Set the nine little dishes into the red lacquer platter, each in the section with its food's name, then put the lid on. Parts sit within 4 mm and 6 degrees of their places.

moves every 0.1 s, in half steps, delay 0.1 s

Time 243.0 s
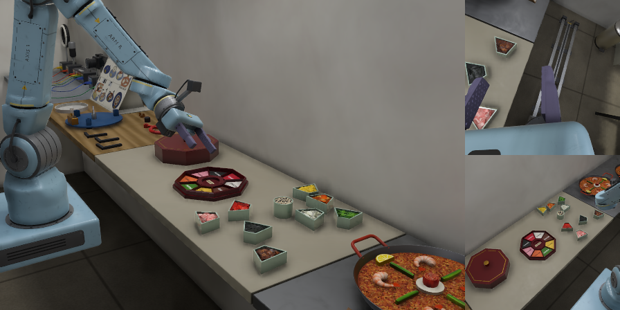C520 R480587508554556437451460423072e394501540

hold
B500495500
B500484500
B500468500
B500455500
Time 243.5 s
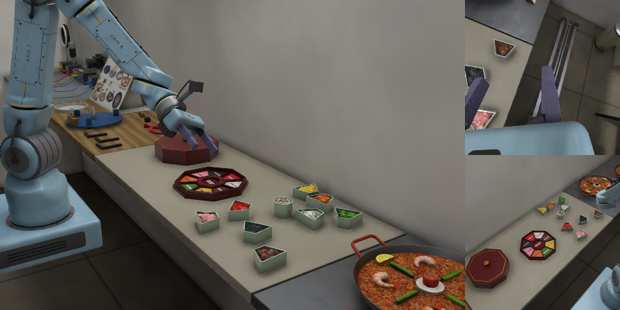C520 R482587505554556437451459423072e395501538

B500448501
B500447501
B500453500
B500462500
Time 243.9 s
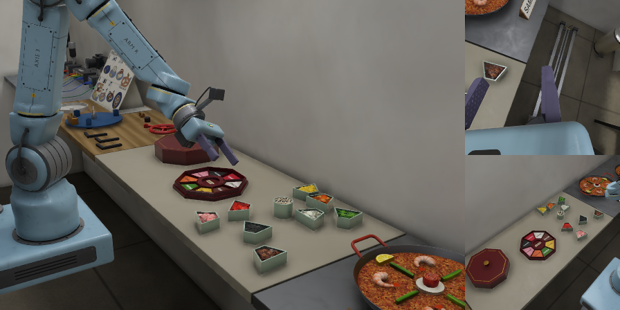C520 R494587486554556437451459423072e407501520

B500477500
hold
hold
hold
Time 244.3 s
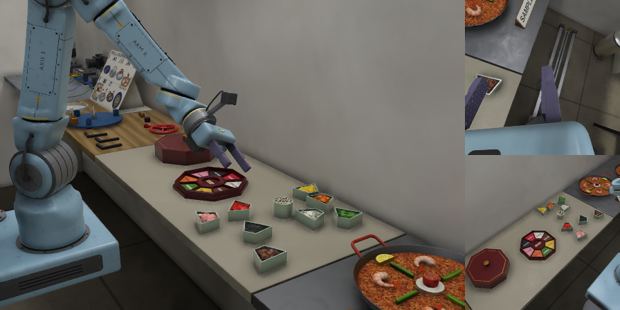C520 R499587478554556437451460423072e413501511

hold
hold
hold
R504502514504500499500
R509506530511498499500
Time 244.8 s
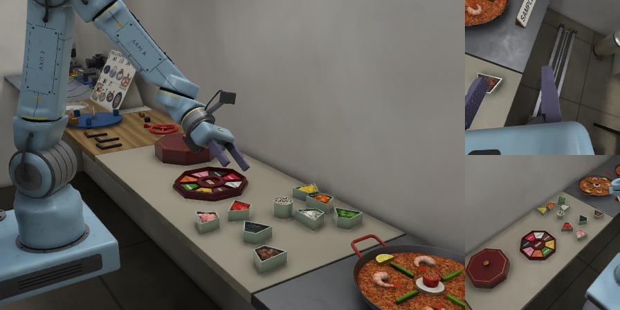C520 R499587479554556437451460422072e413501511

R516518554517496499500
R520532572523496499500
R523550582525496500500
R525564582527496501500
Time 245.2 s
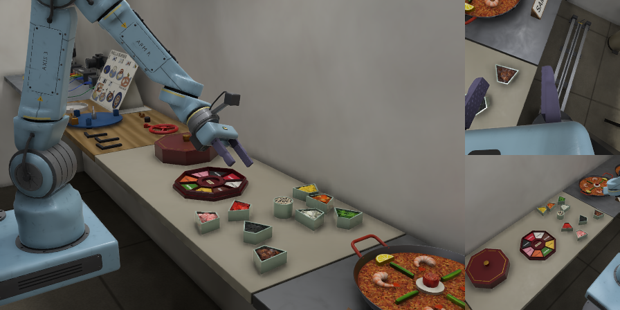C520 R502593492556564447453472416072e418502512

R522576577525496500500
R520582572523496499500
R517588563521496501500
R517592556518496502500
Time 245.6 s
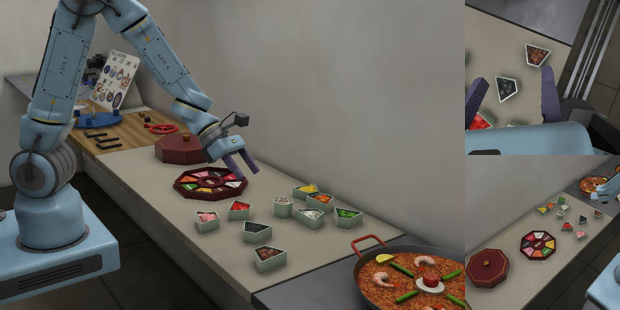C520 R506607507557572459455485412072e429506512

R515594549516498501500e592548491
R513590542515498501500
R508580532513498500500
R506566525509498499500
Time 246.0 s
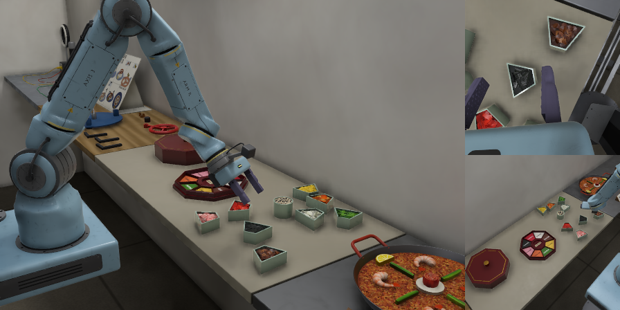C520 R510627518556577469457496410072e449516511

R504544514504500499500
R502528507
R501512504502498501500
R499504502
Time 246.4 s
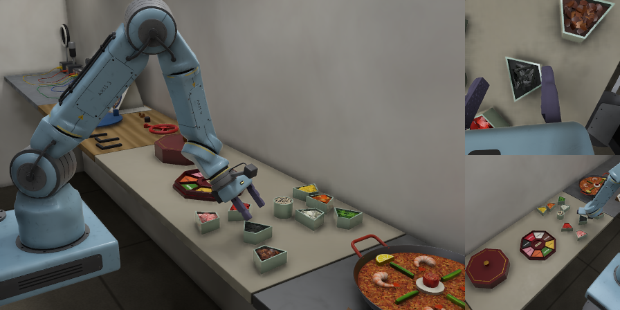C520 R511638521557578473457500410072e459523511

R500500500
hold
R500502500
R502514501
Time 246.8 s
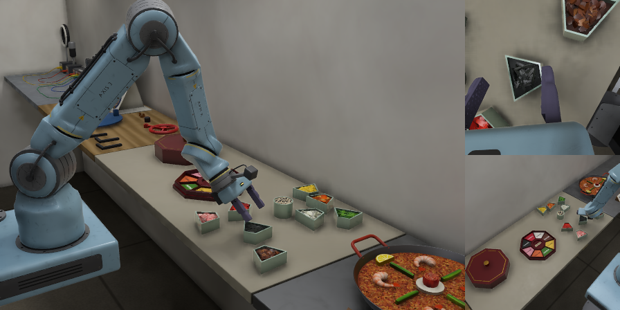C520 R510639522557578474458500409072e459524511

R501528503500502500500
R503542503
R501550503
R503542505
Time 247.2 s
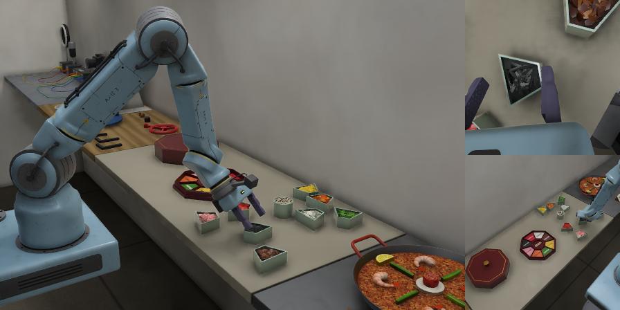C520 R511646522556578473457500410072e464528511

R503526505
R501512504
hold
hold
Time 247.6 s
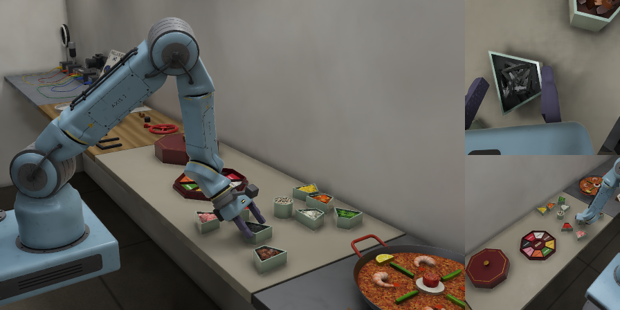C520 R511651523556578473457500410072e469534512

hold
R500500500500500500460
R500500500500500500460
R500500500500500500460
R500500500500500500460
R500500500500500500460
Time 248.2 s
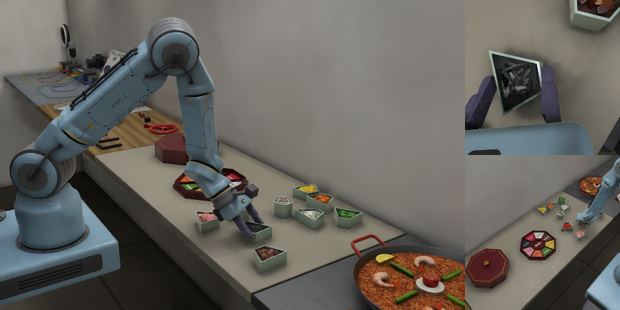C520 R511651523556578473457500410054e469534512

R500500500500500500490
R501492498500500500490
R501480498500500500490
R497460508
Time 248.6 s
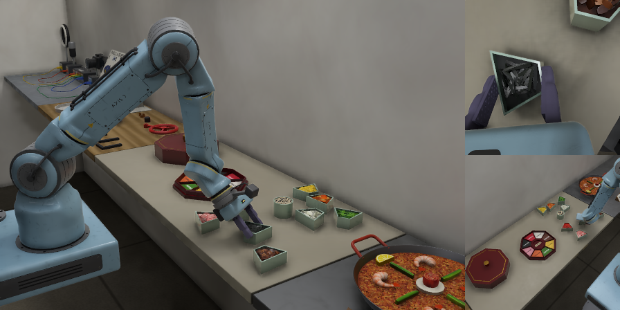C520 R511651523556578473457500410053e469533512

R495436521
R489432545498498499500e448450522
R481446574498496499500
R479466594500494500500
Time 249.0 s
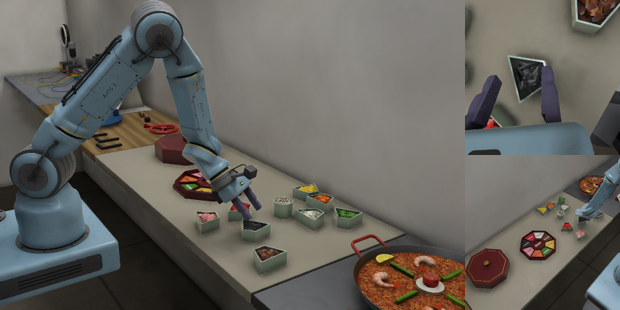C520 R509637530557578473458500409050e458523517

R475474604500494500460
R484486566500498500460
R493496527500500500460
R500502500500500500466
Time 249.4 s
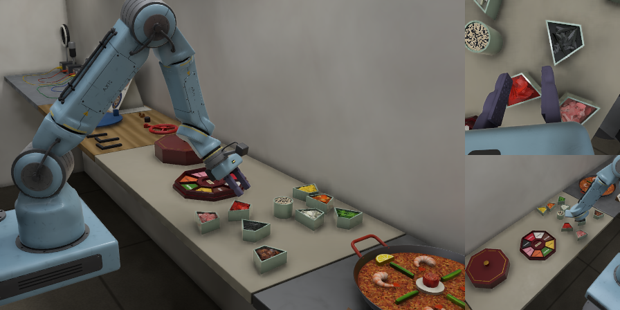C520 R505633547558578475461500408028e455521526

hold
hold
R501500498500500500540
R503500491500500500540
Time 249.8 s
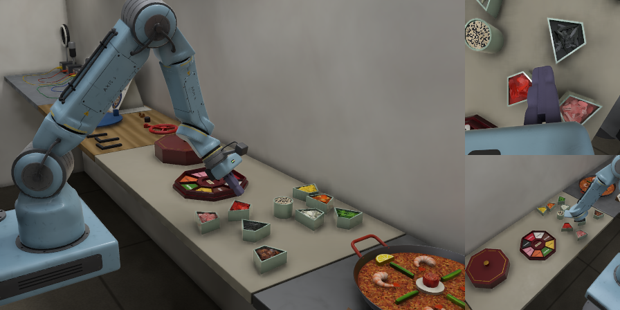C520 R505633547558578475461500408000e455521526

R505500479500498500540
R509502461500498500540
R512506445500498500540
R516512434500496500540
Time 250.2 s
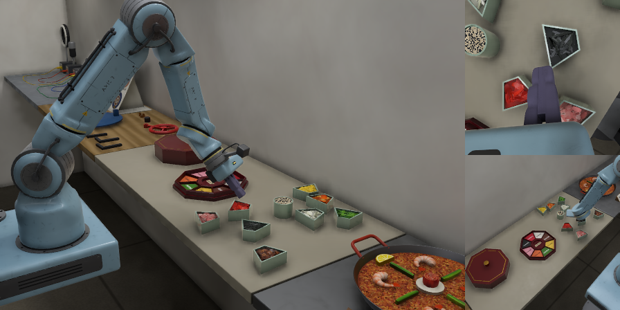C520 R507633541558578476462500408004e455521521

R515520431502496501540
R512526445502496501540
R509528461500498500536
R506524477
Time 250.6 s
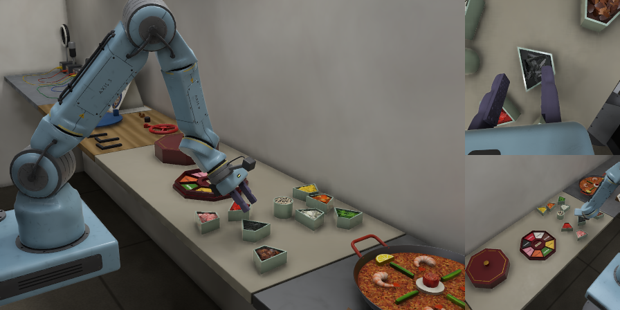C520 R510638528558578478465500407058e459523513

R504516489
R502508494
hold
hold
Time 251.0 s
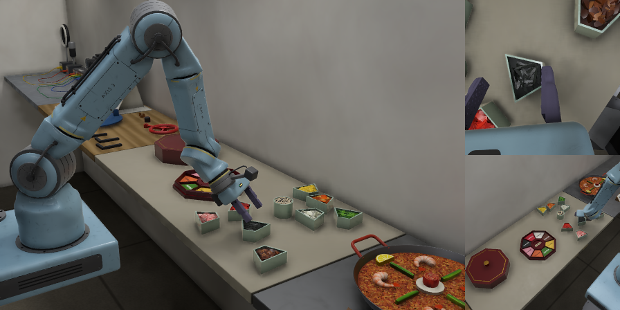C520 R511641525559578478464500407072e461525512

hold
R500512500
R501524498500498500500
R501536496
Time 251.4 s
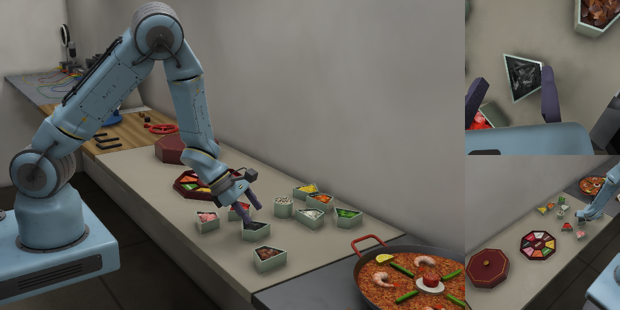C520 R511644525559578478465500406072e463527512

R501542498
R503536505
R502522507
R501508504
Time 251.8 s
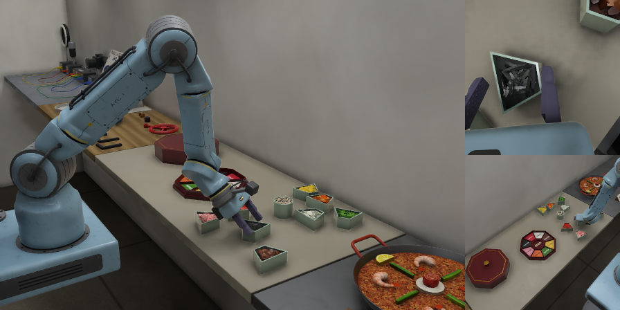C520 R511651525559578478465500406072e468533512

hold
hold
hold
R500502500500500500460
R500502500500500500460
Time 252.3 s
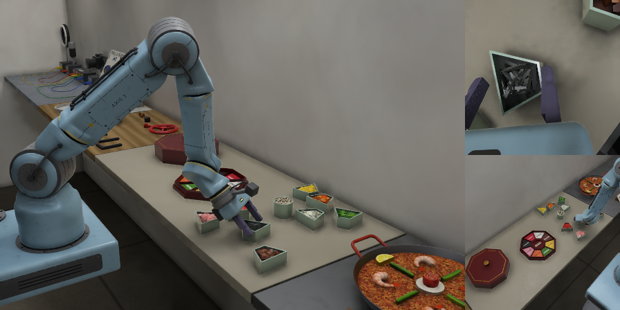C520 R511651526559578478465500406072e469534512

R500500500499500502460
R500498500500500500460
R500500500500500500490
R500500500500500500490e503502492
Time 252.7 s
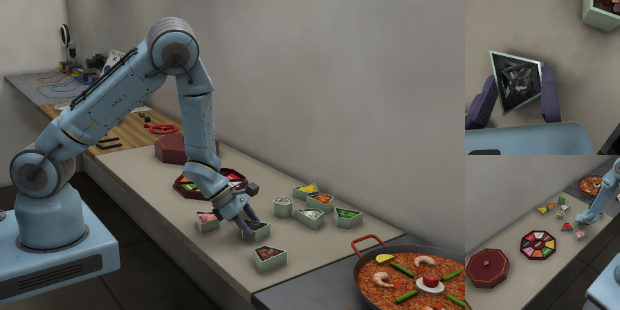C520 R511651526559578478465500406054e469534513

R500492500500500500490
R500480500
R497460508
R494438517
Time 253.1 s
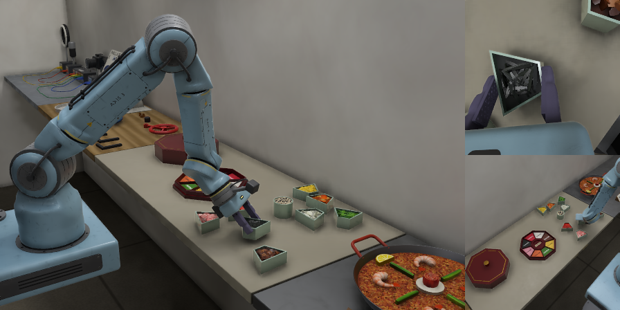C520 R511648526558578478465500406053e468532512

R488432540
R482444572500498500500
R479460594
R474472601500498500500
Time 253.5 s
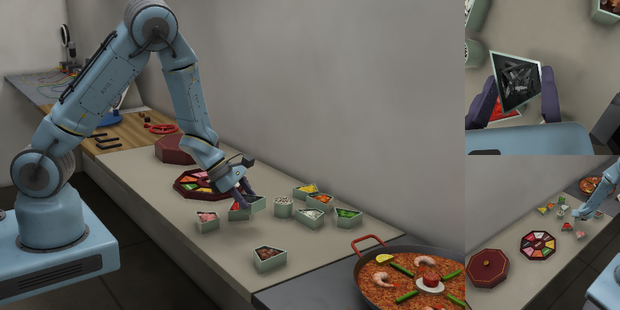C520 R508635538559578479466500406053e458522518

R474482603500496500500e489500551
R473488605
R473492605500498500500
R474494607500496500500
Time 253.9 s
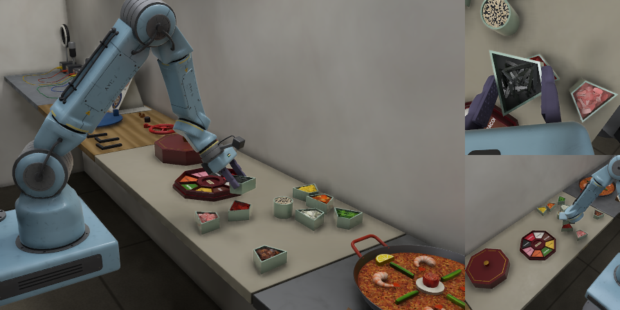C520 R501632563559578480468500405053e454522533

R475498604
R475500605502496501500
R474502603e504526556
R474504603e505530559
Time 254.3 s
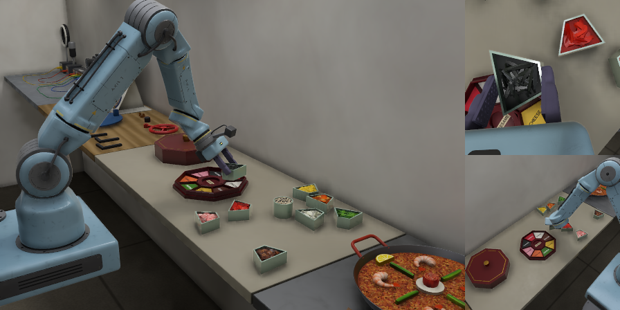C520 R497631583559578481470500405053e454525544

R475506604501496498500e502532564
R474508603e496534566
R474510601500498500500e495538566
R475514599500496500500
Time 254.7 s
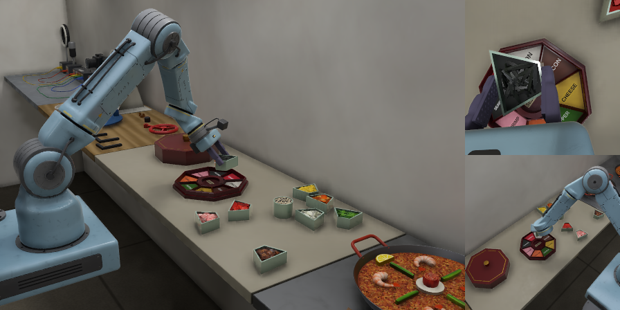C520 R491633606560578482472500404053e454532557

R477516592
R481516574
R488514553502498501500
R493510533
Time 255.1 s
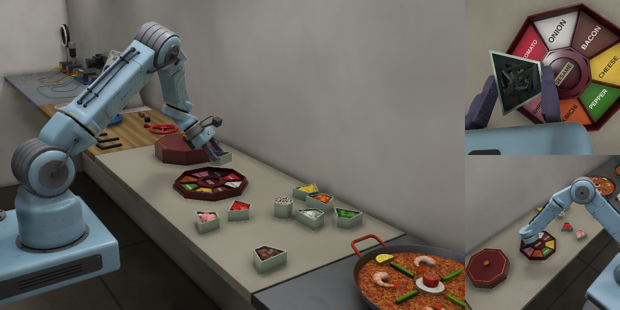C520 R486637624560578483474500404053e452540571

R495506520
R497502508
hold
hold
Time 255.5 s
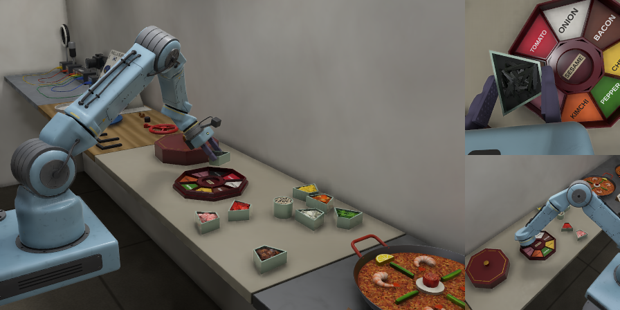C520 R485638628560578484474500403053e451543574

hold
R502510501
R502520501
R502530501
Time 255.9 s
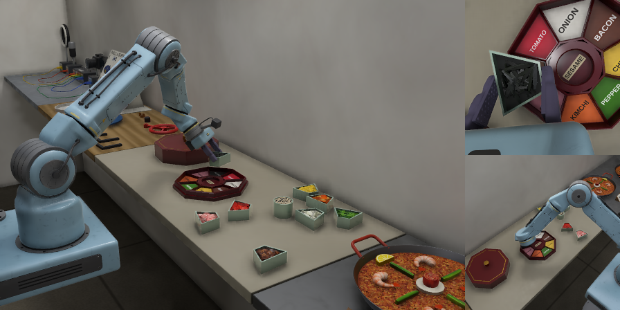C520 R486640628560578484474500403053e452545575

R499532502e513526511
R499528502
R500524500
R500518500500500500500
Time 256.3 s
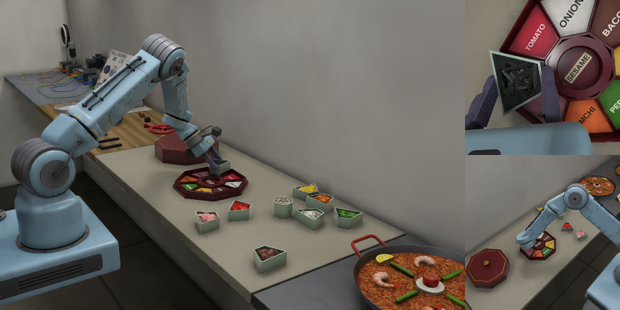C520 R486646628560578484474500403053e454548576

R500516500
hold
hold
R500500500500500500519
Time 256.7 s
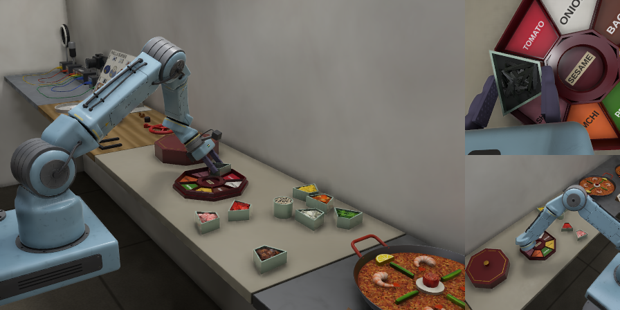C520 R486648628560578484474500403054e454550578

R500498500
R499494497
R497488495
R500474494
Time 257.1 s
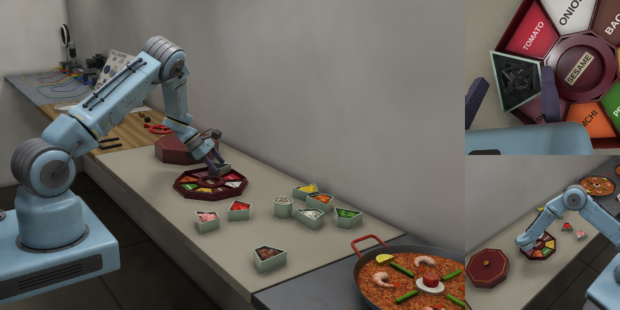C520 R485647627560578484474500403072e454549577

R507460492500502500500
R534450474500508500500
R563454452498514499500
R581464437499520497500e526484454
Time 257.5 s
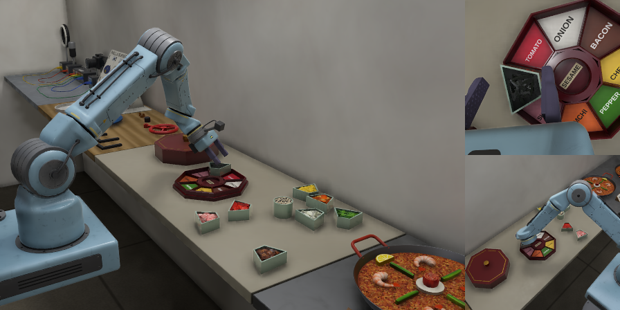C520 R493638622560578480469500405072e454543571

R584478433499522497500
R589488431499522497500
R588492433499522497500
R589496431499522497500
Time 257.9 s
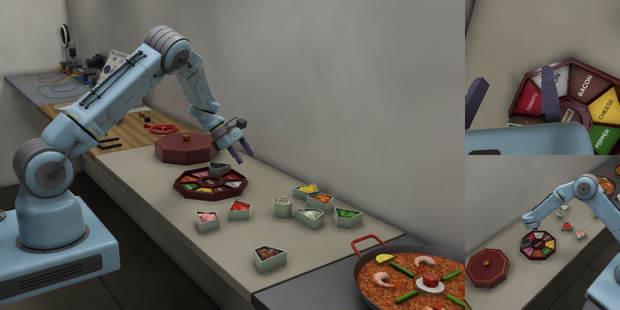C520 R509634609557577471455500411072e459542564

R586500432499520497500e536518468
R586504432499520497500e538524469
R588506428499522497500e537528472
R587508430499522497500e536532476
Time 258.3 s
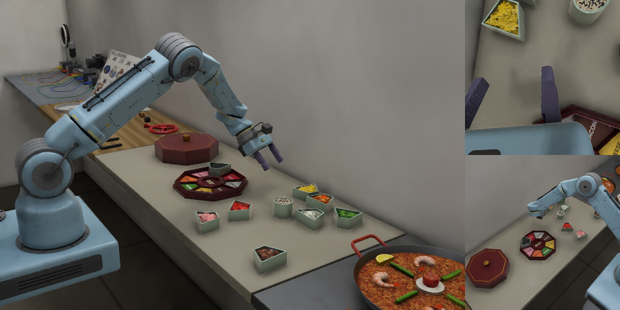C520 R528635594553576462441500419072e466546557

R586510432499522497500e536538481
R584514433497520497500e537544483
R581518437497520497500
R569520445498516499500
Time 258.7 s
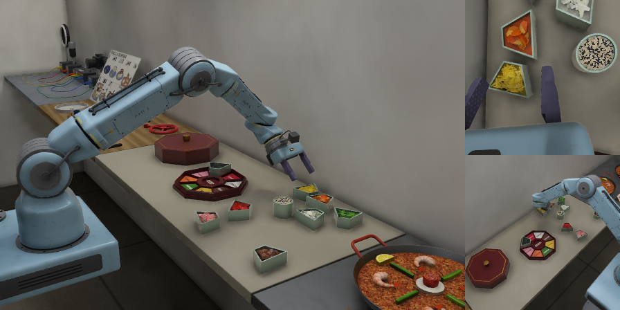C520 R549638577546574451428500431072e476557552

R554518459500512500500
R536514470499510497500
R521510482499506497500
R511504493
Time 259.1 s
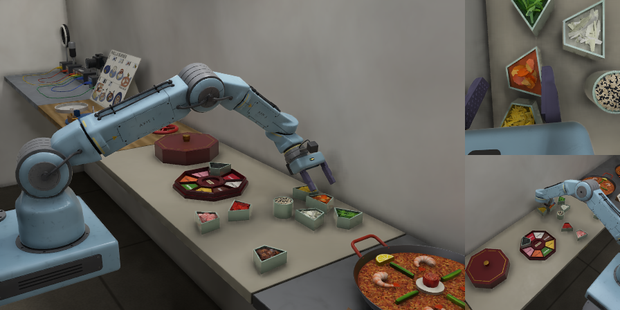C520 R558641570543573447423500437072e480564551

hold
hold
hold
R499512502
R499524502
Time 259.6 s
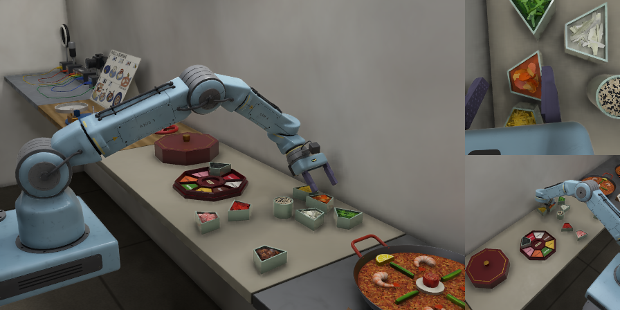C520 R558642570543573447423500437072e481565551

R499538502
R499542502
R503534503
R507522504
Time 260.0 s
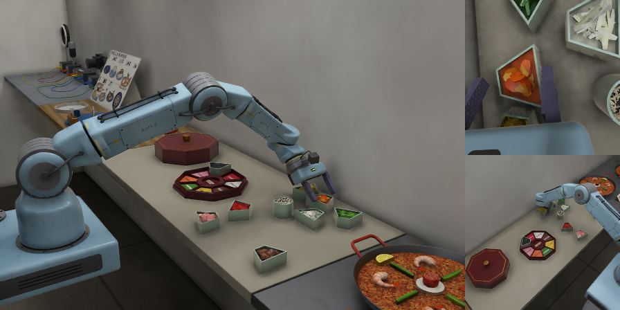C520 R558649570543573447423500437072e482569552

R505510504
hold
hold
R500500500500500500460
R500500500500500500460
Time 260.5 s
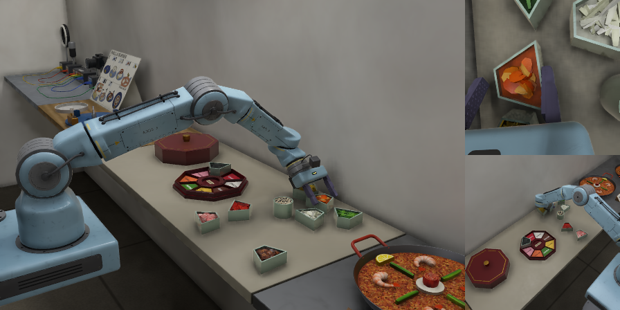C520 R559651571543573447423500437072e482572553

R500500500500500500460
R500500500500500500460
R500500500500500500490
R500500500500500500490
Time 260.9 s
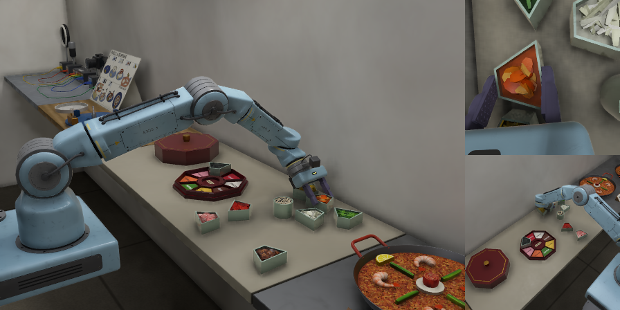C520 R559651571543573447423500437054e482572553

R500498500500500500490
R500484500
R497468501e495478490
R485444508500504500500e488462492
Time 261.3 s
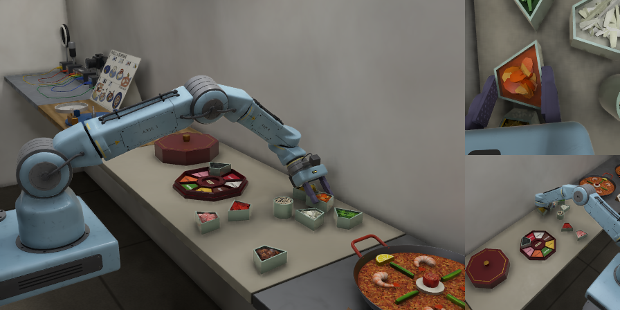C520 R559648571543573447423500437053e482570552

R467432516500508500500
R438436532500516500500
R414456543500524500500
R403470549500526500500
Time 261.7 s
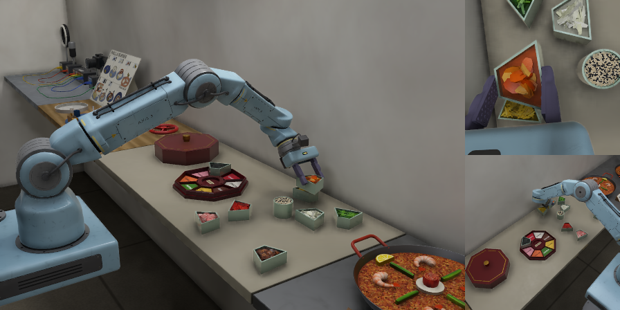C520 R549636576539573444417500444053e478561554

R399478550499528502500
R397486549499530502500
R398492552500528500500e471488537
R395494553500528500500e471492535
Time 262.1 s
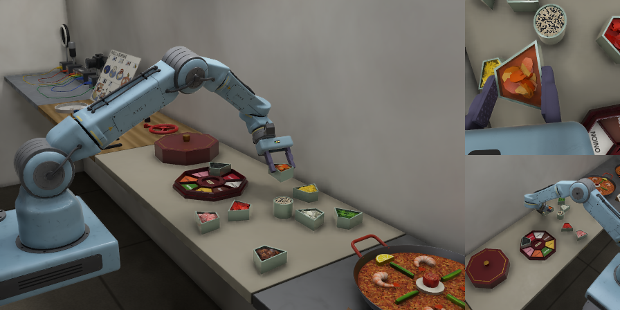C520 R527632587526573437408500462053e469554562

R395496553499530502500e470496538
R396500551499528502500e470498538
R396504551498528499500e471502537
R395506553500528500500
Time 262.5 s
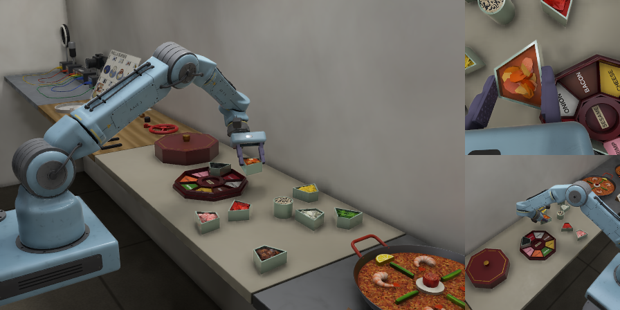C520 R504631598512573433402500482053e463553570

R397508554499528502500
R397508554499528502500
R397510554500528500500
R400514553500528500500
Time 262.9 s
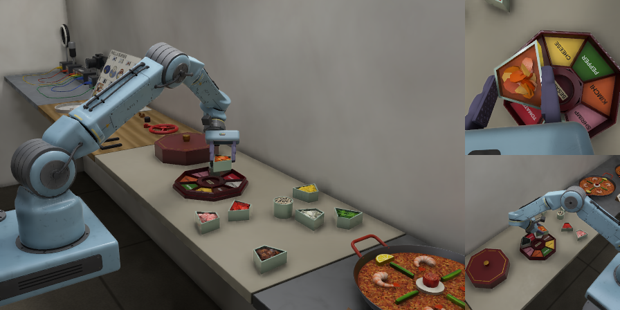C520 R482633610498573432400500503053e456554578

R405516550500526500500e484520528
R416518543500524500500
R434516533500518500500
R454512524499512502500
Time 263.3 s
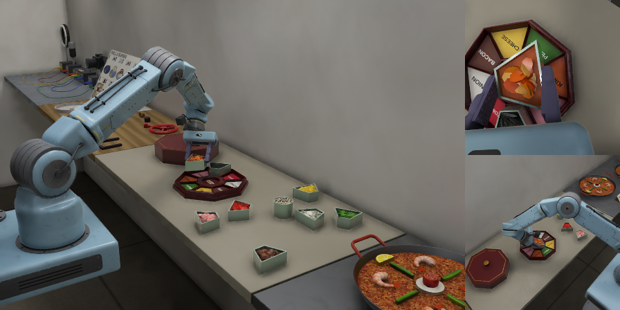C520 R462636620486573433402500521053e452557584

R471510516499508502500
R487504506
hold
hold
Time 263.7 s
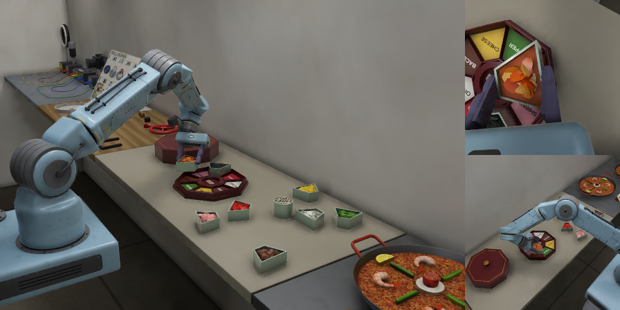C520 R457638622482573434403500526053e451559587

hold
R502516501
R502532501
R501540503500502500500
R500536500
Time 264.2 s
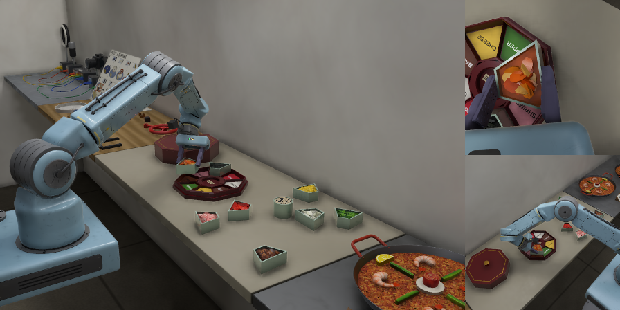C520 R457642623482573434403500526053e452563588

R500528500
R500522500
R500512500
hold
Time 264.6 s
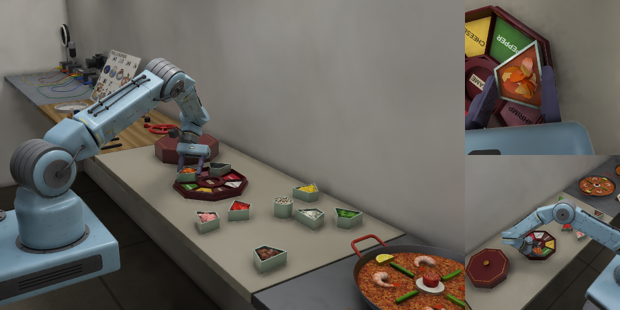C520 R457648623482573434404500527054e452566589

hold
R500500500500500500519
hold
R497494501
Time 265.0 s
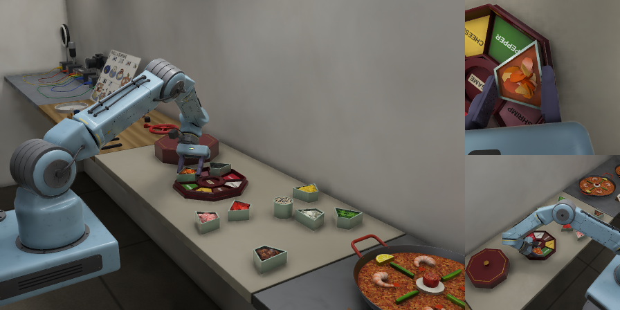C520 R457648623482573434404500527054e452566589

R496488501
R498474499
R506460494500496500500
R536456474500486500500
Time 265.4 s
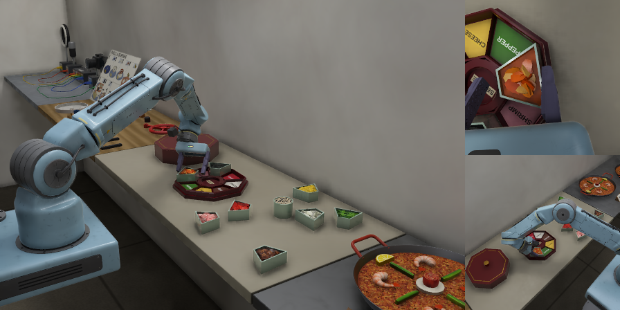C520 R457644623482573434404500526072e451562588

R567458453500476500500e517458462
R584468438500472500500
R590478433500470500500
R591486436500468500500
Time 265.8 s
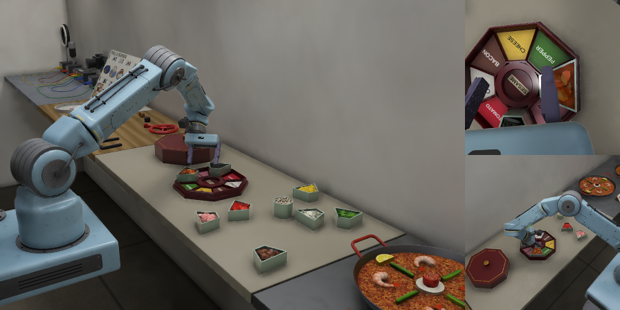C520 R471636612494573432400500509072e455554579

R593490437500468500500
R591492436500468500500
R591494436501468498500e524480453
R590498435501468498500e527484452
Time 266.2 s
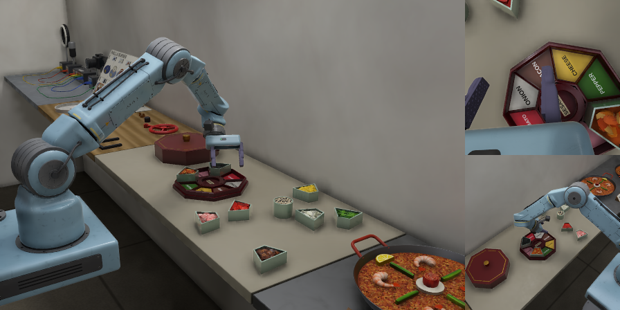C520 R489634600508573432401499488072e458549572

R591498438500468500500e525484451
R593498439500468500500e525486451
R591502438501468498500e525490451
R589502437501468498500e524490449
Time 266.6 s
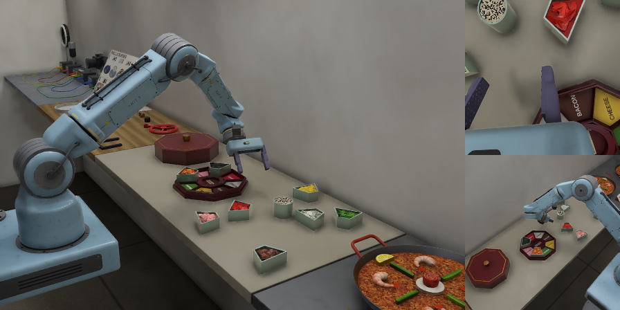C520 R509634586524573436407499464072e464546562

R591502438501468498500e524494449
R593504437501468498500e526498448
R591506438500468500500e527502446
R591506438500468500500e527504446
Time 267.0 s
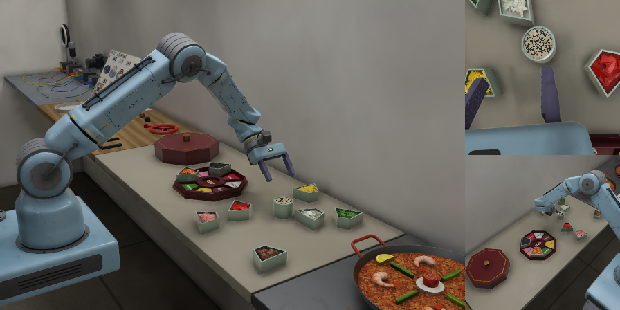C520 R529635572539573444418500443072e470545551

R588508439501468498500e527508446
R591510438501468498500e528512442
R588510439500470500500e528518442
R588512441500470500500
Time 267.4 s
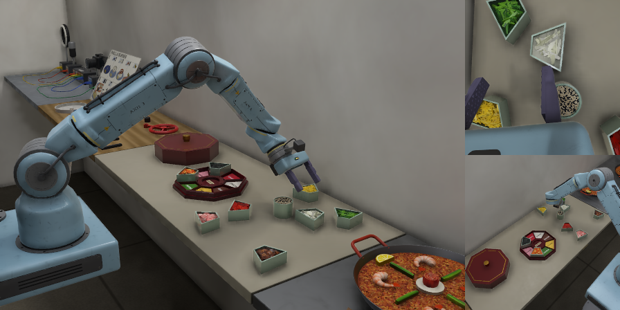C520 R551636557552573456436500423072e477548535

R585514442501470498500
R571514452503474499500
R558514460502480501500
R540510476500486500500
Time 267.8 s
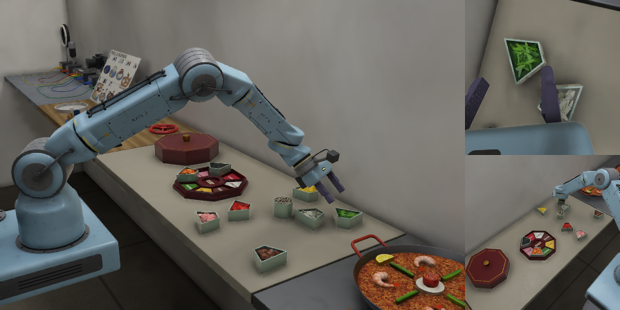C520 R566639546560573467452500413072e481552527

R524508485501490498500
R511504493
hold
hold
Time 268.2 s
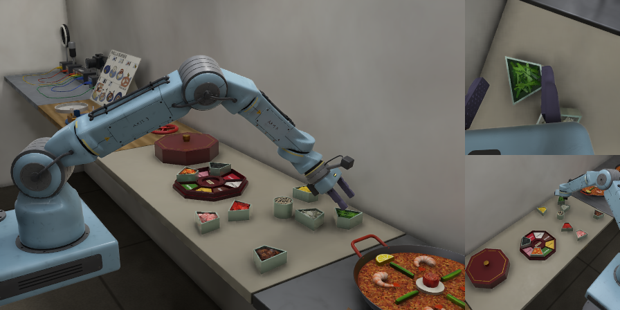C520 R573641542562573472458500409072e483555523

hold
R500512500
R499524502
R499538502e514526503
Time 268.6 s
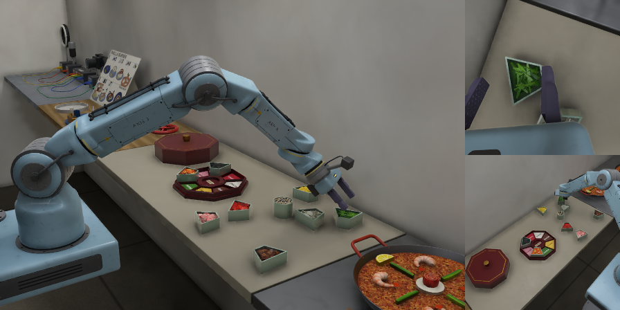C520 R573642542562573472458500409072e484556523

R500542500e515530501
R503536503
R504522508
hold
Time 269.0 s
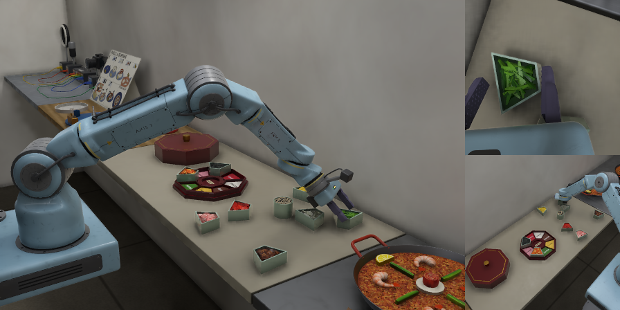C520 R573650543562573472458500409072e486561524

R500504500
hold
hold
R500500500500500500460
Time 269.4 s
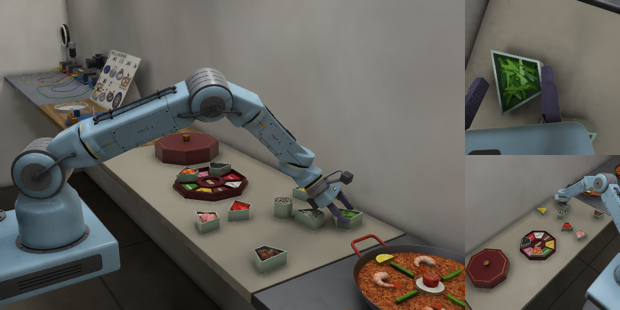C520 R573651543562573472458500409072e486562525

R500500500500500500460
R500500500500500500460
R500500500500500500460
R500500500500500500460
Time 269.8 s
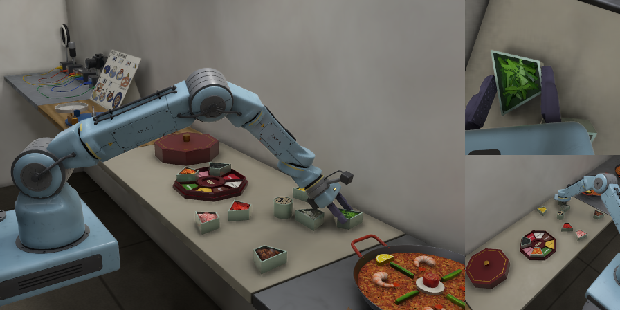C520 R573651544562573472458500409054e486562525

R500500500500500500490
R500496500500500500490
R500484500500500500490
R497468501
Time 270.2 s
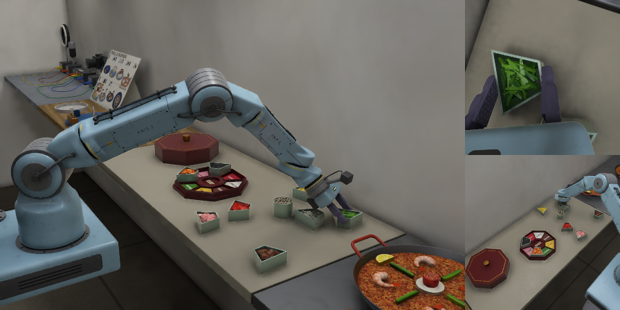C520 R573651544562573472458500409054e486561525

R489450507500492500500
R480436516500484500500
R465442528500474500500
R454462537500466500500e471446480
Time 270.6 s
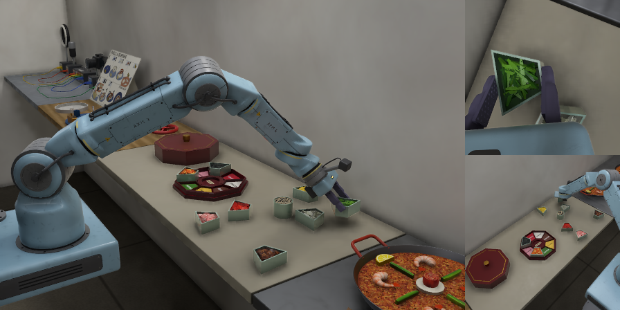C520 R570639546564573477466500406053e481550523

R449476540500462500500
R449482538500462500500
R450486540500460500500
R449488540500460500500
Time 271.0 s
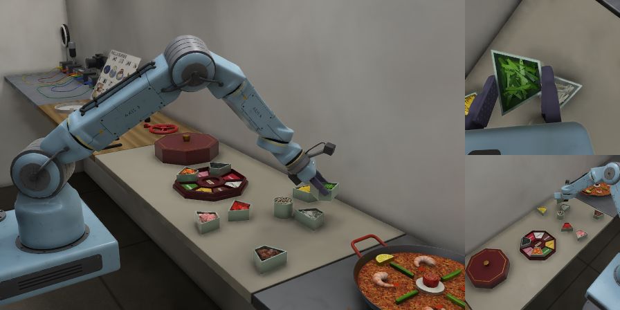C520 R560635553568573493490500400053e476543520

R449490538500462500500
R451492538500464500500
R449494538500462500500
R447494539500462500500
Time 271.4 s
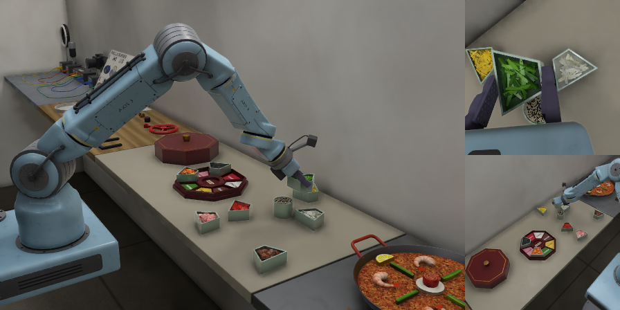C520 R548632563567573515523500403053e471536514

R447496539500462500500
R447496539500462500500
R447496539500462500500
R447498537500462500500
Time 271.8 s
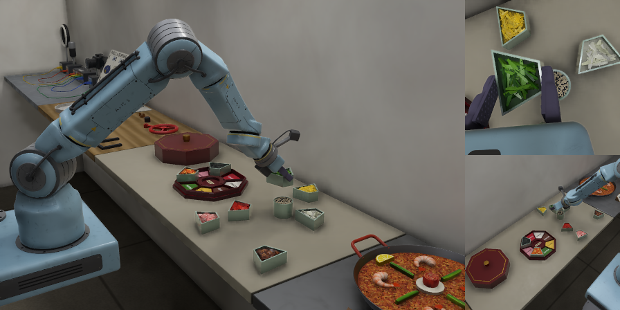C520 R536631571559573534550499413053e470535509

R447500537502462501500e505510466
R447500537502462501500e510516463
R445500536500460500500e511516468
R445500538500460500500e508514477
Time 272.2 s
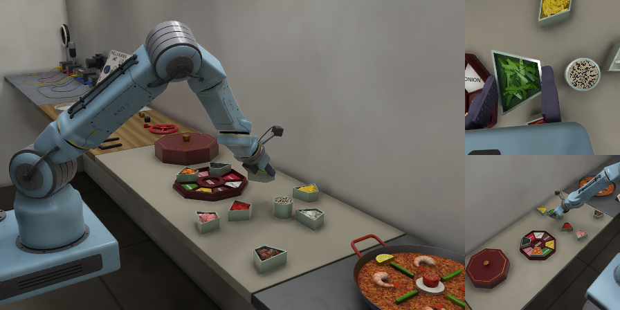C520 R526631579549573548570500429053e471536504

R445502536500462500500e507512485
R445502536500462500500e506508496
R445502536500462500500e504504506
R446504535499462502500e502502511
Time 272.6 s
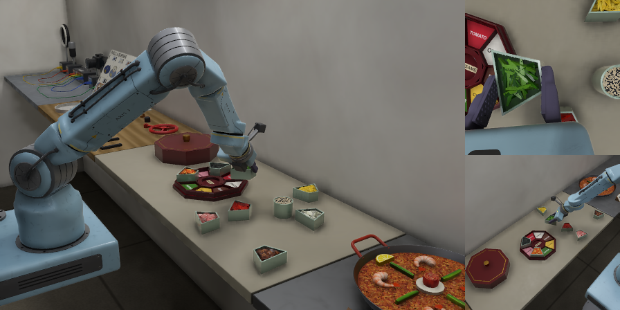C520 R512632588531573561590499456053e472539501

R444504536499462502500
R444504536500462500500
R444506534500462500500
R444506534500462500500
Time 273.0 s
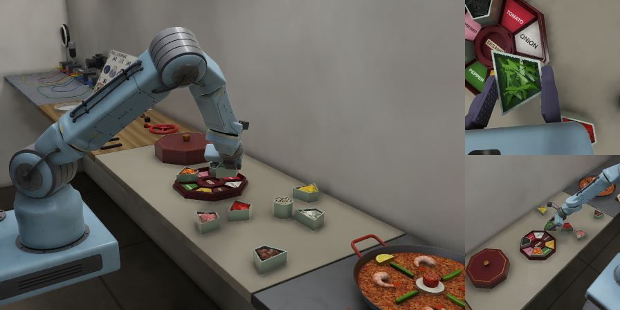C520 R501632594514573567598500479053e473538504

R444506534500462500500
R444506534499462502500
R444508534499462502500
R445510532500462500500
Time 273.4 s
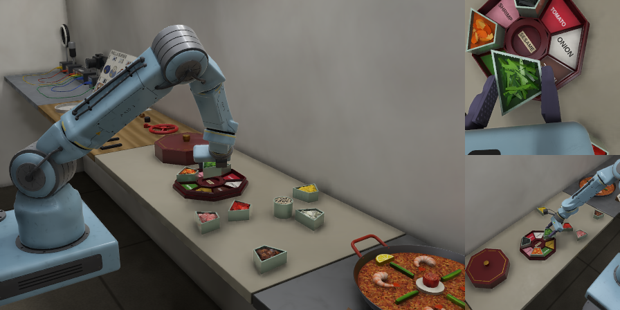C520 R488634603492573568599500512053e473538515

R443512531500462500500
R448512529500464500500
R455510527500468500500e499504546
R463510521500474500500
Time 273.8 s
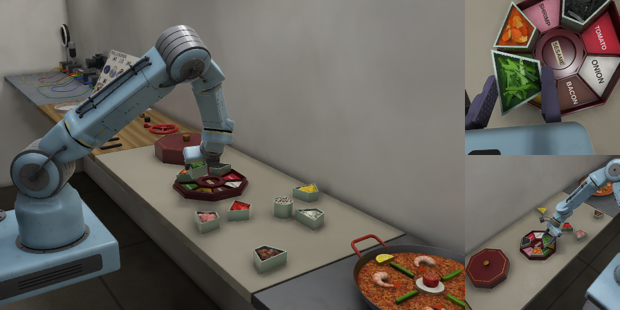C520 R477636609476573564593500536053e473539522

R474506514499484502500
R485506508499490502500
R492502504500494500500
hold
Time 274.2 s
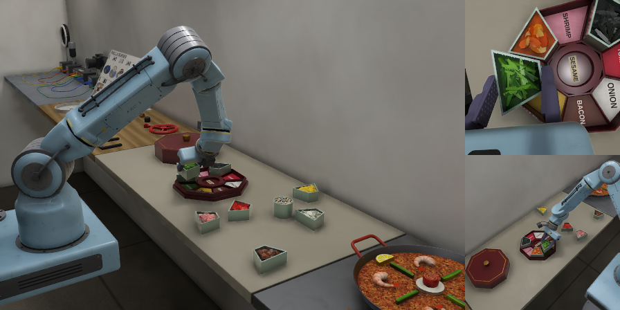C520 R471638612467573559587500549053e473540528

hold
hold
R500516500
R500532500e514522509
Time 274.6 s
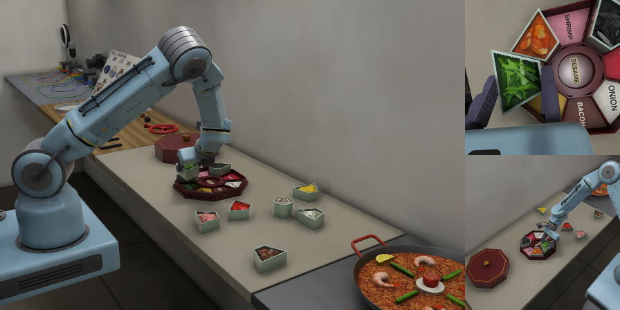C520 R471638612466573559587500550053e473540528

R502538501e514524515
R500532500e513522511
R501528498e513522504
R501522498
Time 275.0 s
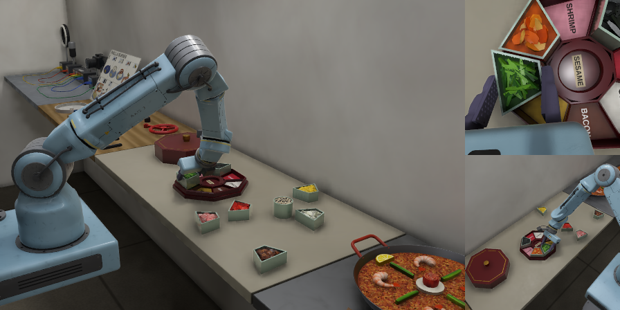C520 R471647612466573559587500550053e477546530

R500512500
hold
R500500500500500500500
hold
R500500500500500500519
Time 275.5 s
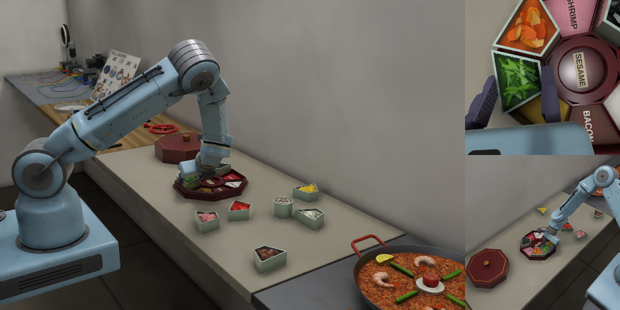C520 R471648612466573559587500550053e478547531

hold
R500498500
R501494503
R505488504
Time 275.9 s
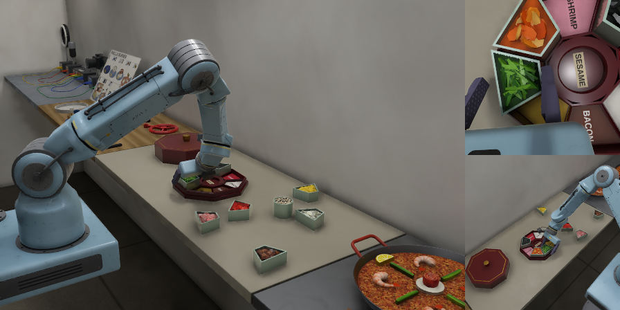C520 R471648612466573559587500550072e478547531

R506474502500502500500
R507462498500504500500
R528456493500516500500
R553458486500528500500
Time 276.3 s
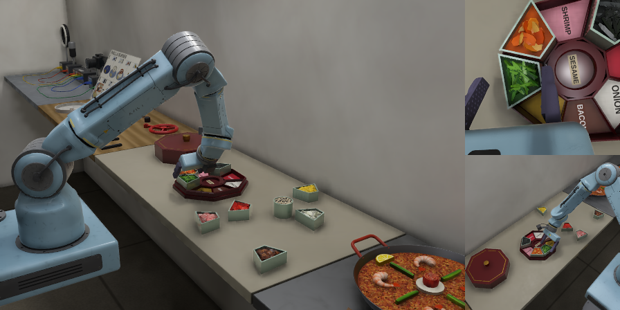C520 R473642613467573560588500547072e475543530

R568466481500534500500
R570478481500536500500
R572488482500538500500
R570492481500538500500
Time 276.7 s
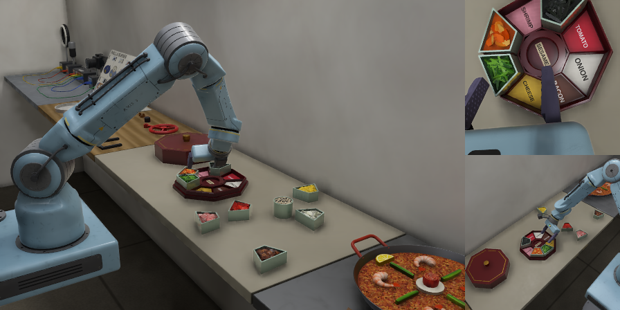C520 R487635609484573566597501523072e472538524

R570494481500538500500
R570494481501538498500
R570496480501536498500
R570498480500536500500
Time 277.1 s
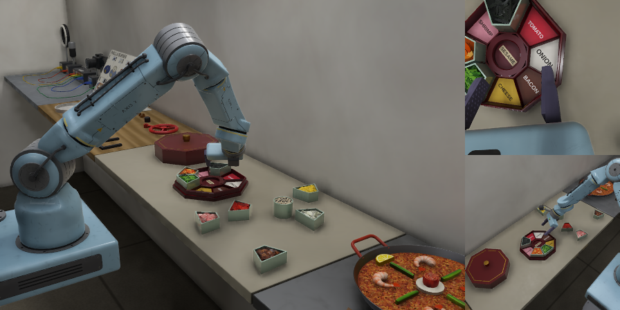C520 R504634604506573568600500491072e473538519

R570500480500536500500
R570500480500538500500
R568502479500536500500
R568502479501536498500
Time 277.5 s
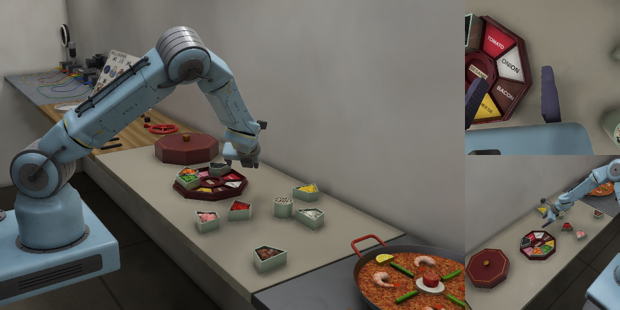C520 R520634599524573563593500464072e474540517

R568504479500538500500
R571506478500538500500
R568506479500536500500
R569508477500536500500
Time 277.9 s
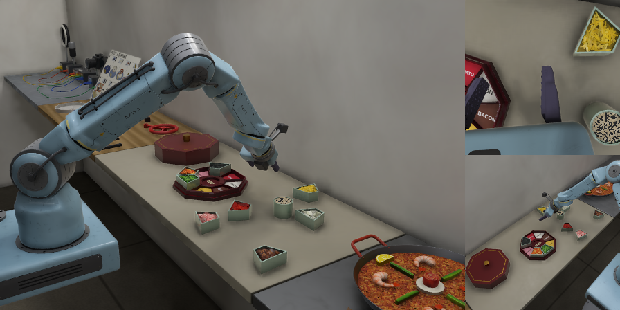C520 R535635595541573554580500440072e477544517

R568508479501538498500
R567510478501536498500
R565512476500536500500
R561514481500534500500
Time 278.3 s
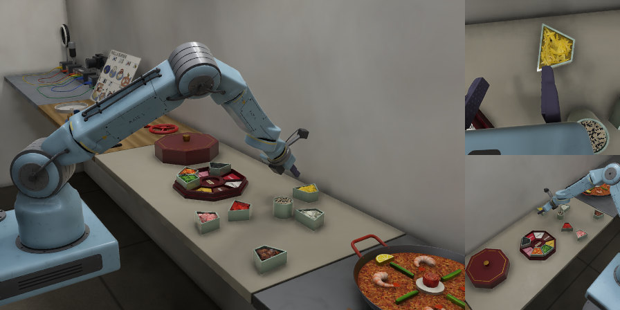C520 R548637590553573543563500422072e479547518

R554514483500528500500
R544514483500524500500
R529510491500516500500
R516508495500510500500
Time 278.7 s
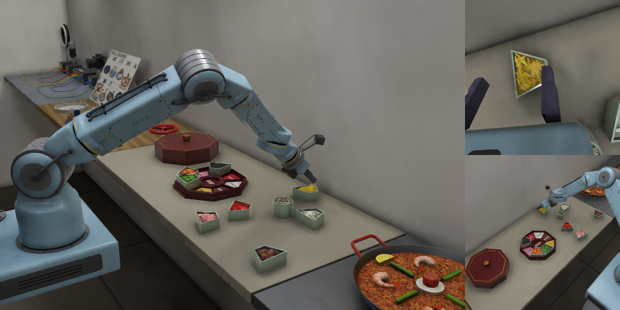C520 R559641586561573531545500411072e482553524

R510502497
hold
hold
hold
R500512500
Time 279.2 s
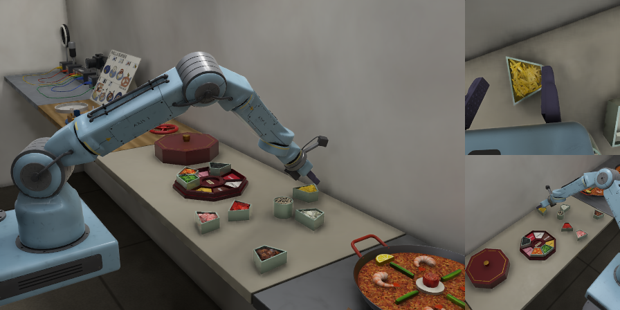C520 R560641586561573529543500410072e482553525

R500526500
R500538500
R500542500
R499536504
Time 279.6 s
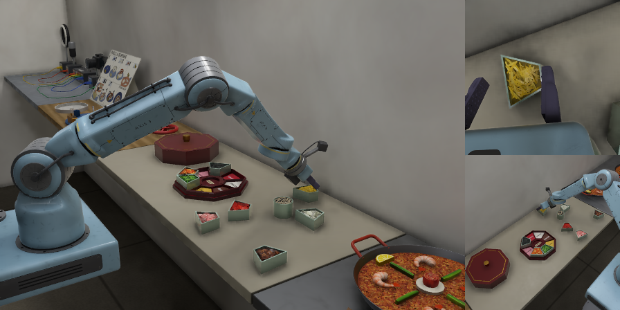C520 R560647586561573529543500410072e485559525

R498524506
R498510506
hold
hold
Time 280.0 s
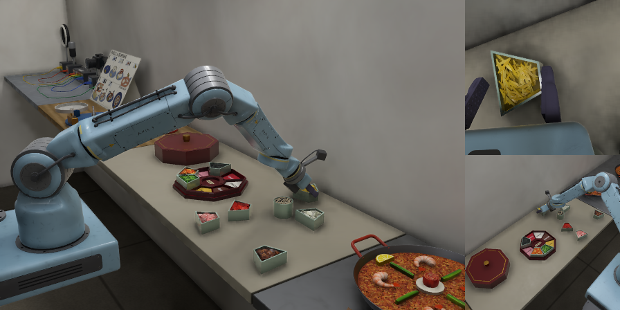C520 R560652587561573529543500410072e486561525

hold
R500500500500500500460
R500500500500500500460
R500500500500500500460
R500500500500500500460
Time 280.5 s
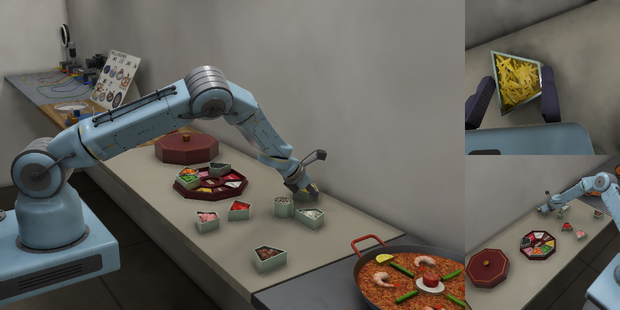C520 R560652587561573529543500410055e486561525

R500500500500500500490
R500500500500500500490
R498492499500500500490
R498478499
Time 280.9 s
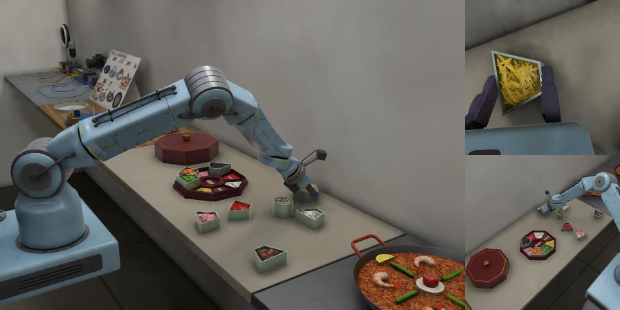C520 R560651587561573529543500410053e486561525

R496460501500506500500
R491444501500514500500
R484444503500522500500
R478458501500532500500
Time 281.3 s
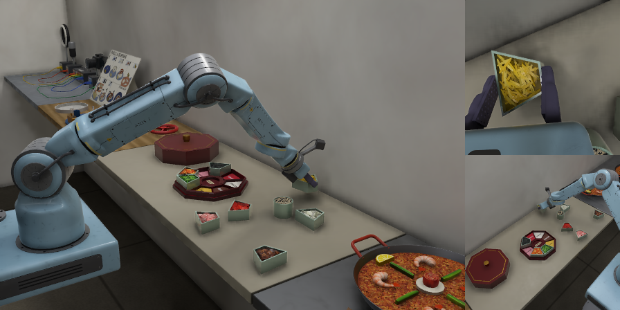C520 R559642587564573525536500407053e483555527

R476474502500538500500
R476482502500538500500e482482534
R474486502500538500500e485488533
R474488502500540500500
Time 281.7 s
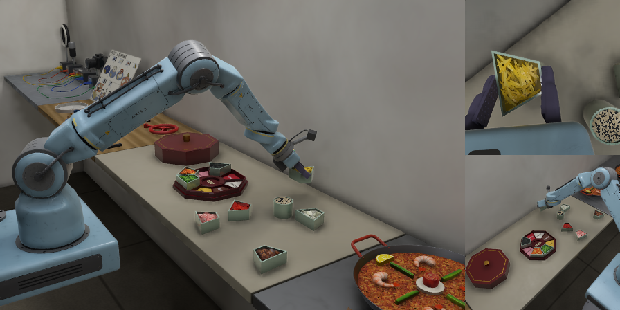C520 R553636587568573507510500400053e478548533

R474490502500538500500
R474492502500538500500
R474492502500538500500
R473492504499538502500
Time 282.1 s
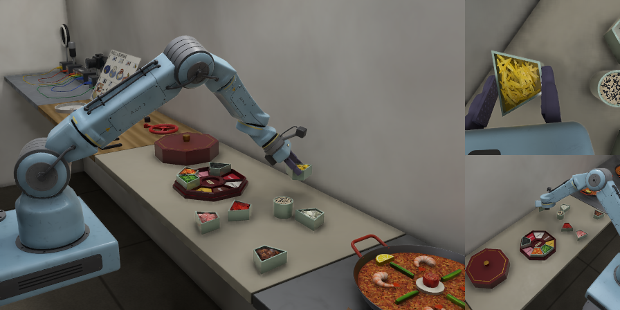C520 R547634588567573485477500403053e473546544

R472494503499538502500
R472494503500538500500
R472496501500538500500e494510532
R472496503500538500500e496514530
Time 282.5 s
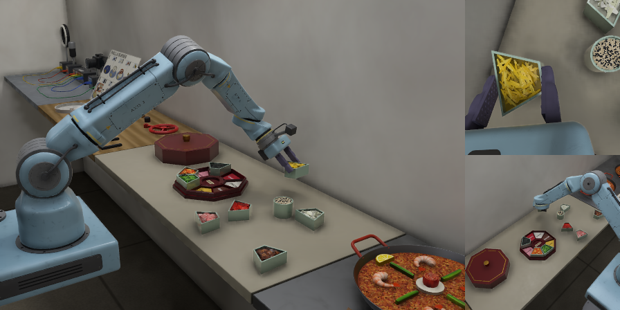C520 R541633588559573466450500413053e471547551

R470498502500540500500e494514532
R469496504500540500500e493514533
R472496503498538499500e494516530
R472498503500536500500
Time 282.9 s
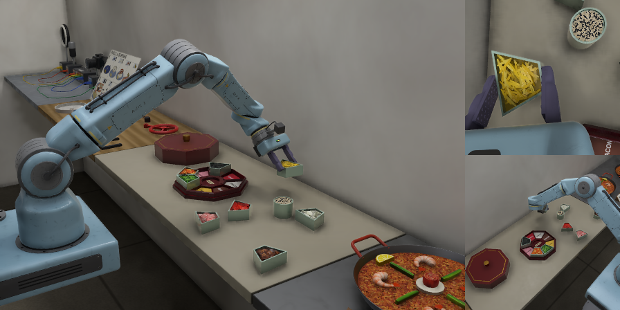C520 R535632589548573452429500429053e470550556

R471498505500538500500
R471496505500538500500
R471500505499538502500
R470500502499538502500
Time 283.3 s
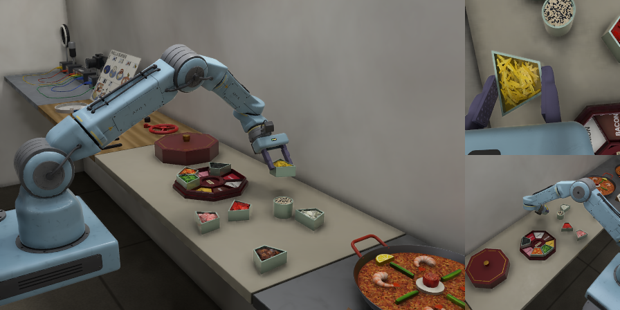C520 R528632590533573440412500452053e469553562

R469498504500538500500
R468498506500538500500
R468500506500540500500
R470500507500538500500
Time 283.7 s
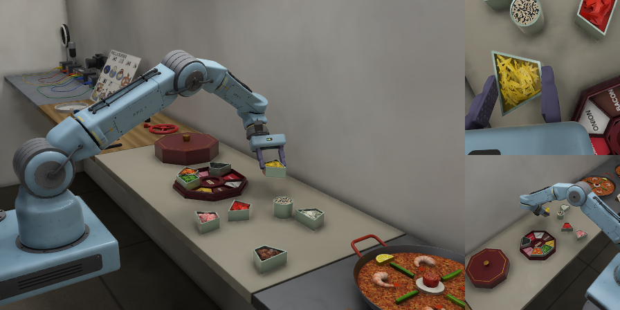C520 R522632591514573434402500479053e468557567

R470500507500538500500
R468500506499538502500
R468500506499538502500
R470500507498538499500e506516500
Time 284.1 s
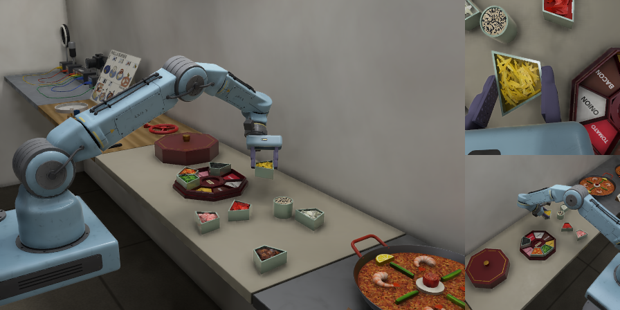C520 R514632592491573433401500512053e468562570

R470502509498538499500
R470502509500538500500
R470500509500538500500
R470502509500538500500
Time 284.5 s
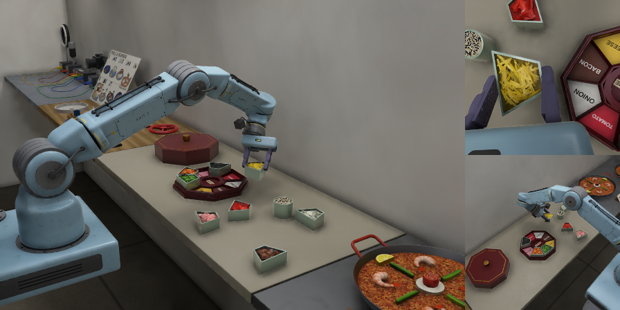C520 R507632594473573438408500540053e470564570

R470502509500538500500
R470502509499538502500
R471502509499538502500
R471504511500538500500
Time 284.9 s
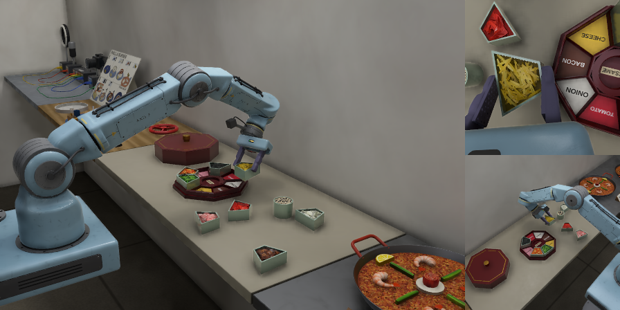C520 R500633596455573448424500565053e472564567

R471502511500538500500
R471502511500538500500
R473502512500538500500
R471502511500538500500e510484470
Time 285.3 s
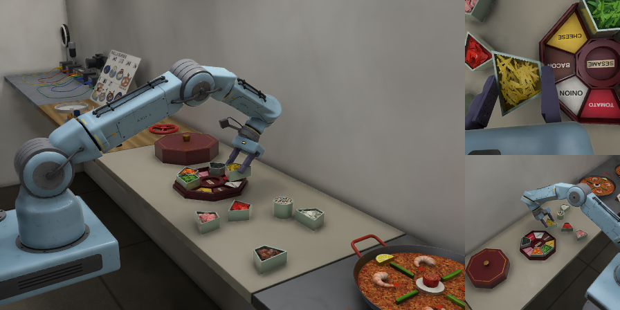C520 R494634599443573463446500584053e473562563

R471504509500538500500
R473504510500538500500
R472504514500538500500
R473506512500538500500
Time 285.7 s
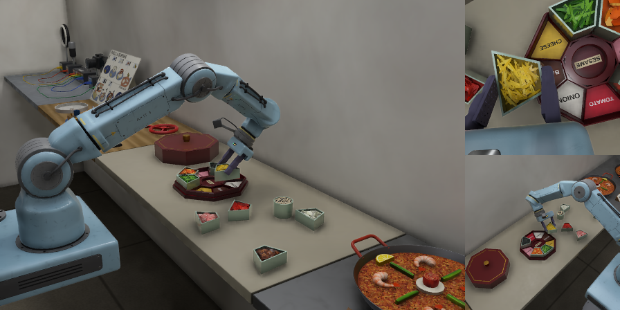C520 R489634601435573479469500595053e474559558

R473506512500538500500
R473506512500538500500
R475506511500538500500
R477508511500538500500
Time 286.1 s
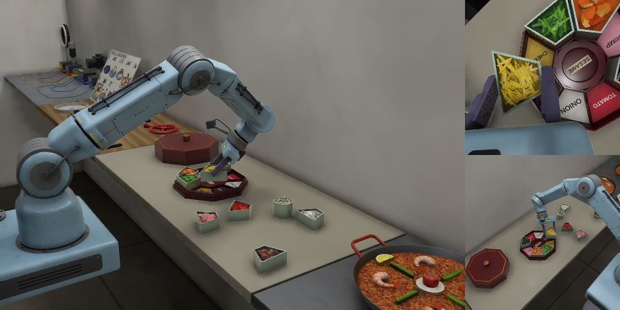C520 R482636604432573501501500600053e473552552

R478508509500534500500
R482506509500528500500
R487506506500520500500
R490504503500514500500
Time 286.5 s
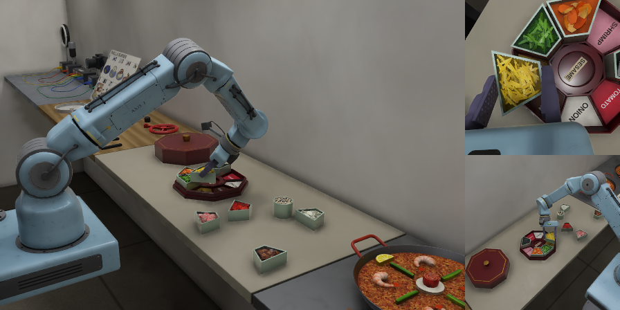C520 R478638606434573515522500598053e472548550

R495502503500508500500
R497500501
hold
hold
R500514500
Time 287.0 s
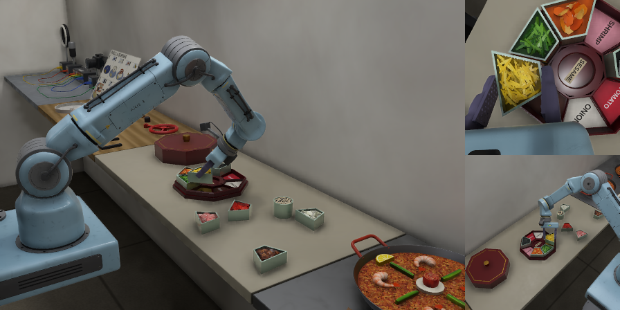C520 R477638606434573518526500596053e472547549

R499530502
R499536502
R500534500
R501528498
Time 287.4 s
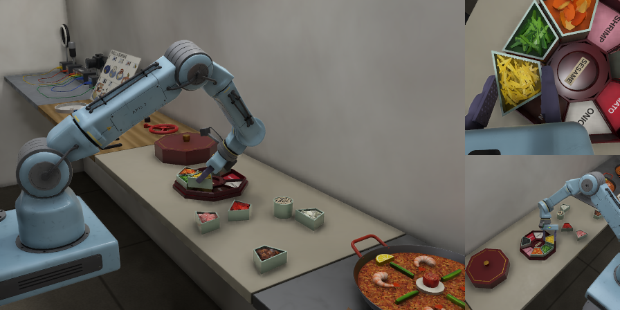C520 R477644607434573518526500597053e474551550

R500522500
R500510500
hold
hold
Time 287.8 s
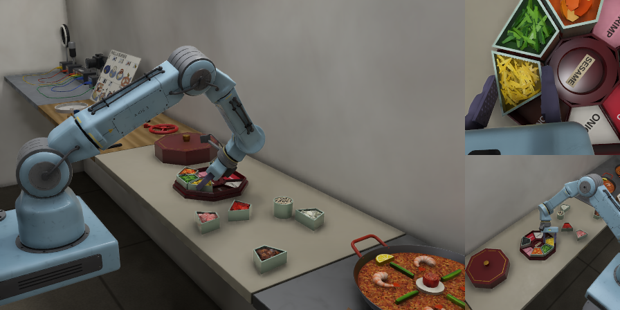C520 R477648606434573518526500597054e475553551

R500500500500500500519
R500498500
R501494503
R501488504
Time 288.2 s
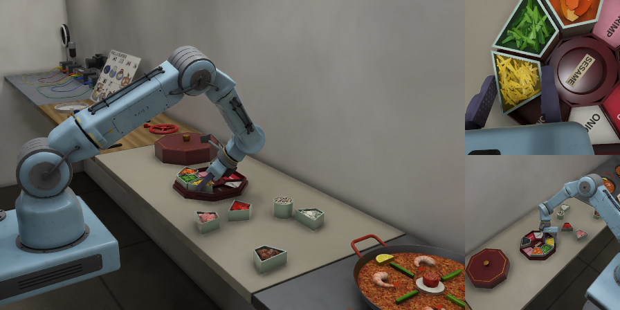C520 R477648607434573518526500597067e475553551

R501476503
R501464496500502500500
R505452474501514498500
R510450453499524497500e484442442
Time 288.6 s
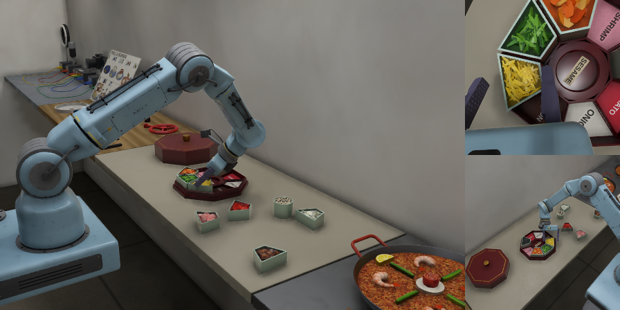C520 R477642606435573519528500596072e472547548

R513462437499532497500
R516476434499534497500
R514488435499534497500
R516494434497536497500
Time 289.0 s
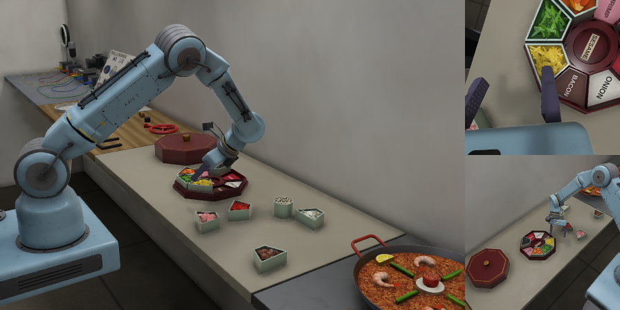C520 R481634593443575533550500586072e468536534

R517498432497534497500
R516500434499534497500
R515504431499534497500
R515506431496536499500
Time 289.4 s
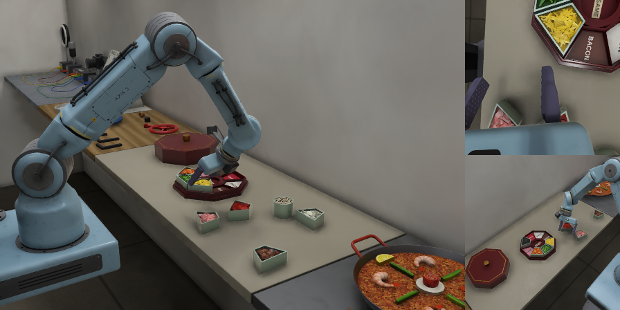C520 R484634580454577544569500572072e466531526

R517510432496536499500
R517512432497534497500
R516514434497532497500
R515518437496530499500
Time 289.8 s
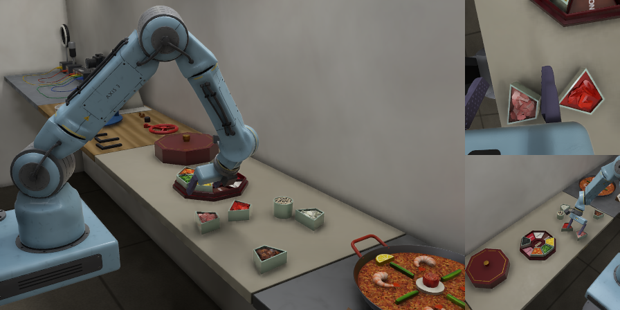C520 R488636563470579554587500549072e463527514

R514520448498528499500
R510518457498522499500
R508514471498514499500
R506512483498510499500
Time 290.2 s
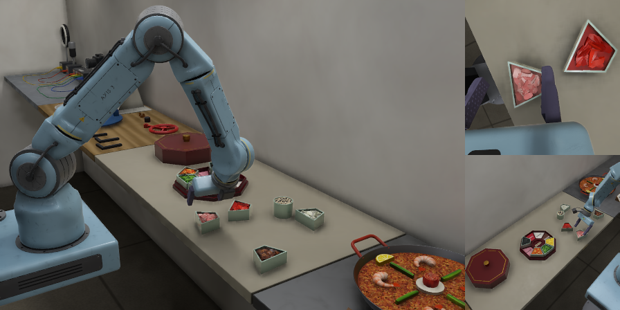C520 R490640553480580557594500533072e463527509

R503506491
hold
hold
hold
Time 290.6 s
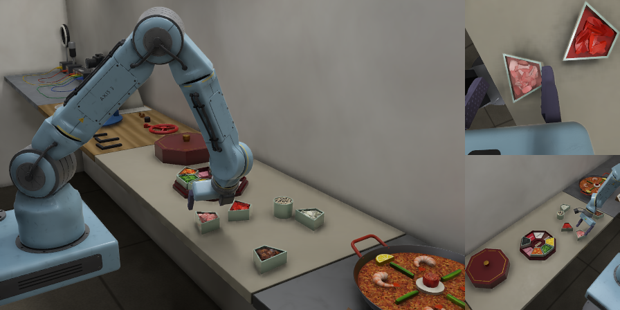C520 R491641550483580557596500529072e463528507

R500512500
R500524500
R503536499
R501540498
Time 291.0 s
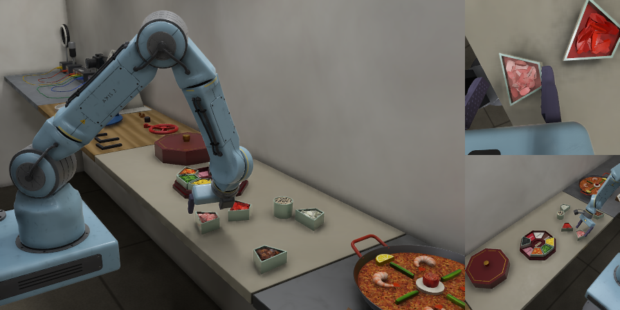C520 R491646550483580557596500529072e467531506

R496534499
R494522498
R494508498
hold
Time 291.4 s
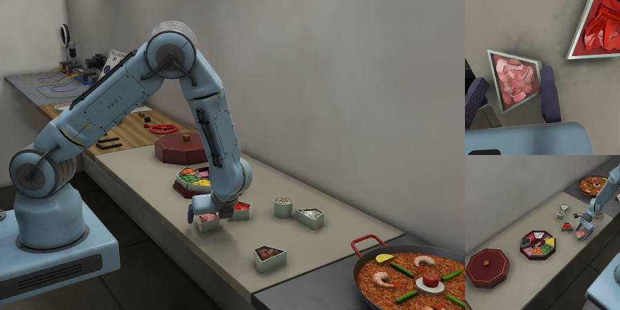C520 R490651550483580557596500529072e470535505

hold
hold
R500500500500502500460
R500500500500502500460
R500500500500500500460
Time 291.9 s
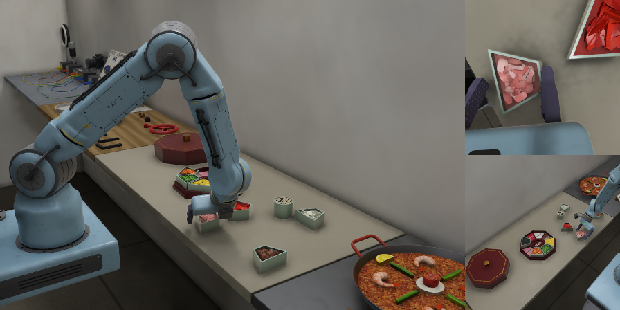C520 R490651550483580557596500528072e470535505

R500500500500498500460
R500500500500500500460
R500500500500500500490
R500498500500500500490
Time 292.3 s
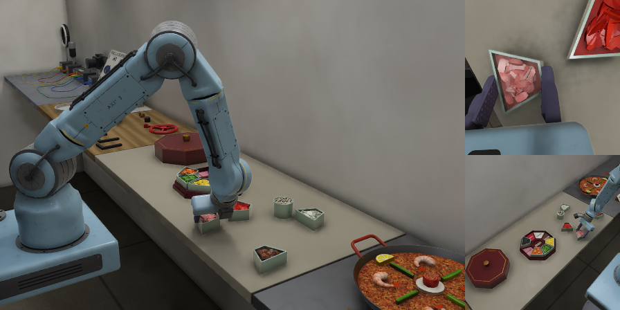C520 R490651550483580557596500528054e470535505

R500486500500500500490
R499470502
R497446514500506500500e463460509
R495430528500514500500
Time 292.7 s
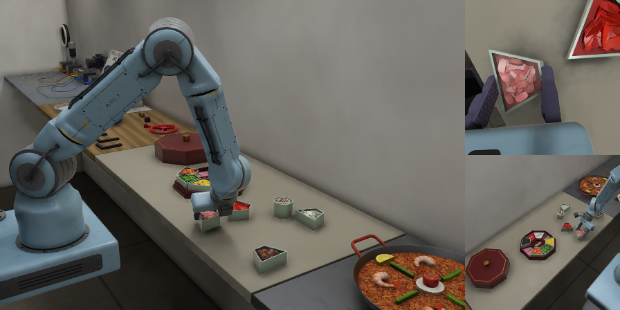C520 R490647550484580557596500528053e465529506

R492438550500524500500
R488454572501534503500
R487470582502538501500
R489480576500536500500
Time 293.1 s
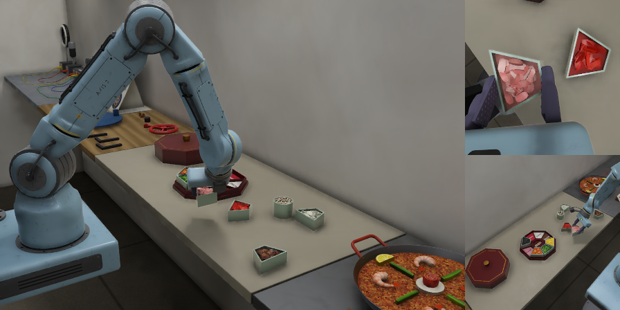C520 R488635563495580560600500507053e456521513

R490488566500532500500e488492517
R491492558500528500500
R489494551500526500500e489494532
R490498554500526500500e481490561
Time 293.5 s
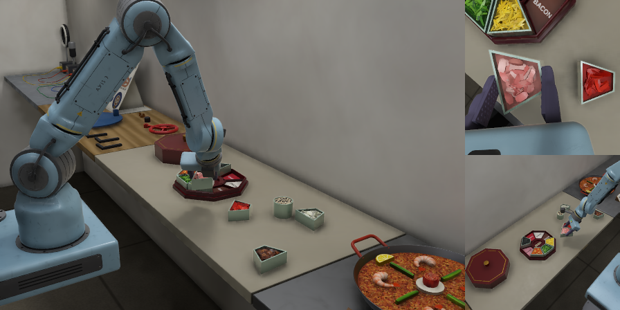C520 R486632575508580559599500486053e454519516

R490500556500528500500e471490579
R491498556500528500500e465492583
R491498558500530500500
R491500558502532501500
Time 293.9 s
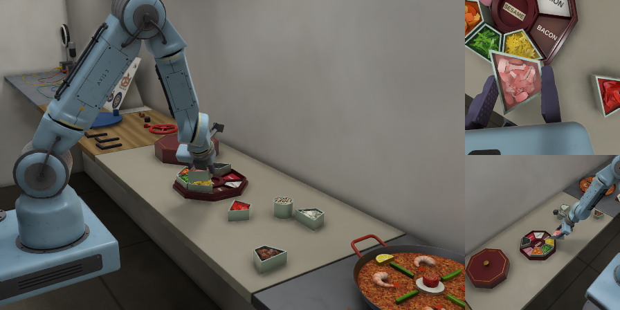C520 R484632589522580556593500464053e446517536

R490502562502532501500
R490504560500530500500
R491506558500530500500
R491506552500528500500
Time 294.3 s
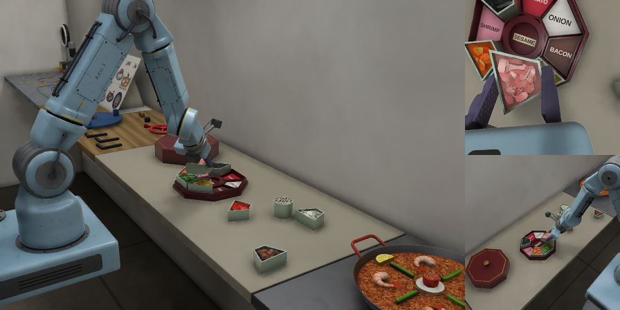C520 R481633602534580549583500444053e436518555

R492506548500526500500
R491508545499524502500
R491512545499524502500
R492512548500524500500
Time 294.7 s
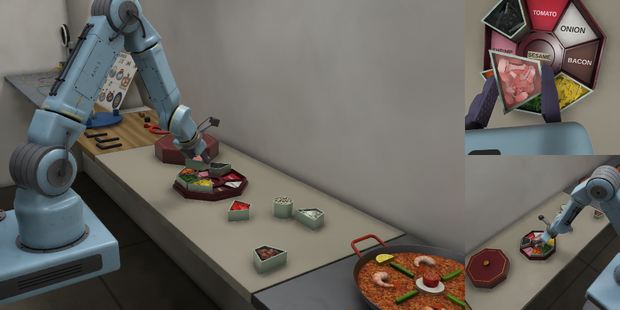C520 R480634613542580542570500429053e425522569

R490512549500524500500
R491514545500524500500
R492514544500524500500
R493512533500518500500
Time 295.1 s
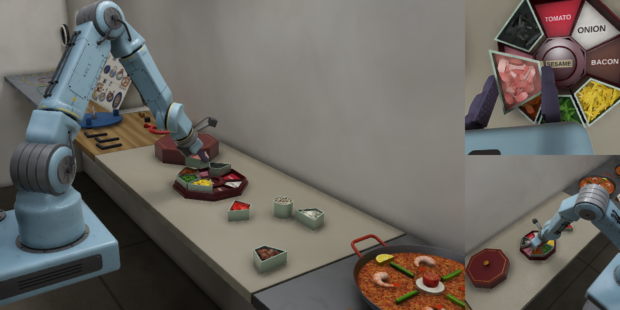C520 R478636622548580535558500419053e414528581

R495510521501512498500
R499506510
hold
hold
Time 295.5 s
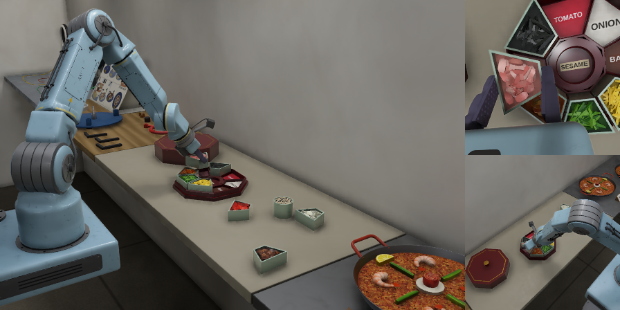C520 R477639628552580530550500413053e406533589

hold
R502514501
R504526501e497524522
R502532501e491530527
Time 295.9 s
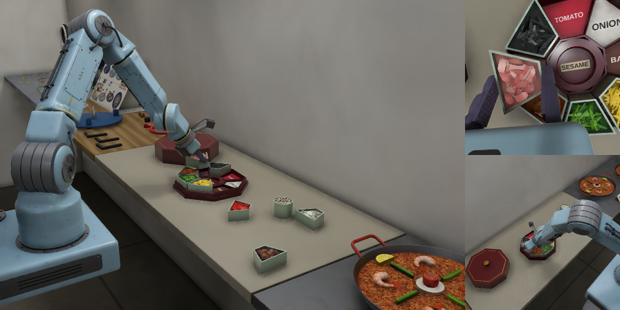C520 R477640628552580530550500413053e406534589

R500530500e492528525
R499526497
R500520500
R500512500
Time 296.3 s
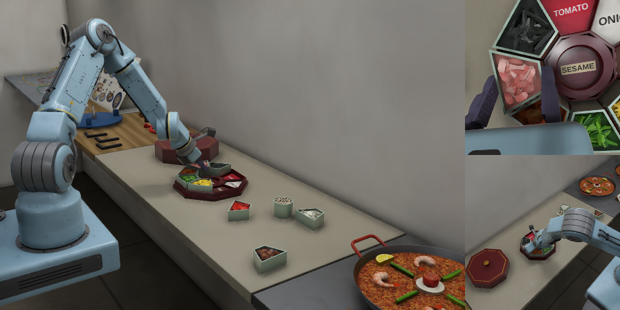C520 R477647628552580530550500413054e405541595

hold
hold
R501502498498500499519
R501500498e495502503
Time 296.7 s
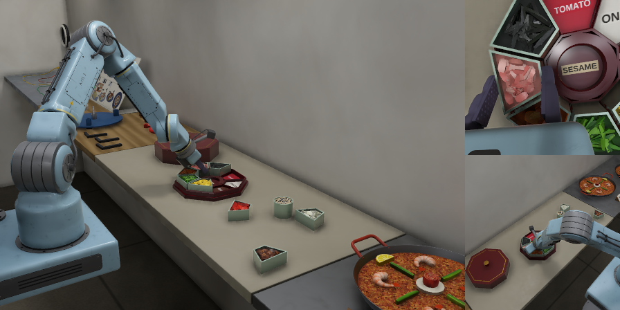C520 R477647628553579531550500413054e405541596

R503496499e496500499
R503488497e497492495
R502474494e497480484
R504460487e498468476
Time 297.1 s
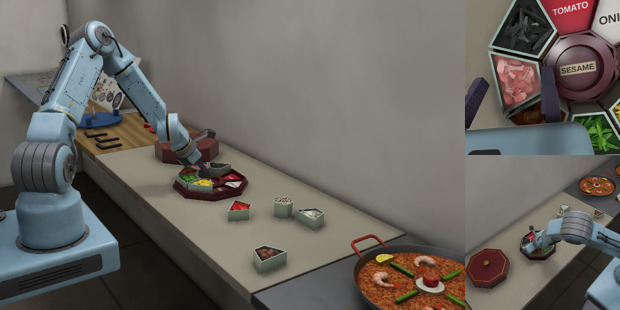C520 R478645627553580530550499413072e404539594

R515458456e501464471
R528462423500498500500e513464467
R535472402e526468467
R537482398502496501500e536474470
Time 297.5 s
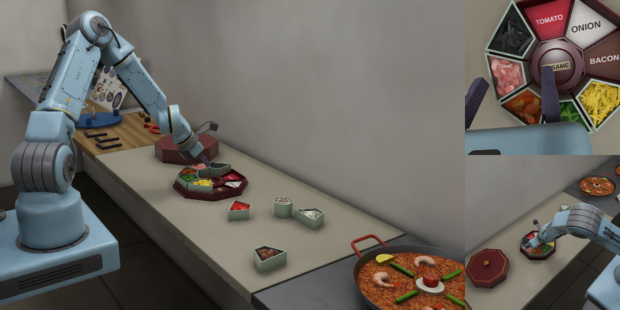C520 R481638618553579530551499414072e405533589

R536488400
R539492397500498500500
R538494399501496498500
R537496398
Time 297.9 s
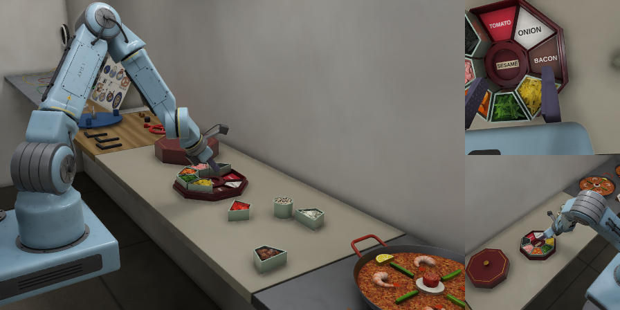C520 R489635596552579532553500415072e414529583

R537498396500498500500e570488456
R537500398500496500500e575488447
R538500399
R536500400501498498500
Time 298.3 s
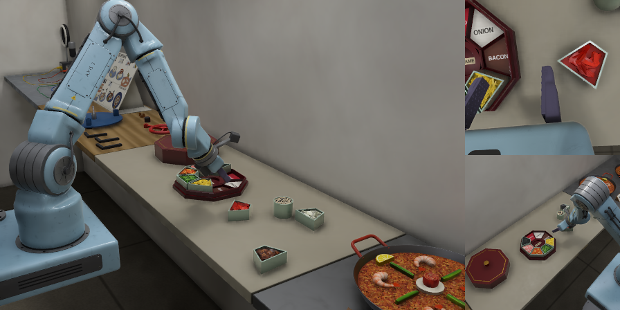C520 R498634570551579534555500417072e432526571

R538502399501496498500
R538504399
R539504397500498500500
R537504396500496500500
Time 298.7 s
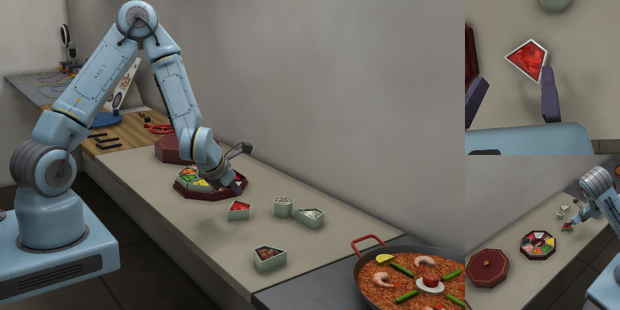C520 R505635551551578535557500418072e444527562

R538508395
R538508399501498498500
R538510401501496498500
R537510398
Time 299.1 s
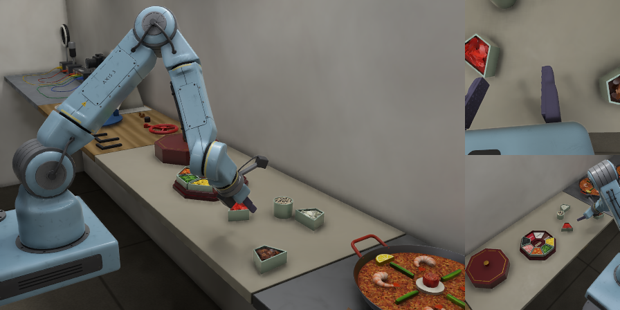C520 R515636525551578537559500419072e461532544

R537512396502498501500
R535514404
R530516417501498498500
R524514434
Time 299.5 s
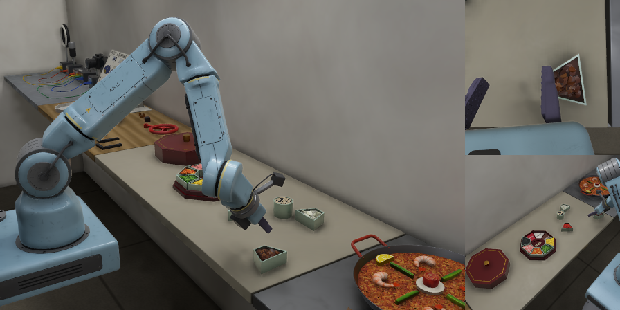C520 R522639504549578538561500421072e471538528

R517510455500498500500
R509506473
R504504487
hold
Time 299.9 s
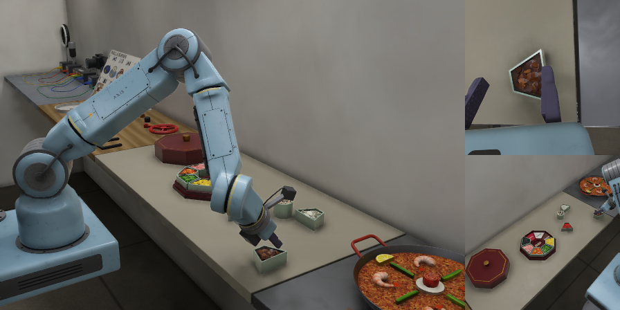C520 R525641496549578539562500422072e474541523

hold
hold
R500510500
R500522500
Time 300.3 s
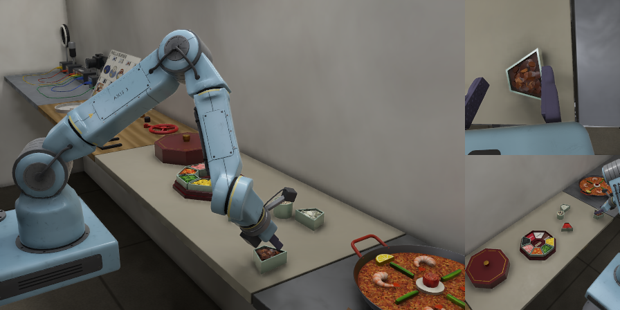C520 R526641495549578539562500421072e475541523

R500534500
R500538500
R497532503
R494520504
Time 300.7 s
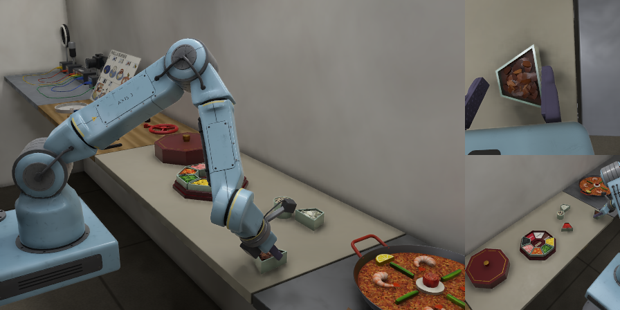C520 R526649495549578539562500422072e478546522

R494510504
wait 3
R500500500500500500460
R500500500500500500460
R500500500500500500460
hold
hold
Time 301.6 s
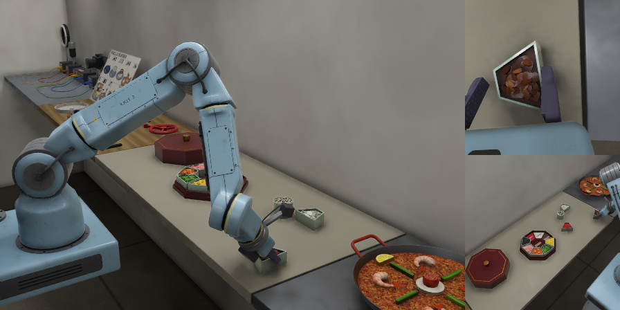C520 R525651496549578539562500422072e479547522

hold
R500500500500500500460
R500500500500500500460
R500500500500500500490
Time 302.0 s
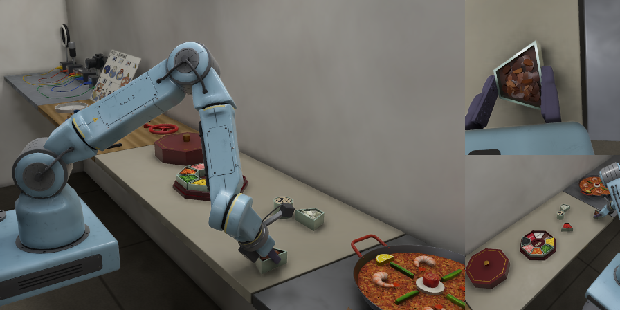C520 R525651496549578539562500422054e479547522

R501500498500500500490
R501492498500500500490
R500478500
R499458508
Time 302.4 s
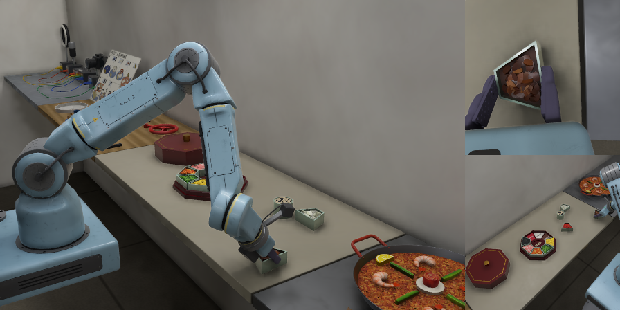C520 R525650496549578539562500422054e479547522

R494438519
R488434542500502500500e454446542
R478444571e447448562
R473460592500504500500
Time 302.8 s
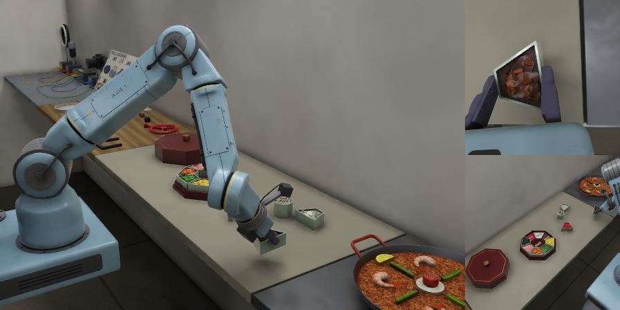C520 R523637502550578539561500421053e468535531

R471472598500504500500
R470482602500504500500
R470488606500504500500
R470492602500504500500
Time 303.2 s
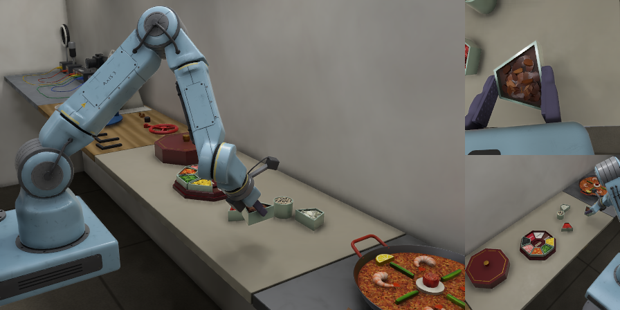C520 R517632521551578537559500419053e459529542

R469494604500504500500
R470498602500504500500
R470500602500504500500
R471502604500504500500
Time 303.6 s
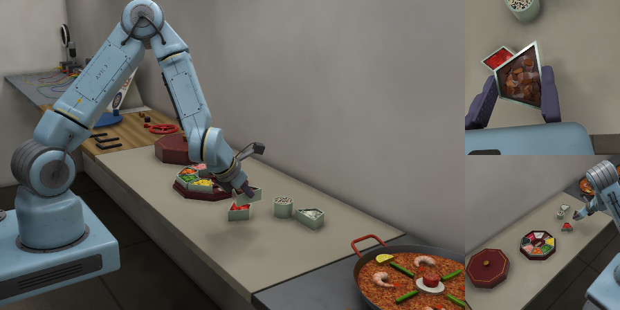C520 R511631544552578535556500417053e446526557

R469504604499504502500
R470508602502504501500
R470510602500504500500e441516562
R470512602500504500500
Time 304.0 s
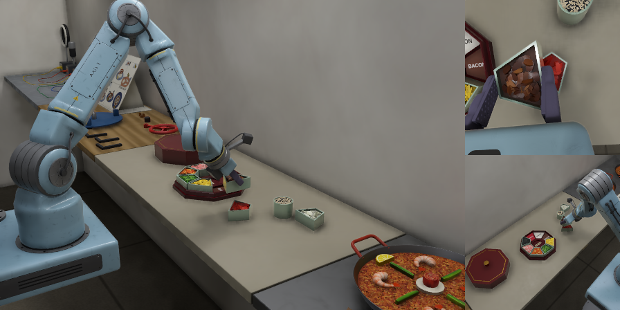C520 R504632569553578534553500415053e430527573

R470514600500504500500
R474516588
R479516573500502500500
R484514554
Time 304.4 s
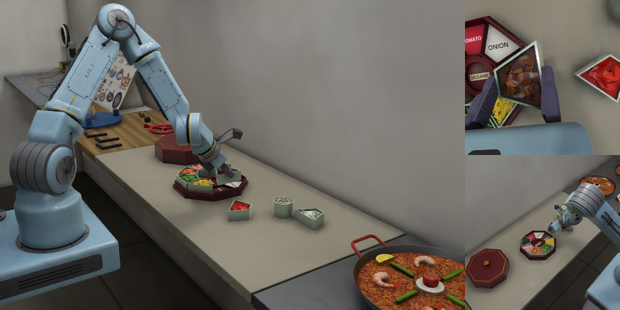C520 R498635588554578532551500414054e422530581

R490512537
R494506517
R497502508
R499500502500502500500
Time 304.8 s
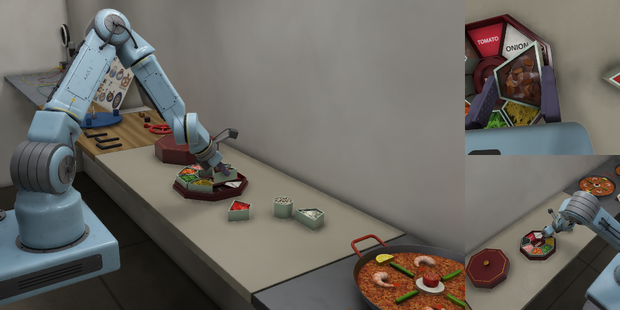C520 R496637596554578532551500414053e418533586

hold
hold
R501514498
R501530498500502500500
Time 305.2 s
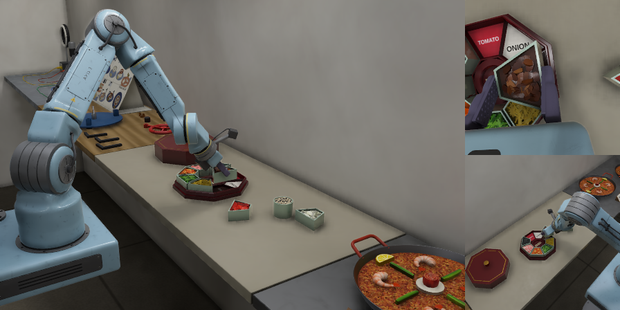C520 R495637597555578531550500413053e417534586

R501538498
R500536500
R501530498
R501522498
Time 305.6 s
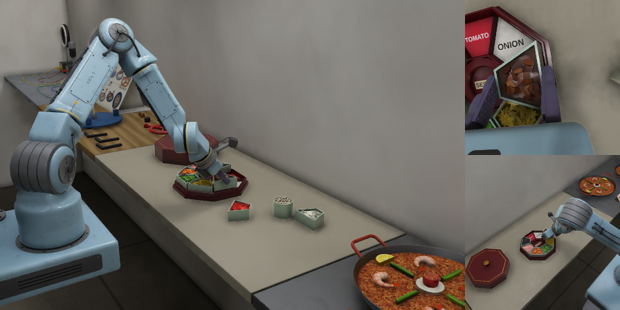C520 R496645596555578531549500413053e419542593

R500512500
hold
hold
R500502500499500502519
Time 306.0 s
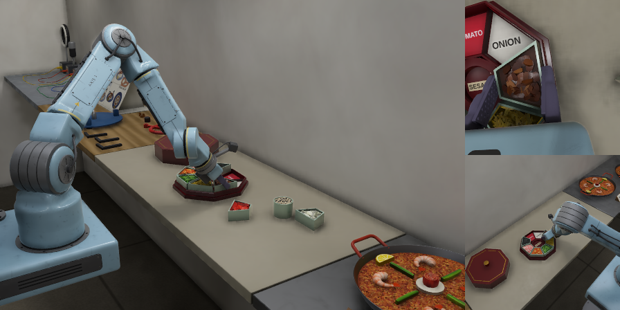C520 R496647596555577531549500413054e419543594

R500500500
R501494498
R501488496498500499500
R504474495
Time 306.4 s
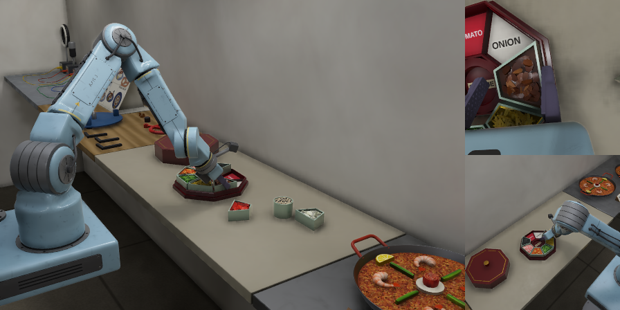C520 R496647596555578531549500413072e420542593

R504460493500496500500
R512454477502482501500
R522460459500470500500
R528474448500464500500
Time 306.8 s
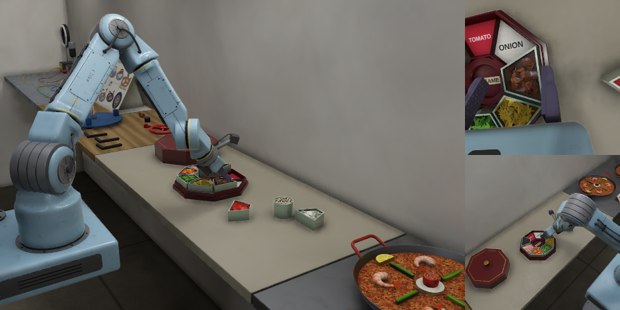C520 R497640594553578534554500416072e421535586

R526486448500462500500
R528494448502462501500
R529498446502462501500
R529504446500462500500
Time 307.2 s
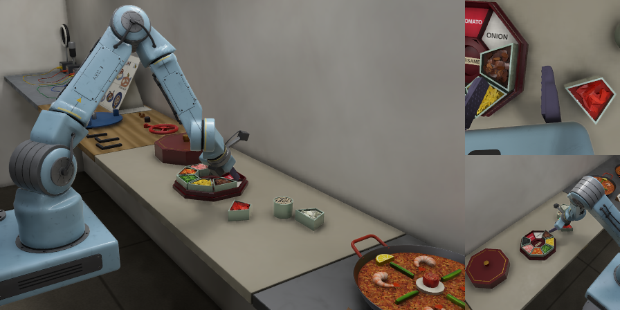C520 R503636582541578547575500434072e436530573

R528506448500462500500
R526510448500462500500
R524514447500464500500
R521516456500470500500
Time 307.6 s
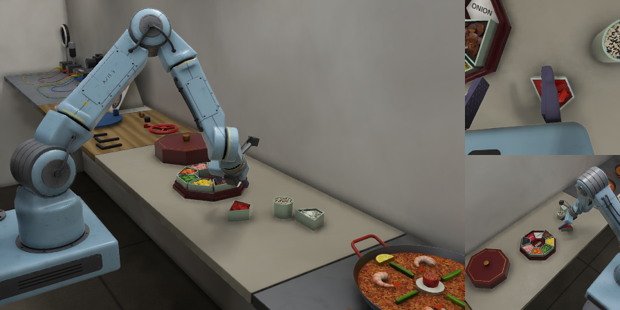C520 R509637570526578557591500459072e451532562

R518516466500476500500
R513514475500482500500
R508510484500490500500
R502506494500496500500
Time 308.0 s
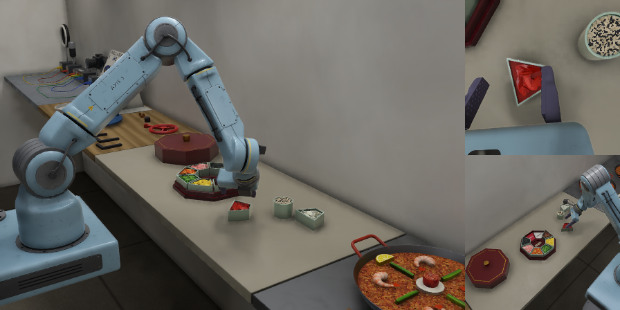C520 R513641562515578561597500477072e460536554

hold
hold
R502510501500500500500
R501522503
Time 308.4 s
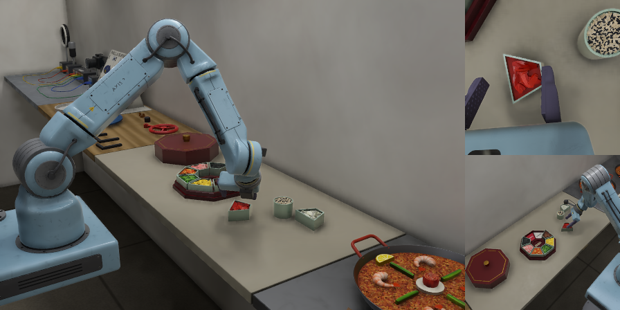C520 R513641562514578561598500479072e462538553

R501534503
R499540502
R496534501
R491520501
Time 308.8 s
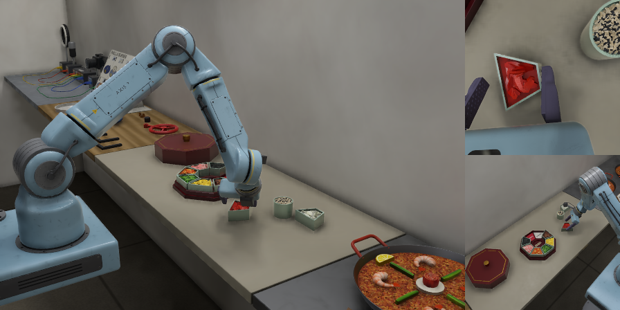C520 R514648562513578561598500479072e465542554

R494508500
hold
hold
hold
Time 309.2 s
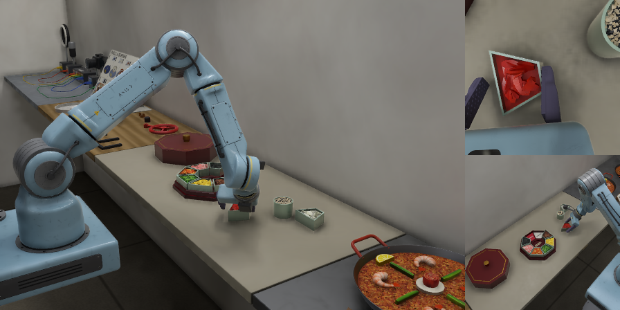C520 R512651562513578561598500479072e466543555

R500500500500498500460
R500500500500498500460
R500500500500500500460
R500500500500500500460
R500500500500500500490
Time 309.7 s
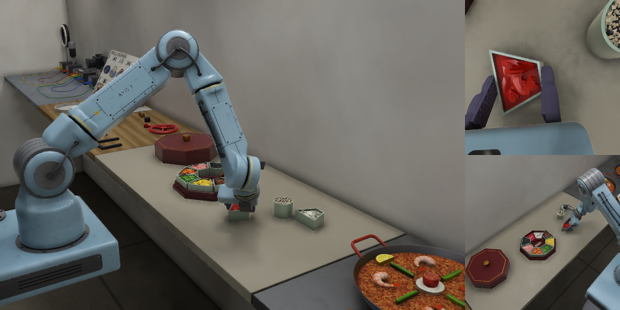C520 R512651562513578561598500479054e466543555

R500500500500500500490
R500492500500500500490
R500478500
R499460504500496500500
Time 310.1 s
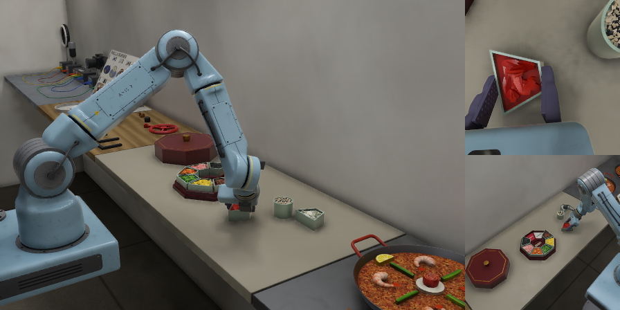C520 R512650562513578561598500480054e465542554

R497442509500488500500
R493444515500476500500
R490460518500468500500
R489474521502464501500
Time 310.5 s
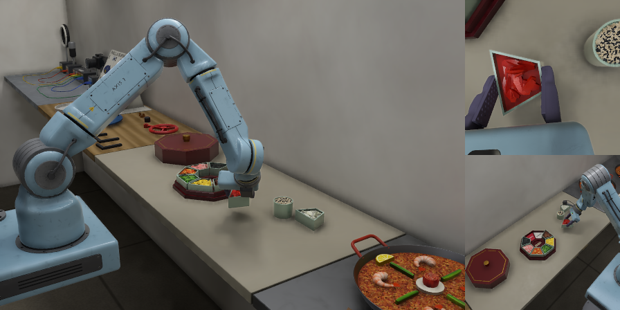C520 R511640564507578562599500489054e461536553

R488480523502460501500
R489484521500460500500
R489488521500462500500e503506505
R489490521500462500500
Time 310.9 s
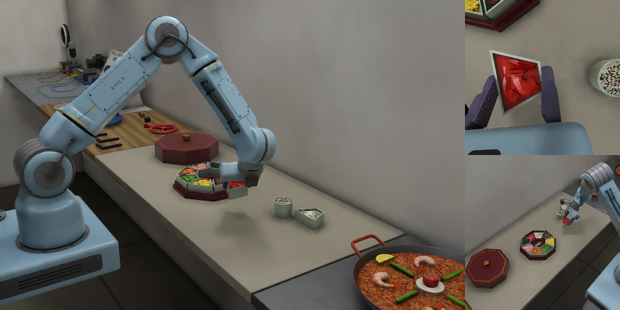C520 R509635569487578561598500521053e461535551

R489492521500462500500
R489492521500462500500
R489492521500462500500
R489494520500462500500
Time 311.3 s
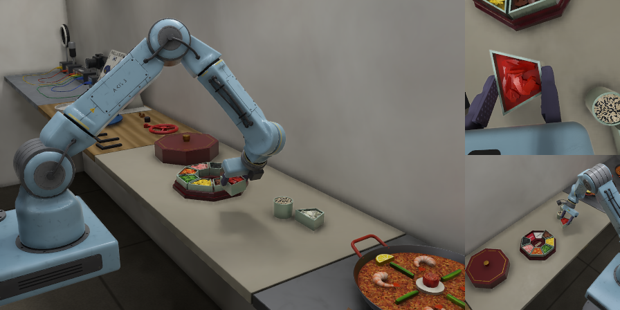C520 R506633574472578556589500545053e462536552

R489494520500462500500
R491494520500462500500
R491494520500460500500
R490496518500462500500
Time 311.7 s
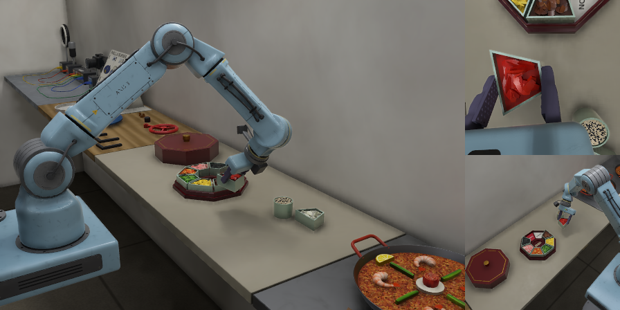C520 R504632579455578543569500572053e464540553

R490498518500462500500
R491496520500462500500
R491496520500462500500
R490498518500462500500
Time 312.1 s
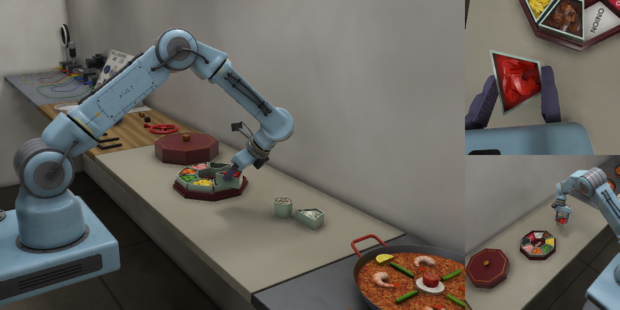C520 R502631583445578528546500589053e465543555

R492498518500462500500
R492498518500462500500
R492498518500462500500
R494500519500462500500
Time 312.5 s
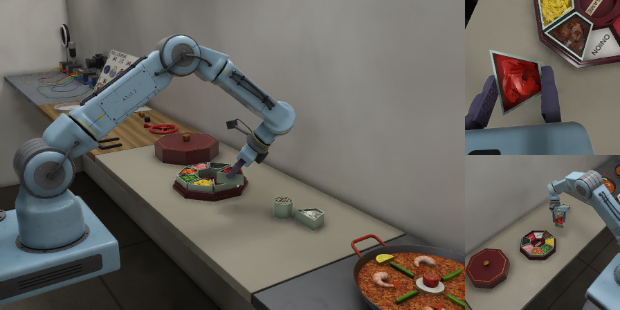C520 R500631587439578511518500598053e466546559

R494500519500462500500
R492500518500462500500
R492500516500462500500
R494500519500462500500
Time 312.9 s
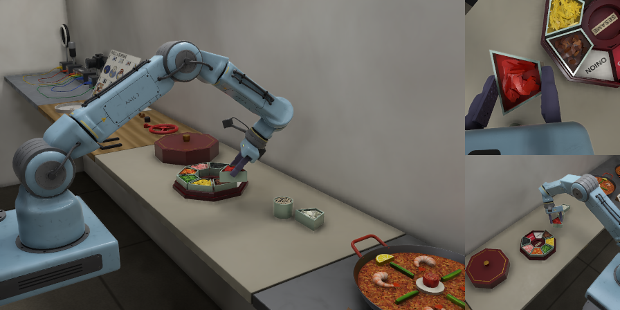C520 R498631591438578493489500599053e466550563

R494500519500462500500
R494500519500462500500
R496500518500462500500
R496502518500462500500
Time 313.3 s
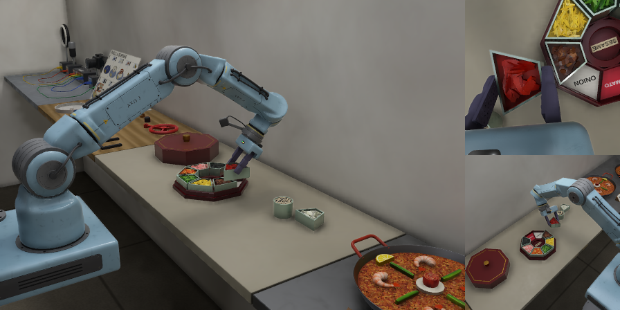C520 R497631595443578475461500592053e465554568

R495502520500462500500
R495502520500462500500
R496502518500462500500
R495502520500462500500
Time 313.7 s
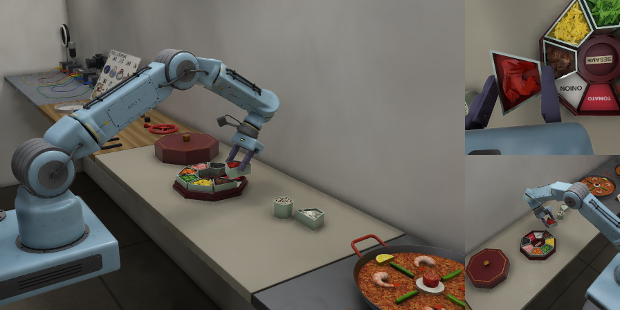C520 R496631599452578460436500576053e462556574

R495502520500462500500
R495502520500462500500
R497502520500462500500
R497504520501462498500
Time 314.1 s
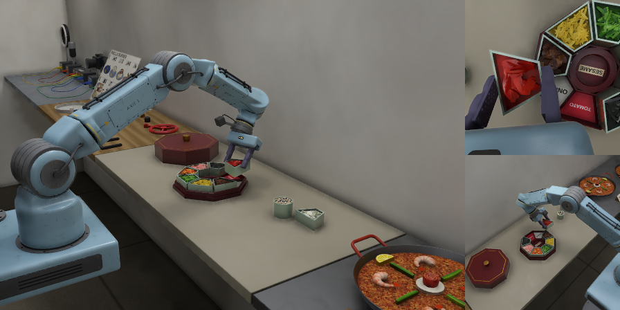C520 R495632603465578448416500555053e458558579

R497504520501460498500
R497502520500462500500
R497504522500462500500
R497506522500462500500
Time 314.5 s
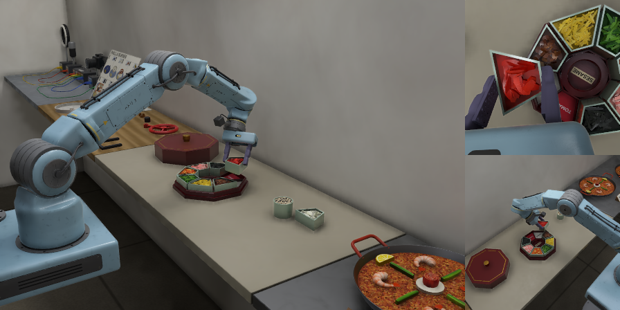C520 R494633607480578441405500531053e455558582

R497504522500462500500
R499504523501462498500
R497506522501462498500
R496506524500462500500
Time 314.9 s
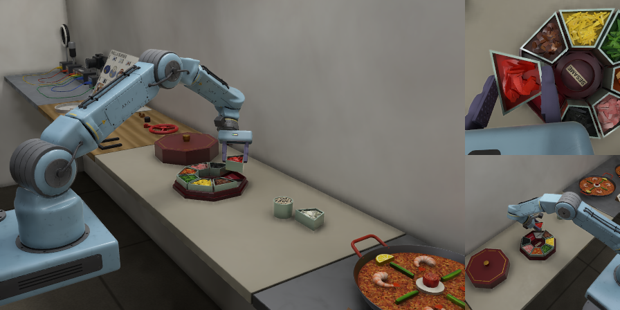C520 R494634612498578437400500503053e450557586

R499506523500462500500
R498508525501462498500
R496508524501462498500
R497508522500466500500
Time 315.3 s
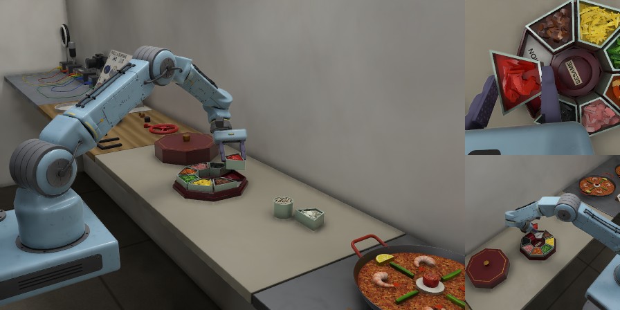C520 R493636618519578440404500470053e445555588

R498508518500472500500
R500506513500478500500
R499504510500484500500
hold
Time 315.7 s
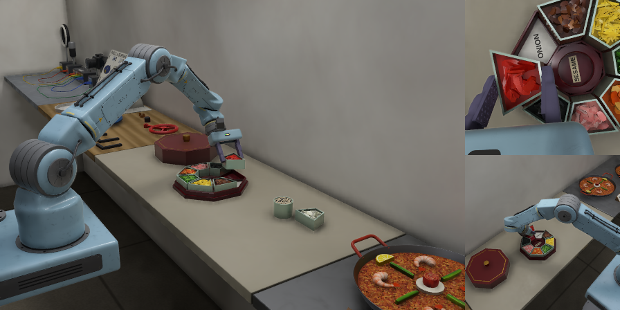C520 R493637621530578445412499452053e443554589

R499500502501498498500
hold
hold
hold
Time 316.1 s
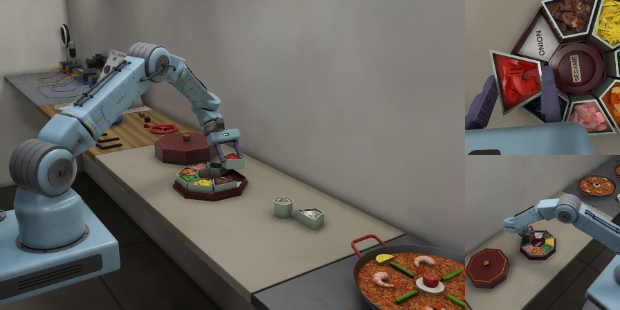C520 R493637622532578446413500450053e442554589

R498510499
R496520501
R497530501
R497534501
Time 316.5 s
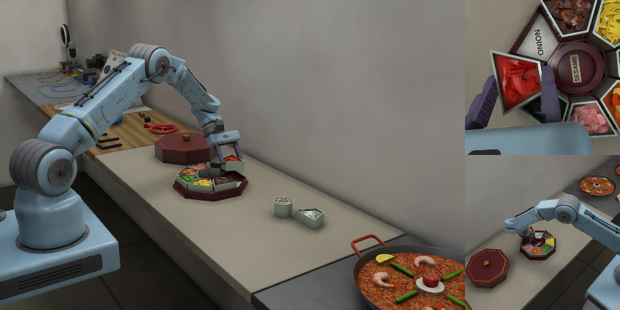C520 R492640622532578446413500450053e443556590

R500530500
R500524500
R500518500
R500514500
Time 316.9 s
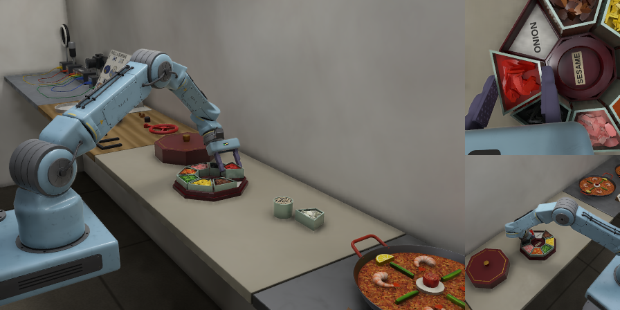C520 R492646622532578446413500450053e444558591

R500508500
hold
hold
R500500500500500500519
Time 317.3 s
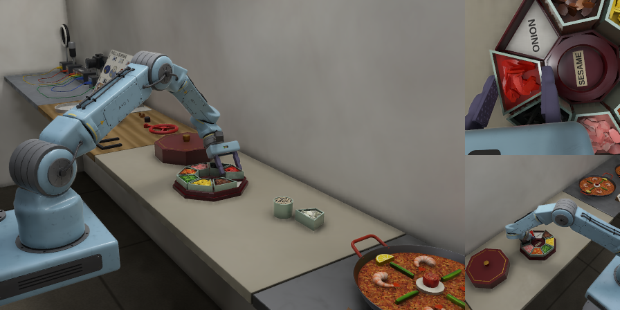C520 R492648622532578446413501450053e444560592

R500498500
R498494499
R497488497
R497474497
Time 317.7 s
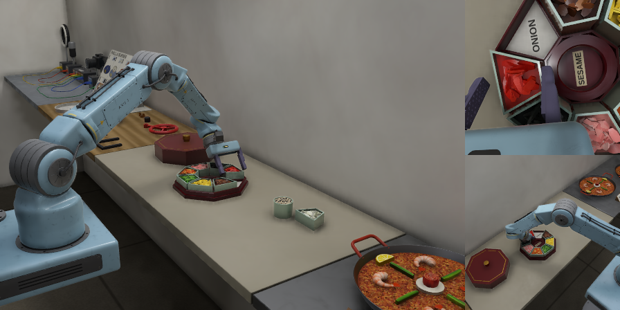C520 R492647622532578446413501450072e443558591

R503458492500496500500
R519444468500488500500
R537442441500480500500
R552452422498474499500
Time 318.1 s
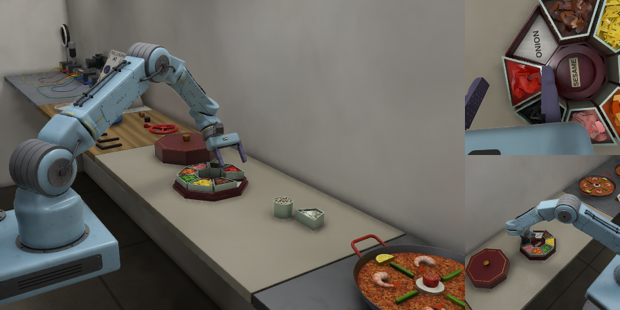C520 R493639619534578447416501446072e443552588

R556472416498470499500
R558484410498468499500
R559490408500470500500
R558496410500470500500
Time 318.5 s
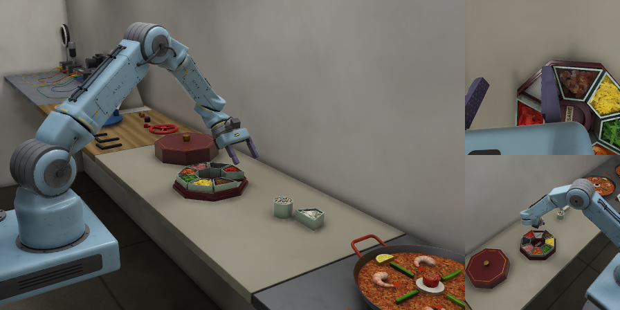C520 R507631598546577456431500427072e446536571

R560502411499468497500
R558506410499468497500
R557510412500470500500
R557514414501470498500
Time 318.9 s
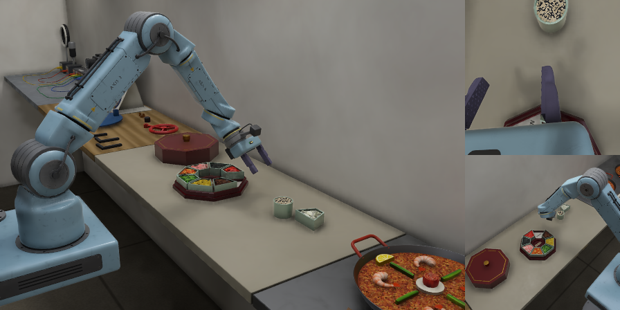C520 R518632581555576466448500415072e449531562

R555516417501470498500e528496455
R545520429500474500500
R536520443500480500500
R523516463501486498500
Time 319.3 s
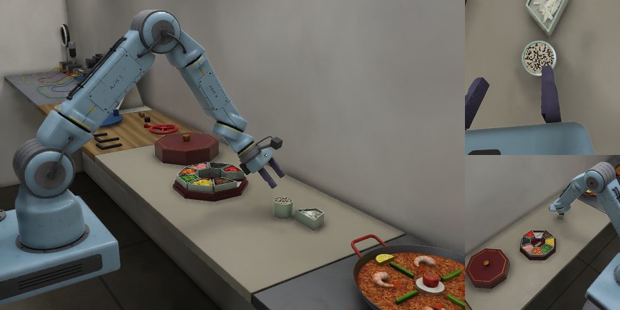C520 R531636561562576480469500405072e456531552

R516512478501492498500
hold
R503500499
R500498500
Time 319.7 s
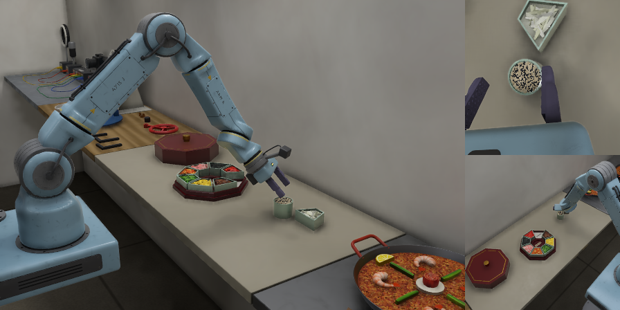C520 R534638557563576483474500403072e458531550

hold
R500502500
R500512500
R501522498
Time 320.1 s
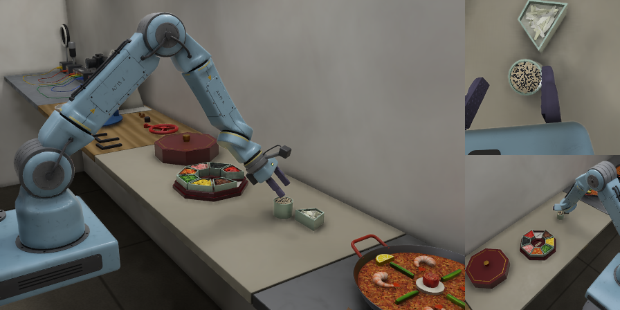C520 R534638557563576483474500403072e458531550

R503534499
R502542501
R503534505
R502520507
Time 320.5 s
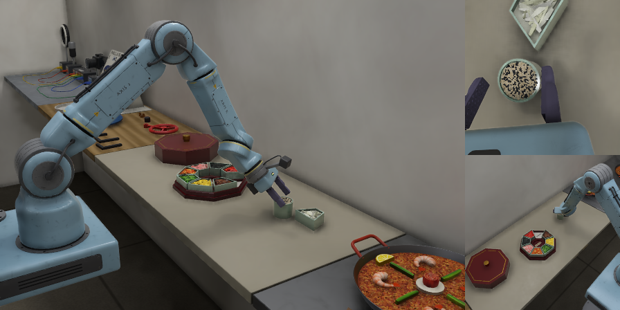C520 R534647557563576483474500403072e463537551

R500508506
hold
hold
hold
R500500500500500500460
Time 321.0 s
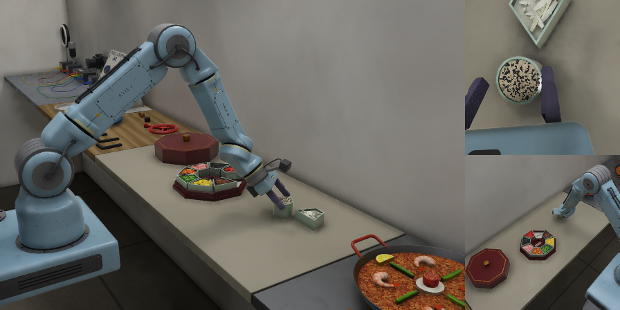C520 R534648558563576483474500403072e463538552

R500500500500500500460
R500500500500500500460
R500500500500500500460
R500500500500500500490
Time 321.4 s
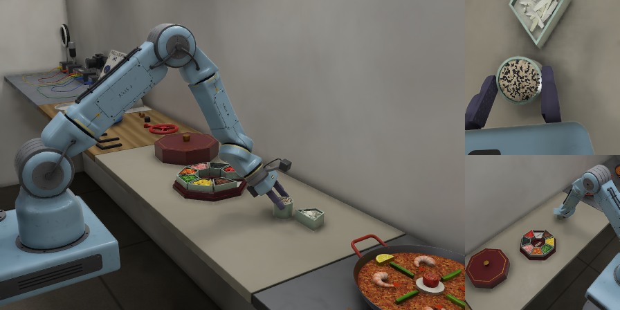C520 R534648558563576483474500403054e463538552

R500500500500500500490
R500498500500500500490
R501486498
R497468501
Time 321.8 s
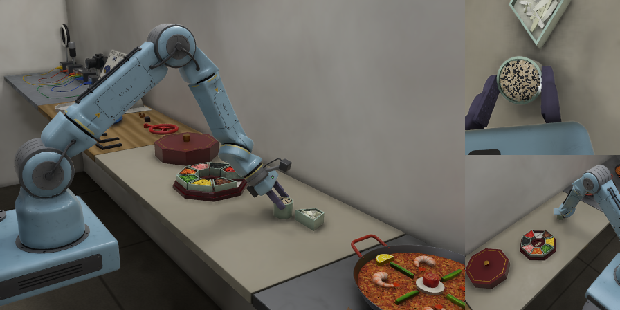C520 R534648558563576483474500403053e463538552

R490444509500498500500
R480428523500494500500
R458432543500490500500
R438450564500486500500
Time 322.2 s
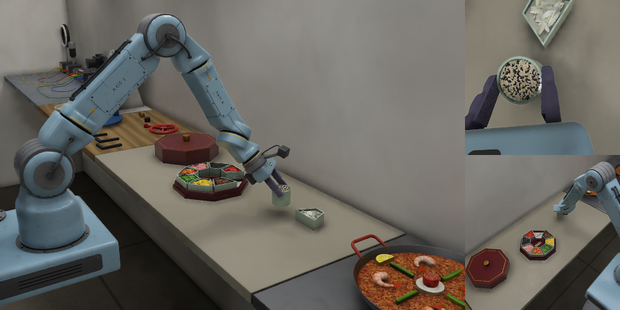C520 R531635561564576485477500403053e453528551

R427468577500482500500
R424482580500482500500
R423490584500482500500
R424498582500480500500
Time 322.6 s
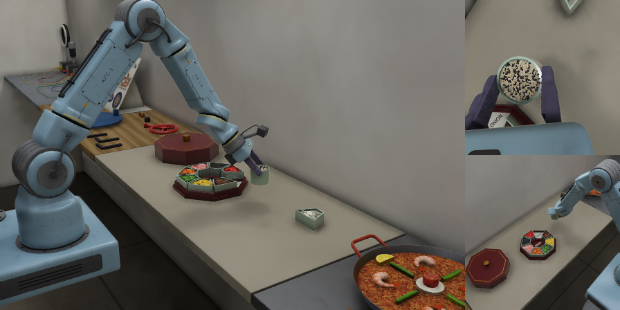C520 R515628578565576494490500401053e442522556

R424502582500480500500
R422508581500482500500
R424514582500482500500
R428518575500482500500
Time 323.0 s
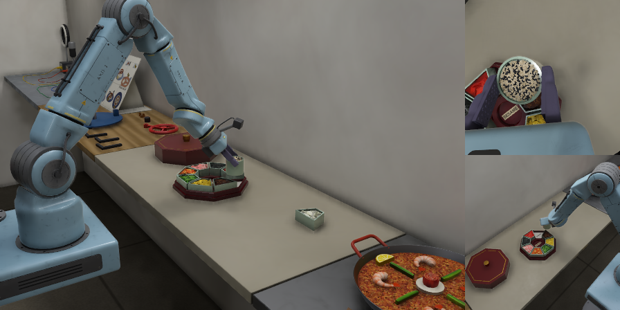C520 R500629594565576502503500400053e436521560

R438520565500484500500
R451520551500488500500
R467518535502492501500
R481512519502496501500
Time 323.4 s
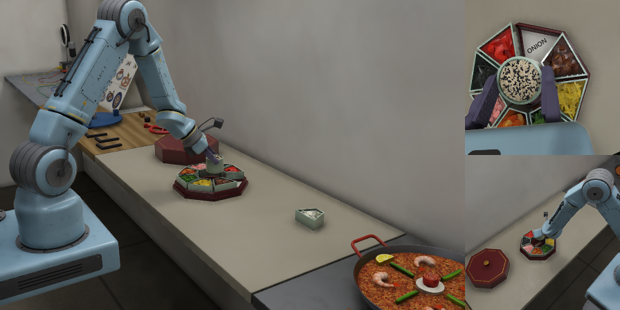C520 R487633608565576509514500401053e432524568

R490506509500498500500
hold
hold
hold
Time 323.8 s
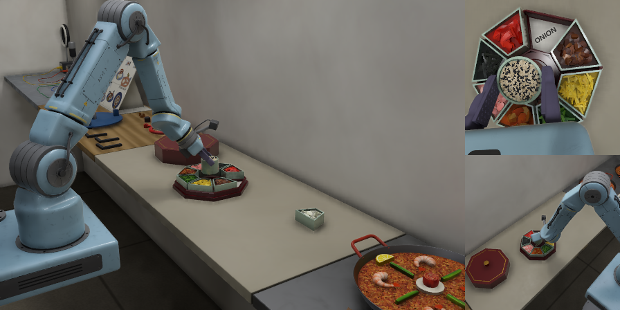C520 R484635611565576511516500401053e431525570

hold
R502514501
R503530499
R502536501
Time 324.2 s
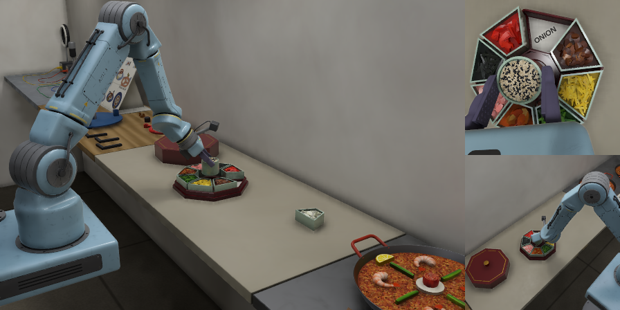C520 R484637611565576511516500401053e432526570

R500530500
R500526500
R500522500
hold
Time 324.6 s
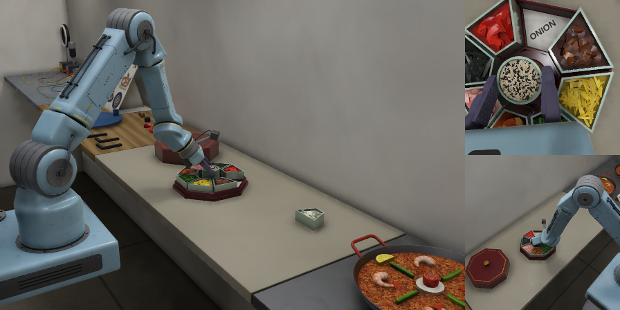C520 R484644611565575511516500401053e436531574

hold
R500502500
hold
R500502500500500500510
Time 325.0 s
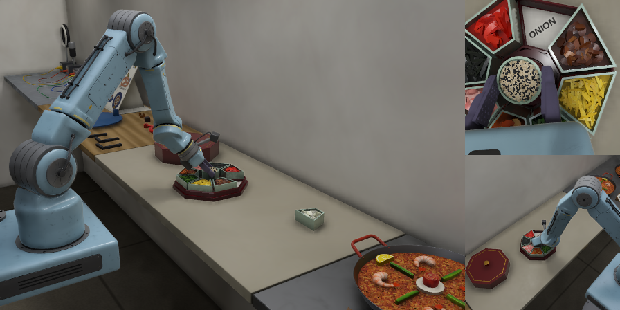C520 R484645611565575511516500401053e436531574

R500500500499500502504
R502498501
R502494501
R501488498
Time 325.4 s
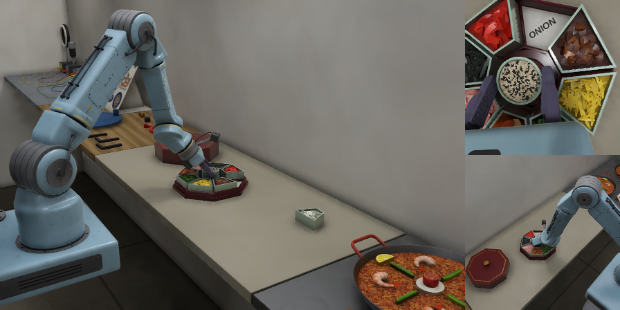C520 R484644611564576511516500401057e436531574

R499476497
R504464493500502500500
R527460471498514499500
R552460448499526497515
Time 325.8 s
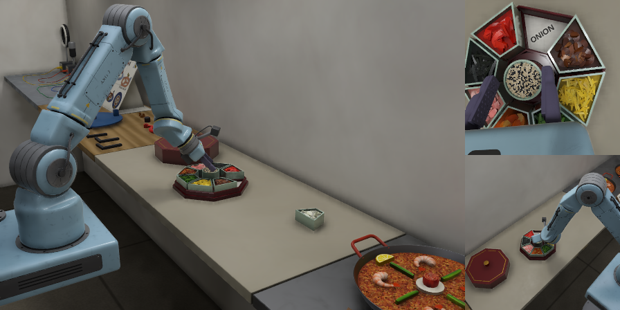C520 R487637608565576508512500401057e434526570

R566472436501534498500
R567484434500536500500
R569492433500536500500
R567496432500536500500
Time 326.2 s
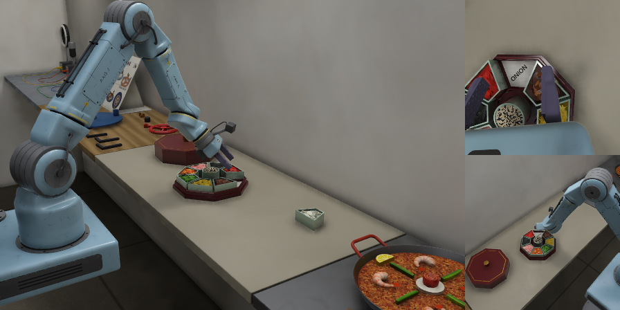C520 R499633596565575493490500401072e436525566

R568498430500536500500
R565500433500534500500
R565502433498534499500e544518481
R566506431498536499500e549524481
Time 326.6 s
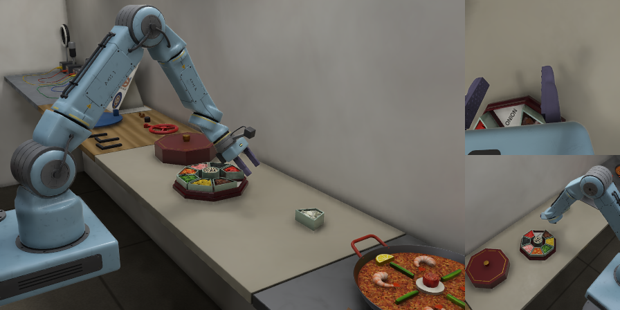C520 R516633579560575474461500408072e446529562

R567508432500536500500
R564508435501534498500
R565510431501536498500
R565514433500536500500
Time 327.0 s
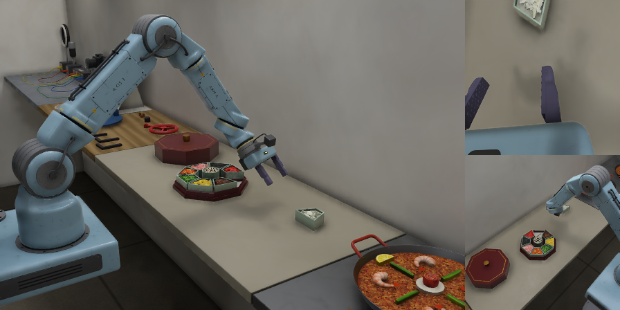C520 R530635564551575458437500422072e457535558

R562516436498534499500
R559518440498532499500
R549520449500526500500
R539518458500522500500
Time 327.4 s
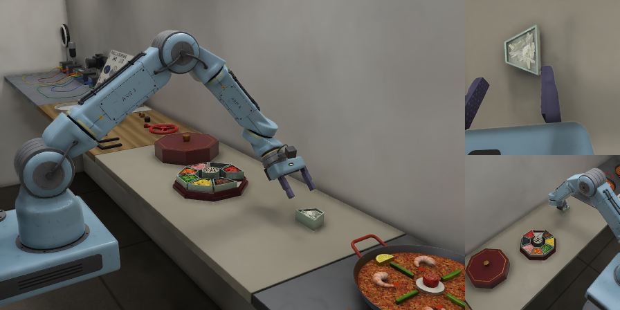C520 R542639551540575447421500439072e467544554

R529514472500516500500
R517510482500508500500
R507504492
hold
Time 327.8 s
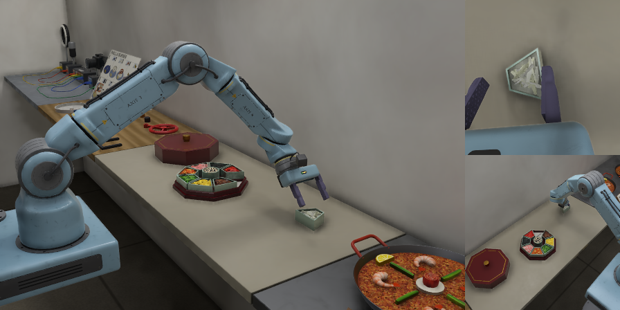C520 R547641547536575444416500446072e471549552

hold
hold
R499510502
R502522501
R502536501
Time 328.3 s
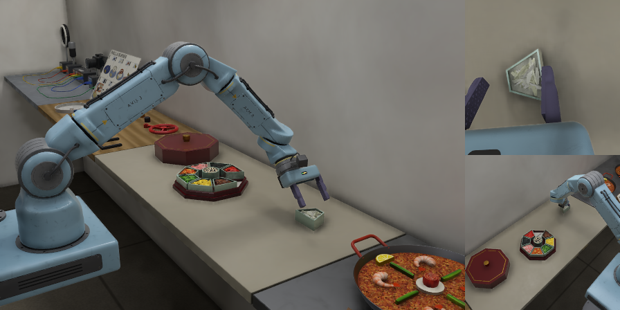C520 R547643547536575444416500446072e472550553

R502540501501502498500
R503534503
R507520504500500500500
R505510504
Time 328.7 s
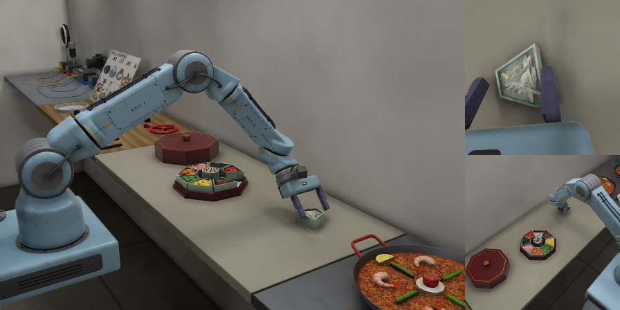C520 R548650547536575444416500446072e474555555

hold
hold
hold
R500500500500500500460
R500500500500500500460
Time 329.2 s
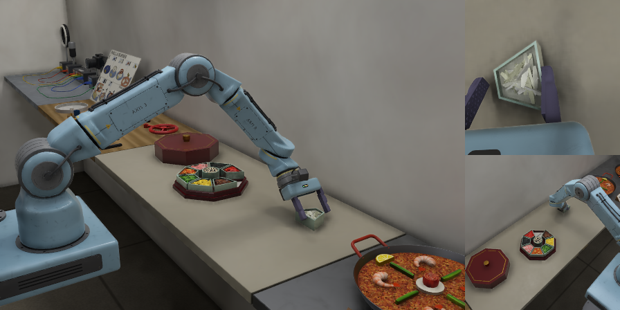C520 R548651547536575444416500446072e474556555

R500500500500500500460
R500500500500500500460
R500500500500500500490
R500500500500500500490
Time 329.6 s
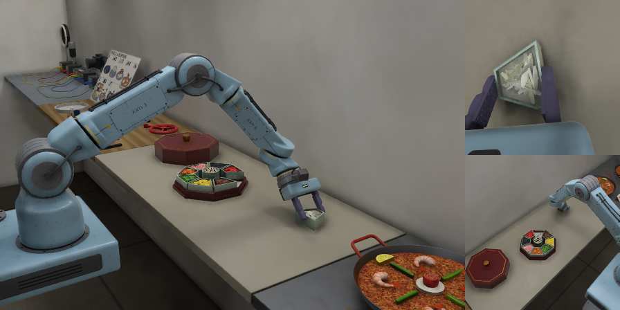C520 R548651547536575444416500446054e474556555

R500492500500500500490
R500478500
R497458503500496500500
R495436509500490500500
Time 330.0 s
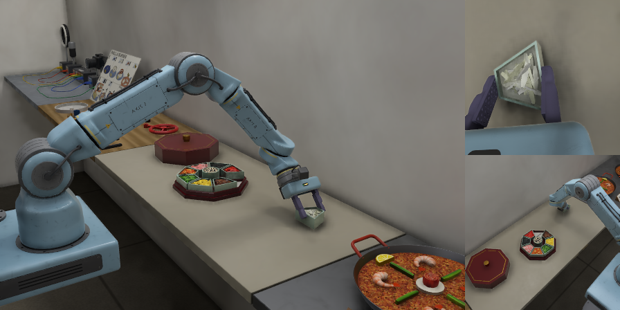C520 R548649547536575444416500446053e474554554

R489432520500480500500
R484446528500470500500e465446490
R482464534500464500500e467452493
R481474536501464498500e470460496
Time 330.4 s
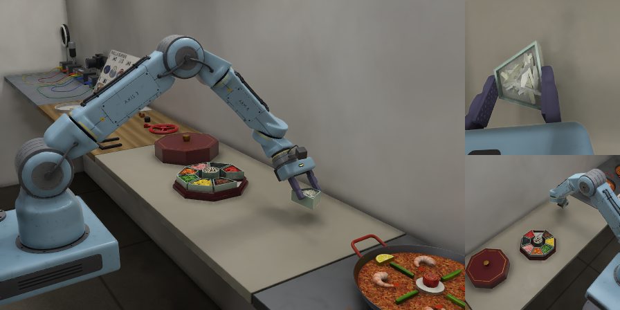C520 R545635552545575451427500432053e466541552

R481480538501464498500
R479486537500464500500
R479488537500462500500
R480490535500462500500
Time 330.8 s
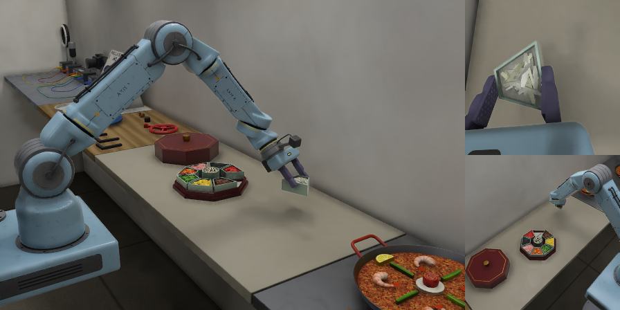C520 R541631560557575466448500414053e459534552

R479490537500462500500
R479492537500464500500
R479494537500464500500
R479496537500462500500
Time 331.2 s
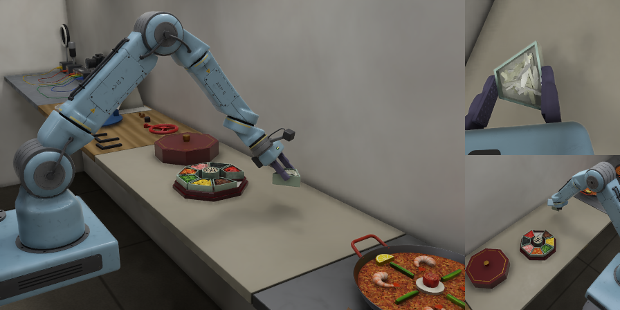C520 R536629568564575483475500403053e454529552

R477496537500462500500
R477496537500464500500
R477498537502464501500
R479498537503462499500
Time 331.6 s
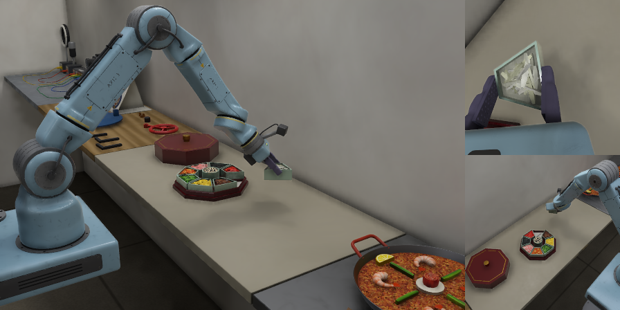C520 R531629577567575501503499400053e452527550

R477498537501462498500
R477498537500464500500
R476500538500462500500
R477500537500462500500
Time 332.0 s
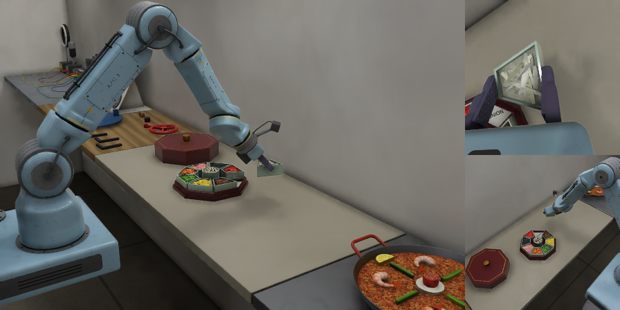C520 R527629584564575518527500404053e454525545

R475502536500462500500
R475504538500464500500e532512450
R475504536500464500500e538518445
R478504535502462501500e536520449
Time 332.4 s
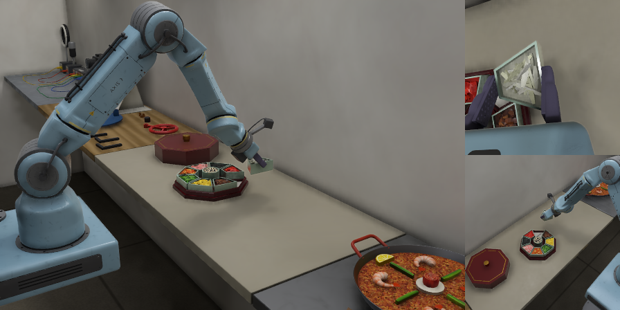C520 R521630592556575535553499415053e459527536

R475504536502462501500e534524457
R475504536501462498500e532526460
R473506535500462500500e532528467
R473508535500462500500e530528474
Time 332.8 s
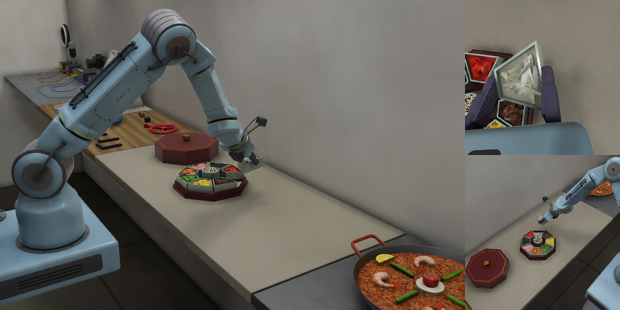C520 R516631600544575550575500434053e466531526

R474510533500464500500e527528484
R474512533500466500500
R477512530502468501500
R481510525502472501500
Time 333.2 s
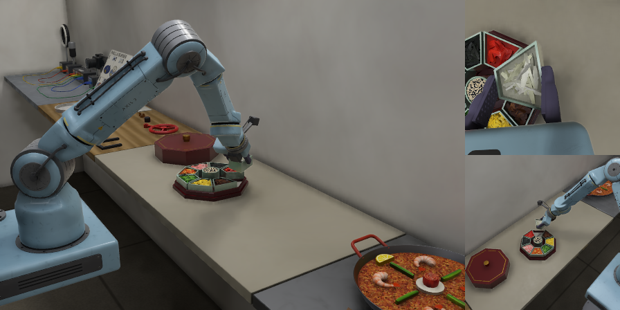C520 R509633608527575561591500460053e473538523

R485510518500480500500
R489506513500486500500
R494504506500492500500
hold
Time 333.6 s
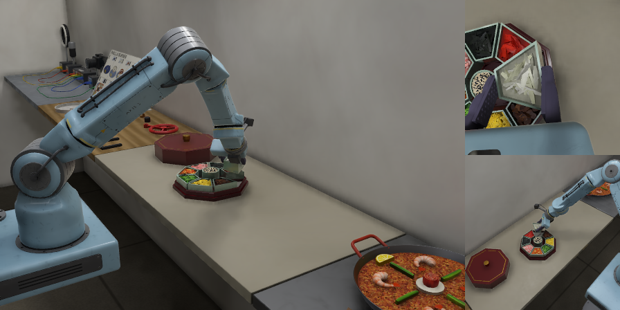C520 R506635612518574564596500473053e474540524

hold
hold
R498512499
R498526499499500502500
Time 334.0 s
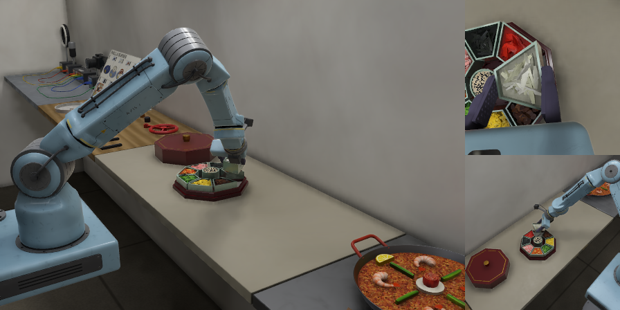C520 R506636612518574564596500473053e474540524

R500538500
R500544500
R500538500e527542488
R500530500e521534488
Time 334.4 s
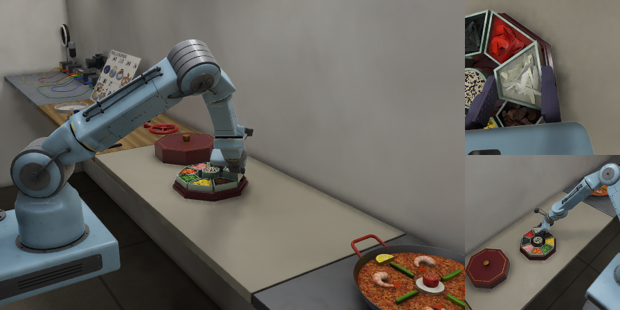C520 R506644612517575564596500474053e479547523

R501522498e515526492
R500518500
hold
hold
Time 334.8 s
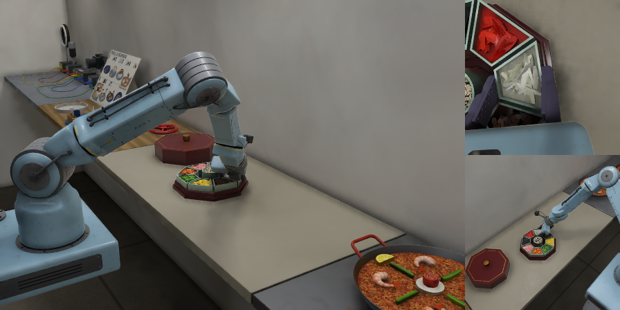C520 R506649612517575564596501474054e482553522

hold
R500500500500500500510
R500498500500500500504
R500494500
R503488499
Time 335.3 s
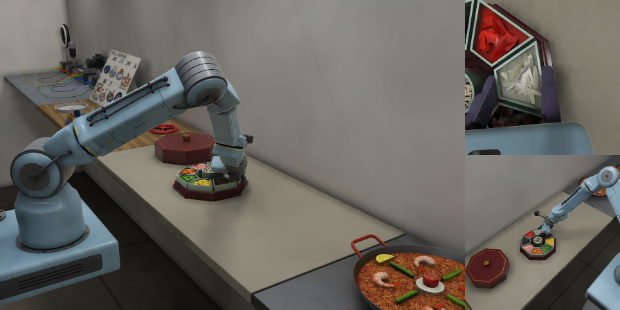C520 R506649612517575564596500474053e482553522

R501474498
R499456502
R491434514
R480422533
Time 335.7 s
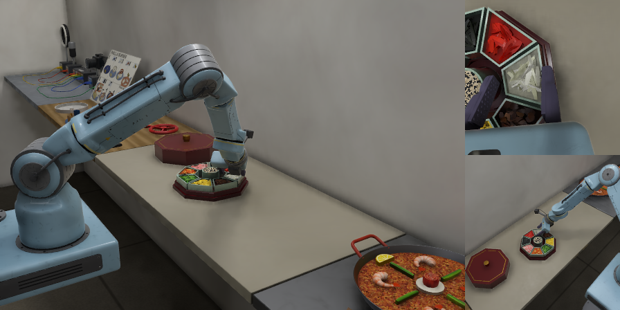C520 R506641612517575564596500474058e476544524

R466428558500502500500
R455446576
R451464587500502500500
R450472591
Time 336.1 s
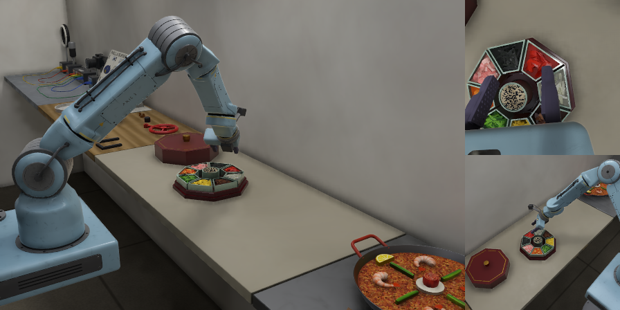C520 R500628623518575564596501473058e467534535

R448482590501502498500
R447486594
R447494594502502501500
R447496594502504501500
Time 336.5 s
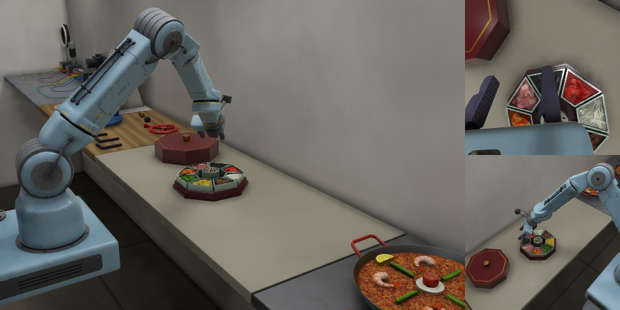C520 R488624643519574564596500471058e455531554

R447500594
R447502594
R447508594500502500500
R448512592
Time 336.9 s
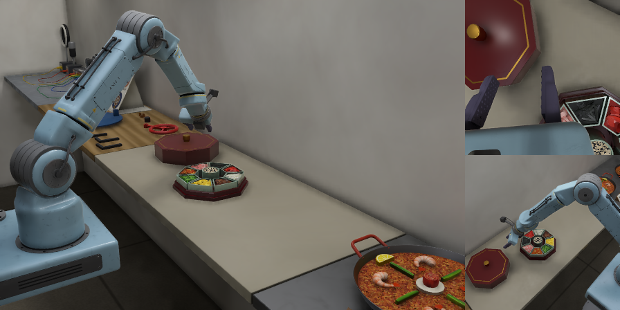C520 R476624666520574564595500470058e435535579

R448514592500502500500
R451516587501502498500
R458518574503502499500
R467518559
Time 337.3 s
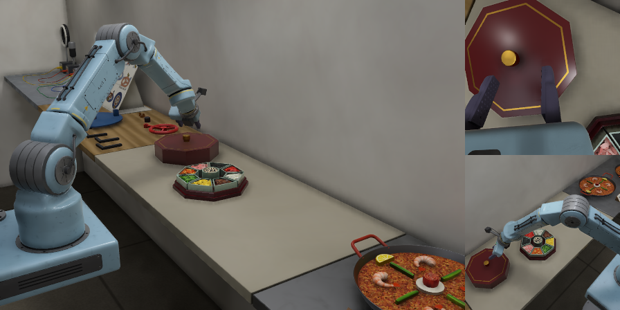C520 R464626686522573564595500468058e419545595

R480514540500502500500
R485510525
hold
R499502502
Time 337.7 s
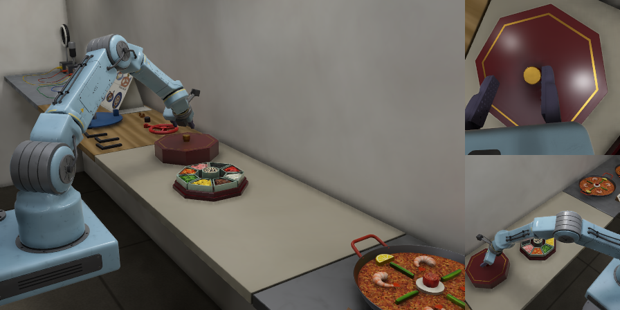C520 R460629693522573564595500467058e413550599

hold
hold
R502514501
R503528503
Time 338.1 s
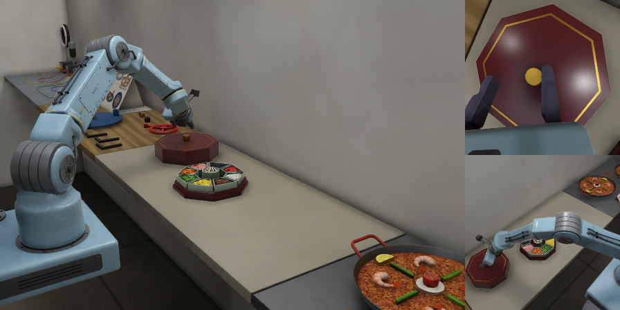C520 R460630694522573564595500467058e414550600

R501542503
R497546501
R496538501
R495524503
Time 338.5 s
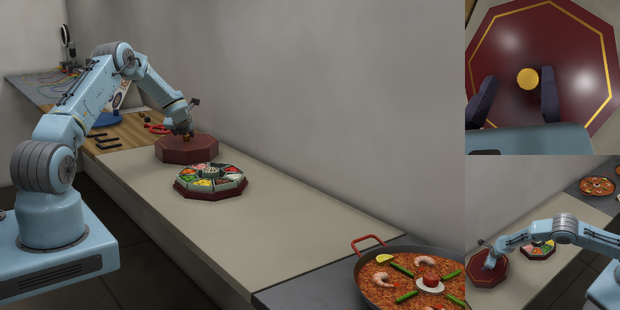C520 R460639694522573564594500467058e417555601

R493510502
hold
hold
hold
R500500500500500500460
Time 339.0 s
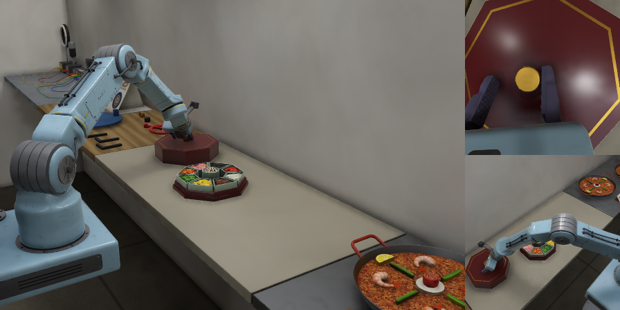C520 R459641694522573564595500467058e418556602

R500500500500500500460
R500500500500500500460
R500500500500500500460
R500500500500500500461
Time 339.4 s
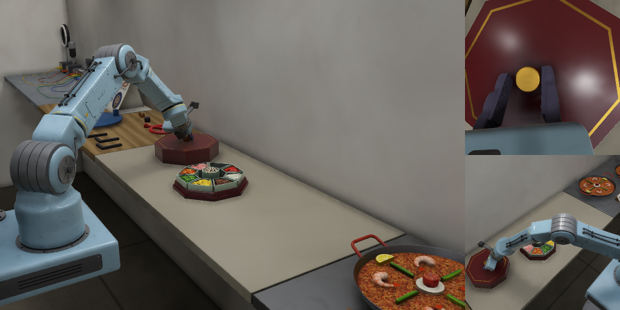C520 R459641694522573564595500467028e418556602

hold
R500498500
R502486501
R503468499
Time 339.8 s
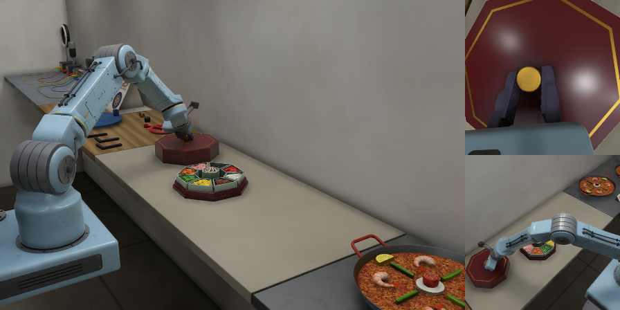C520 R459641694522573564595500467027e418556602

R501442490
R506422477
R517424449500498500500
R526440422e543420430
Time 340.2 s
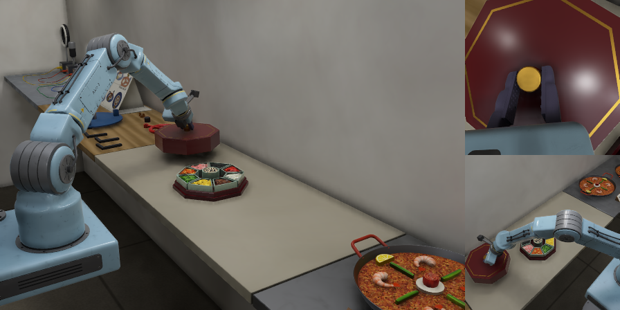C520 R461626689522573564595500468027e415544596

R532456405502498501500e567422415
R531470403e575434409
R529482408500498500500e573452415
R525488420e569468422
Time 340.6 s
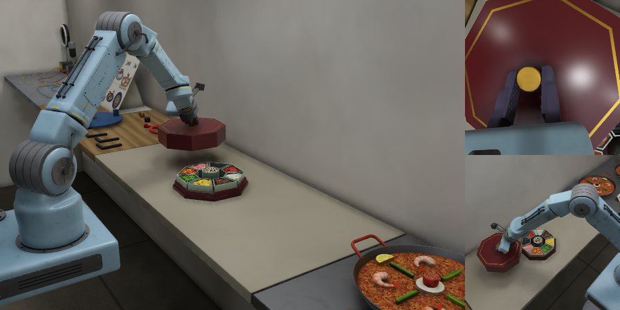C520 R468619668521573565595500469027e430530577

R523494427500498500500
R524496430500498500500
R523498434500498500500e568494424
R520500435500498500500e566498425
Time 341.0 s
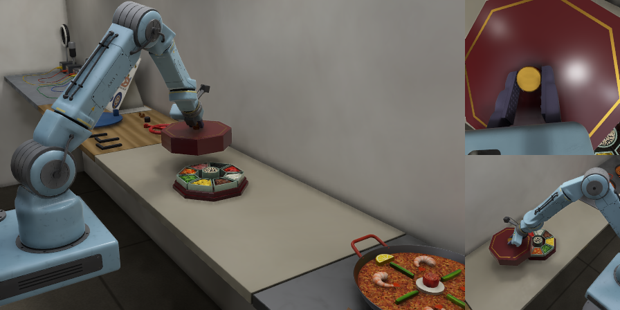C520 R473618653520573565595500470027e445527560

R525502426500498500500e561502421
R528504417
R531510409500498500500
R532514405
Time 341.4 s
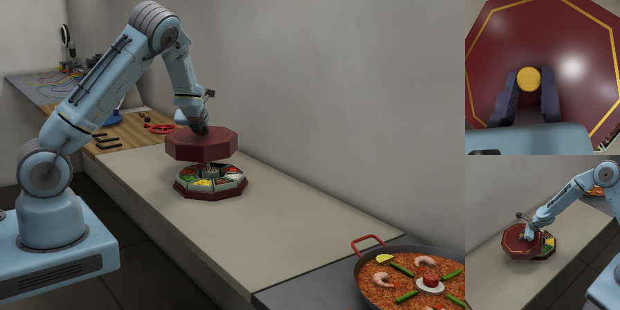C520 R479619636520573565596500471027e458527542

R530518413500498500500
R525518426
R517516449500498500500
R512514466
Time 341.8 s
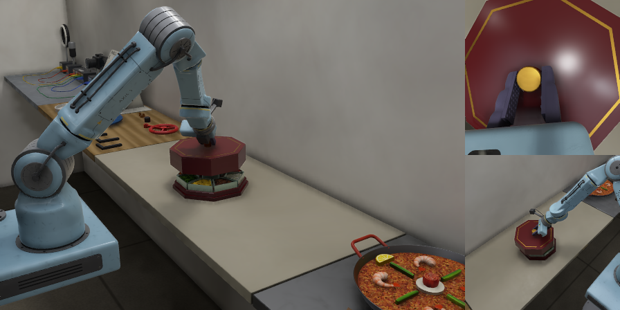C520 R484623620519573566596500473027e465530526

R506508481
hold
hold
hold
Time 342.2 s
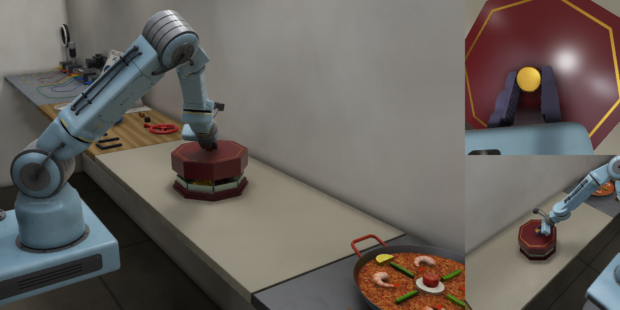C520 R485624617519573565596500473027e467531523

R500502500
R500512500501500503500
R502526501
R502538501
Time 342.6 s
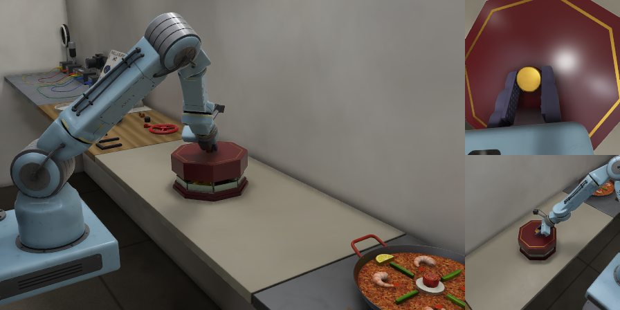C520 R485627617518573566596501473027e470535523

R500544500
R500540500
R500532500
R500520500
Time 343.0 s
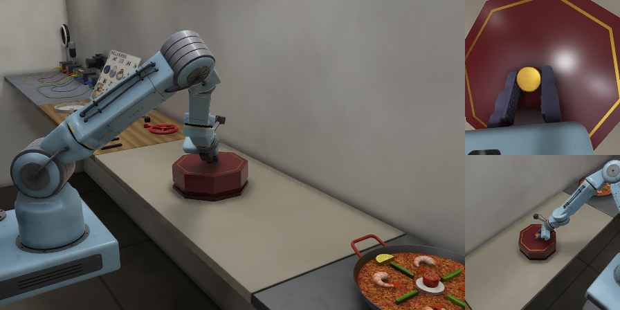C520 R485636618518573566596501473027e476543523

R501516498
R500510500
R498502499
hold
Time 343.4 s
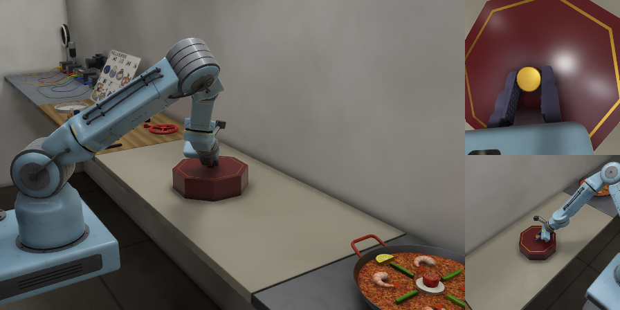C520 R485638617518573566596501473027e478546523

hold
R500500500500500500540
R500498500500500500540
R503494499500500500540
R505488497500500500534
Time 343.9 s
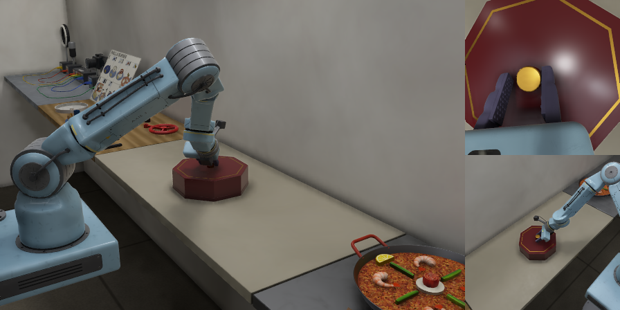C520 R485638617518573566596501473045e478546523

R504476499
R503460499
R498434493
R495416484498500499500
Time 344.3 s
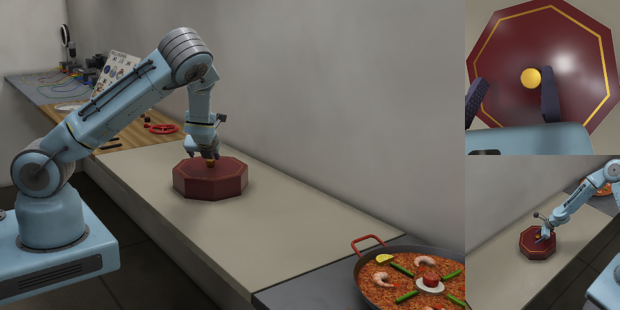C520 R486629617518573566596501473072e471536522

R489416465
R484428448
R484456442
R484478446
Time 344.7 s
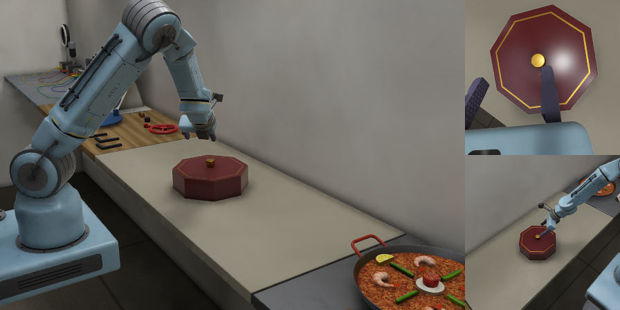C520 R484614608518573565596500473072e458523518

R489492458
R494498473
R498500489
hold
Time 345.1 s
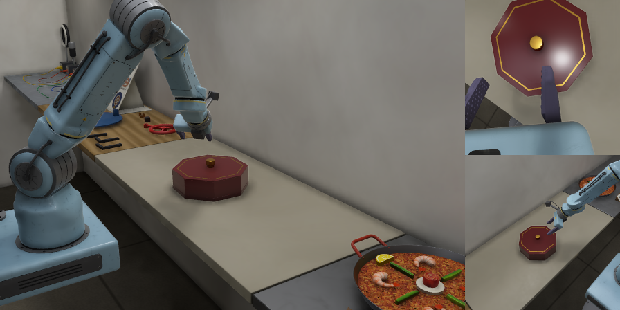C520 R482612600518573566596500473072e454519509

hold
hold
hold
hold
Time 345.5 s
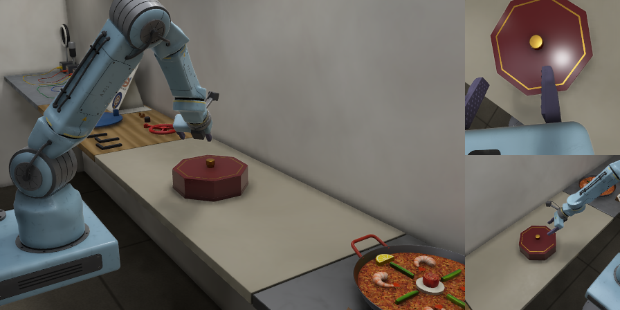C520 R482612600518573566596500473072e454519509

hold
hold
hold
hold
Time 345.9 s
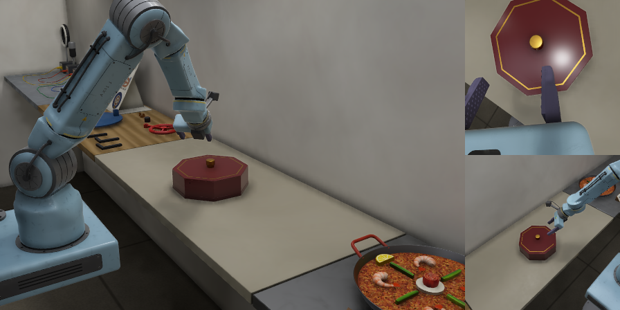C520 R482612600518573566596500473072e454519509

done
